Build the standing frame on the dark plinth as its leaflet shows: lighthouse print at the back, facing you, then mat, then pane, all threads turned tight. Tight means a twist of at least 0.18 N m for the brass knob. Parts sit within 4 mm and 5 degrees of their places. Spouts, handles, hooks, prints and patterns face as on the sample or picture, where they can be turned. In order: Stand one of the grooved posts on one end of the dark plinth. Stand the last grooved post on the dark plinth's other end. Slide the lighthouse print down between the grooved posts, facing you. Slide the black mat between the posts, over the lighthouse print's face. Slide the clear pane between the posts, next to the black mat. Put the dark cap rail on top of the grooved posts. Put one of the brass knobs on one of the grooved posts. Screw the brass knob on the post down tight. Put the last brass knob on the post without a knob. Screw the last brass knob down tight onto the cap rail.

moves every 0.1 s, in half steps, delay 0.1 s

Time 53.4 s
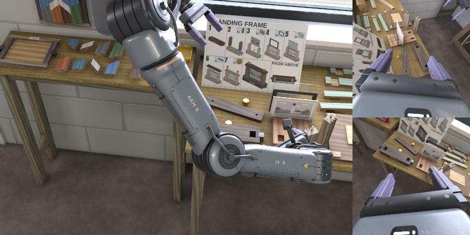C546 R581771491491558581587465534094e524697418 L533751594566559454441503419094e504645657

hold
B500495500
B500483500
B500471500
B500468500
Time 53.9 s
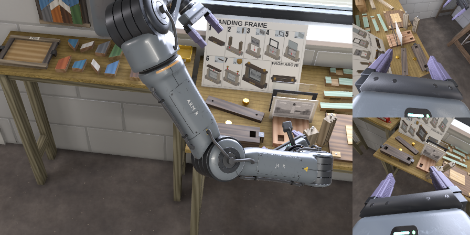C546 R580771487491558581587465534094e524697415 L533751590566559454441503419094e504645655

B500477500
B500491502
B500500506
B500503512
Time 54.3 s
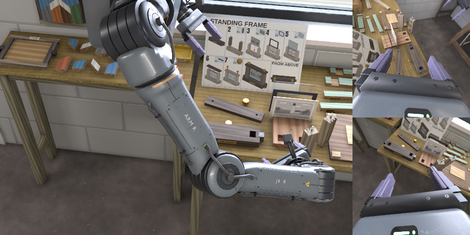C546 R579771479491558581587465535094e523697406 L531751582567559454442503419094e501645645

B501502519
B501501526
B501501533
B501501539
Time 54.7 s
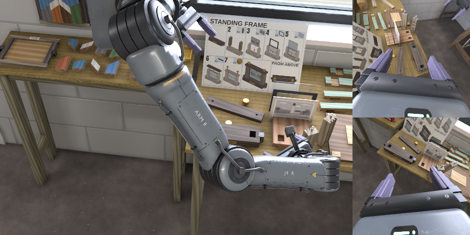C546 R581771486486558580585465540094e528697409 L526751586570559458447503415094e495645647

B502501544
B502501550
B502501556
B502501561
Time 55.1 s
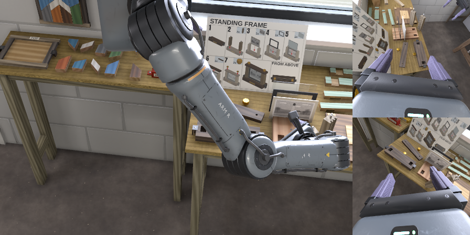C546 R583771504472558577577465554094e545697420 L513751593575559470461503408094e470645648

B502502565
B502502569
B502502573
B502502576
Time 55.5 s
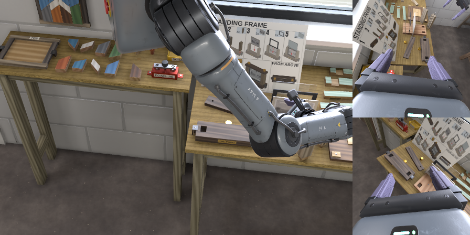C546 R582771523459558571566465567094e557697431 L497751598580559484479503402094e448645645

B502502578
B502502580
B503502582
B503502583
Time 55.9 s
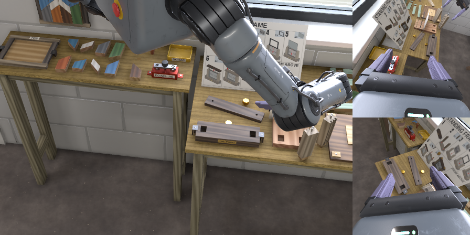C546 R575771548443558559548465581094e573697453 L474751600581559504503503400094e416645634

B503502583
B502502583
B502502583
B503502581
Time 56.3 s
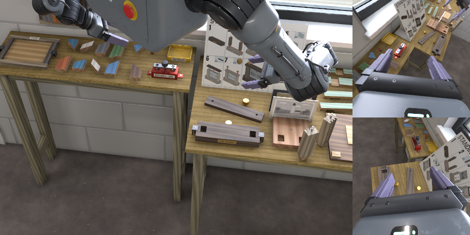C546 R561771572430558542526465590094e584697479 L450751597577559525528503404094e386645615

B503502579
B502502577
B502502574
B502502571
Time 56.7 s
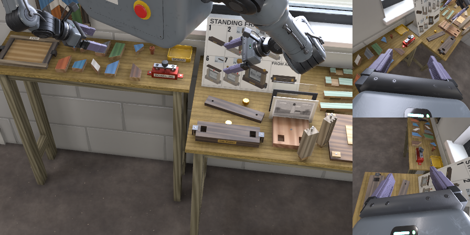C546 R543771590422558524503465594094e587697506 L429751588569559542550503414094e362645590

B502502567
B502502562
B502501557
B502501552
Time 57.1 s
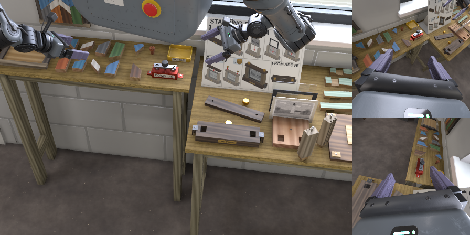C546 R523771603419558506483465592094e584697534 L413751576558559557568503427094e345645559

B502501546
B501501541
B501501535
B501501528
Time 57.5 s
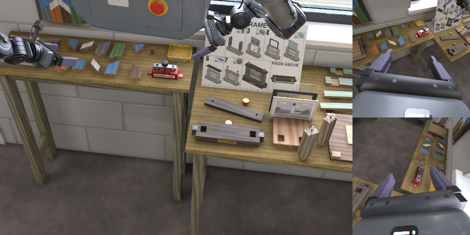C546 R511771608418558497472465590094e581697545 L405751568551559563576503435094e341645545

B501501522
B501500515
B500500508
hold
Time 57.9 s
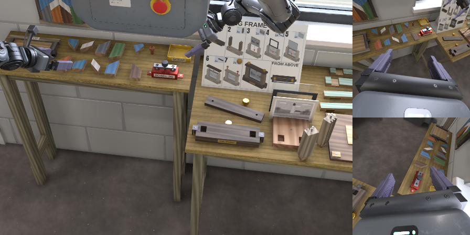C546 R505771610419558492466465588094e577697553 L402751564547559566580503440094e338645535

hold
hold
hold
hold
R513502491500500496460
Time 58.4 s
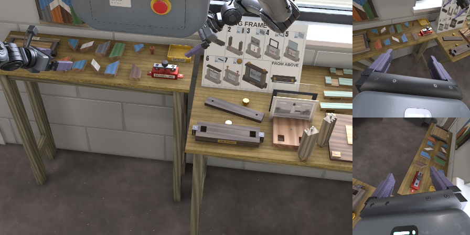C546 R505771610419558492467465588094e577697552 L402751563547559566580503440094e338645535

R528504478500502491460
R550508460501502483460
R567512448502502477500
R579512440501502474500
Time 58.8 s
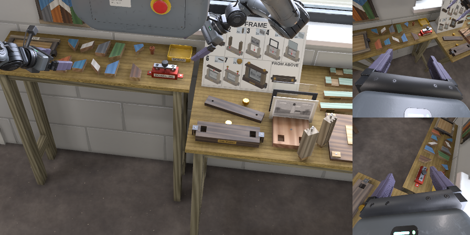C546 R515772602426567494464469588080e587697542 L402751563547559566580503440094e338645535

R583512437501504474470
R583512437503504475500
R583514437503502475500
R583512437502504472500
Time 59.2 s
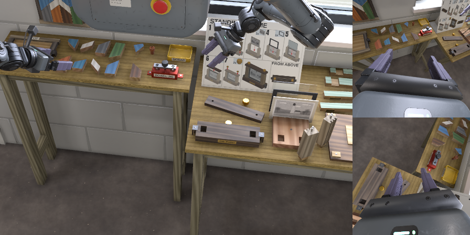C546 R531775590439579496461474588050e597694531 L402751563547559566580503440094e338645535

R585512438502504472500
R584512436502504472500
R585510438504504473500e547450447
R585510438504504473500e545446451
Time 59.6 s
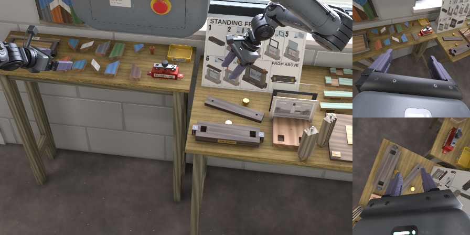C546 R550777576457590500459481589050e608686517 L402751563547559566580503440094e338645535

R585510438503504475500e539446454
R583510437503504475500
R585510436504504473500
R585510436504504473500
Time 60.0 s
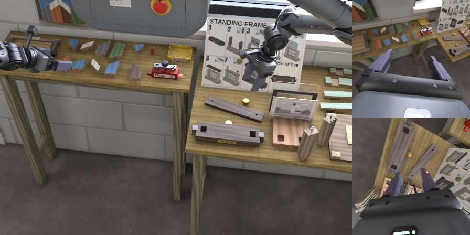C546 R568779562476597503458487590050e617674507 L402751563547559566580503440094e338645535

R585510438504504473500
R585508438504504473500
R585508436505504471500
R585508436507504472500
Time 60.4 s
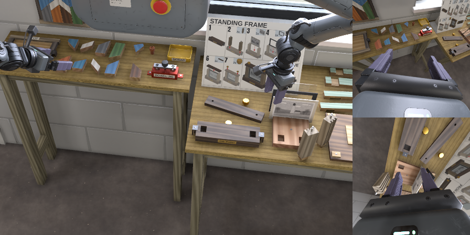C546 R587781548497600506459493591050e622661500 L402751563547559566580503440094e338645535

R583508437506504474500
R585506438504504473500
R585506438506506474500
R579506440506504474500
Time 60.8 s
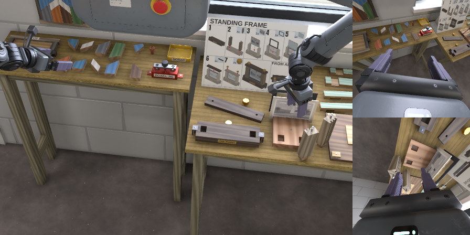C546 R608783533519598510462498592050e625649497 L402751564547559566580503440094e338645535

R569506447504504478500
R548512465505502485500
R524516482503500493500
R507512494
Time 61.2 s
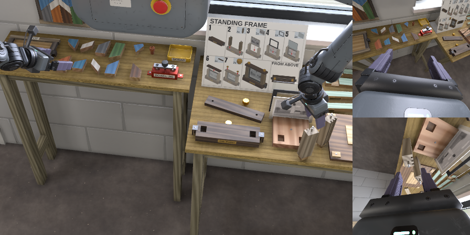C546 R619785524531594513463500593050e625648495 L402751563547559566580503440094e338645535

hold
hold
hold
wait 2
R500518500501502498500
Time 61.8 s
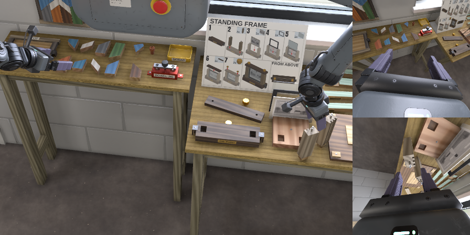C546 R619786524531594513463500593050e625649495 L402751563547559566580503440094e338645535

R500536500
R497552501500502500500
R499558502
R500554500
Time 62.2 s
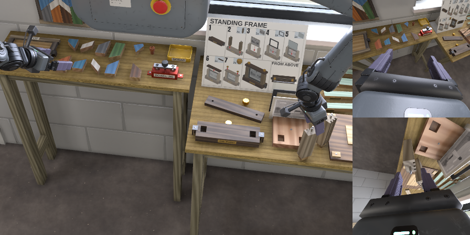C546 R619795524532594513464500593050e621660491 L402751563547559566580503440094e338645535

R501544498
R500536500
R498532499e486530502
R500532500
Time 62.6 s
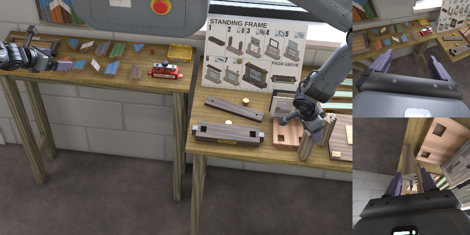C546 R619804524532594513464500593050e617668490 L402751563547559566580503440094e338645535

R501530503
R498524499
R501518498
hold
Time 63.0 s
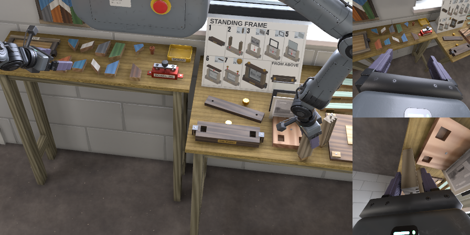C546 R619810524532594513464500593050e614674490 L401751563547559566580503440094e338645535

R500502500
hold
R499500502500502500460
R500500500500502500460
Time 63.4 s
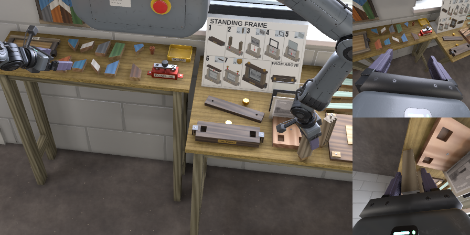C546 R619811524532594513464500593050e614674490 L402751563547559566580503440094e338645535

R500500500500500500460
hold
hold
R500500500500500500464
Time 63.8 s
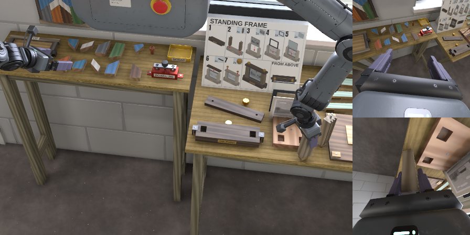C546 R619811524532594512464500593034e614674490 L402751563547559566580503440094e338645535

hold
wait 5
R500484500
R499468502
R496454503498498499500
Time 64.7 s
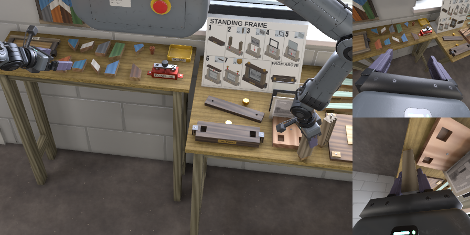C546 R619810524532594512465500593033e614673490 L401751563547559566580503440094e338645535

R486452507500492500500
R465462519500476500500
R441478532500458500500
R420488544500446500500
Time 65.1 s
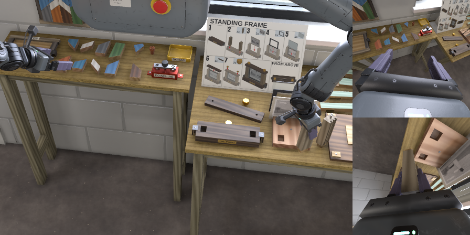C546 R614800527530594516452500588033e619665491 L402751563547559566580503440094e338645535

R409490548500440500500
R406490549500438500500
R407490547500438500500
R407494547502438501500e492522516
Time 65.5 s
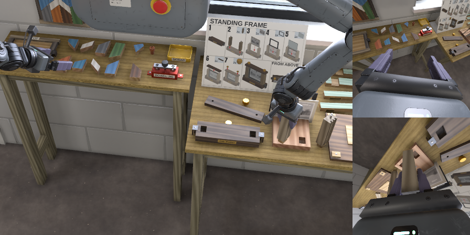C546 R596798536522594526422501563033e618668492 L402751563547559566580503440094e338645535

R410498546500440500500
R421500540500448500500
R439502526499460502500
R467508513499478502500
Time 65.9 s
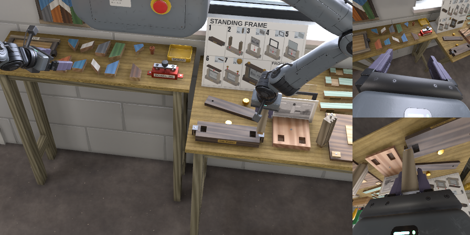C546 R577797546509594533403501524033e615673495 L401751564547559566580503440094e338645535

R488516506500492500500
R497520501
R500518500
R503510499
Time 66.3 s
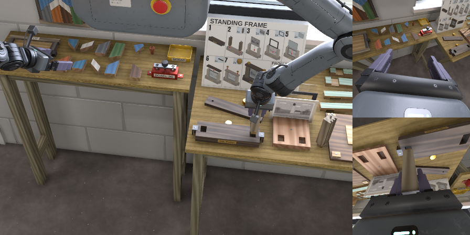C546 R572800548505594534401500513033e613677496 L402751563547559566580503440094e338645535

hold
R500500500
hold
R500500500
R500506500
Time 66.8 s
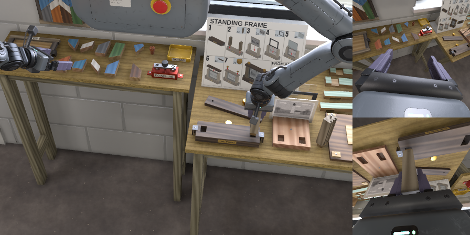C546 R573802548505594534401500514033e613678496 L402751563547559566580503440094e338645535

R498514499
R498516499
R500512500
R500506500
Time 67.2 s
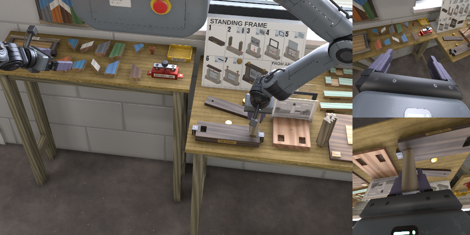C546 R573804548505594534401500514033e611680496 L402751563547559566580503440094e338645535

hold
hold
R500510500
R500518500
R498520499
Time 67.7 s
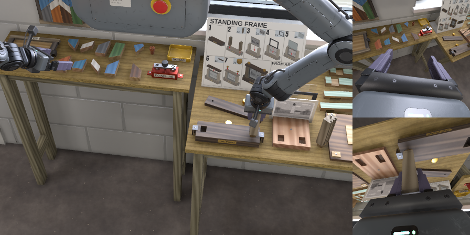C546 R573806548505594534401500514033e610681496 L402751563547559566580503440094e338645535

R498522499
R498524499
R498524499
R498524499
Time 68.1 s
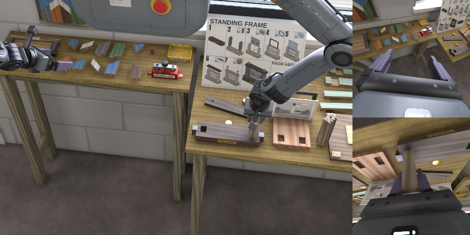C546 R573809548505594534401500514033e609683496 L402751563547559566580503440094e338645535

R496526498
R496528498
hold
hold
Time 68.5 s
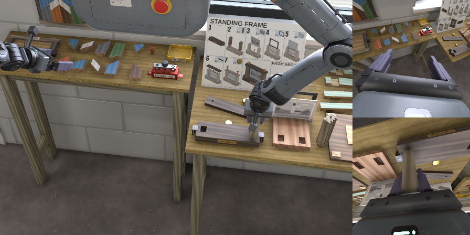C546 R573809548505594535401500514033e608683496 L402751563547558566580503440094e338645535

R496520498
R498512499
R498506499
R499502497497500501513
R499500497
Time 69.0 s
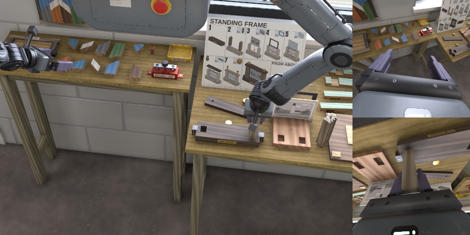C546 R573809548505594535401500514033e609683496 L402751563547559566580503440094e338645535

hold
hold
hold
hold
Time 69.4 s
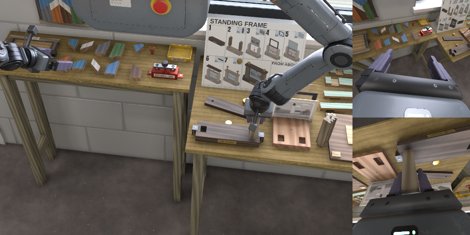C546 R573809548505594534401500514046e609683496 L402751563547559566580503440094e338645535

R501500503500500500500
hold
hold
hold
R500484500
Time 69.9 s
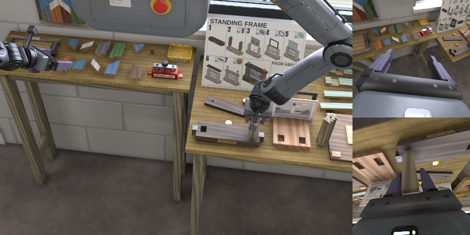C546 R573809548505594534401500514046e609683496 L402751563547559566580503440094e338645535

R500464500
R503440499
R500420500500500500504e539442505
R500412500
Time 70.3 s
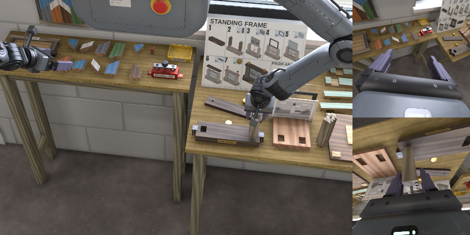C546 R573801548505594534401500514046e613678495 L401751563547559566580503440094e338645535

R504414502
R517434497500506500500
R540458495498512499500
R570484493497522501500
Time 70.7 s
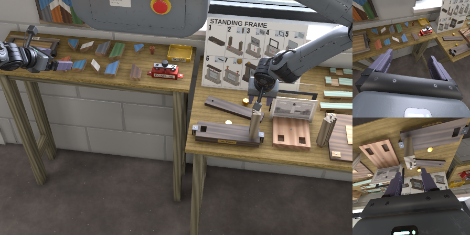C546 R574784547505594534401500516050e621664496 L402751563547559566580503440094e338645535

R597500491497530501500
R610504488497534501500
R610504488499536502500
R608506487500534500500
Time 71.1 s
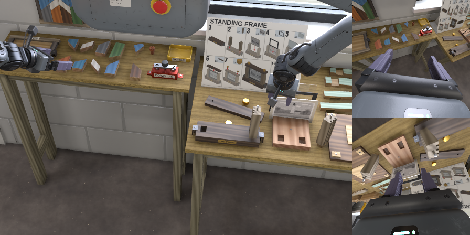C546 R593782545512595530407500536050e624653498 L402751563547559566580503440094e338645535

R608506487498534499500
R610504488500536500500
R609504490501534498500
R603504487501532498500
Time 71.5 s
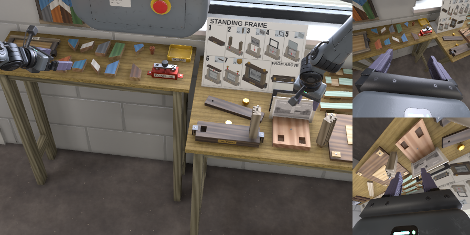C546 R621783542520595526421500562050e626647499 L402751563547559566580503440094e338645535

R594506489501530498500
R565512493501520498500
R532516497501510498500
R510512498501504498500
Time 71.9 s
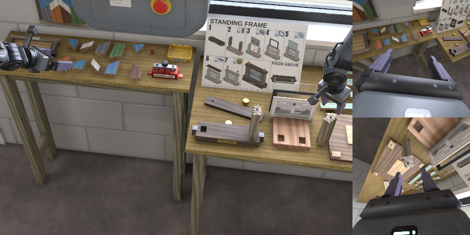C546 R637785540525594522433500575050e626647499 L402751563547559566580503440094e338645535

R503504499
hold
hold
R500516500
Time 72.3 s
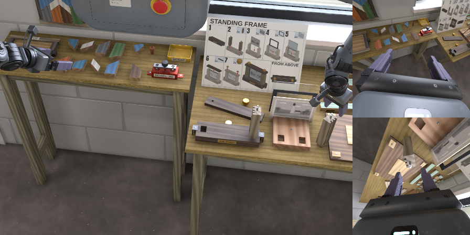C546 R639786540526594522435500576050e626649499 L402751563547559566580503440094e338645535

R500536500
R497552501
R499560502
R500554500
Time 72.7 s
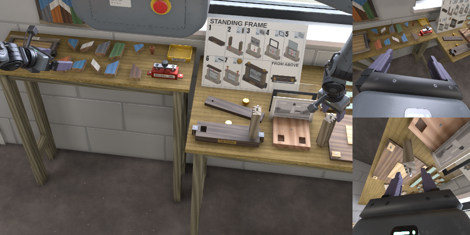C546 R639795540526594522435500576050e624656498 L402751563547559566580503440094e338645535

R500544500
R501536498
R500532500
R500530500
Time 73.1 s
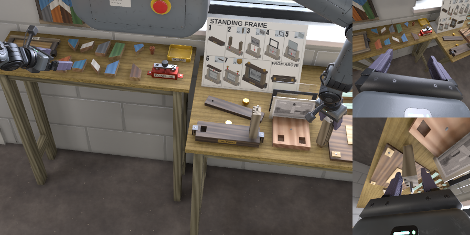C546 R639804540526594522435500576050e619667497 L402751563547559566580503440094e338645535

R500530500e487526509
R500526500
R499518502
hold
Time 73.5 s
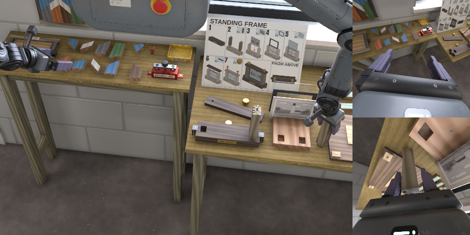C546 R639810540526594522435500576050e616673499 L401751564547559566580503440094e338645535

R500502500
R502500501500500500460
R500500500500500500460
R500500500500500500460
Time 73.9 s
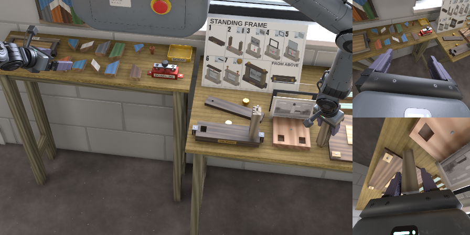C546 R639811540526594522435500576050e616674499 L402751563547559566580503440094e338645535

hold
R500500500500500500460
R500500500500500500490
R500500500500500500490
R500500500500500500490
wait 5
R500486500
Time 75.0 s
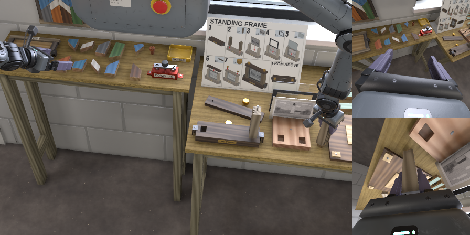C546 R638811540526594522435500576033e616674499 L402751563547559566580503440094e338645535

R500468500
R495454497500498500500
R480450491500496500500
R452466480500492500500
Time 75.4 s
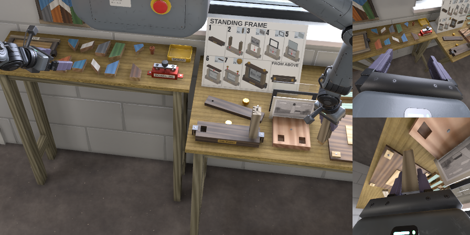C546 R637804540526594522434500575033e620665498 L402751563547559566580503440094e338645535

R427486468499486502500
R409496459501484503500
R406496460500484500500
R404498465501484498500
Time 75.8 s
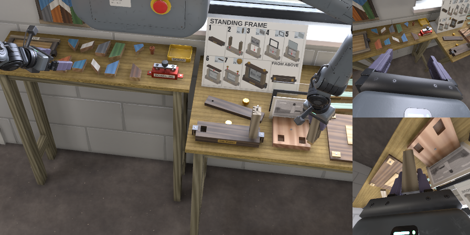C546 R621800532523594525427500568033e621662494 L402751563547559566580503440094e338645535

R400498473500484500500
R400498477500482500500
R399496483500480500500
R397496489502482501500e484530492
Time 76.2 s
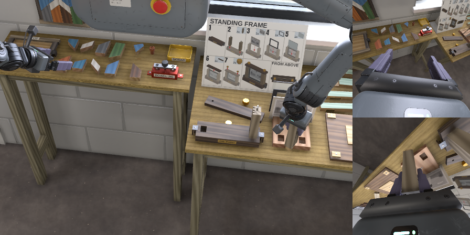C546 R602800527521594527419501559033e619665492 L402751563547559566580503440094e338645535

R396498495502482501500
R397498507500480500500
R398498514500480500500
R399496525500482500500
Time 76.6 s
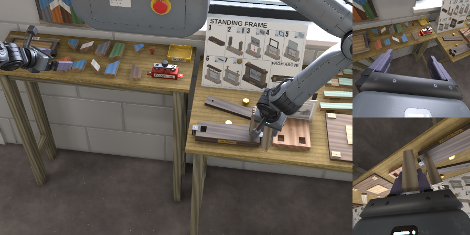C546 R579799526516594530412500547033e614673490 L402751563547559566580503440094e338645535

R402496533500482500500
R405496541500482500500
R406496544500482500500e463550518
R409496552500482500500
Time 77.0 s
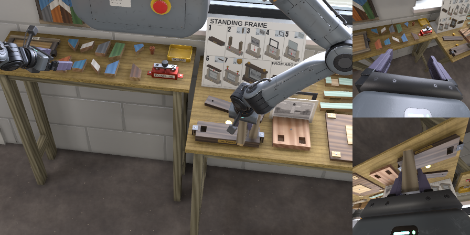C546 R558798533512594532406500534033e607683489 L402751563547559566580503440094e338645535

R413498558502484501500
R416498560499484502500
R419496559499484502500
R435496553500486500500
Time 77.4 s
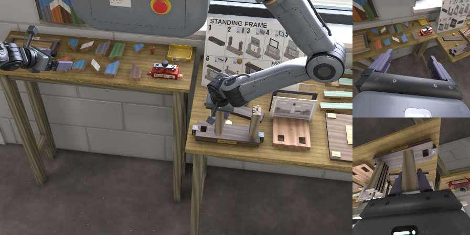C546 R538798545507594533402500521033e598694495 L402751563547559566580503440094e338645535

R452500537500490500500e471528528
R473510520
R489518508
R500520500
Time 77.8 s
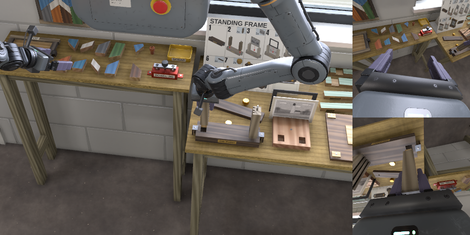C546 R527798554505594534401500514033e591700500 L402751564547559566580503440094e338645535

R501516498
R500510500
hold
hold
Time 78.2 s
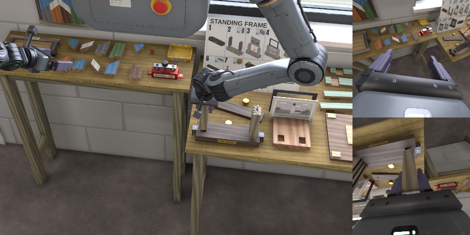C546 R527802554505594534401500514033e589702500 L402751563547559566580503440094e338645535

hold
R501504498
R502508496501498498500
R499510497
R498510499
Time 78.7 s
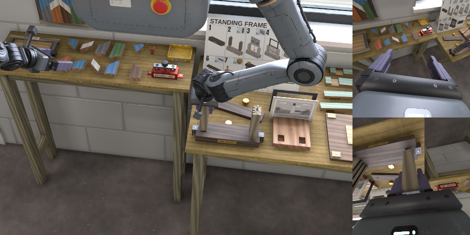C546 R527803554505594534401501513033e589702500 L402751563547559566580503440094e338645535

R500510500
R500508500
hold
hold
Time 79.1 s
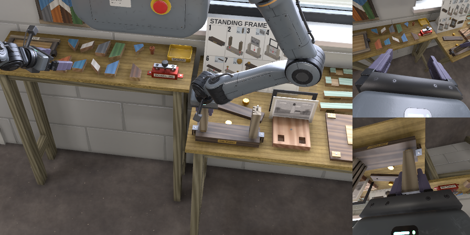C546 R527805554505594534401500513033e588702500 L402751563547559566580503440094e338645535

R501502498
hold
R501504498
R500510500
R500518500
R503522499500500500500
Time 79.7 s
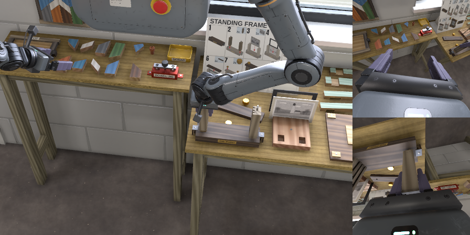C546 R527806554505594534401500513033e588703500 L402751563547559566580503440094e338645535

R503522499
R503522499
R503522499
R503524499
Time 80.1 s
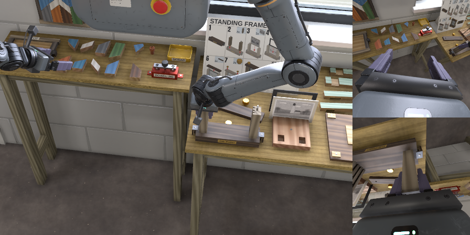C546 R527809554505594534401500513033e586704500 L402751563547559566580503440094e338645535

R503530499
hold
hold
R503522499
R501512498
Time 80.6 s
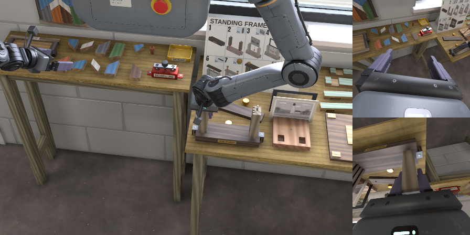C546 R527809554504594534401500513033e586704500 L402751563547559566580503440094e338645535

R501506498
R501500498500500500513
hold
hold
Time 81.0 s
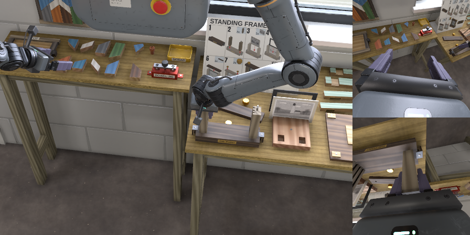C546 R527809554504594535401500513033e586704500 L401751564547559566580503440094e338645535

hold
hold
hold
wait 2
R500482500e510494507
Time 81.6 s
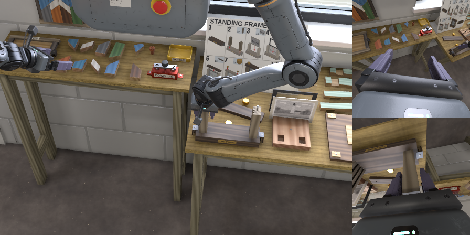C546 R527809554505594535401500513046e586704500 L402751563547559566580503440094e338645535

R500462500
R502440501
R500422500500500500472
R500414500
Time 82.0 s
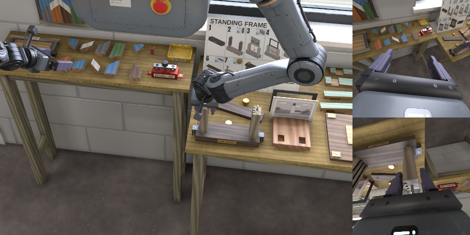C546 R527801554504594535401500513046e590701500 L402751563547559566580503440094e338645535

R502416501e531478510
R510432502499496497500
R525454507499490493500
R555484510497474488500
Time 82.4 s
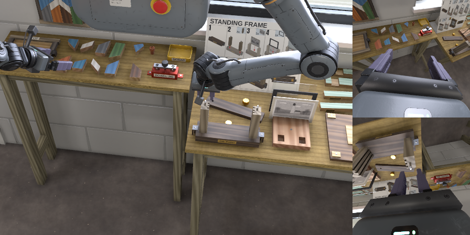C546 R528782554505594534401501511018e599694501 L402751564547559566580503440094e338645535

R581504516495460482500
R600512518492452479500
R604516518492450479500
R606516519492450481500
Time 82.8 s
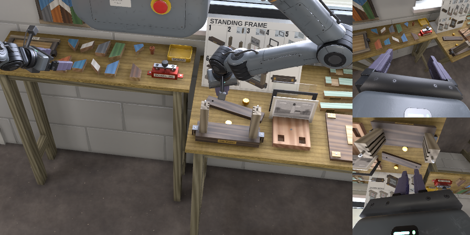C546 R543782557507594532402513485018e608686501 L402751563547559566580503440094e338645535

R606514519492448481500
R606514519490448480500
R605516516490450480500
R604516518490450480500e524460520
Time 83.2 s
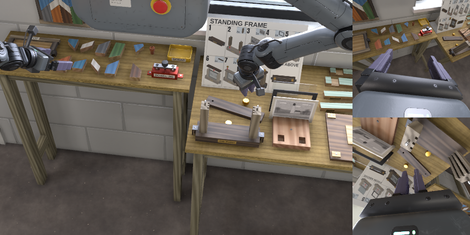C546 R567785561510595530419525448018e617674504 L402751563547559566580503440094e338645535

R604516518490448480500
R605514521491448482500
R604514518489448481500
R604514518489450481500
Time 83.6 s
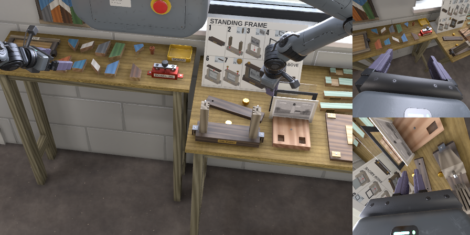C546 R590789565513595527449530419018e621666508 L402751563547559566580503440094e338645535

R596514517490454484500
R574510513493464488500
R549506510495476491500
R522504504497488496500
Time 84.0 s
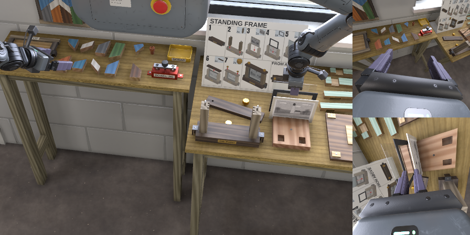C546 R612792569516596525485527405018e622664510 L402751563547559566580503440094e338645535

hold
hold
hold
hold
R498506499495500502500
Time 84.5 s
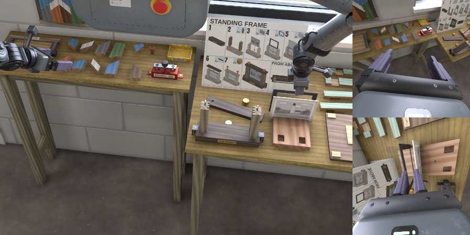C546 R613792569516596524489526404018e622664510 L402751563547559566580503440094e338645535

R497514496490500506500
R495522497483500512500
R494528493478500518500
R495526496481500517500
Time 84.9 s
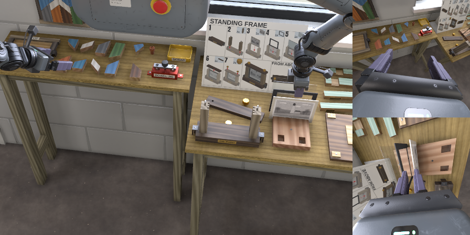C546 R613795568511598517488518402018e621666513 L402751563547559566580503440094e338645535

R498524495483500512500
R496528498490500506500
R499532502
R501528498
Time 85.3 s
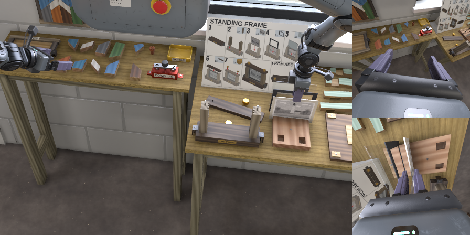C546 R612801568501600506487506401018e617672518 L402751564547559566580503440094e338645535

R500518500
R499508502
hold
hold
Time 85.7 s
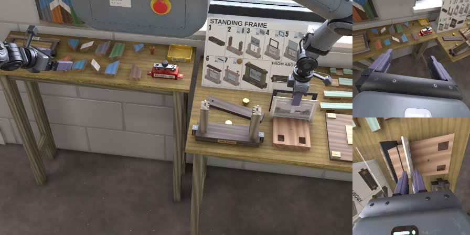C546 R612805568501600506487506401018e615675519 L402751563547559566580503440094e338645535

R501500498500500500482
hold
R500500500
hold
hold
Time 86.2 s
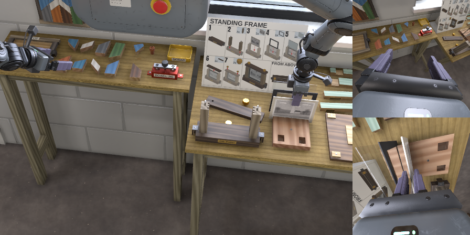C546 R612805568501600506487506401018e615675519 L402751563547559566580503440094e338645535

hold
hold
hold
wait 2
R500484500
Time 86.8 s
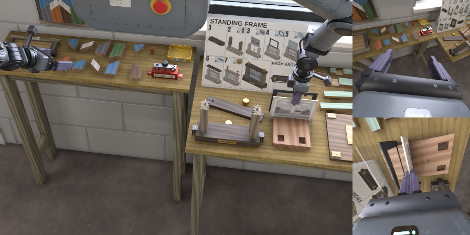C546 R612805568501600505487506401002e615675519 L402751563547559566580503440094e338645535

R499468497
R497454496
R489446495
R462442491
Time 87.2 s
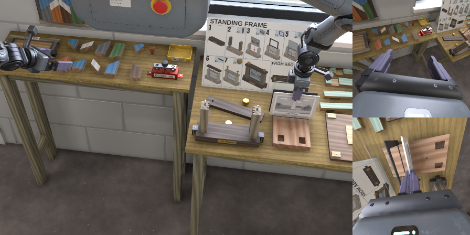C546 R611798567501600506487506401002e618671517 L402751563547559566580503440094e338645535

R437442484497500501500
R419442479
R417440479497500501500
R415438478
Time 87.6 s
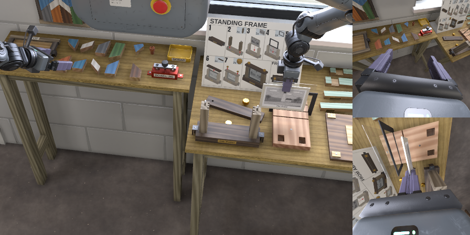C546 R597784564501600505487505401002e622663513 L402751563547559566580503440094e338645535

R415438478497500501500
R415438478
R416438480496500500500e501498516
R416436480
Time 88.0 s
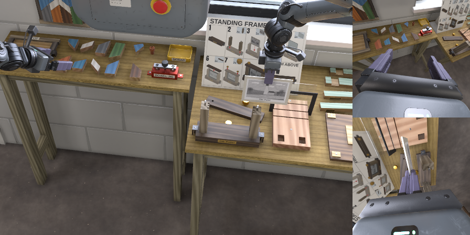C546 R579770559501600503486503401002e624659512 L402751563547559566580503440094e338645535

R415438480497500501500
R410450475497500501500
R409464477496500500500
R423490481
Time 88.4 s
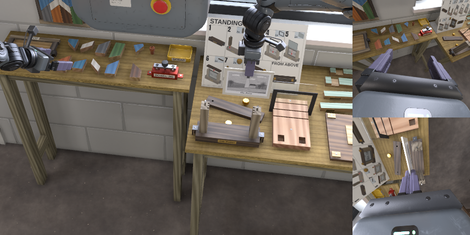C546 R559758554501600501486501401002e622663518 L402751563547559566580503440094e338645535

R444516487e471542542
R470534493e484522524
R492538498
R499530497
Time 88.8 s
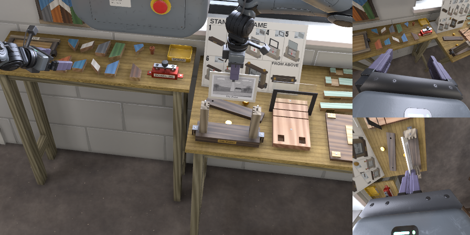C546 R549762552501600500486500401002e616673526 L401751564547559566580503440094e338645535

R500520500
R502512501
hold
R500500500
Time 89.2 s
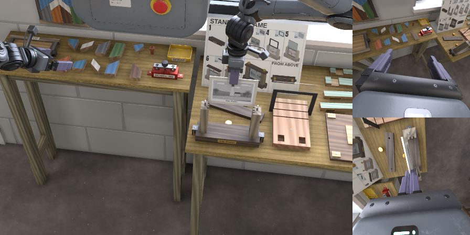C546 R550766551501600500486500401002e615674524 L402751563547559566580503440094e338645535

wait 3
R502502501
R502504501
R503506499
R500506500
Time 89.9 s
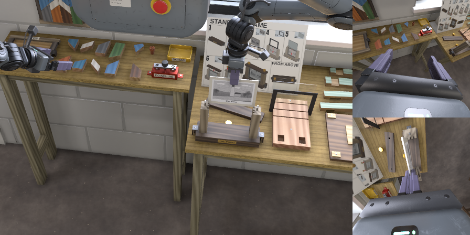C546 R550766551501600500486500401002e615674524 L402751563547559566580503440094e338645535

R500506500
R500506500
R500508500
R500508500
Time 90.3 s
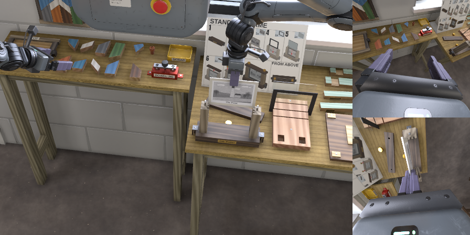C546 R550768551501600500486500401002e615674524 L402751563547559566580503440094e338645535

hold
hold
hold
R500516500
R500532500
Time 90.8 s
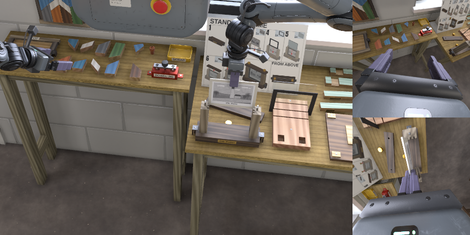C546 R550769551501600500486500401002e615675524 L402751563547559566580503440094e338645535

R498548499
R500558500
R501562498
R500562500
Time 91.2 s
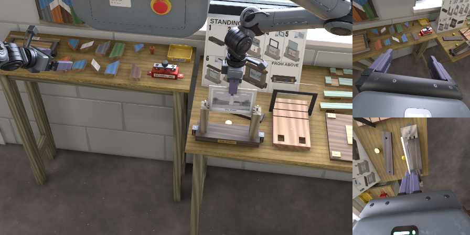C546 R550780551501600500486500401002e612679522 L402751563547559566580503440094e338645535

R500564500
R500562500
R500550500
R500536500
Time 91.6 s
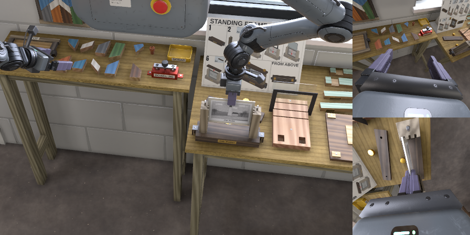C546 R550793551501600500486500401002e609683522 L402751563547559566580503440094e338645535

R502524501
R500516500
R500508500
hold
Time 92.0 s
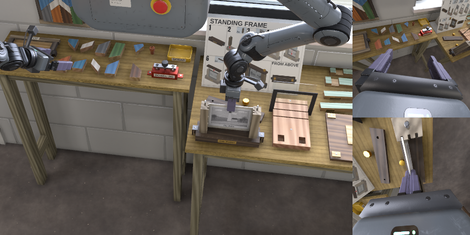C546 R550799551500600500486500401002e607686522 L402751563547559566580503440094e338645535

hold
hold
R500502500500500500512
hold
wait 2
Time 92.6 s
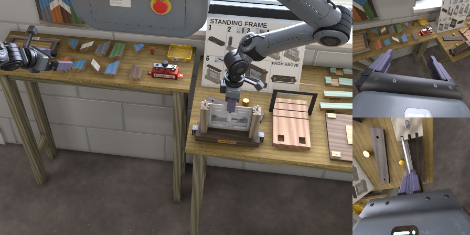C546 R550799551500600500487500401002e608686522 L402751563547559566580503440094e338645535

hold
hold
hold
hold
R500484500
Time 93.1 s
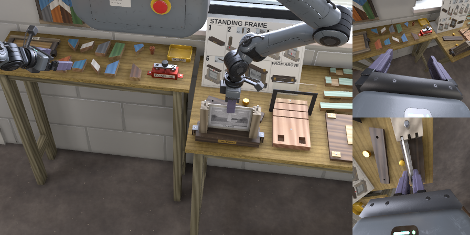C546 R550799551500600500487500401014e607686522 L402751563547559566580503440094e338645535

R500468500500500500504
R507454503e518476504
R518446509501500498500
R544462519504500495500
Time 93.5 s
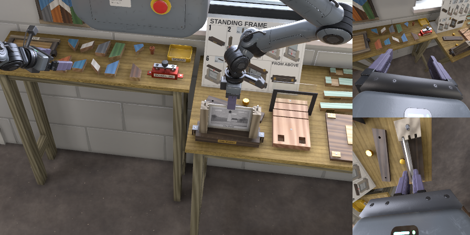C546 R550793551500600500487500401017e610683522 L401751563547559566580503440094e338645535

R569486528509502495500
R585500536509502495500
R592502539510500494500
R593504542512500494500
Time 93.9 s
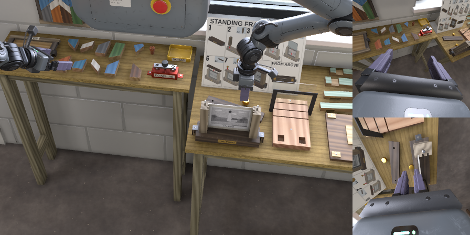C546 R566788558505600506486507401018e617673519 L402751563547559566580503440094e338645535

R594506540512500494500
R594506540512500493500
R593506542512500493500
R593506542510500494500
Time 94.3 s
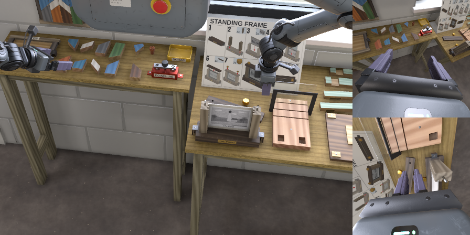C546 R585789566509599514486515402018e620668517 L402751563547559566580503440094e338645535

R593506542510500494500
R590506538512500494500
R583506535512500494500
R562504527507500494500
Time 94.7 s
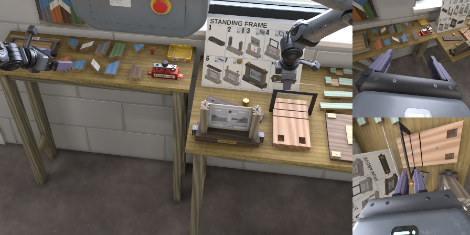C546 R605791575513597521487523404018e621665516 L402751563547559566580503440094e338645535

R538502518504500497500
R518502509503500499500
hold
hold
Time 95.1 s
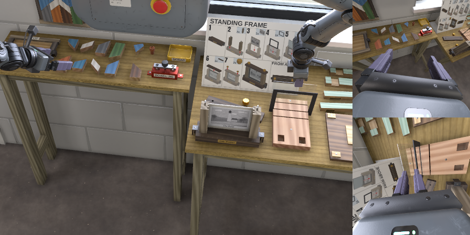C546 R615791579515596525488527405018e621665516 L402751563547559566580503440094e338645535

hold
R497508496494500504500
R496518494487500509500
R493528492480498515500e489516532
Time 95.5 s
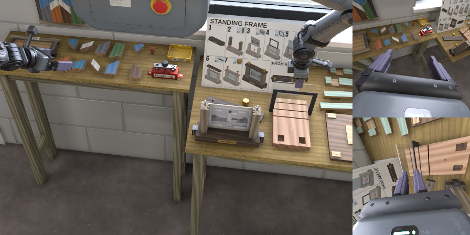C546 R615793579514597522488524404018e621666517 L402751563547559566580503440094e338645535

R493532488475498519500
R494528493482500516500
R496526494489500508500
R497522496494500504500
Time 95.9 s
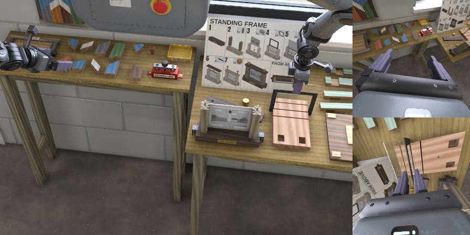C546 R613799577502600509486509401018e618670524 L402751564547559566580503440094e338645535

R500516500
R501510503
hold
hold
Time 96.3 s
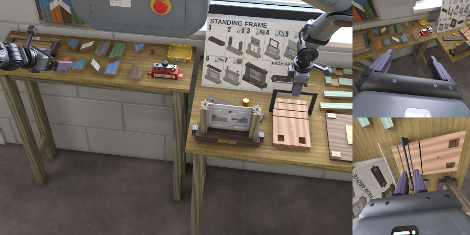C546 R613802577501600507486507401018e615673526 L402751563547559566580503440094e338645535

R500498500500500500482
hold
R500500500
hold
hold
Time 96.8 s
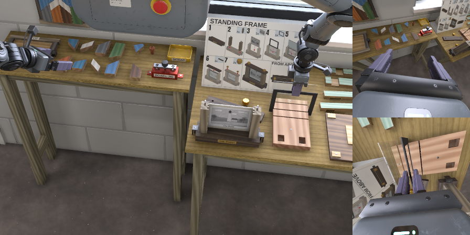C546 R613802577501600507486507401007e615673526 L402751563547559566580503440094e338645535

hold
hold
hold
R500486500
R499470497
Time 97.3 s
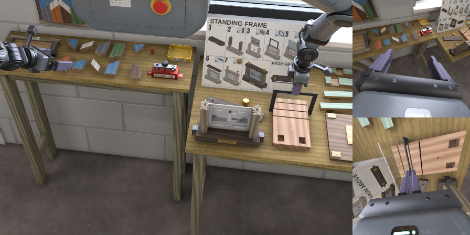C546 R613802577501600507486507401002e615673526 L401751563547559566580503440094e338645535

R497448496
R492424494
R507500499
R512504499502500505500
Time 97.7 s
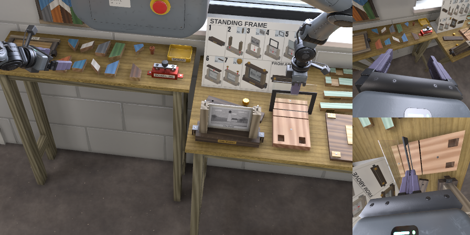C546 R613802577502600506486507401002e616673526 L401751563547559566580503440094e338645535

hold
hold
hold
R503500499498500499500
R503500504494500499500
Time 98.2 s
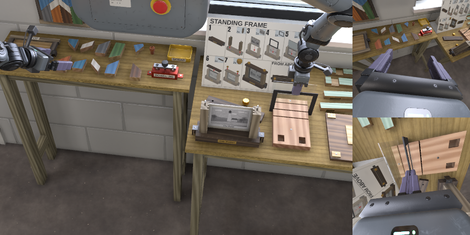C546 R613802577501600507486507401002e616673526 L401751564547559566580503440094e338645535

R504498506490500498500
R500498509489500499500
R499496506493500501500
R498492504
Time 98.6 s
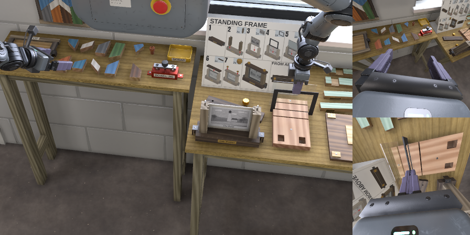C546 R614802578501600500486501401002e614675530 L402751564547559566580503440094e338645535

R499488502
R500488500
R500488500
R500488500
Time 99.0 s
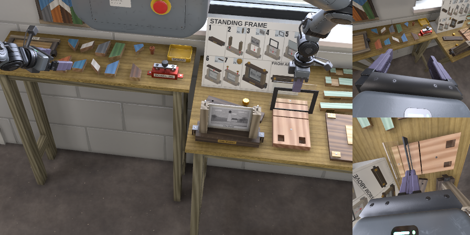C546 R614800578501600500486500401002e615673529 L402751563547559566580503440094e338645535

R500488500
R500488500
R500490500
hold
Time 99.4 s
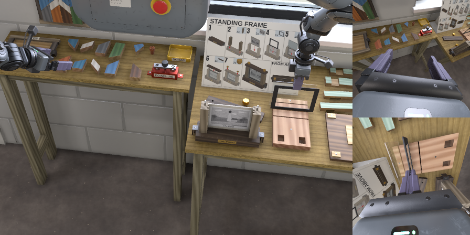C546 R614797578501600500486500401002e616671528 L402751563547559566580503440094e338645535

hold
hold
R496486498
R489468495
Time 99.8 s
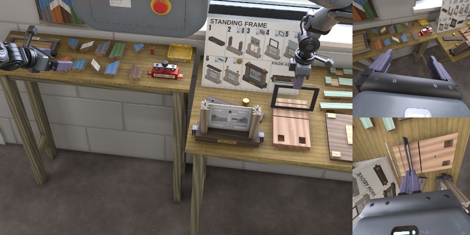C546 R614796578501600500486500401002e616671528 L401751563547559566580503440094e338645535

R467454485
R442448473
R428446466
R424444464
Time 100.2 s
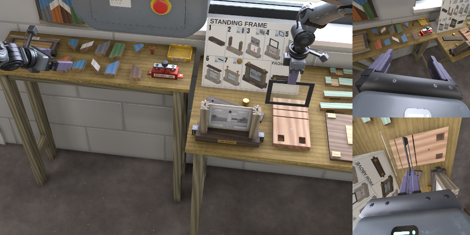C546 R605786574501600500486500401002e620665523 L402751563547559566580503440094e338645535

R422444463
R422444463
R421444465
R423444466
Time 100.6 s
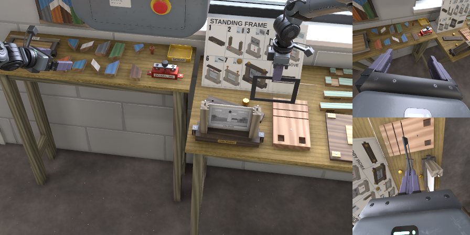C546 R588773566501600500486501401002e623659518 L402751563547559566580503440094e338645535

R421446465
R422446463
R422446463
R422448463
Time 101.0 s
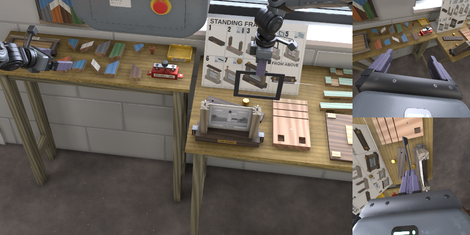C546 R570761558501600500486501401002e624658518 L402751563547559566580503440094e338645535

R418460463e482534538
R418478463e473548547
R436504472
R458526480
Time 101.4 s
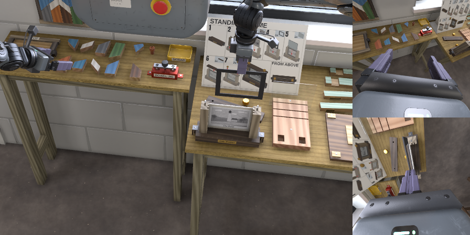C546 R553754550501600501487501401002e620665525 L401751564547559566580503440094e338645535

R481534489
R495532497
R501528498
R500520500
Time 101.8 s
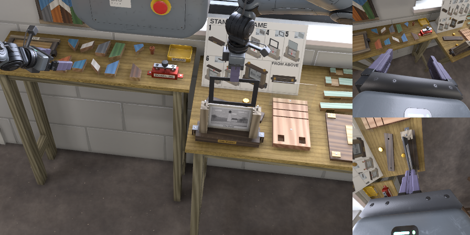C546 R549761548501600500486500401002e617672526 L402751563547559566580503440094e338645535

R500510500
hold
hold
R500502500
R500504500497500501500
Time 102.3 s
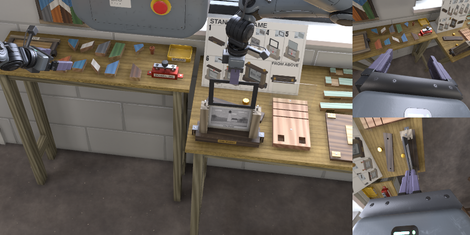C546 R549763548501600500486500401002e617672525 L402751563547559566580503440094e338645535

R500504500
R501504503
R500506500
R500508500
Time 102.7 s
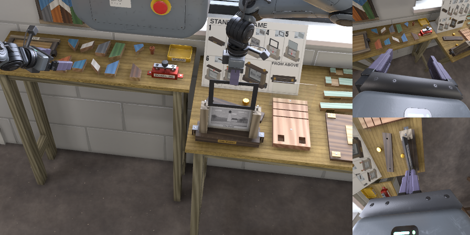C546 R549764548500600499486499401002e616672525 L402751563547559566580503440094e338645535

R500508500
R501508498
hold
hold
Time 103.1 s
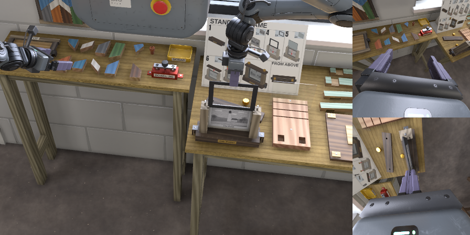C546 R549766548500600499487499401002e616673525 L402751563547559566580503440094e338645535

hold
R500514500
R500530500
R500544500
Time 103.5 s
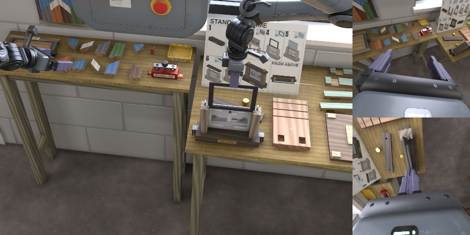C546 R549768548500600499486499401002e616673525 L402751563547559566580503440094e338645535

R502554501
R500560500
R500560500
R501560498
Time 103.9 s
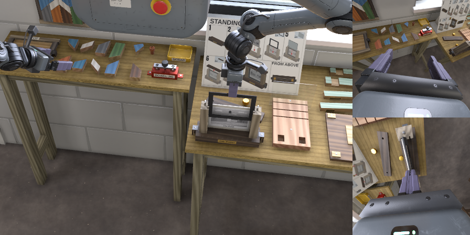C546 R549780548500600499486499401002e614677523 L402751563547559566580503440094e338645535

R500558500
R500546500
R500532500
R500522500
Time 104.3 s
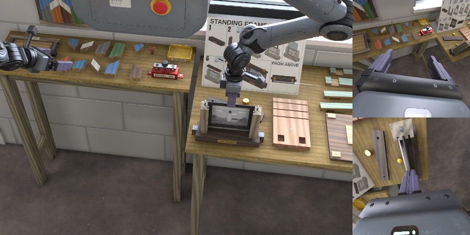C546 R549791548500600499487499401002e611681523 L401751563547559566580503440094e338645535

R500516500
hold
hold
hold
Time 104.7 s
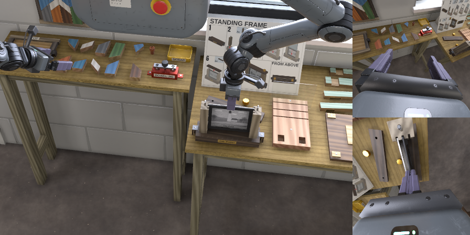C546 R549794548500600499486499401002e610683523 L402751563547559566580503440094e338645535

R500500500500500500512
hold
hold
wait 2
R500500500
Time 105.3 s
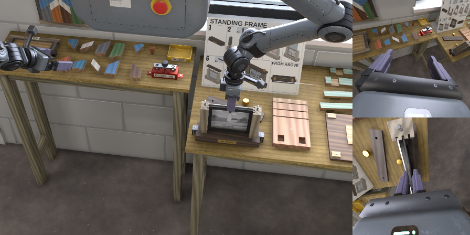C546 R549794548500600499486499401014e610683523 L402751563547559566580503440094e338645535

hold
hold
R502486501
R505470503500500500516e514482504
R525470516503500499500
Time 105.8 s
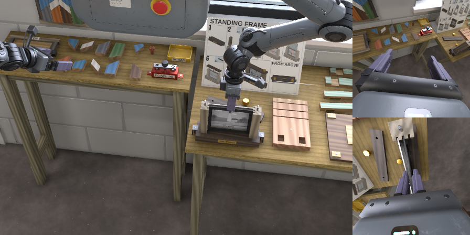C546 R550791549500600499486499401014e611681523 L401751563547559566580503440094e338645535

R547478531505500498500
R568488543509500495500
R582498552510500494500
R587504554510500494500
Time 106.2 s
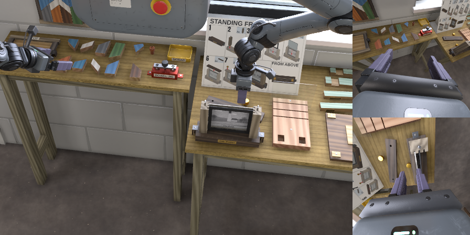C546 R561788556503600504487504401030e615676522 L402751563547559566580503440094e338645535

R588504557512500494500
R588504557512500494500
R588506557512500494500
R588506557512500494500
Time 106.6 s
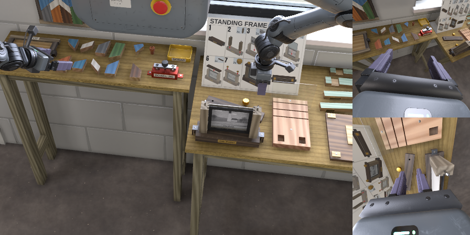C546 R583789570508599513487514402030e619669520 L402751563547559566580503440094e338645535

R587506554512500494500
R587506554512500494500
R587506554512500494500
R584504555510500494500
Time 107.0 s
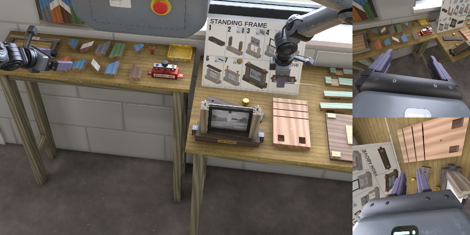C546 R600790580511597520488521403030e620667521 L402751563547559566580503440094e338645535

R578504550510500494500e499498517
R560504537509500495500
R537502524506500496500
R516500512
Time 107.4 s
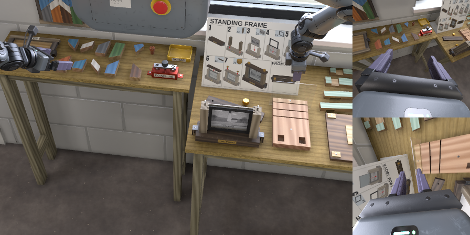C546 R616791590515595527489529405030e619667524 L402751563547559566580503440094e338645535

hold
hold
hold
R497506496495500502500
R498514495488500507500
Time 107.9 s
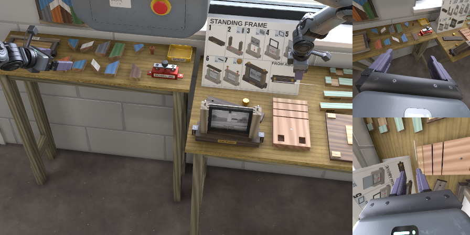C546 R616791591515595527489529405030e619667524 L402751563547559566580503440094e338645535

R496520494480500510500
R496524489473500514500
R494524490473500516500
R495524491475502515500
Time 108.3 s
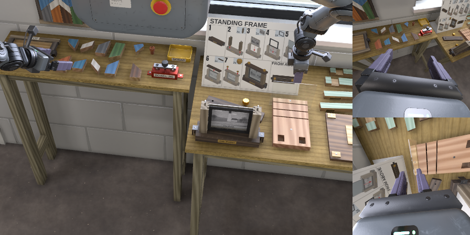C546 R616796589506599511487512402030e615672532 L401751563547559566580503440094e338645535

R496522494482502509500
R497518496491500505500
R499516497
R501516498
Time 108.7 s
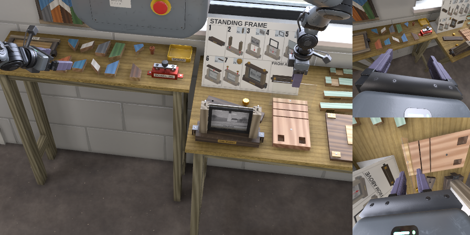C546 R615801588500600500486500401030e610676538 L402751563547559566580503440094e338645535

hold
hold
R502500501
R502500501498500499470
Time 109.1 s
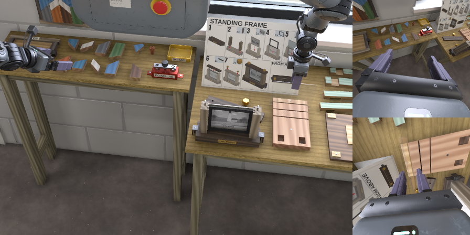C546 R615802588500600500486500401030e610677538 L402751563547559566580503440094e338645535

hold
R500500500
hold
hold
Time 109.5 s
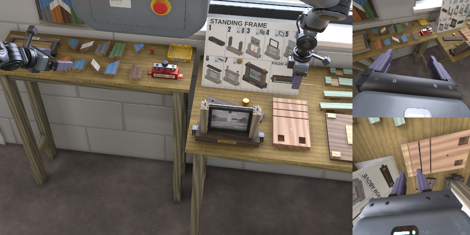C546 R615802588500600499486499401029e609677539 L402751563547559566580503440094e338645535

hold
hold
hold
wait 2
R500484500
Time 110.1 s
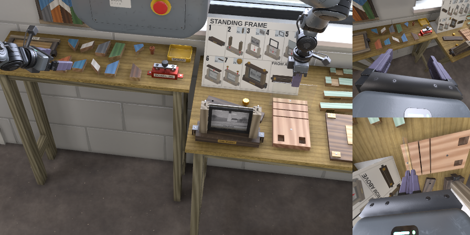C546 R615802588500600499486499401002e609677539 L402751563547559566580503440094e338645535

R500468500
R498454499
R487446494
R466446479
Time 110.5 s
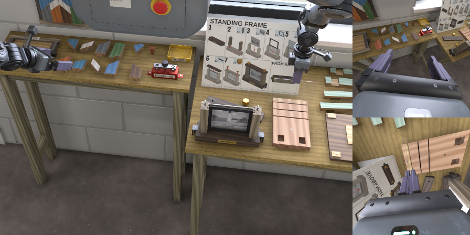C546 R615796588501600499486500401002e613673536 L402751563547559566580503440094e338645535

R443450462
R427450452
R424446451
R421444452
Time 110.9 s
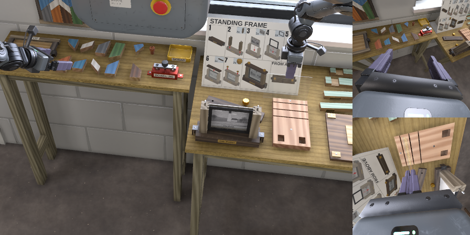C546 R604785580501600500486500401002e619666527 L401751563547559566580503440094e338645535

R420444449
R422444450
R424444451
R422444450
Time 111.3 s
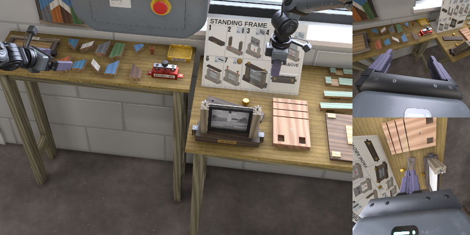C546 R584770568501600500486500401002e623659520 L402751563547559566580503440094e338645535

R422446450500500500500
R422446450
R420448449e496506518
R416460449
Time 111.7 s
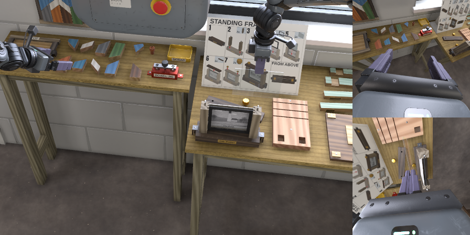C546 R569760558501600500486500401002e624658520 L402751563547559566580503440094e338645535

R418476448
R431498454
R451518468
R475532484
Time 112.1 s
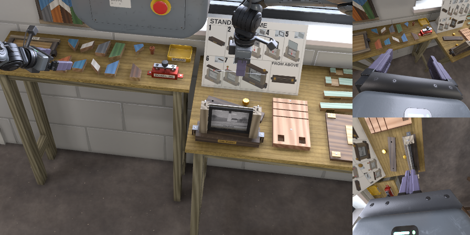C546 R551755547501600500486500401002e618668527 L402751563547559566580503440094e338645535

R494536495
R501530498
R500522500
hold
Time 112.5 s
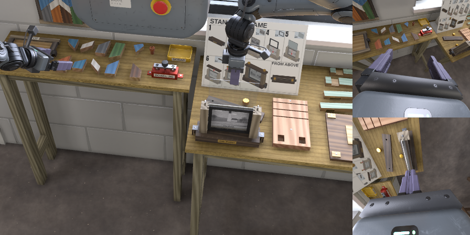C546 R549762545501600500486500401002e617671526 L402751563547559566580503440094e338645535

hold
R502500501
hold
hold
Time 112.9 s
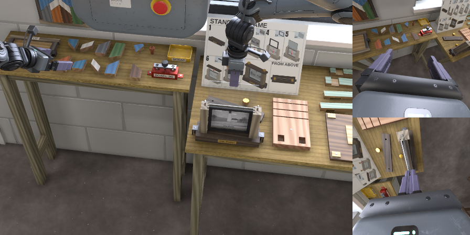C546 R549763545501600500486500401002e617671525 L402751563547559566580503440094e338645535

R500500500
R500502500
R499504502
R500506500
R500506500
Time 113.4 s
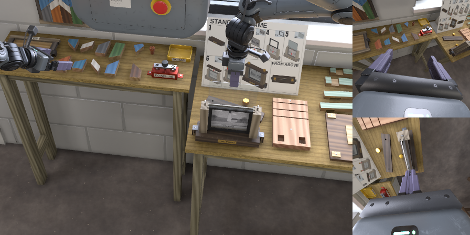C546 R549763546501600500486500401002e617671525 L402751563547559566580503440094e338645535

R500506500
R500506500
R500506500
R500504500
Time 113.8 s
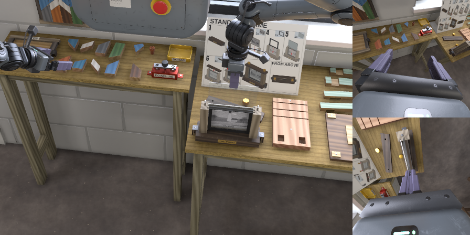C546 R549765546501600500486500401002e617671525 L402751563547559566580503440094e338645535

hold
hold
R502514501
R502530501
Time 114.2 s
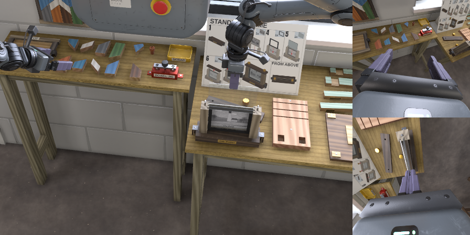C546 R549765546501600500486500401002e617671525 L402751563547559566580503440094e338645535

R500544500
R498554499
R500560500
R500560500
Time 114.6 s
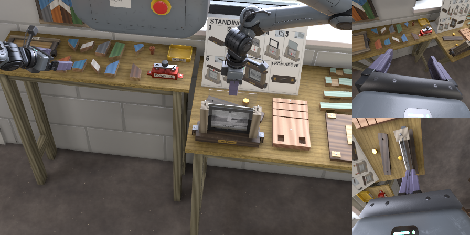C546 R549775546501600500486500401002e616674524 L402751563547559566580503440094e338645535

R500558500
R500556500
R500546500
R500532500
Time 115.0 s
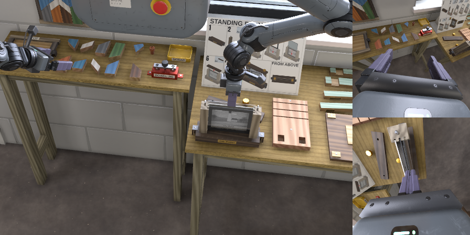C546 R549789546501600500486500401002e612680523 L402751563547559566580503440094e338645535

R500522500
R500514500
R500508500
hold
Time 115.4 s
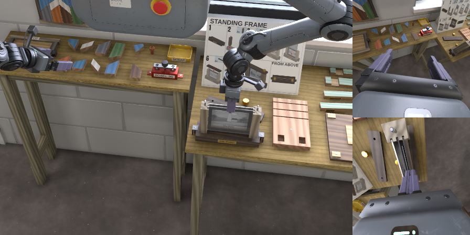C546 R549794546501600500486500401002e611682523 L402751563547559566580503440094e338645535

hold
hold
R500498500500500500512
hold
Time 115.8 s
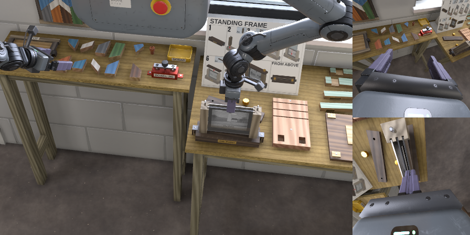C546 R549794545501600500486500401002e611682523 L402751563547559566580503440094e338645535

hold
hold
hold
hold
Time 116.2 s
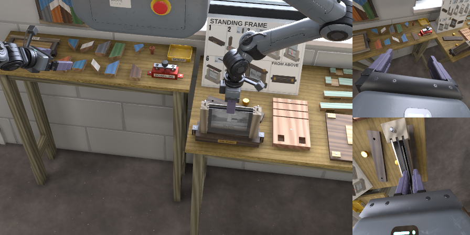C546 R549794546501600500486500401014e611682523 L402751563547559566580503440094e338645535

hold
hold
R502486501e506490507
R502472505500500500540
R507470528505504498540
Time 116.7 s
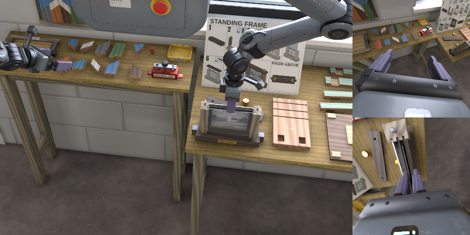C546 R549792546501600500486500401014e611681523 L401751563547559566580503440094e338645535

R510478553512510499540
R519492577516516499540
R523506591519520498540
R521532587518520500536
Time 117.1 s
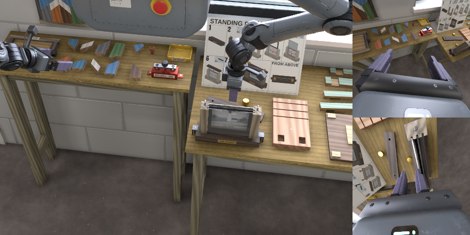C546 R552788559502600509477509403031e613679525 L402751563547559566580503440094e338645535

R517558577515516501500
R516574565513512500500
R513580557513510500500
R513582553513510502500e458538522
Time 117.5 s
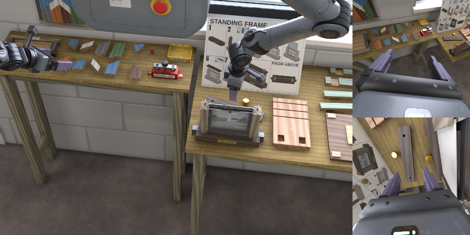C546 R556801575504598520466520408060e608684528 L402751564547559566580503440094e338645535

R511578547511510501500e456538523
R510556536509508500500e463530518
R504536520506504501500
R505518509
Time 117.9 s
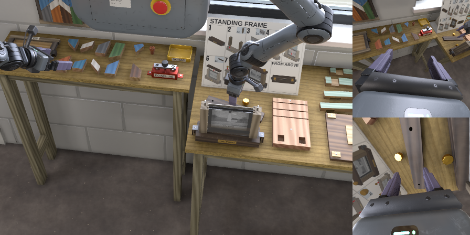C546 R559816584505596526460526412060e599692532 L401751563547559566580503440094e338645535

R501506503
hold
hold
R501508498495502502500
R500516496488502503500
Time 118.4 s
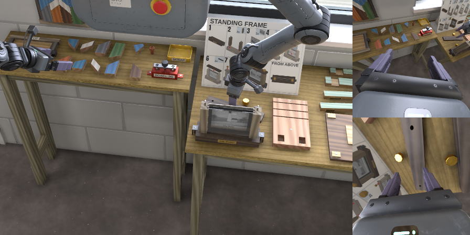C546 R559817585505596527460527412060e597693533 L402751563547559566580503440094e338645535

R498528495479500503500
R498536495471498504500
R498536495471500506500
R499532493473500505500
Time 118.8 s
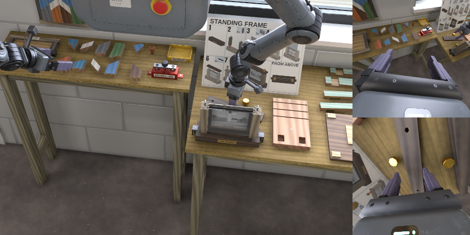C546 R559824584502600510459510409060e588697540 L402751563547559566580503440094e338645535

R499530493484500501500
R498528499
R501524498
R500518500500500500500
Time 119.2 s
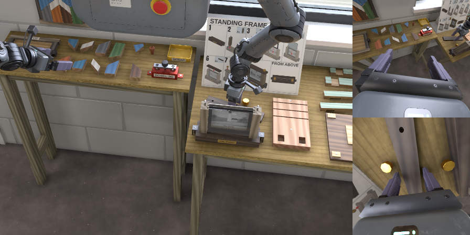C546 R558831583500600500459500409060e580700544 L402751563547559566580503440094e338645535

hold
hold
hold
R502500501500500500460
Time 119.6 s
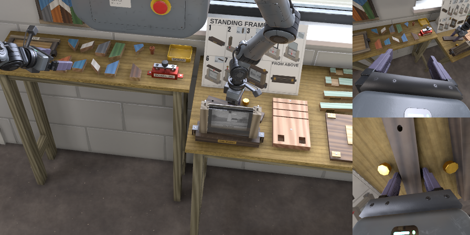C546 R558832583500600500459500409060e579701544 L402751563547559566580503440094e338645535

R500500500500500500460
R500500500500500500460
hold
hold
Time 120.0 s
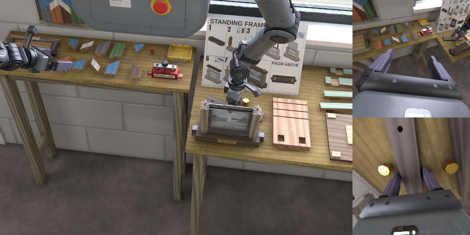C546 R558832583500600500459500409047e579701544 L402751563547559566580503440094e338645535

R500500500500500500460
R500500500500500500490
R500500500500500500490
R500500500500500500490
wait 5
R500486500
R500470500
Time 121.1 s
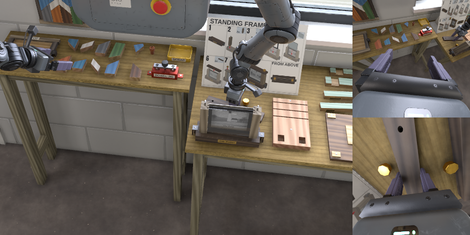C546 R558832583500600500459500409046e579701544 L401751563547559566580503440094e338645535

R500446496500498500500
R496424489500496500500
R492414474500492500500
R489414462499488502500e567458476
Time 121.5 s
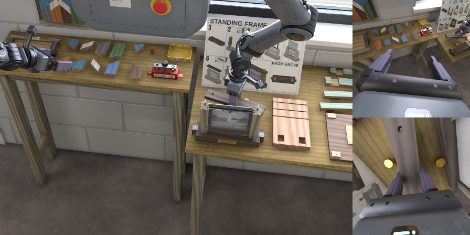C546 R558818581501600500461501408046e590696540 L402751563547559566580503440094e338645535

R486416456499484502500
R486414456500484500500
R485414453498484499500
R485416453498486499500
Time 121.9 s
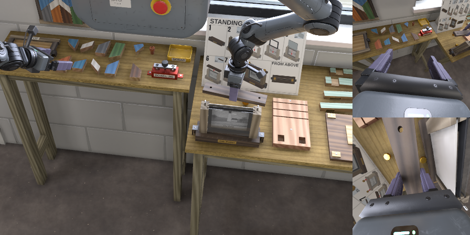C546 R554797570501600500473501404046e606685533 L402751563547559566580503440094e338645535

R486420456500486500500
R486430456499486502500
R488456461497486501500
R490482469498488499500
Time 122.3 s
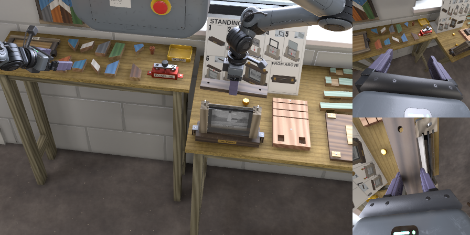C546 R552782561500600500483500401046e612679529 L402751563547559566580503440094e338645535

R493494481
R499498493500498500500
R500500500
hold
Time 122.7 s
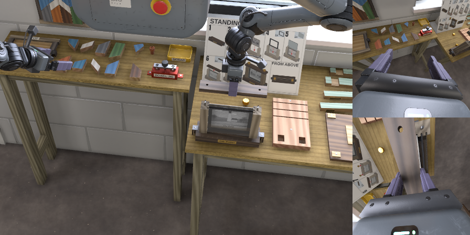C546 R551782559500600500486500401046e612678528 L402751563547559566580503440094e338645535

R498500499
R498502490
R497506479
R496508467
R496508463
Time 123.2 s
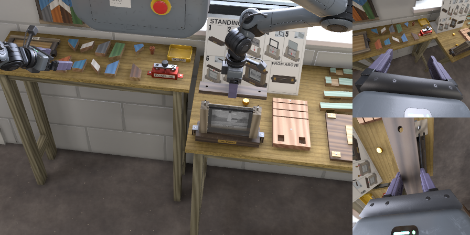C546 R550782556500600500486500401046e612678527 L402751563547559566580503440094e338645535

R495510464
R495512473e503498493
R498512486
R501512494
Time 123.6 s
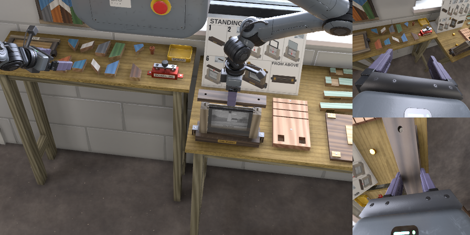C546 R549785549500600500486500401046e613678524 L402751563547559566580503440094e338645535

R499512497
R500510500
R502510501
R500510500
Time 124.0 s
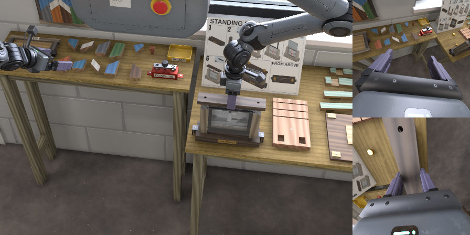C546 R549787548501600500486500401046e612679524 L401751563547559566580503440094e338645535

hold
hold
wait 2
R500506500
R500512500
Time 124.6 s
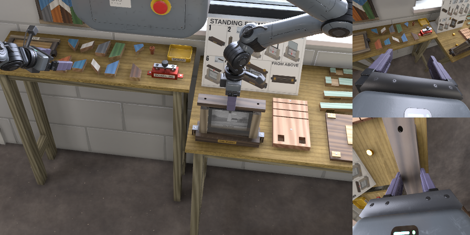C546 R549789548500600500486500401046e612680524 L402751563547559566580503440094e338645535

R498514499
R500514500
R500514500
R500514500
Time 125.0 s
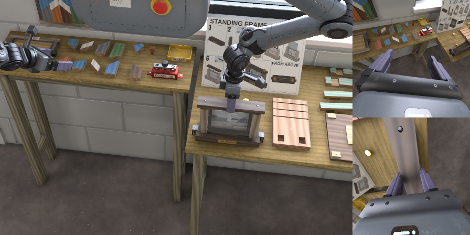C546 R549792548500600500486500401046e611681524 L402751563547559566580503440094e338645535

hold
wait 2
R500502500
R500500500500498500512
hold
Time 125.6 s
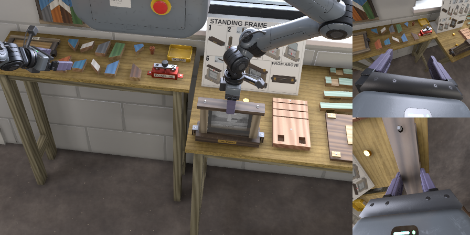C546 R549793548500600500486500401046e611682524 L402751563547559566580503440094e338645535

hold
hold
hold
hold
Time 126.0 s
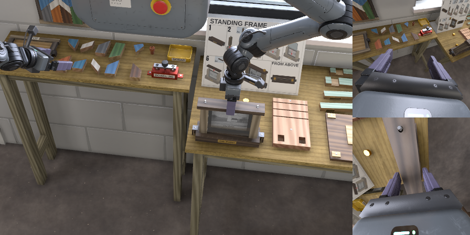C546 R549793548500600500487500401058e611682524 L402751563547559566580503440094e338645535

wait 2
R500490500
R500476500
R500456500
R500440500
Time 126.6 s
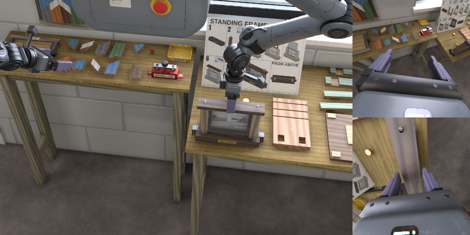C546 R549789548500600500487500401058e611681524 L402751563547559566580503440094e338645535

R501434503509500500500
R502436505517500497500
R502452501515500496500
R498468504510500498500
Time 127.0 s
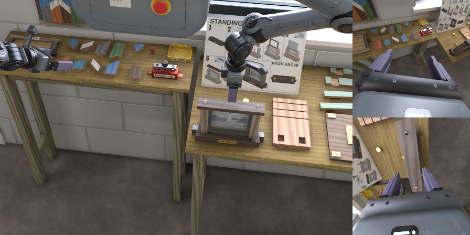C546 R549775549502600509487509401058e617673520 L402751563547559566580503440094e338645535

R499484502504500500500
hold
hold
hold
hold
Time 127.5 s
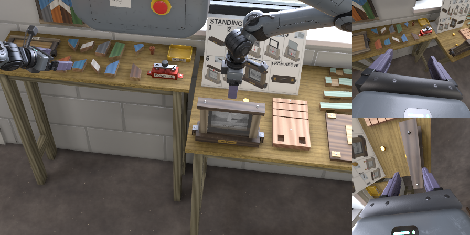C546 R549772549502599511487511402058e618672519 L402751563547559566580503440094e338645535

B500499501
B500494506
B499484516
B497472528
B497460539
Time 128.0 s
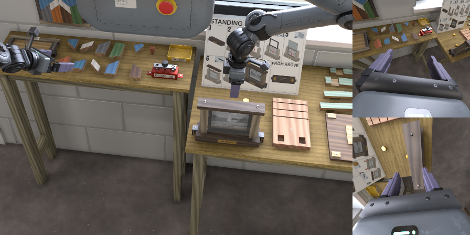C546 R552773551501599511490511401058e620672522 L404751560545559567582503443094e340645531

B497451548
B497444554
B496439559
B497436563
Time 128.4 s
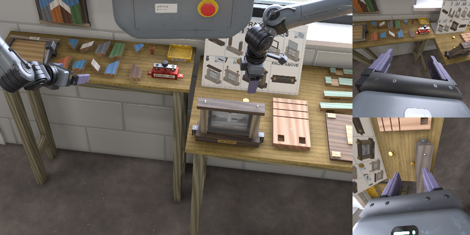C546 R567773557500599511505511401058e637672537 L419751544534559573590503456094e359645508

B497436564
B497438562
B497441558
B497447553
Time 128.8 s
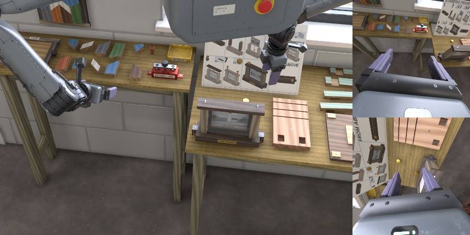C546 R586773569497599511526511404058e661672569 L445751525518559579597503476094e397645474

B497455546
B498464536
B498474525
B499486514
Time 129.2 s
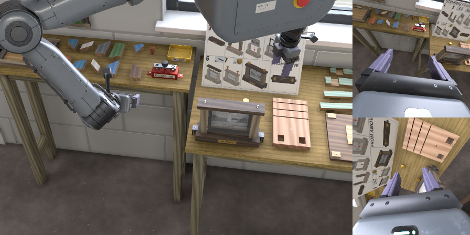C546 R595772578496599511537511408058e669672586 L460751518508558581599503487094e418645462

hold
hold
hold
hold
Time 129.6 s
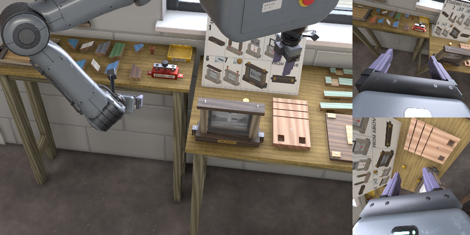C546 R595773579496599510538511408058e669672587 L460751517508559581599503488094e419645461

hold
hold
R488504497496492498477
R472508489492482498500
R447516481487466500500
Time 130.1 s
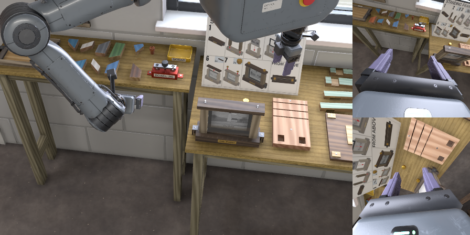C546 R595773578496600509540510409058e668673588 L461751517508559581599503488094e420645461

R429524473482452500500
R413526470479444501500
R407528467476440504500
R407528467474438508500
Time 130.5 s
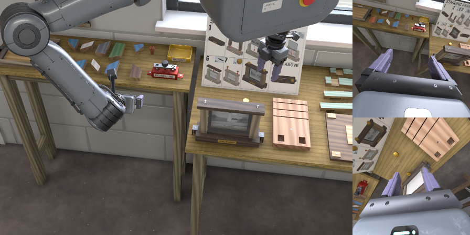C546 R577778572495600493572499431058e648687594 L460751517508559581599503488094e420645461

R410526466475440510500
R413526468478444514500
R421524471480450515500
R445518481486464511500e436512509
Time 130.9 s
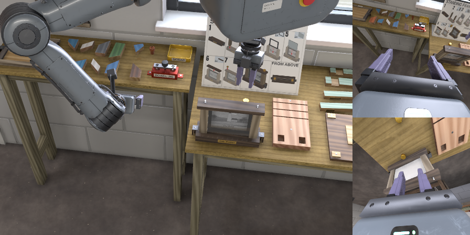C546 R558784565494596472595497469035e628694597 L460751517508559581599503488094e420645461

R468518489492480507500
R486530496496492503500
R497544496499498502500
R501562498
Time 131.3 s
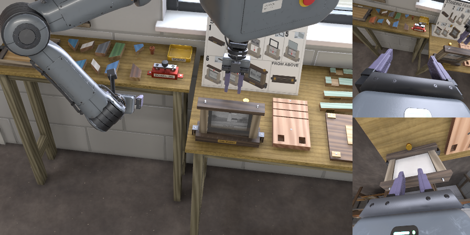C546 R551790563495594466599500483035e622696596 L460751517508559581599503488094e420645461

R502576501
R500582500
R500582500
R499582502
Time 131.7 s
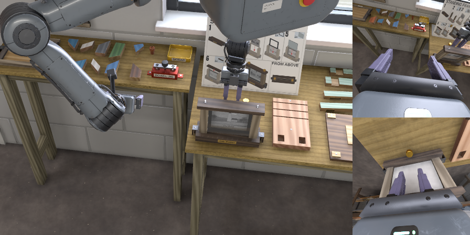C546 R551805563494594466599500483035e618699593 L460751517508559581599503488094e420645461

R500578500
R500562500
R500540500
R501520503
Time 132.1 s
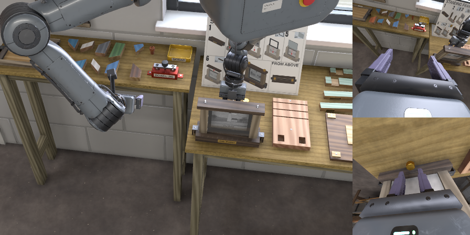C546 R551822563494594466599500483035e608704586 L460751517508559581599503488094e420645461

hold
hold
hold
R498506499500502500500
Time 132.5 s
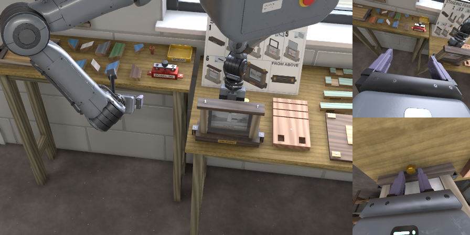C546 R551824563494594466599500483035e608705585 L460751517508559581599503488094e420645461

R499514497500504500500
R499524497
R500530500500502500500
R499524502
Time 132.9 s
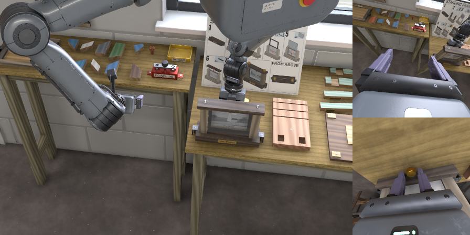C546 R551828563493594466598500481035e606706583 L460751517508559581599503488094e420645461

R500516500
R500508500
hold
hold
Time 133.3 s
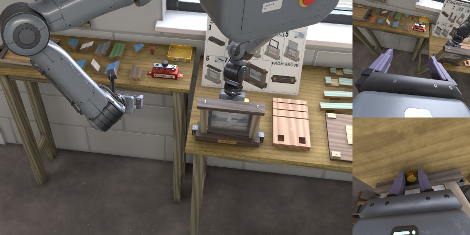C546 R551831562493594466598500481035e602707581 L460751517508559581599503488094e420645461

R502500501500500500465
hold
hold
hold
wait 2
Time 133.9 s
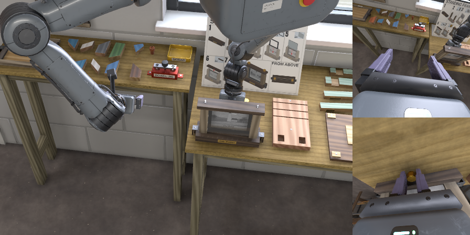C546 R551831563493594466598500481026e602707581 L460751517508559581599503488094e420645461

hold
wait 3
R497486501
R498468499
R501440503
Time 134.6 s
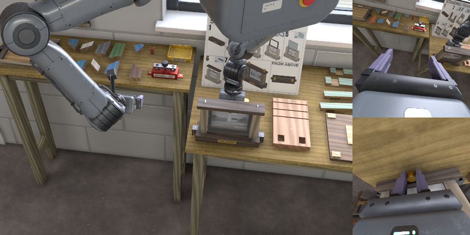C546 R551829562493594467598500481026e603706582 L460751517508559581599503488094e420645461

R502418501
R500404500
R499400497
R500398500e536470537
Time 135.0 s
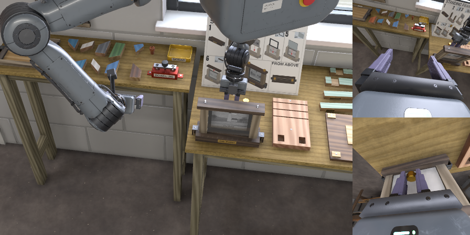C546 R551810562493594467598501481026e615702589 L460751517508559581599503488094e420645461

R502400501
R506402496
R515408487
R536430471
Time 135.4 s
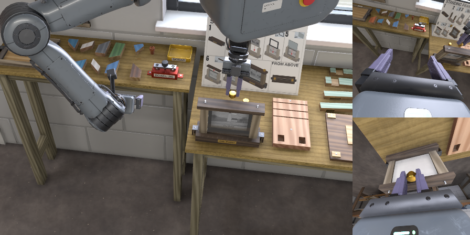C546 R552788562493594467598501480026e624696596 L460751517508559581599503488094e420645461

R560454453
R574470442
R574476442
R557486454
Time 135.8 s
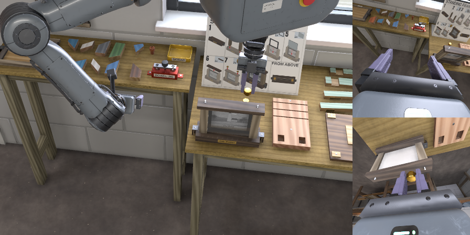C546 R567778551493594467598500481026e640691594 L460751517508559581599503488094e420645461

R539496470
R519508483
R508514493
R503510499
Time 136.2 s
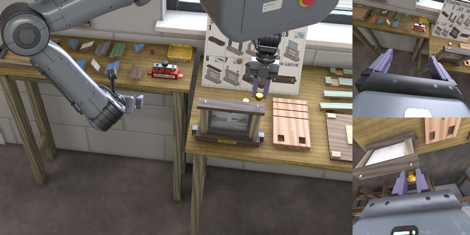C546 R572779546493594466598500481026e645691592 L460751517508559581599503488094e420645461

hold
hold
hold
R500512500
R500522500
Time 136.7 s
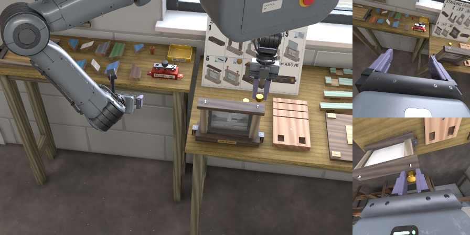C546 R573779546493594466598500481026e645691592 L460751517508559581599503488094e420645461

R500526500
R500526500
R500518500
R498512499
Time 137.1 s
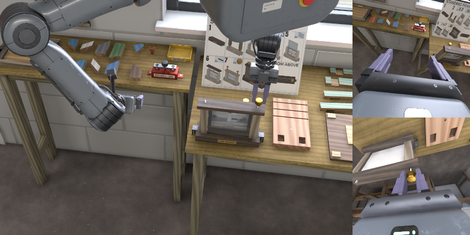C546 R573785546493594466598500481026e644692590 L460751517508559581599503488094e420645461

R500510500
R500508500
hold
hold
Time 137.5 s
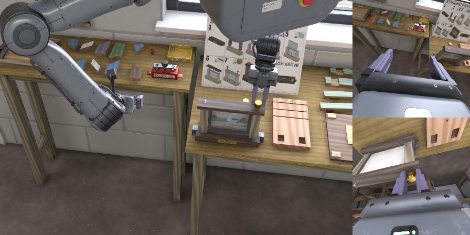C546 R573787546493594466598500481026e644693590 L460751517508559581599503488094e420645461

R500502500501500498512
hold
hold
R502502501500500500500
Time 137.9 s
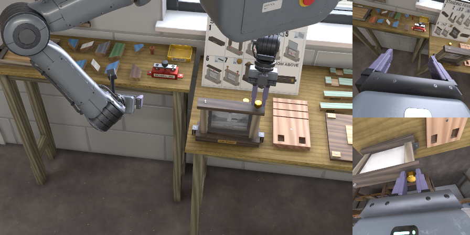C546 R573787546494594467598500481038e644693590 L460751517508559581599503488094e420645461

R500500500
hold
R500500500500498500500
R498500499507482499500
R498500499516466499500
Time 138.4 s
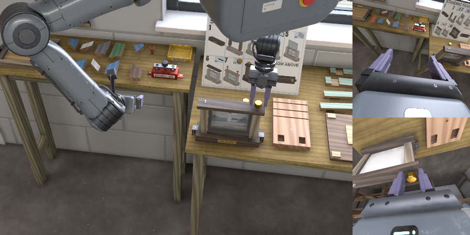C546 R573787546494594467599500483038e642693590 L460751517508559581599503488094e420645461

R497500496522452500500
R499502497526442501500
R499504497527438504500e455508512
R501504498525440507500
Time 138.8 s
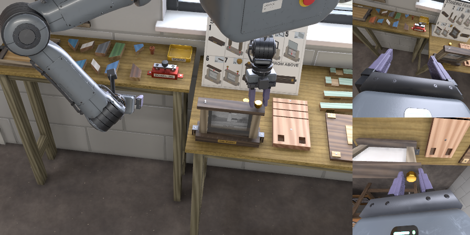C546 R572787546503598481599500516038e635696592 L460751517508559581599503488094e420645461

R501502498523448508500
R501502498516458508462
R500500500509476504500
hold
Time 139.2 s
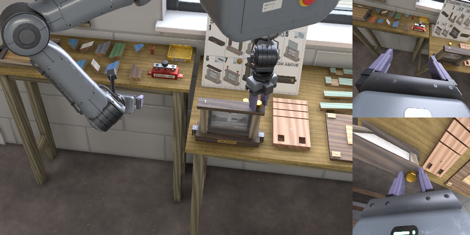C546 R572788545501600499584500555038e629695594 L460751517508559581599503488094e420645461

hold
hold
hold
hold
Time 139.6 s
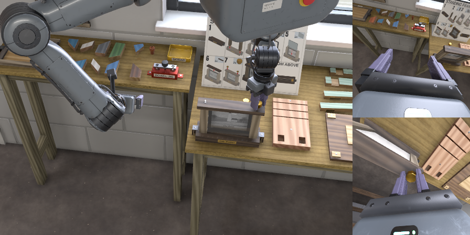C546 R572788545501600500583500556026e629695594 L460751517508559581599503488094e420645461

hold
R500502500500546500500
R500502500500594500500
R501502498502610501500
R501502498502610501500
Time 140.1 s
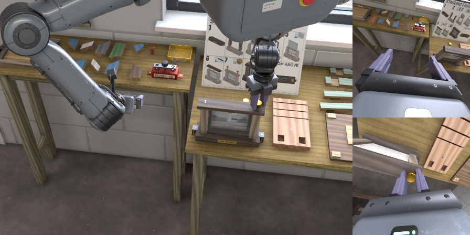C546 R572788545501600500597499525026e634697590 L460751517508559581599503488094e420645461

R500502500500612500500
R498502499500612500500
R498502499500610500500e536510442
R500502500500612500500
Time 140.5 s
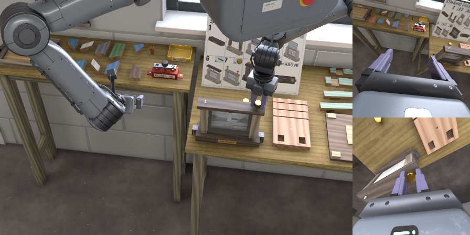C546 R572788545500600500583500445026e645701576 L460751517508559581599503488094e420645461

R500502500500612500500
R500502500502612501500
R500502500500612500500
R500502500500612500500
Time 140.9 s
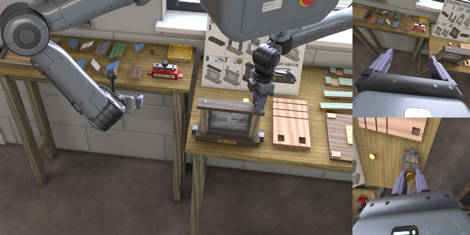C546 R572788545500600500515500401026e652702563 L460751517508559581599503488094e420645461

R498502499500610500500
R500502500500610500500
R500502500500612500500e509500453
R500502500500612500500
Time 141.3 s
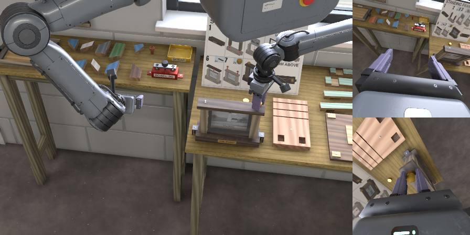C546 R572788545500600500437500423026e656702549 L460751517508559581599503488094e420645461

R500502500500612500500
R500502500500612500500
R500502500500612500500
R500502500500612500500
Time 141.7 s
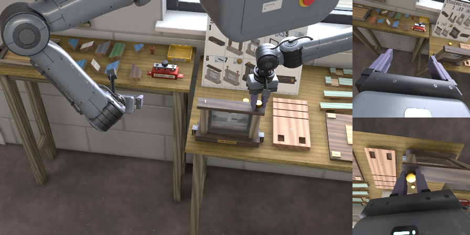C546 R572788545500600500400500496026e657702539 L460751517508559581599503488094e420645461

R500502500500612500500
R500502500500610500500e480504449
R500502500500610500500
R500502500500612500500e470502442
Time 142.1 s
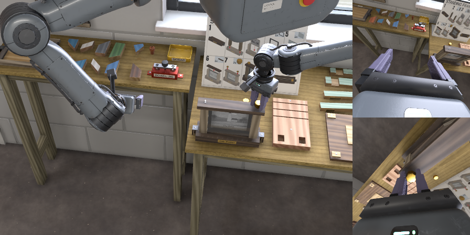C546 R572788545500600500437500578026e653702524 L460751517508559581599503488094e420645461

R500502500500612500500
R500502500500612500500e456498430
R500502500500612500500
R500502500500610500500e438490420
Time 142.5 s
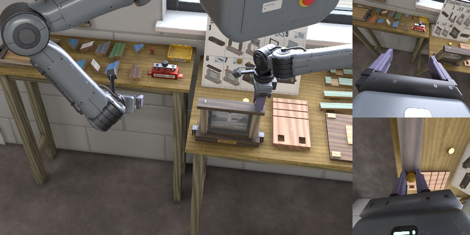C546 R572788545500600500507500600026e647702514 L460751517508559581599503488094e420645461

R498502499500610500500
R500502500500602500510e428482424
R500502500500564500508
R500502500500524500500
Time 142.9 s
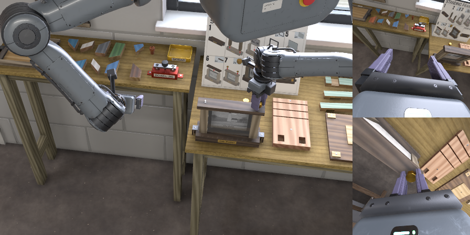C546 R572788545500600500577500564026e632699497 L460751517508559581599503488094e420645461

hold
R498500499500492500500
R497500501500452500500e537510535
R499500502500410500500
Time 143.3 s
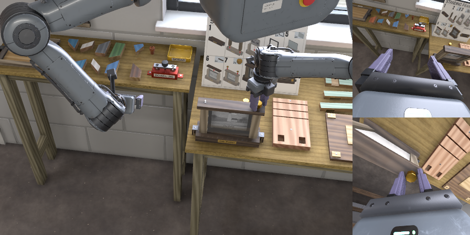C546 R572788545500600500582500557034e630699495 L460751517508559581599503488094e420645461

R503500504500394500500e572516578
R500500500499390502500
R500498500499390502500e557506576
R499498497498390499500
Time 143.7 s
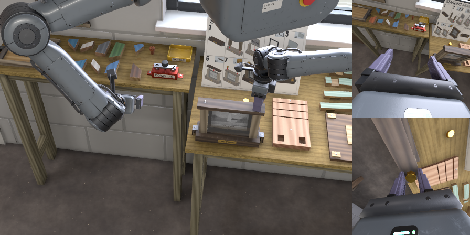C546 R573788545500600501521499598034e644702510 L460751517508559581599503488094e420645461

R500498500498390499500
R497500501499390502500
R498500499499392502500
R498498499499392502500e520496551
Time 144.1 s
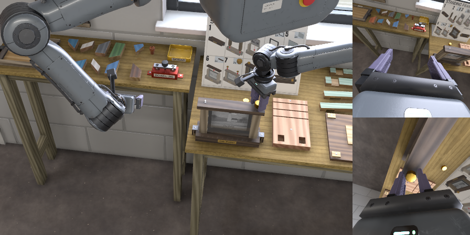C546 R573788545501600500441500581034e653702526 L460751517508559581599503488094e419645461

R498498499498392499500
R500500500498392499500
R498500499497392501500
R499500497497390501500
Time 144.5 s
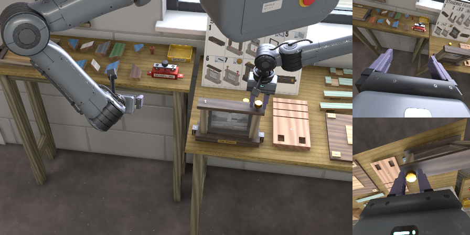C546 R572788545501600500401501511034e657702537 L460751517508559581599503488094e420645461

R498500499500390500500e498500552
R500500500500392500500
R500500500498392499500e489502550
R499500497498392499500
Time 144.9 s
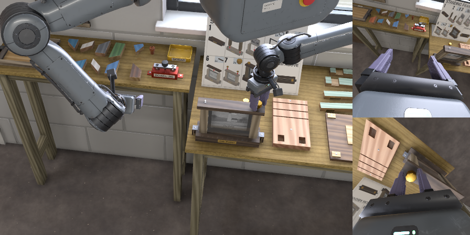C546 R572788545500600501426501433034e657702548 L460751517508559581599503488094e420645461

R499500502499390502500
R500500500497390501500
R500500500498392499500
R499500497500392500500
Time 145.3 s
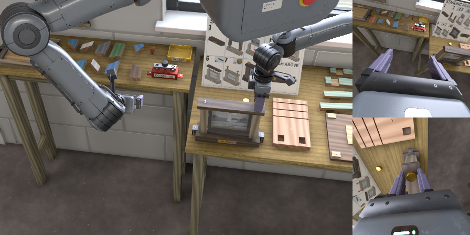C546 R572788546500600500500500400034e653702561 L460751517508559581599503488094e420645461

R500500500500392500500
R502500501500392500500e458494564
R498500499500390500500
R500500500500390500500
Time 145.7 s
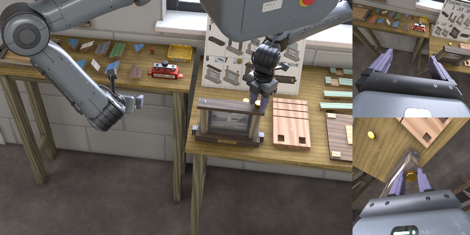C546 R572788545500600500574500433034e646701575 L460751517508559581599503488094e420645461

R501500498498392499500
R500502500499392497500
R498500499500392500500
R500500500500398500500
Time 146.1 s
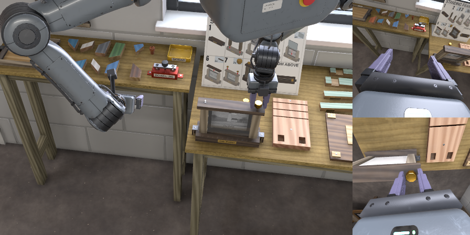C546 R572788545500600500598500520034e633697591 L460751517508559581599503488094e420645461

R502500501500438500500
R500500500498480499500
R501500498498498499500
R500500500500500500466
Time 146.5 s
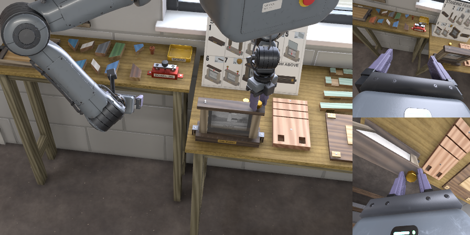C546 R572788545500600500583500556034e630695595 L460751517508559581599503488094e420645461

hold
hold
hold
hold
hold
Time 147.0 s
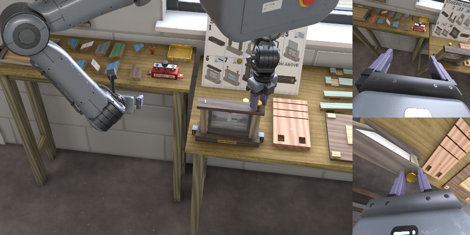C546 R572788545500600500583500556027e630695594 L460751517508559581599503488094e420645461

hold
hold
R500500500500546500500
R498500499500594500500e541516460
R501500498500610500500
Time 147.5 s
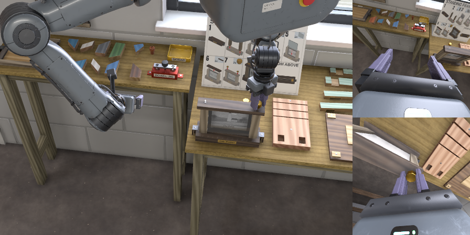C546 R572788545500600500590500544026e632696593 L460751517508559581599503488094e420645461

R500500500500610500500
R500500500500610500500
R500500500500608500500
R498500499500608500500
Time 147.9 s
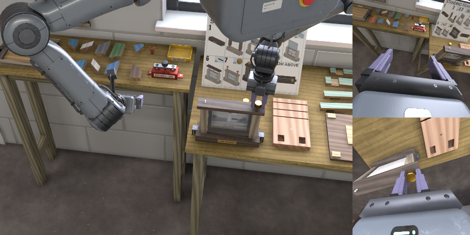C546 R572788545500600500593500462026e642700580 L460751517508559581599503488094e420645461

R498500499500610500500
R500500500500610500500
R500500500500610500500
R500500500500610500500
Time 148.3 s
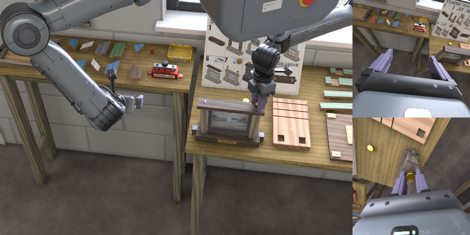C546 R572788545500600499524499403026e652702562 L460751517508559581599503488094e420645461

R498502499500608500500
R500502500500608500500
R500502500500610500500
R500502500501608498500e509498458
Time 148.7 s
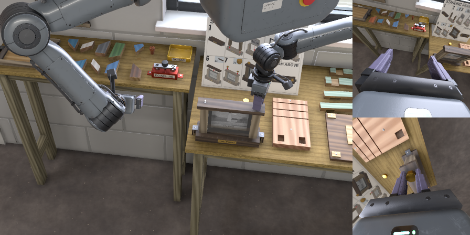C546 R572788545500600499453500412026e656702552 L460751517508559581599503488094e420645461

R498502499501608498500
R500502500500610500500
R501502498502610501500
R500502500500608500500
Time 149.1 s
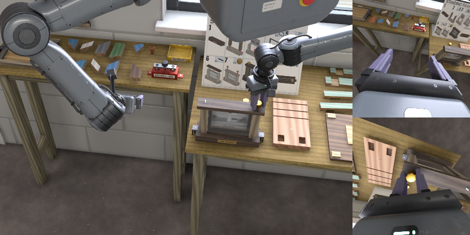C546 R572788545500600500403500476026e657701541 L460751517508559581599503488094e420645461

R500502500500608500500
R498502499501610498500e487504458
R500502500501610498500
R500502500500608500500
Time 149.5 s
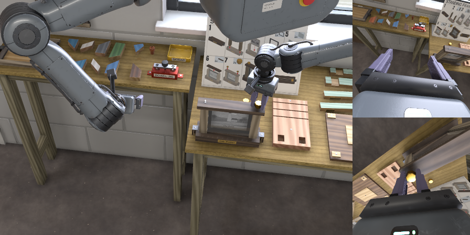C546 R572788545500600500424500565026e654702527 L460751517508559581599503488094e420645461

R500502500500608500500e471504444
R497502501500610500500
R498502499500608500500
R498502499500608500500e448494427
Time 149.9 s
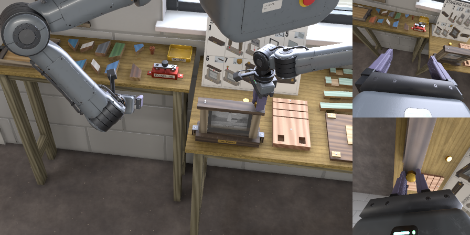C546 R572788545500600500486500599026e649702518 L460751517508559581599503488094e420645461

R498502499500608500500
R498502499500610500500e430486418
R498502499500602500510
R500502500500562500508
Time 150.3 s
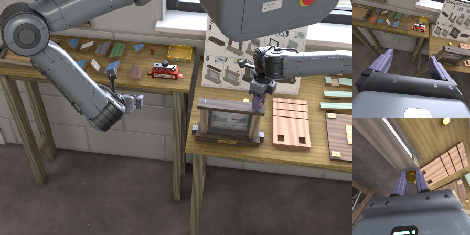C546 R572788545500600500572500570026e633699496 L460751517508559581599503488094e420645461

R500502500500520500500
hold
hold
hold
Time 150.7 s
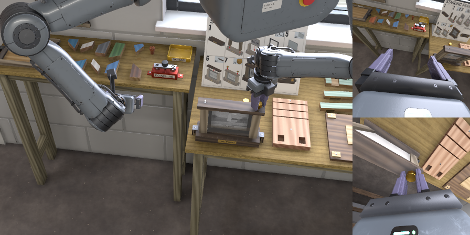C546 R573788545500600500584500555031e630698494 L460751517508559581599503488094e420645461

R495500502500490500500
R497500501500452500500e538514540
R499498502500412500500
R501498503500392500500e572516581
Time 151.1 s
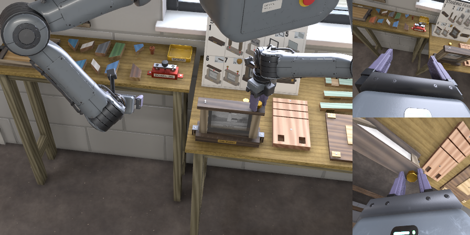C546 R572788545500600500567500574034e638700502 L460751517508559581599503488094e420645461

R498500499499390502500
R500500500500390500500e555506575
R498498499498390499500
R499498502497390501500e538500564
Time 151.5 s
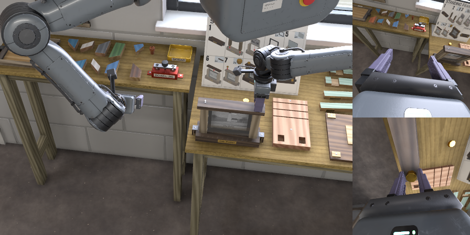C546 R572788545500600500501500600034e648702515 L460751517508559581599503488094e420645461

R498500499499390502500
R501500498499390502500
R498498499497392501500
R498498499498392499500
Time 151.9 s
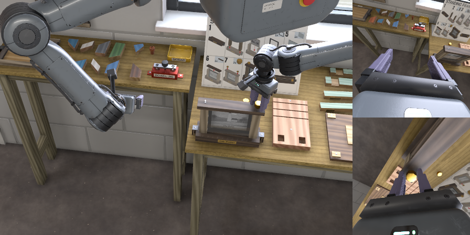C546 R573788545500600500425500567034e655702530 L460751517508559581599503488094e420645461

R498500499500392500500
R498500499499392502500
R498500499497392501500
R500500500498392499500
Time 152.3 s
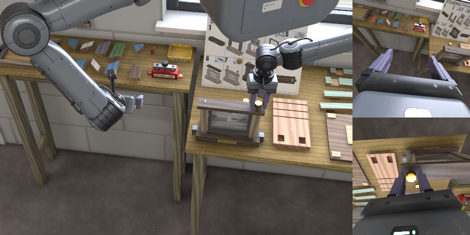C546 R572788545500600500401500490034e657702540 L460751517508559581599503488094e420645461

R500500500500390500500e494502555
R500500500500392500500
R500500500498392499500
R499500497498392499500e481502551
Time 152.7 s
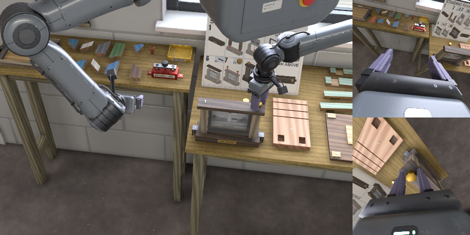C546 R572788546500600501450501414034e655702554 L460751517508559581599503488094e420645461

R499500497498392499500
R501500503500392500500
R499502497498390499500
R500500500498390499500
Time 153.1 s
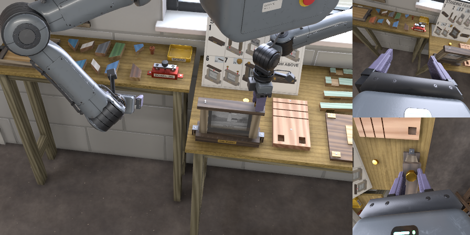C546 R572788545500600500520500402034e651702564 L460751517508559581599503488094e420645461

R498500499498392499500e461494568
R500500500500392500500
R500500500500390500500
R503500499498392499500
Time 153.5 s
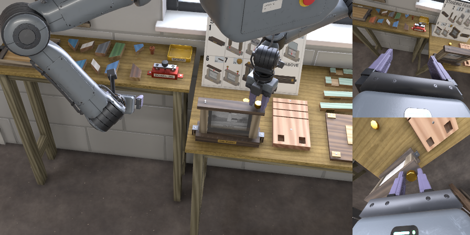C546 R572788545500600500586500450034e643700579 L460751517508559581599503488094e420645461

R500500500498392499500
R500500500500390500500
R500500500500398500500
R500500500500438500500
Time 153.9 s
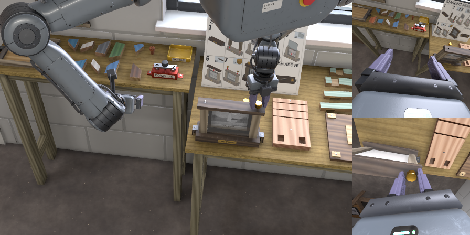C546 R572788545500600500595500531034e633697591 L460751517508559581599503488094e420645461

R500500500498478499500
hold
R499500502500502500466
hold
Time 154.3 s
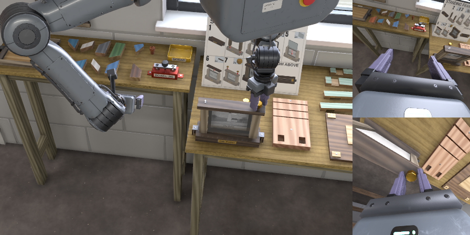C546 R572788545500600500583500556034e629695595 L460751517508559581599503488094e420645461

hold
hold
hold
hold
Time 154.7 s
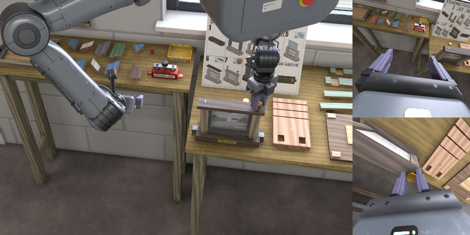C546 R572788545500600500583500556026e629695595 L460751517508559581599503488094e420645461

hold
hold
R500500500500546500500
R498500499500592500500
R501500498500610500500
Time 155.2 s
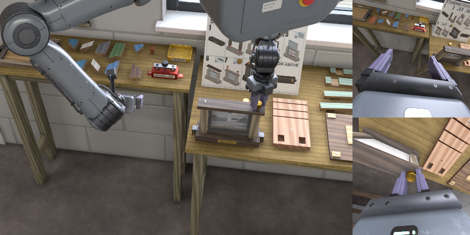C546 R572788545500600500597500525026e634697590 L460751517508559581599503488094e420645461

R500500500500610500500
R500500500500610500500
R498500499500610500500e539512445
R498500499500610500500
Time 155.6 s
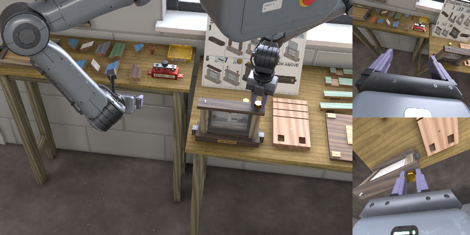C546 R572788545500600500588500453026e642700580 L460751517508559581599503488094e420645461

R500500500500610500500
R500500500502610501500
R500502500500608500500
R500502500500608500500
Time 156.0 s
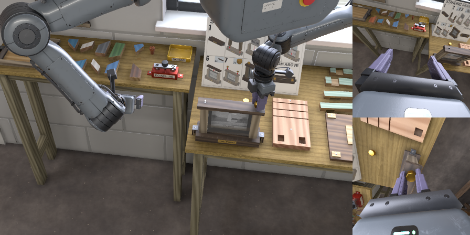C546 R572788545500600500524500403026e650702567 L460751517508559581599503488094e420645461

R498502499500608500500
R500502500500610500500
R498502499500610500500
R500502500500608500500
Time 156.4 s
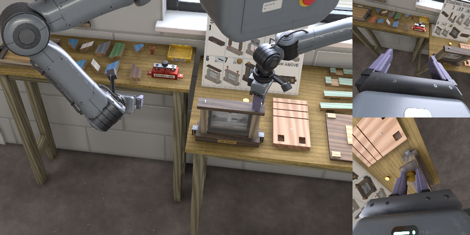C546 R572788545500600500444500417026e656702553 L460751517508559581599503488094e420645461

R498502499500608500500e504500458
R500502500500610500500
R500502500500610500500
R498502499501608498500
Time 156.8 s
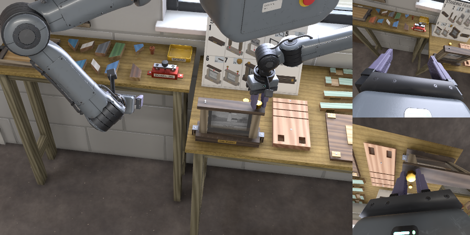C546 R572788545500600500401500487026e657701542 L460751517508559581599503488094e420645461

R498502499500608500500
R500502500500610500500
R500502500500610500500
R498502499500608500500e478504454
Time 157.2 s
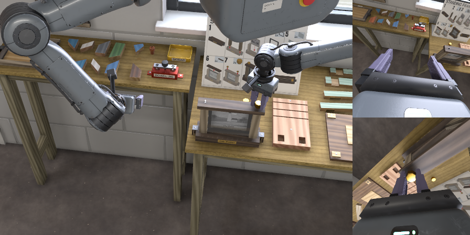C546 R572788545500600500431500572026e655702528 L460751517508559581599503488094e420645461

R498502499498608499500
R498502499500608500500
R498502499500608500500
R498502499500610500500e448496427
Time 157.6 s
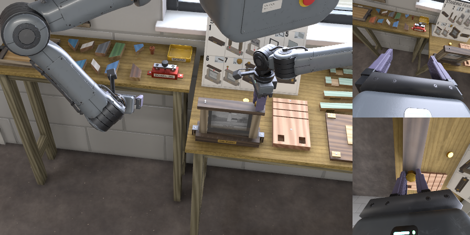C546 R573788545500600500496500600026e650702518 L460751517508559581599503488094e420645461

R498502499500610500500
R497502501500608500500e431488421
R498502499500600500510
R498502499500562500508
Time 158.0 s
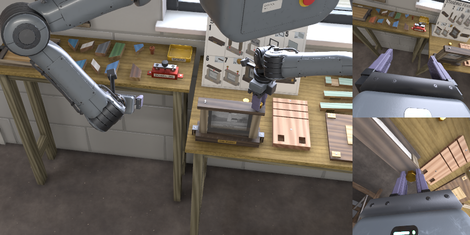C546 R573788545500600500572500570026e637700501 L460751517508559581599503488094e420645461

R498502499e485498491
hold
R496500503500498500500
hold
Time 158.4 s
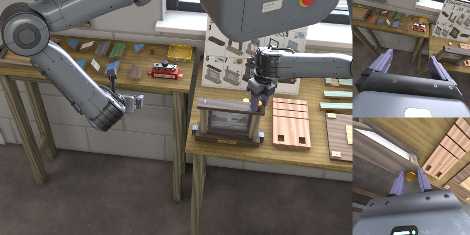C546 R573788545500600500583500555034e631698495 L460751517508559581599503488094e420645461

R497500501500492500500
R499500502500452500500
R499500502500410500500e564516566
R500498500500394500500
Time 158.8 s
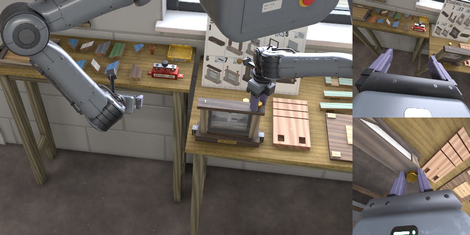C546 R572788545500600500567500574034e634700498 L460751517508559581599503488094e420645461

R500498500499390502500e563510578
R498500499497390501500
R500500500498390499500
R498498499499390502500
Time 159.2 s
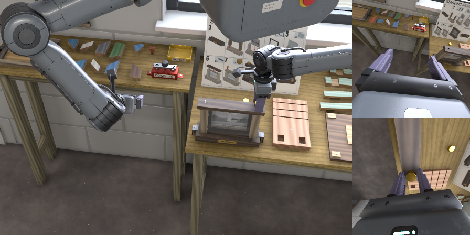C546 R573788545501600500490500599034e648702516 L460751517508559581599503488094e420645461

R498498499499392502500e532494555
R501500498500392500500
R499500502500392500500
R498500499497392501500
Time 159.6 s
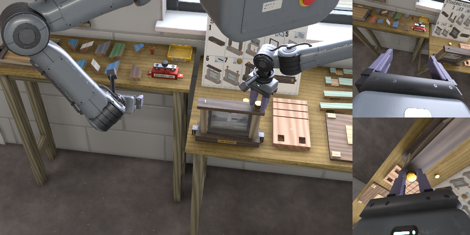C546 R573788545501600501419500559034e655702530 L460751517508559581599503488094e420645461

R498500499497392501500
R498498499498390499500e506500547
R500498500500390500500
R499500502500392500500
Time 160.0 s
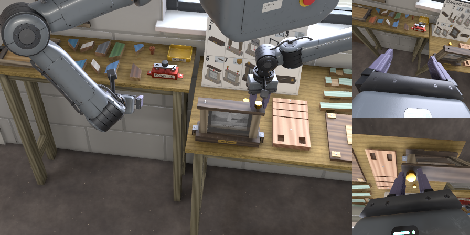C546 R572788545500600501402501479034e657702541 L460751517508559581599503488094e420645461

R499500497498392499500
R498500499498392499500
R500500500498392499500
R500500500498390499500e482502558
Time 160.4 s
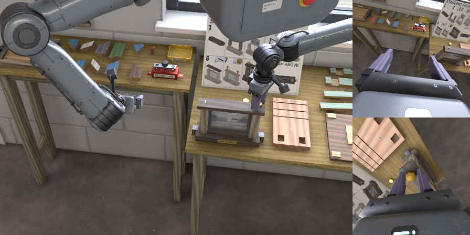C546 R572788545500600501450501414034e656702551 L460751517508559581599503488094e420645461

R499500497497390501500
R500502500498392499500
R501502498500392500500
R500500500500390500500
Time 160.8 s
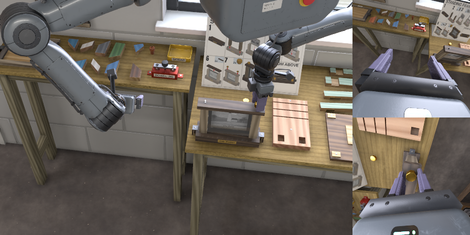C546 R572788545500600500531500405034e651702564 L460751517508559581599503488094e420645461

R502500501498392499500
R498500499498392499500
R498500499500390500500e454488565
R500500500500390500500
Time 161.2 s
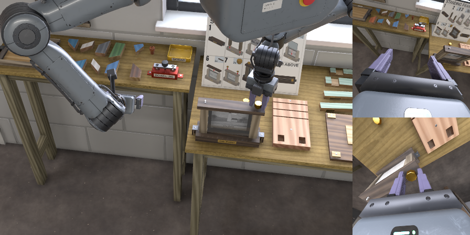C546 R572788545500600500591500459034e643700578 L460751517508559581599503488094e420645461

R502500501500392500500
R501500498498392499500
R500500500498398499500
R499500502500438500500
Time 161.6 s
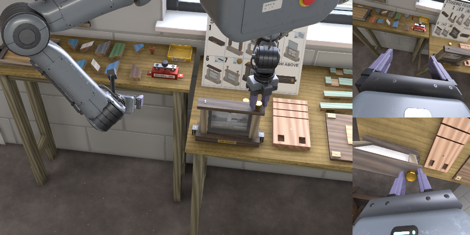C546 R572788545500600500592500540034e633697591 L460751517508559581599503488094e420645461

R500500500500480500500
hold
R500500500500500500466
hold
hold
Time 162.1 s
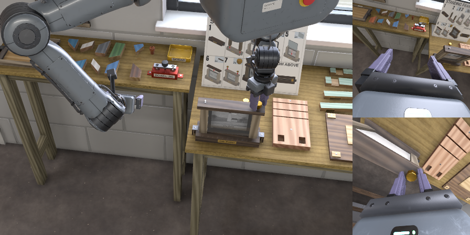C546 R572788545500600500583500556034e629695595 L460751517508559581599503488094e420645461

hold
hold
hold
hold
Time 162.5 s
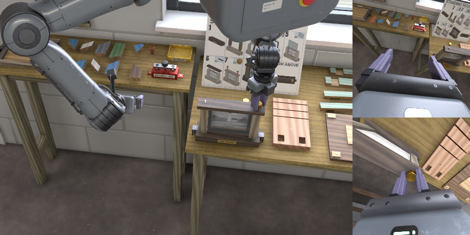C546 R572788545500600500583500556026e629695595 L460751517508559581599503488094e420645461

hold
R500500500500530500500
R500500500500562500500
R500500500500572500500
R500500500500572500500e528512469
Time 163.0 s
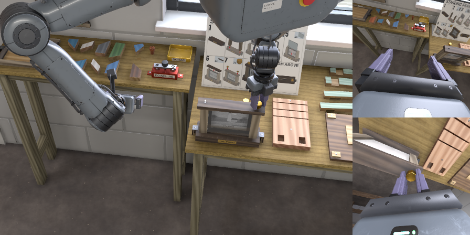C546 R572788545500600500596500529026e634697590 L460751517508559581599503488094e420645461

R500500500500572500500
R500500500500570500500
R500500500500570500500
R500500500500572500500
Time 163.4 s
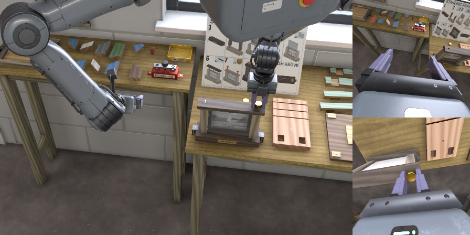C546 R572788545500600500597500475026e641699582 L460751517508559581599503488094e420645461

R500500500500572500500
R500500500500570500500
R500500500500570500500
R500500500500572500500
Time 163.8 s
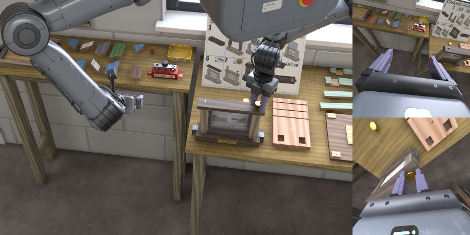C546 R572788545500600500575500433026e646701575 L460751517508559581599503488094e420645461

R500500500500570500500
R500500500500570500500
R500500500500570500500e516504461
R500500500500570500500
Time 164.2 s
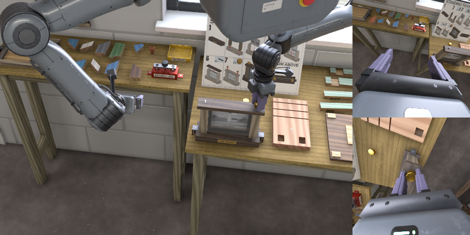C546 R572788545500600500522500403026e652702564 L460751517508559581599503488094e420645461

R500500500500572500500
R500500500500572500500
R500500500500570500500
R500500500500570500500
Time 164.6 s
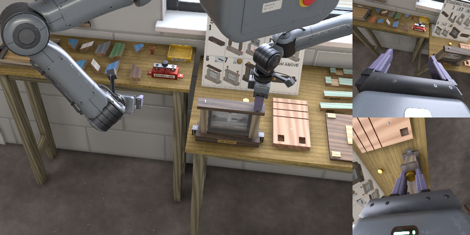C546 R572788545500600500475500403026e654702557 L460751517508559581599503488094e420645461

R500500500500570500500
R500500500500570500500
R500500500500570500500
R498500499501568498500
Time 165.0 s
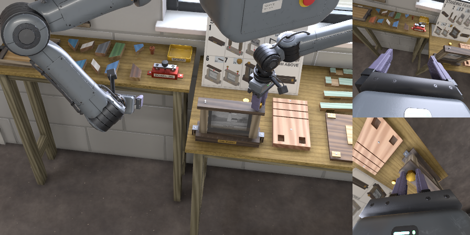C546 R572788545500600500428500430026e657702548 L460751517508559581599503488094e420645461

R500500500500550500500
R500500500500532500500e502498492
R500500500500524500500
R500500500500524500500
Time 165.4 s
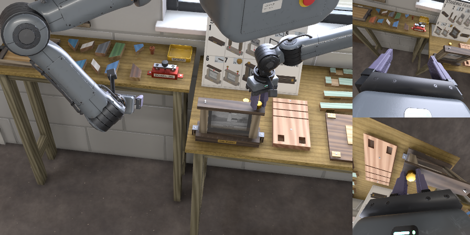C546 R572788545500600500407500463026e657702543 L460751517508559581599503488094e420645461

R500500500500522500500
R501500498500526500500
R499500502500544500500
R499500497500560500500
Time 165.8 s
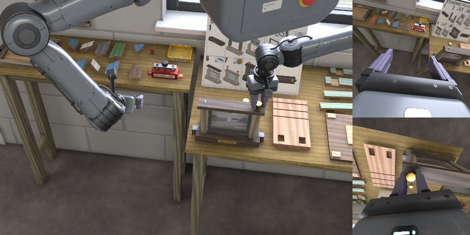C546 R572788545500600500402500481026e657702541 L460751517508559581599503488094e420645461

R500500500500548500500
R500500500500532500500
R500500500500524500500
R501500498500524500500
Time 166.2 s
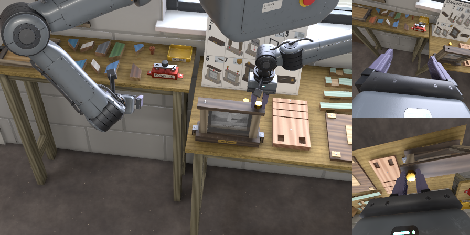C546 R572788545500600500401500516026e657702536 L460751517508559581599503488094e420645461

R500500500500522500500
R500498500500524500500
R500498500500524500500
R500500500500524500500
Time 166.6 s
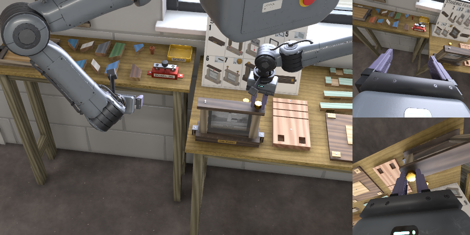C546 R572788545500600500406500534026e657702534 L460751517508559581599503488094e420645461

R500500500501522498500
R499498502498524499500
R500500500500524500500
R500500500500528500500e498500495
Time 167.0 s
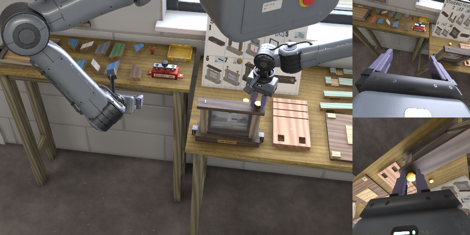C546 R572788545500600500414500551026e656702531 L460751517508559581599503488094e420645461

R500498500500544500500
R500498500500562500500
R499500497503570499500
R500500500500566500500
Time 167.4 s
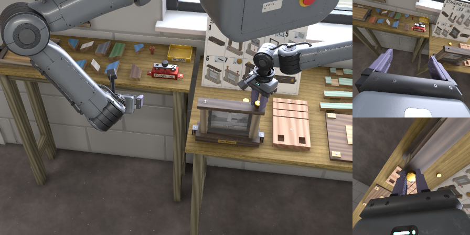C546 R572788545500600500436500576026e654702527 L460751517508559581599503488094e420645461

R500500500500552500500
R500500500500532500500
R500500500500524500500
R501498498500524500500
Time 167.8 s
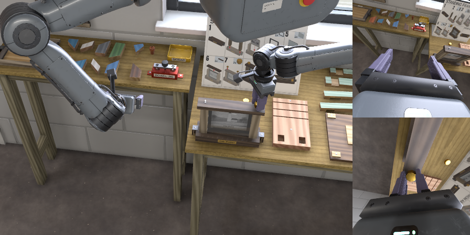C546 R572788545500600500470500595026e651702521 L460751517508559581599503488094e420645461

R500498500500524500500
R500500500500526500500e494502493
R500500500500542500500
R500498500500562500500
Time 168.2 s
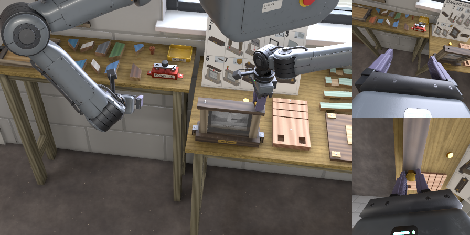C546 R572788545500600500488500599026e650702518 L460751517508559581599503488094e420645461

R498500499500570500500
R500500500500570500500
R500498500500572500500e463492452
R500498500500572500500
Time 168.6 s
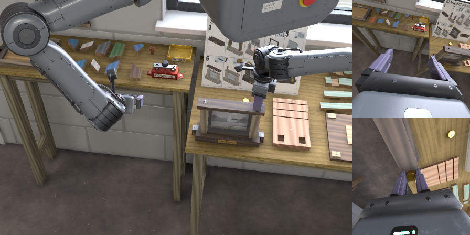C546 R572788545500600500537500593026e643702508 L460751517508559581599503488094e420645461

R500498500500570500500
R500498500500566500500e455488454
R500498500500542500500
hold
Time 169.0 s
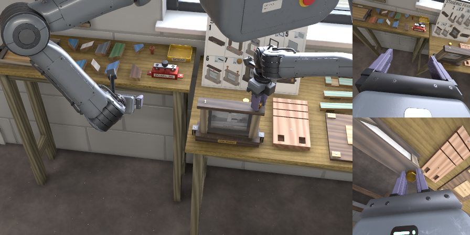C546 R572788545500600500579500561026e633699497 L460751517508559581599503488094e420645461

R500500500500498500500
R500500500500498500500
hold
hold
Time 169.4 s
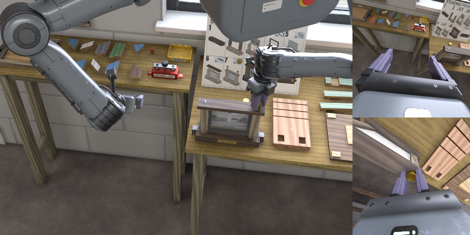C546 R572788545500600500582500557026e632699496 L460751517508559581599503488094e420645461

hold
R500500500500510500500
R500500500500522500500e472492476
R500500500500530500500e455486463
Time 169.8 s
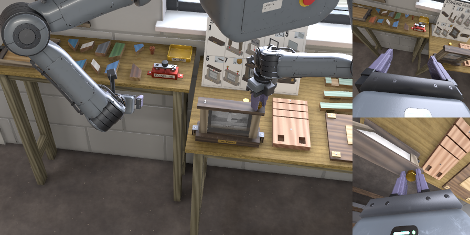C546 R572788545500600500584500554026e632698495 L460751517508559581599503488094e420645461

R500500500500530500500
R500500500500520500500
hold
hold
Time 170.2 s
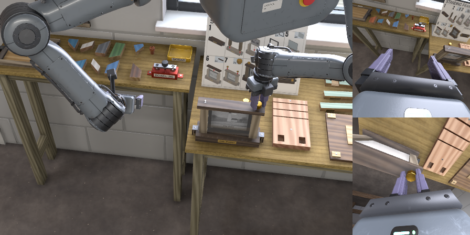C546 R572788545500600500591500540026e625696490 L460751517508559581599503488094e420645461

R500500500500502500510
R500500500500502500509
hold
hold
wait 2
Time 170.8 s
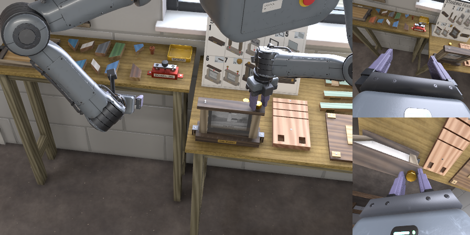C546 R572788545500600500592500540035e625696490 L460751517508559581599503488094e420645461

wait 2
R500482500
R500464500
R499458506500496500500
R499460511500490500500
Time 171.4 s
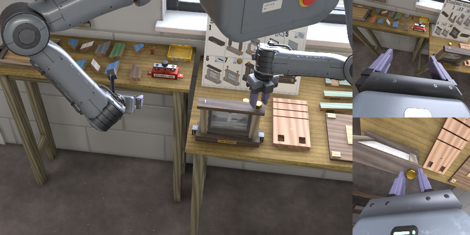C546 R572784545500600500592500539035e626696490 L460751517508559581599503488094e420645461

R499472517502472501500
R499488522504450502500e534520545
R498498532506430501500e547522560
R497502543506418501500e552518564
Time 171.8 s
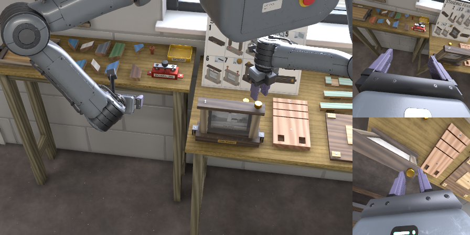C546 R572778549499600502581500558035e631700498 L460751517508559581599503488094e420645461

R498506546507412499500e549510556
R498510546509410500500e541502539
R497518545509412500500e528498520
R496526547510414498500
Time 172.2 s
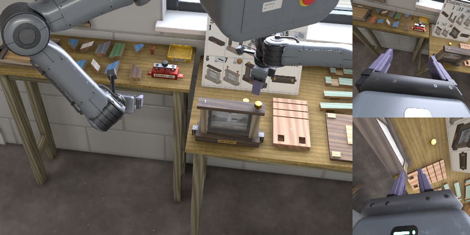C546 R572780558497600506529495596035e641703510 L460751517508559581599503488094e420645461

R496536547511414496500
R497546547511412496500
R497550547511412496500e507508532
R496550547512412494500e515512553
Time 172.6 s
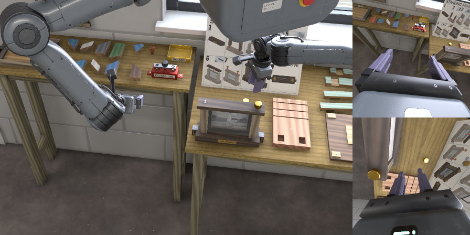C546 R571787569494599511463488592035e643704514 L460751517508559581599503488094e420645461

R497548549514412493500
R496548547515412492500
R497550545514412489500
R497550547514412489500
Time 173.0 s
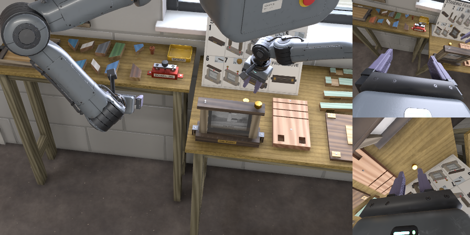C546 R570798579491598516413484546035e647707529 L460751517508559581599503488094e420645461

R497548547514412489500
R498548546515416487500e498498590
R498542537514426489500e494496579
R500540529510442489500
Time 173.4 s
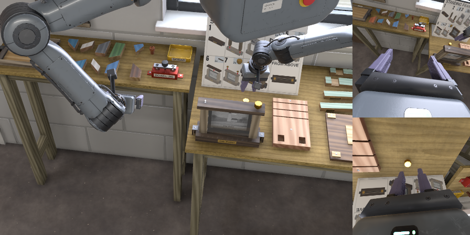C546 R570811591488597521404494474035e646707553 L460751517508559581599503488094e420645461

R503548512490466484500
R501554503472488480500
R501546498468498483500
R503534493476500486500
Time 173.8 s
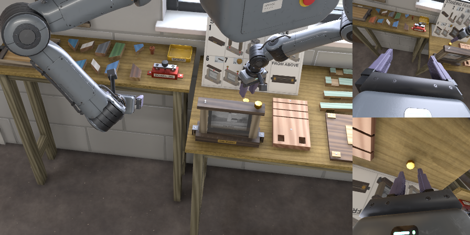C546 R570821593495600508412500453035e634711558 L460751517508559581599503488094e420645461

R505518494
hold
R502500501498500499500
hold
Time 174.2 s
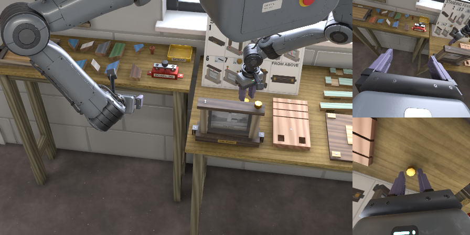C546 R571825592500600501412500453035e630712559 L460751517508559581599503488094e420645461

hold
R501506498500504500500
R501514498500506500500
R501524498500504500500
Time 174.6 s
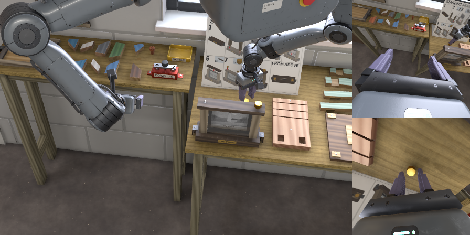C546 R571825593500600500411500454035e629712559 L460751517508559581599503488094e420645461

R498528499
R498524499
R499518502
hold
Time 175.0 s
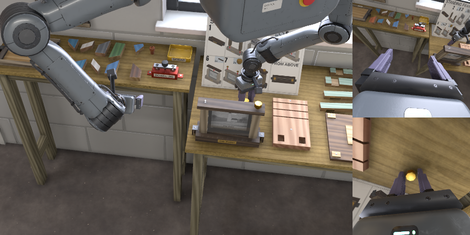C546 R571831592500600500410500456035e625713560 L460751517508559581599503488094e420645461

hold
hold
R503500499500500500466
R500500500
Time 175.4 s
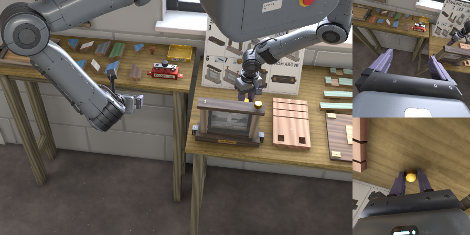C546 R571832592500600500410500456035e624713560 L460751517508559581599503488094e420645461

hold
hold
hold
hold
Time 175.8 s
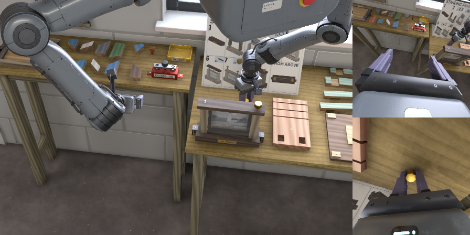C546 R571832592500600500410500456026e624713560 L460751517508559581599503488094e420645461

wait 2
R500486500
R500472500
R499470497500494500500
R494474495500484500500
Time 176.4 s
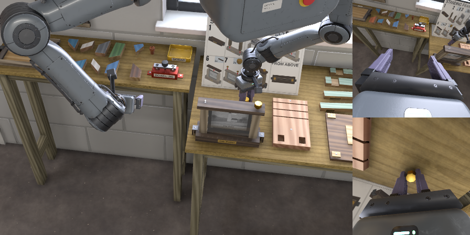C546 R571828592500600500411500455026e628712559 L460751517508559581599503488094e420645461

R486472487500468500500
R478470481500452500500e514492522
R477468478500442500500
R474464479500440500500
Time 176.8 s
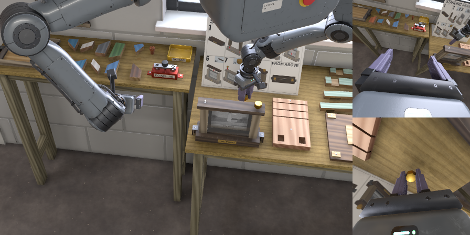C546 R567822589500600500427500432026e631711563 L460751517508559581599503488094e420645461

R474464475498440499500
R474464476498438499500
R474464476500438500500
R475464477500440500500
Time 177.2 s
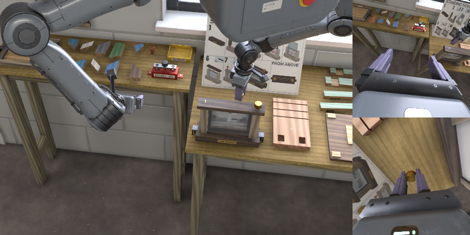C546 R562813584500600500466500406026e632709568 L460751517508559581599503488094e420645461

R474464476500440500500
R473464478500440500500
R474464476498440499500
R474466476498438499500e477494529
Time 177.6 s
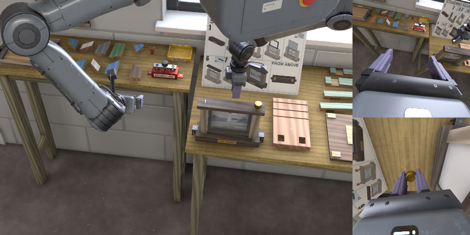C546 R557806579500600501506501400026e631708572 L460751517508559581599503488094e420645461

R474466476500438500500e475492530
R474464476500440500500
R474464475500440500500
R474464476500440500500
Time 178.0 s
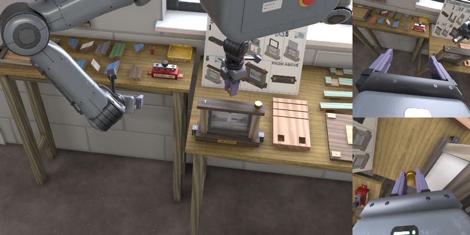C546 R551799574500600500551500414026e626707578 L460751517508559581599503488094e420645461

R475464477499440497500
R474464476499438497500
R474466476500438500500
R474466476500440500500
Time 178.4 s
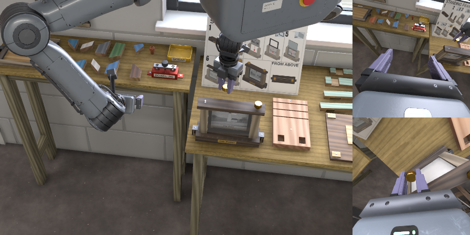C546 R545791569500600500585500447026e619706582 L460751517508559581599503488094e420645461

R474470476500440500500
R472476476500440500500
R474480476498440499500e445478536
R474482476498440499500e433460557
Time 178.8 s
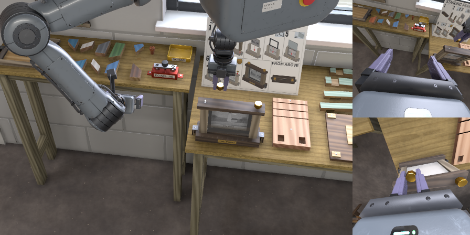C546 R539784564500600501600500490026e610705585 L460751517508559581599503488094e420645461

R474484479500440500500e428452559
R475488477500438500500e423448550
R475488477498438499500e422446538
R475488477498440499500e435458520
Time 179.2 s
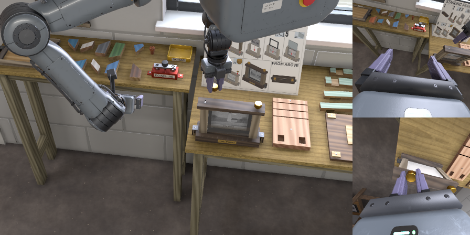C546 R534781558500600501593500537026e595695597 L460751517508559581599503488094e420645461

R475488477500440500500
R478490476500442500500
R481494484500454500500
R487500490500468500500
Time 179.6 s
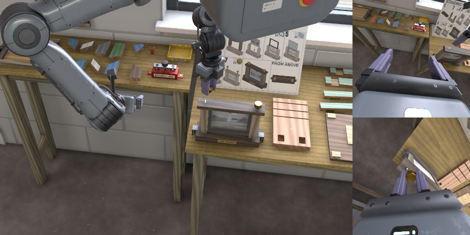C546 R528778554500600500567500574026e582688599 L460751517508559581599503488094e420645461

R494508495500484500500
R495514496
hold
R500504500
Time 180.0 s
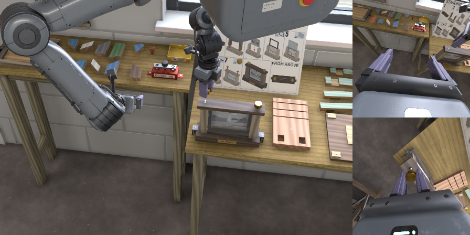C546 R526780552500600500555500584026e579688598 L460751517508559581599503488094e420645461

hold
hold
R500510500
R501522498
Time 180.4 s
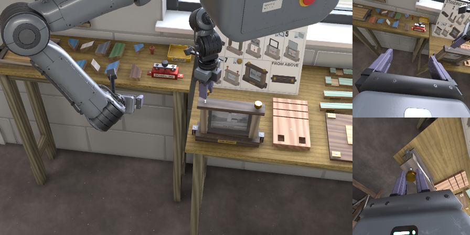C546 R526780552500600500555500583026e579688598 L460751517508559581599503488094e420645461

R502526496
R501524498
R498518499
R500512500
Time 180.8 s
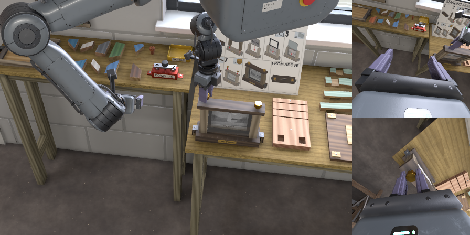C546 R527786552500600500555500583026e580690596 L460751517508559581599503488094e420645461

R500510500
R500508500
R500504500
hold
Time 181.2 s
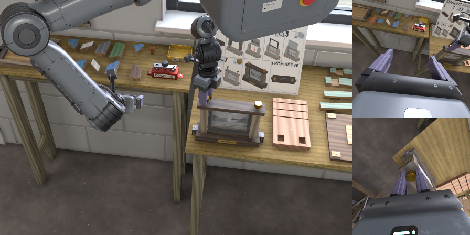C546 R526788551500600500555500583026e580690596 L460751517508559581599503488094e420645461

hold
R500502500500544500500
R500502500500586500500
R500502500500602500500
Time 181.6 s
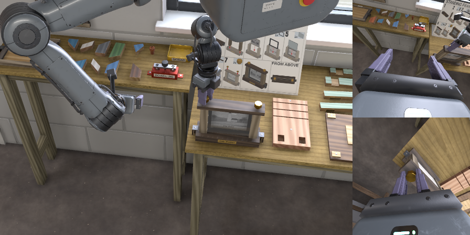C546 R526788551500600500578500562026e583693594 L460751517508559581599503488094e420645461

R500502500500604500500
R500502500500604500500
R500502500500604500500
R500502500500606500500
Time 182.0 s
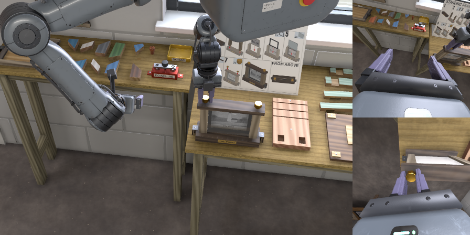C546 R526788551500600500600500499026e588699589 L460751517508559581599503488094e420645461

R500502500500606500500
R500502500500604500500
R500502500500604500500
R500502500500606500500
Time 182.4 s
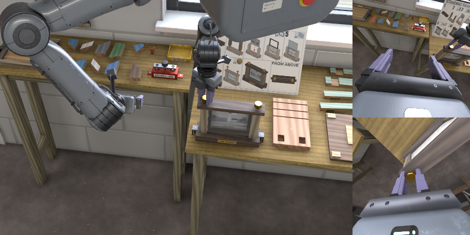C546 R526788551500600500570500428026e595706580 L460751517508559581599503488094e420645461

R500502500500604500500
R500502500500604500500
R500502500500606500500
R500502500500606500500e527518447
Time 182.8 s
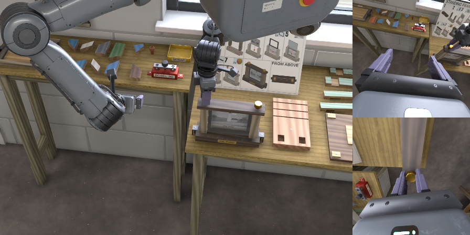C546 R526788552500600500499500400026e601711568 L460751517508559581599503488094e420645461

R500502500500604500500
R500502500500604500500
R500502500502604501500
R500502500502604501500
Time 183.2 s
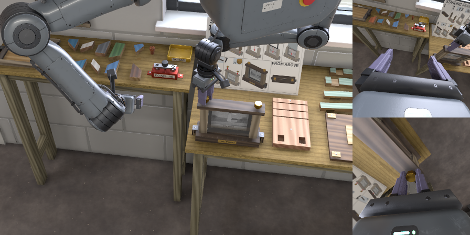C546 R526788552500600500428500430026e607715556 L460751517508559581599503488094e420645461

R502502501500606500500
R502502501500606500500
R500502500500604500500
R500502500500604500500
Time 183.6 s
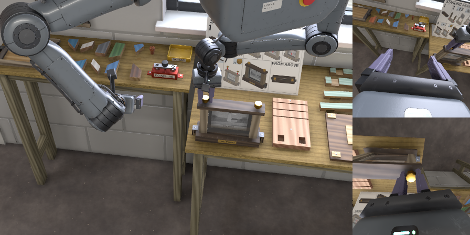C546 R526788552500600500400500502026e612716548 L460751517508559581599503488094e420645461

R500502500500598500510
R500502500500562500508
hold
R500502500500504500500
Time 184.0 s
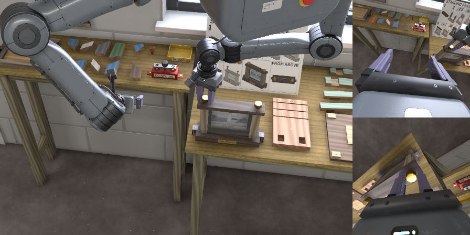C546 R526788552500600500416500554036e614716544 L460751517508559581599503488094e420645461

R500500500500494500500
R500500500500456500500e495500515
R500500500500418500500
R501500503500400500500
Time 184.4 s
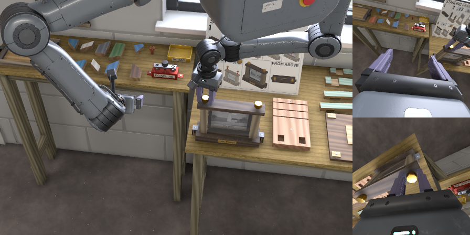C546 R526788552500600500403500526034e613716547 L460751517508559581599503488094e420645461

R500500500500396500500
R500500500500396500500
R498498499498398499500e475498530
R498500499498398499500
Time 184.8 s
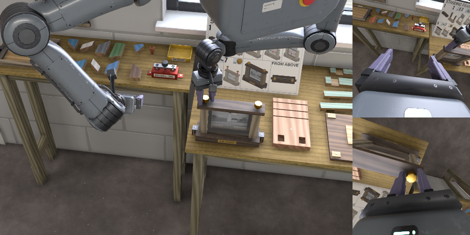C546 R527788551500600501409500458034e611716551 L460751517508559581599503488094e420645461

R497500501498398499500
R500500500498398499500
R500498500500398500500e469486556
R500500500500398500500
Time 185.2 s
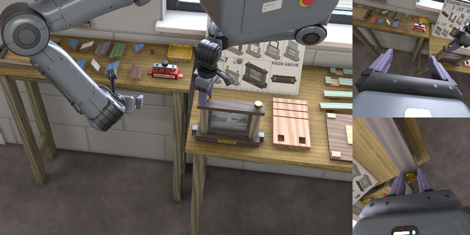C546 R526788551500600500466500406034e605714560 L460751517508559581599503488094e420645461

R502500501501400498500
R500500500499398497500
R500500500498398499500
R499500502500398500500
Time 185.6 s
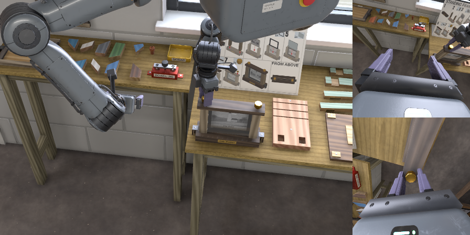C546 R526788552500600500542500409034e599710573 L460751517508559581599503488094e420645461

R501500498500398500500
R498500499498398499500
R500500500498398499500
R500500500500398500500
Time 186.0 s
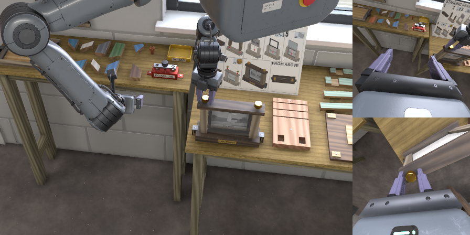C546 R526788552500600500594500465034e593704584 L460751517508559581599503488094e420645461

R500500500500398500500
R500498500500396500500
R500498500500396500500
R500500500498398499500e462460529
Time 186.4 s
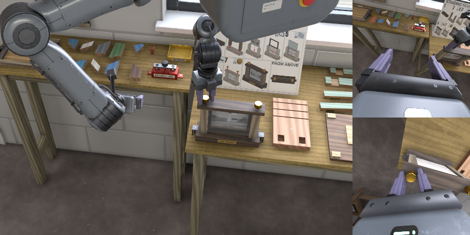C546 R527788552500600501591500542034e586697591 L460751517508559581599503488094e420645461

R498500499498398499500
R497498501500398500500
R501498498500398500500
R500500500500396500500
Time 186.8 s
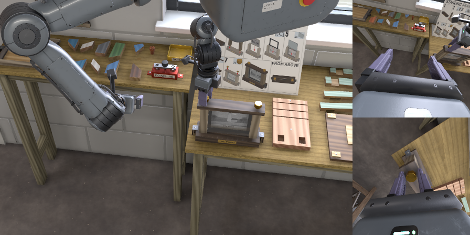C546 R526788552500600500535500594034e578688596 L460751517508559581599503488094e420645461

R500500500500404500500
R500500500500440500500
hold
R500500500498498499500
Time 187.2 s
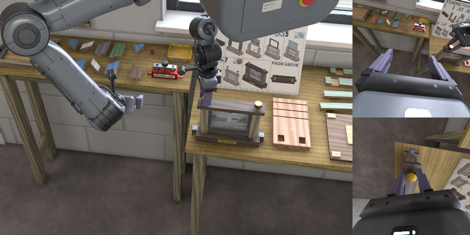C546 R526788552500600501480499598034e571681599 L460751517508559581599503488094e420645461

R500500500498500499466
R500500500
hold
hold
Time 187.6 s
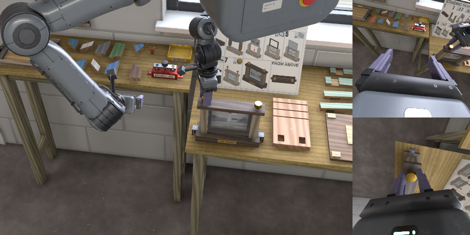C546 R526788552500600500479500598033e571681599 L460751517508559581599503488094e420645461

hold
hold
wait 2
R500500500500548500500
R500500500500594500500
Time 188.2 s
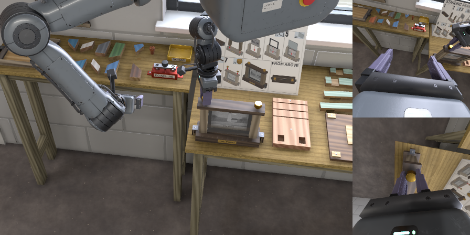C546 R526788552500600500494500600026e572683599 L460751517508559581599503488094e420645461

R500500500500608500500
R500500500500610500500
R500500500500610500500
R500500500500610500500
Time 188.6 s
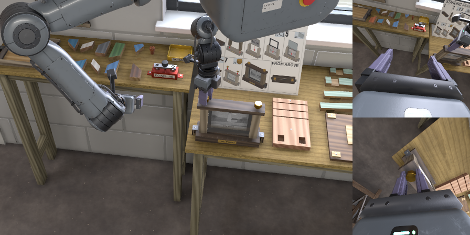C546 R526788551500600500570500572026e581692595 L460751517508559581599503488094e420645461

R500500500500610500500
R500500500500610500500
R500500500500610500500
R500500500500610500500
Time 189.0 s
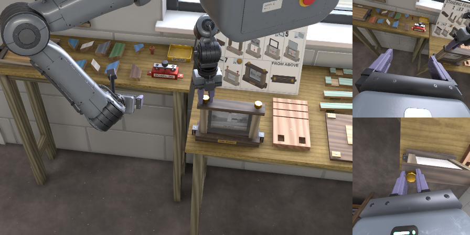C546 R526788551500600500600500507026e588698590 L460751517508559581599503488094e420645461

R500500500501610498500
R500500500501610498500
R500500500500610500500
R500500500500610500500
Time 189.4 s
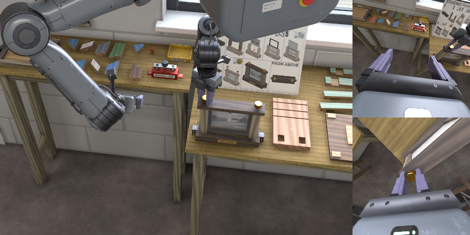C546 R526788551500600500572500430026e595705581 L460751517508559581599503488094e420645461

R500500500500610500500
R500500500500610500500e526524446
R500500500500608500500
R500500500500608500500
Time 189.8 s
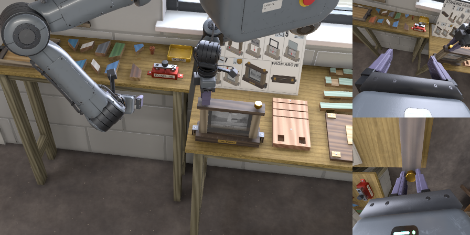C546 R526788552500600500496500400026e601711569 L460751517508559581599503488094e420645461

R501500498500610500500
R501500498500610500500
R500500500500608500500
R500500500500608500500
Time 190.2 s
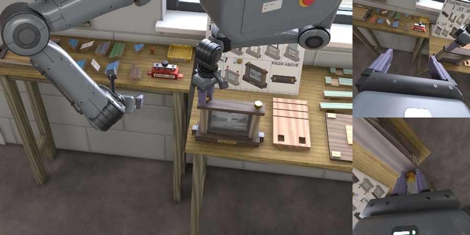C546 R526788552500600500417500444026e609715553 L460751517508559581599503488094e420645461

R500500500500610500500
R500500500500610500500e516502476
R500500500500608500500
R498500499500608500500
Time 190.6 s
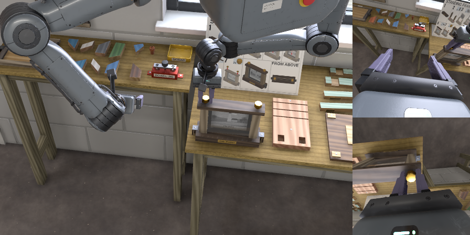C546 R527788552500600500401500514026e613716548 L460751517508559581599503488094e420645461

R499500497503610499500
R500500500500610500500
R500500500500610500500
R498500499500602500510
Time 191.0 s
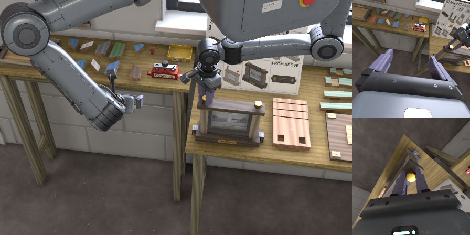C546 R527788552500600500454500589026e615716542 L460751517508559581599503488094e420645461

R500500500500562500508e494500484
hold
hold
hold
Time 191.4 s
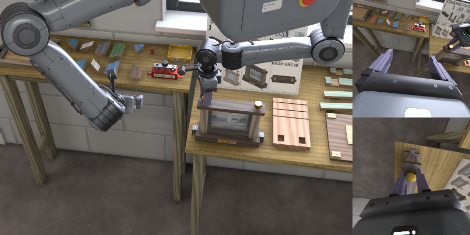C546 R527788552500600500480500598034e615716540 L460751517508559581599503488094e420645461

R498500499500500500500
R498500499500492500500
R500500500500454500500
R500500500500412500500
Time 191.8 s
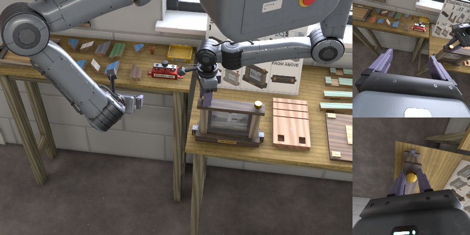C546 R526788551500600500466500594034e615716541 L460751517508559581599503488094e420645461

R499500502500392500500
R499500502500390500500
R502500501500392500500
R501500498498392499500
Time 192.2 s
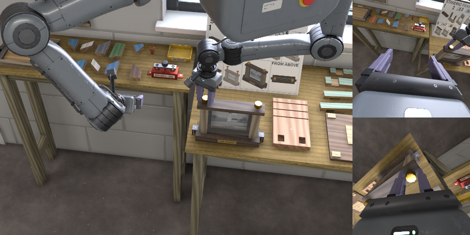C546 R526788552500600500412500548034e615716544 L460751517508559581599503488094e420645461

R500500500498390499500
R499498502500390500500e486500524
R500500500500390500500
R500500500500392500500
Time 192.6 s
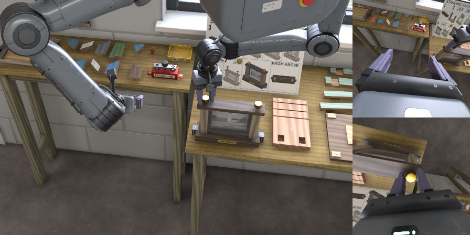C546 R526788552500600501406500466034e613716548 L460751517508559581599503488094e420645461

R499500497498392499500
R500500500498390499500e471494537
R497500501500390500500
R499498502501392498500
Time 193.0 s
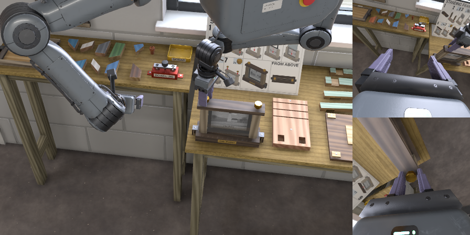C546 R526788552499600500472500404034e607715558 L460751517508559581599503488094e420645461

R501500498499392497500
R501500498498392499500
R502500501500390500500e468474569
R502500501500390500500
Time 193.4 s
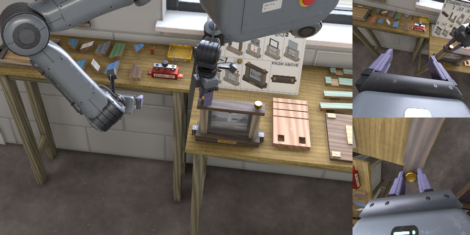C546 R526788551500600500543500410034e602712567 L460751517508559581599503488094e420645461

R499500502498392499500
R500500500498392499500
R498500499500392500500
R498500499500390500500
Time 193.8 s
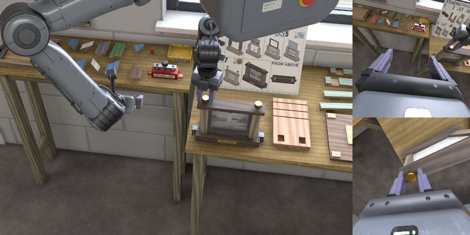C546 R527788552500600500596500472034e595706581 L460751517508559581599503488094e420645461

R498498499500390500500
R500498500500392500500
R500500500500392500500
R500500500498390499500
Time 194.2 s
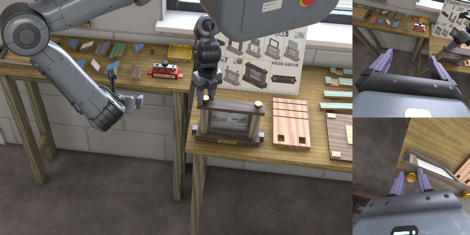C546 R526788552500600500586500552034e588698590 L460751517508559581599503488094e420645461

R500500500498390499500
R500498500500390500500
R500498500500390500500
R500500500500398500500
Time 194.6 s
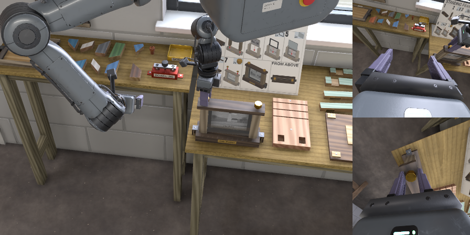C546 R526788552500600500518500598034e580690596 L460751517508559581599503488094e420645461

R500500500500436500500
hold
hold
R500500500500500500466
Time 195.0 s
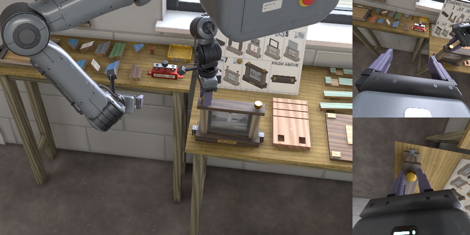C546 R526788552500600500480500598034e575685598 L460751517508559581599503488094e420645461

R500500500
hold
hold
hold
hold
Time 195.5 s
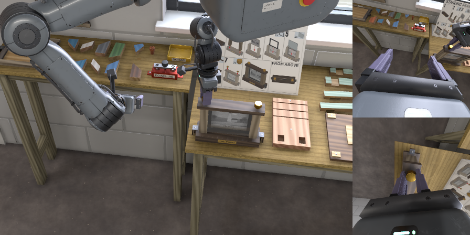C546 R526788552500600500479500598026e575685598 L460751517508559581599503488094e420645461

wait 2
R498500499500548500500
R498500499500594500500
R500500500499608502500
R500500500499610502500
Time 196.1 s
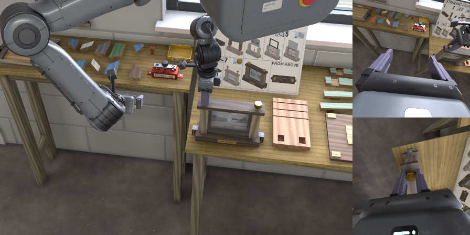C546 R526788551500600500534499594026e580691595 L460751517508559581599503488094e420645461

R500500500500610500500
R498500499500610500500
R500500500499610502500
R500500500499610502500
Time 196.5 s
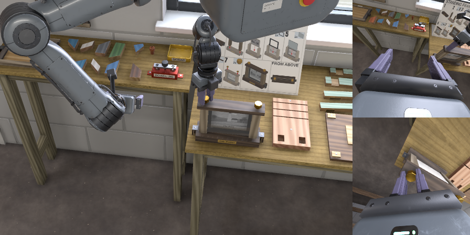C546 R526788551501600500588499547026e586697591 L460751517508559581599503488094e420645461

R500500500500610500500
R498500499500610500500
R499500502502610501500
R499500502502610501500
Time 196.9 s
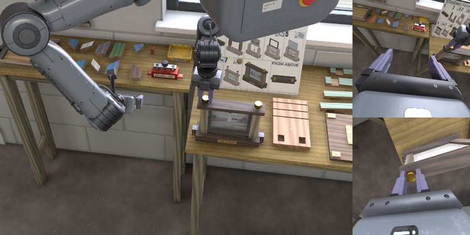C546 R526788551500600500594500465026e594704582 L460751517508559581599503488094e420645461

R499500502500608500500
R500500500500608500500
R500500500502610501500
R500500500502610501500
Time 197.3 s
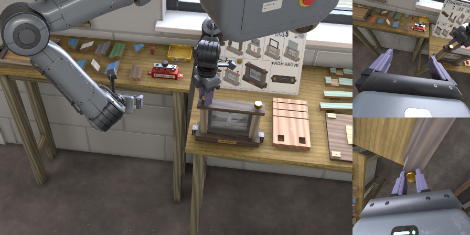C546 R526788551500600500537500407026e600711571 L460751517508559581599503488094e420645461

R499500502500610500500
R499500502500610500500
R500500500502608501500
R500500500502608501500
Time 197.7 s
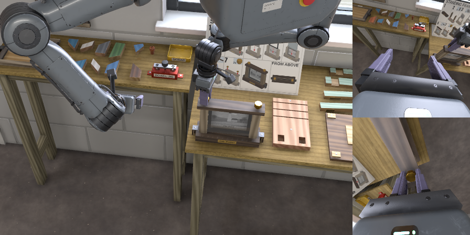C546 R526788551500600500455500410026e607715557 L460751517508559581599503488094e420645461

R500500500500608500500
R500500500501608498500
R500500500501608498500
R500500500500610500500
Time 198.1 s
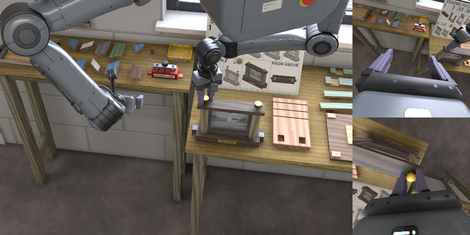C546 R526788552500600500404500473026e612716548 L460751517508559581599503488094e420645461

R500500500500610500500
R500500500501608498500
R500500500500608500500
R500502500500610500500
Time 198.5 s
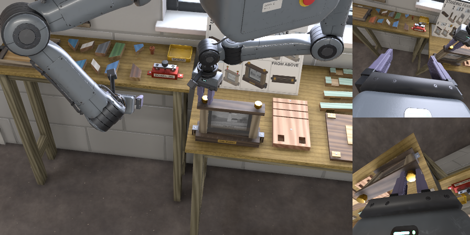C546 R526788552500600500415500553026e615716544 L460751517508559581599503488094e420645461

R500502500500608500500e497500492
R500502500500600500510
R500502500500564500508
hold
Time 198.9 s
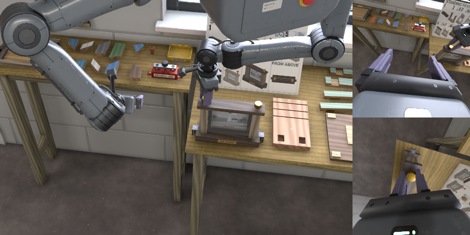C546 R526788552500600500476500597026e615716541 L460751517508559581599503488094e420645461

R500500500500502500500
hold
R498500499
R498500499500490500500
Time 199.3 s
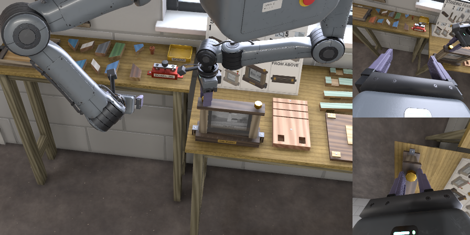C546 R527788552500600500481500598034e615716540 L460751517508559581599503488094e420645461

R498500499500456500500
R499500502500418500500
R499500502500400500500
R500500500500396500500
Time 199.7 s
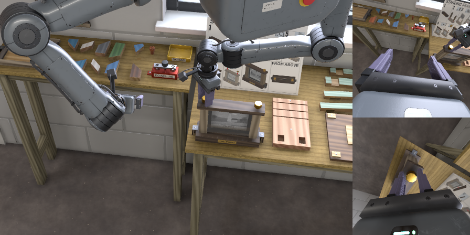C546 R526788552500600500442500581034e615716542 L460751517508559581599503488094e420645461

R502500501498396499500
R502500501498398499500
R500500500500398500500
R500500500500398500500
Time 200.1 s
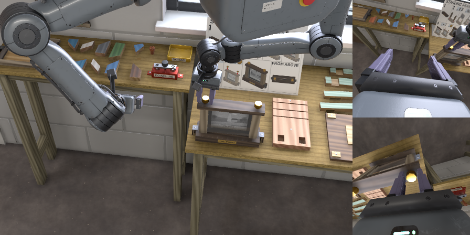C546 R526788552500600500400500506034e614716546 L460751517508559581599503488094e420645461

R500500500500398500500
R498500499498398499500e480500524
R500500500498398499500
R499498502500398500500
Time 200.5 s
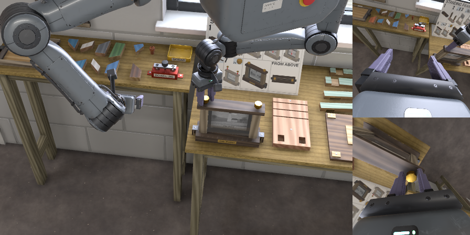C546 R526788552500600500419500441034e612716550 L460751517508559581599503488094e420645461

R501500498500398500500
R498500499500398500500
R498500499499398497500e466490548
R500500500499398497500
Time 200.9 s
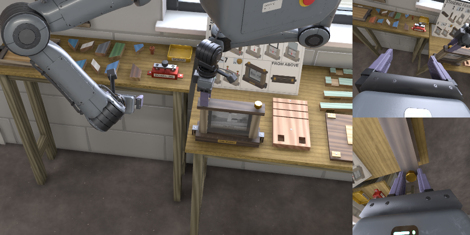C546 R526788551500600501485500401034e607715558 L460751517508559581599503488094e420645461

R499498502500398500500
R500500500500398500500
R500500500498398499500
R500500500498400499500
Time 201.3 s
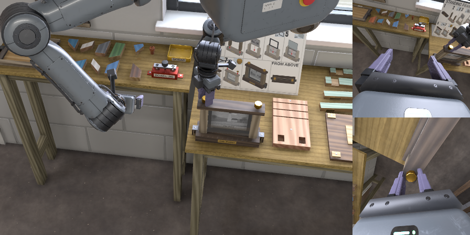C546 R526788551500600501559501419034e601711570 L460751517508559581599503488094e420645461

R502500501500398500500
R500500500500398500500
R498500499500398500500
R498500499500398500500
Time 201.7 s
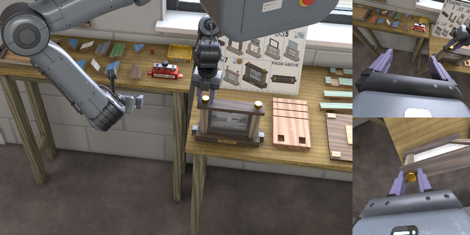C546 R526788552500600500600500494034e593703584 L460751517508559581599503488094e420645461

R500498500501398498500
R500498500501398498500
R498500499498396499500
R500500500498404499500
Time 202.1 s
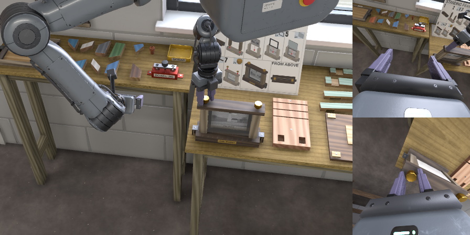C546 R526788551500600501581499559034e587698590 L460751517508559581599503488094e420645461

R502500501500442500500
R501500498500480500500
R501500498
R499498502500500500466
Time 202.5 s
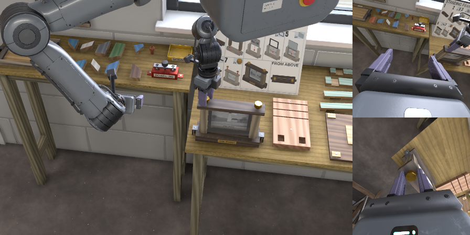C546 R527788551500600501555499584034e583694593 L460751517508559581599503488094e420645461

hold
R500500500
hold
hold
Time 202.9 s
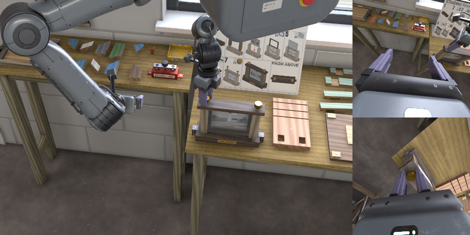C546 R526788552500600501555499584026e583694593 L460751517508559581599503488094e420645461

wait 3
R500500500499532502500
R500500500499562502500
R498500499500572500500
R498500499500572500500
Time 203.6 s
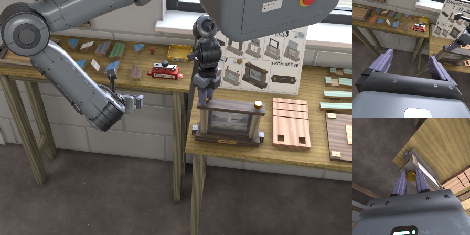C546 R527788552500600500572500569026e586696592 L460751517508559581599503488094e420645461

R500500500499572502500
R500500500499572502500
R498500499500572500500
R498500499500574500500
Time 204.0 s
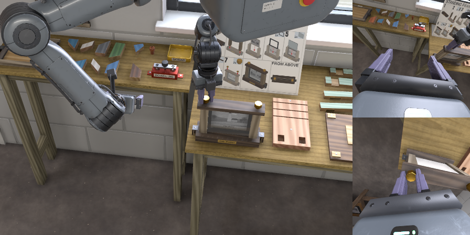C546 R527788552500600500598500521026e590701587 L460751517508559581599503488094e420645461

R500500500499574502500
R500500500499572502500
R500500500502572501500
R498500499502572501500
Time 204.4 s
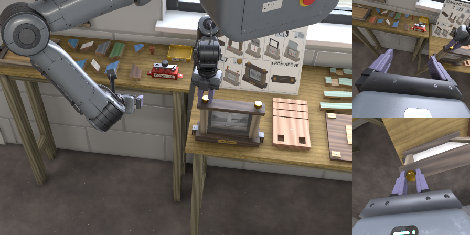C546 R527788552500600500594500466026e595706580 L460751517508559581599503488094e420645461

R499500502500572500500
R499500502500572500500
R500500500502572501500
R500500500502572501500
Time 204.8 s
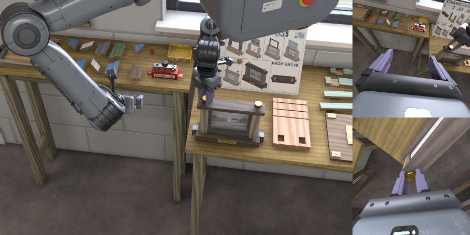C546 R526788551501600500562499421026e599710572 L460751517508559581599503488094e420645461

R499500502502572501500
R499500502500572500500
R499500502502572501500
R500500500502572501500
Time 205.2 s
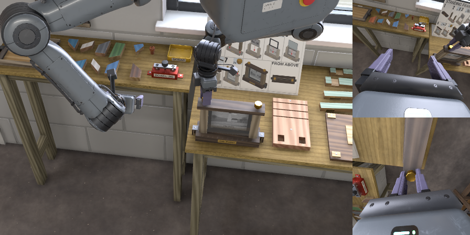C546 R526788551500600499511499401026e603713563 L460751517508559581599503488094e420645461

R499500502502572501500
R499500502500572500500
R499500502500572500500
R500500500503568499500
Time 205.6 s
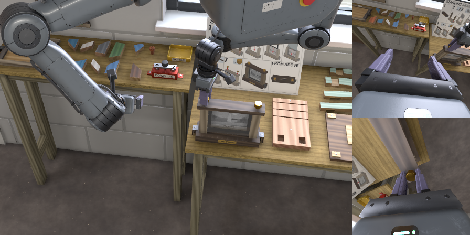C546 R526788551500600499451499413026e609715553 L460751517508559581599503488094e420645461

R500500500503550499500
R502500501501532498500
R502500501501524498500
R502500501501524498500
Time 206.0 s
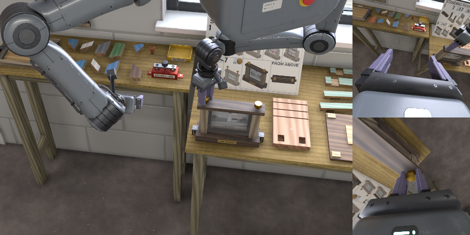C546 R526788551500600500425499434026e611716550 L460751517508559581599503488094e420645461

R502500501501524498500
R500500500501524498500
R500500500501524498500
R500500500501524498500
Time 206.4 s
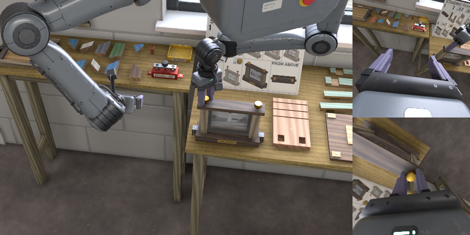C546 R526788551500600500414500449026e612716549 L460751517508559581599503488094e420645461

R502500501501524498500
R502500501501524498500
R502500501501522498500
R500500500501526498500
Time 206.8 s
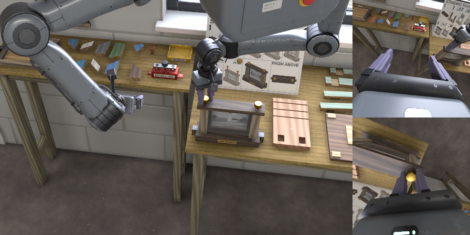C546 R526788551500600500405500467026e613716547 L460751517508559581599503488094e420645461

R500500500501544498500
R500500500501560498500
R502500501501550498500
R502500501501534498500
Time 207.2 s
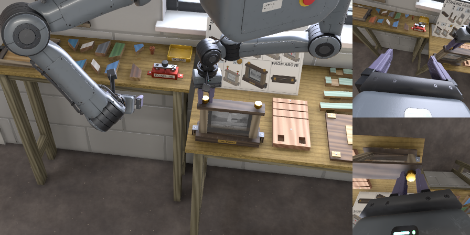C546 R526788552500600500400500497026e614716546 L460751517508559581599503488094e420645461

R502500501501526498500
R500500500501524498500
R500500500501524498500
R500500500501524498500
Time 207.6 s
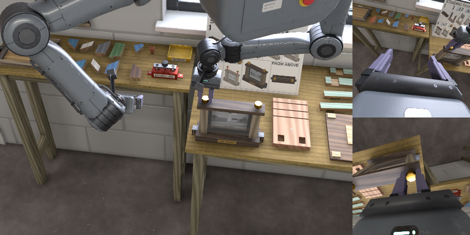C546 R526788552500600500402500520026e615716545 L460751517508559581599503488094e420645461

R502500501500522500500
R502500501500522500500
R500500500501524498500
R500500500501524498500
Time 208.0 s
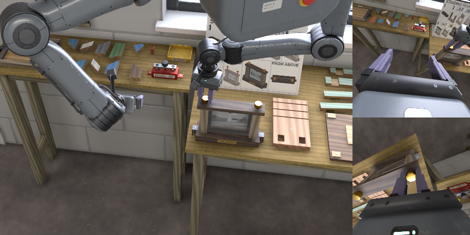C546 R526788552499600500407499537026e615716544 L460751517508559581599503488094e420645461

R500500500498524499500
R500500500501522498500
R500500500501514498500
hold
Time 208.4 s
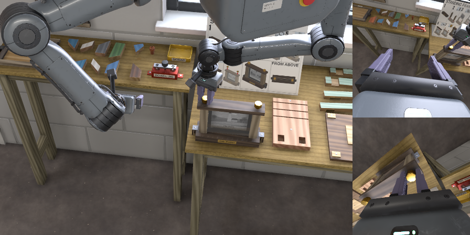C546 R526788552500600501415499553026e615716543 L460751517508559581599503488094e420645461

hold
R500500500498500499510
R500500500500500500508
hold
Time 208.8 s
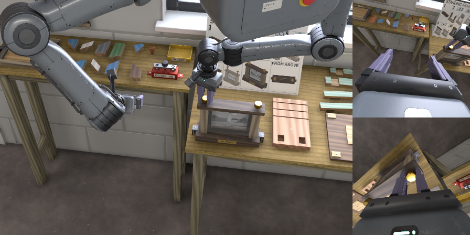C546 R526788552500600500417500555026e615716543 L460751517508559581599503488094e420645461

hold
hold
hold
hold
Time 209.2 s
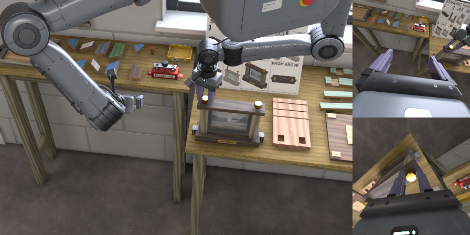C546 R526788552500600500417500555034e615716543 L460751517508559581599503488094e420645461

hold
R500500500498456499500e497500512
R500498500498412499500
R501498503500398500500
R500500500500396500500
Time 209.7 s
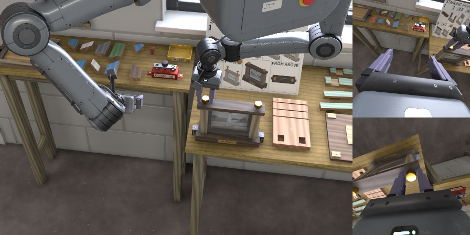C546 R526788552500600500401500516034e614716545 L460751517508559581599503488094e420645461

R500500500500396500500
R500500500500398500500
R500500500500398500500
R498500499498398499500e475498530
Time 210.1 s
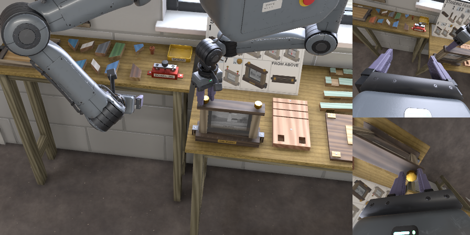C546 R527788551500600500419500441034e612716550 L460751517508559581599503488094e420645461

R498500499499398497500
R500500500500398500500
R500500500500398500500
R501500503501398498500e467486555
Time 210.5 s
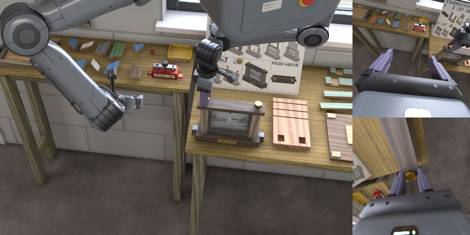C546 R527788552500600501494501400034e606714561 L460751517508559581599503488094e420645461

R498498499498398499500
R500500500498398499500
R500500500500400500500
R500500500500400500500
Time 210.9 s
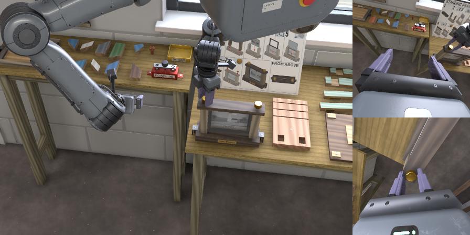C546 R526788551500600500559500419034e600711571 L460751517508559581599503488094e420645461

R500500500499398497500
R500500500501398498500
R500500500500398500500
R500500500498404499500
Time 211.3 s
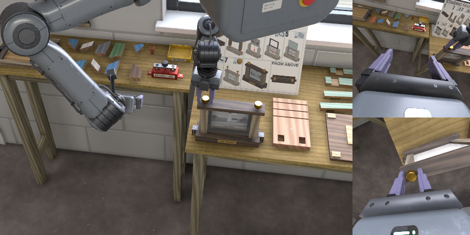C546 R527788551500600501600500494034e592703584 L460751517508559581599503488094e420645461

R500498500498440499500
hold
R501500498500498500500
R499500502500500500466
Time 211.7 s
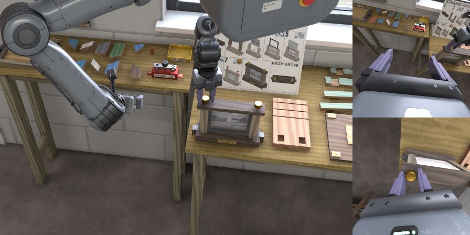C546 R527788551500600500598500521034e590701587 L460751517508559581599503488094e420645461

hold
R500500500
hold
hold
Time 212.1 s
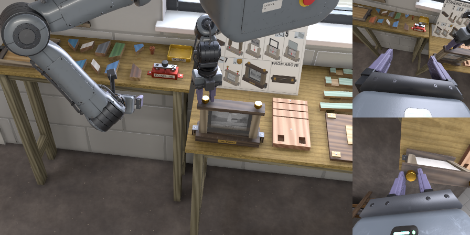C546 R526788552500600500598500521027e590701587 L460751517508559581599503488094e420645461

hold
hold
hold
R500500500500532500500
R500500500500562500500
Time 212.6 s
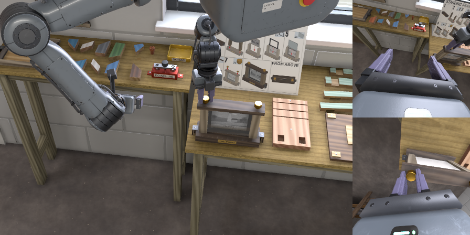C546 R526788552501600500598499518026e590701587 L460751517508559581599503488094e420645461

R500500500500572500500
R500500500500572500500
R500500500502572501500
R500500500502572501500
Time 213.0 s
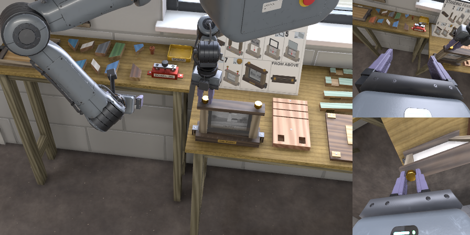C546 R526788551500600500593500464026e594705581 L460751517508559581599503488094e420645461

R499500502500574500500
R499500502500574500500
R500500500502572501500
R500500500502572501500
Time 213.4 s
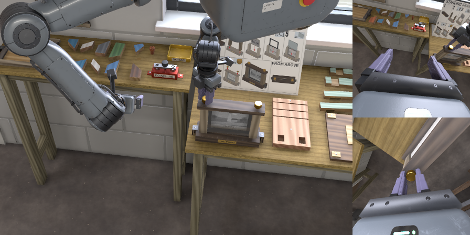C546 R526788551500600500560500420026e598709573 L460751517508559581599503488094e420645461

R499500502500572500500
R499500502500572500500
R500500500502572501500
R500500500502568501500
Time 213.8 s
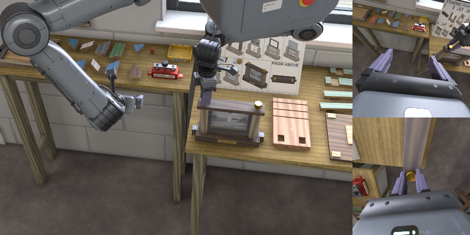C546 R526788551500600500508500400026e603713564 L460751517508559581599503488094e420645461

R500500500500550500500
R499500502500532500500
R500500500500524500500
R500500500501524498500
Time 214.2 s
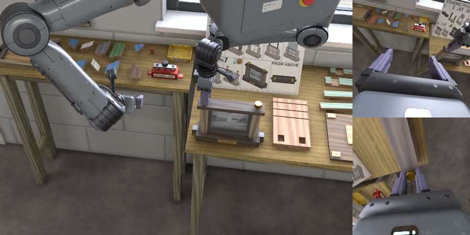C546 R526788552500600499474499404026e606715558 L460751517508559581599503488094e420645461

R500500500503524499500
R500500500502526501500
R501500503500544500500
R500500500500560500500
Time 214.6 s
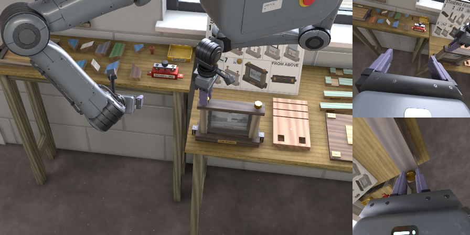C546 R526788551500600500454500411026e608715555 L460751517508559581599503488094e420645461

R500500500503550499500
R500500500501532498500
R501500503500526500500
R500500500501524498500
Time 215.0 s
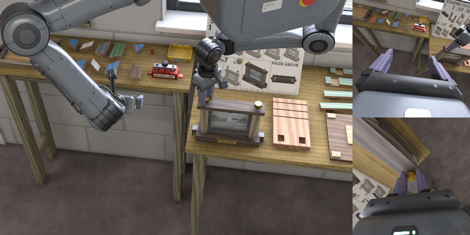C546 R526788551500600500427500432026e610716551 L460751517508559581599503488094e420645461

R500500500501524498500
R500500500503524499500
R500500500501524498500
R502500501500524500500
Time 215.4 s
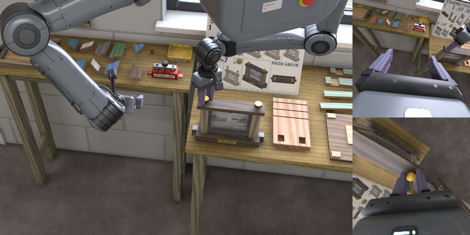C546 R526788551500600500414500448026e612716549 L460751517508559581599503488094e420645461

R502500501500524500500
R500500500501524498500
R500500500500490500500
hold
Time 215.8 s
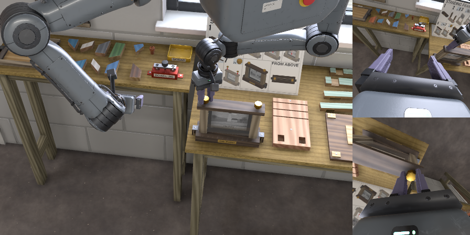C546 R526788551500600500409500459026e612716548 L460751517508559581599503488094e420645461

hold
hold
hold
R500500500500512500500
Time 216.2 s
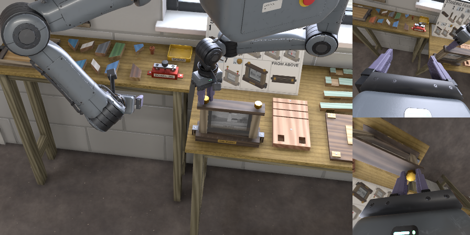C546 R526788552500600500412499453026e612716548 L460751517508559581599503488094e420645461

R500500500500524500500
R500500500500528500500
R500500500500526500500
R500500500500518500500
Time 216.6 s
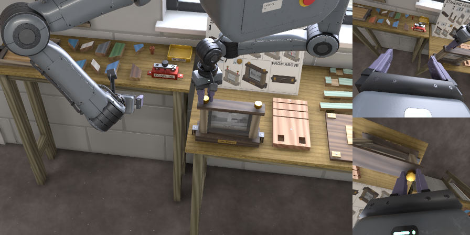C546 R526788552500600500406500467026e613716548 L460751517508559581599503488094e420645461

hold
hold
R500500500500502500510
R500500500500502500508
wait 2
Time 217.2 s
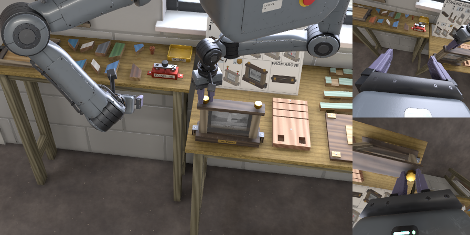C546 R526788552500600500404500472026e613716547 L460751517508559581599503488094e420645461

hold
hold
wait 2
R500486500
R501470498500500500526
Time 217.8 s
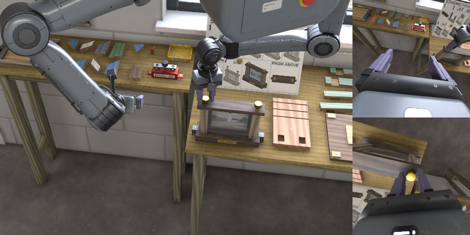C546 R526788552500600500404500472034e613716546 L460751517508559581599503488094e420645461

R503450493501500503500
R506438483504500506500
R512444466508500511500
R518454449512500517500
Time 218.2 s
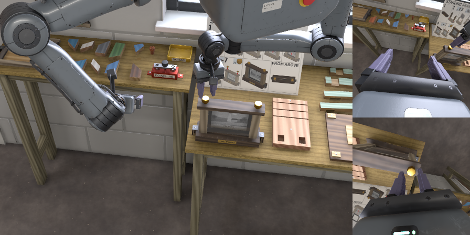C546 R527778550497600501404497472041e616716542 L460751517508559581599503488094e420645461

R520458443513500519500
R520462443511500519500
R515472454508500515500
R512484470505500509500
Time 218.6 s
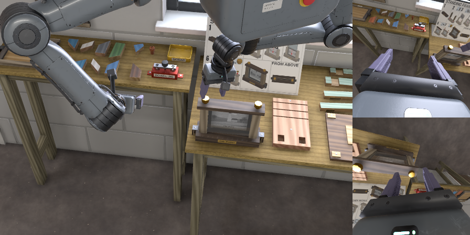C546 R531768538484598510405487472060e625713559 L460751517508559581599503488094e420645461

R505492485502498505500
hold
hold
hold
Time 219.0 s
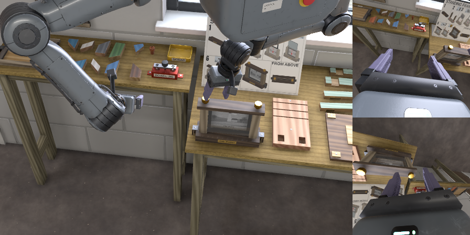C546 R533765534479597513406483471060e623711569 L460751517508559581599503488094e420645461

hold
hold
hold
hold
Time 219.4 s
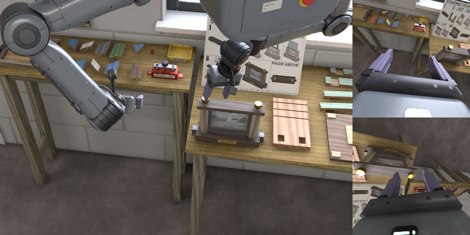C546 R533766534479597513406483471060e624711568 L460751517508559581599503488094e420645461

hold
hold
hold
hold
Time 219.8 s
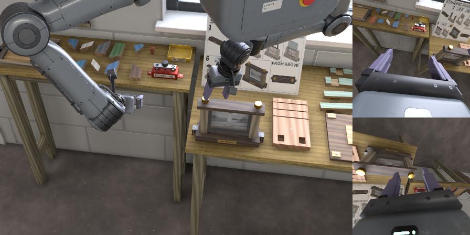C546 R533766534479597513406483471060e624711568 L460751517508559581599503488094e420645461

done
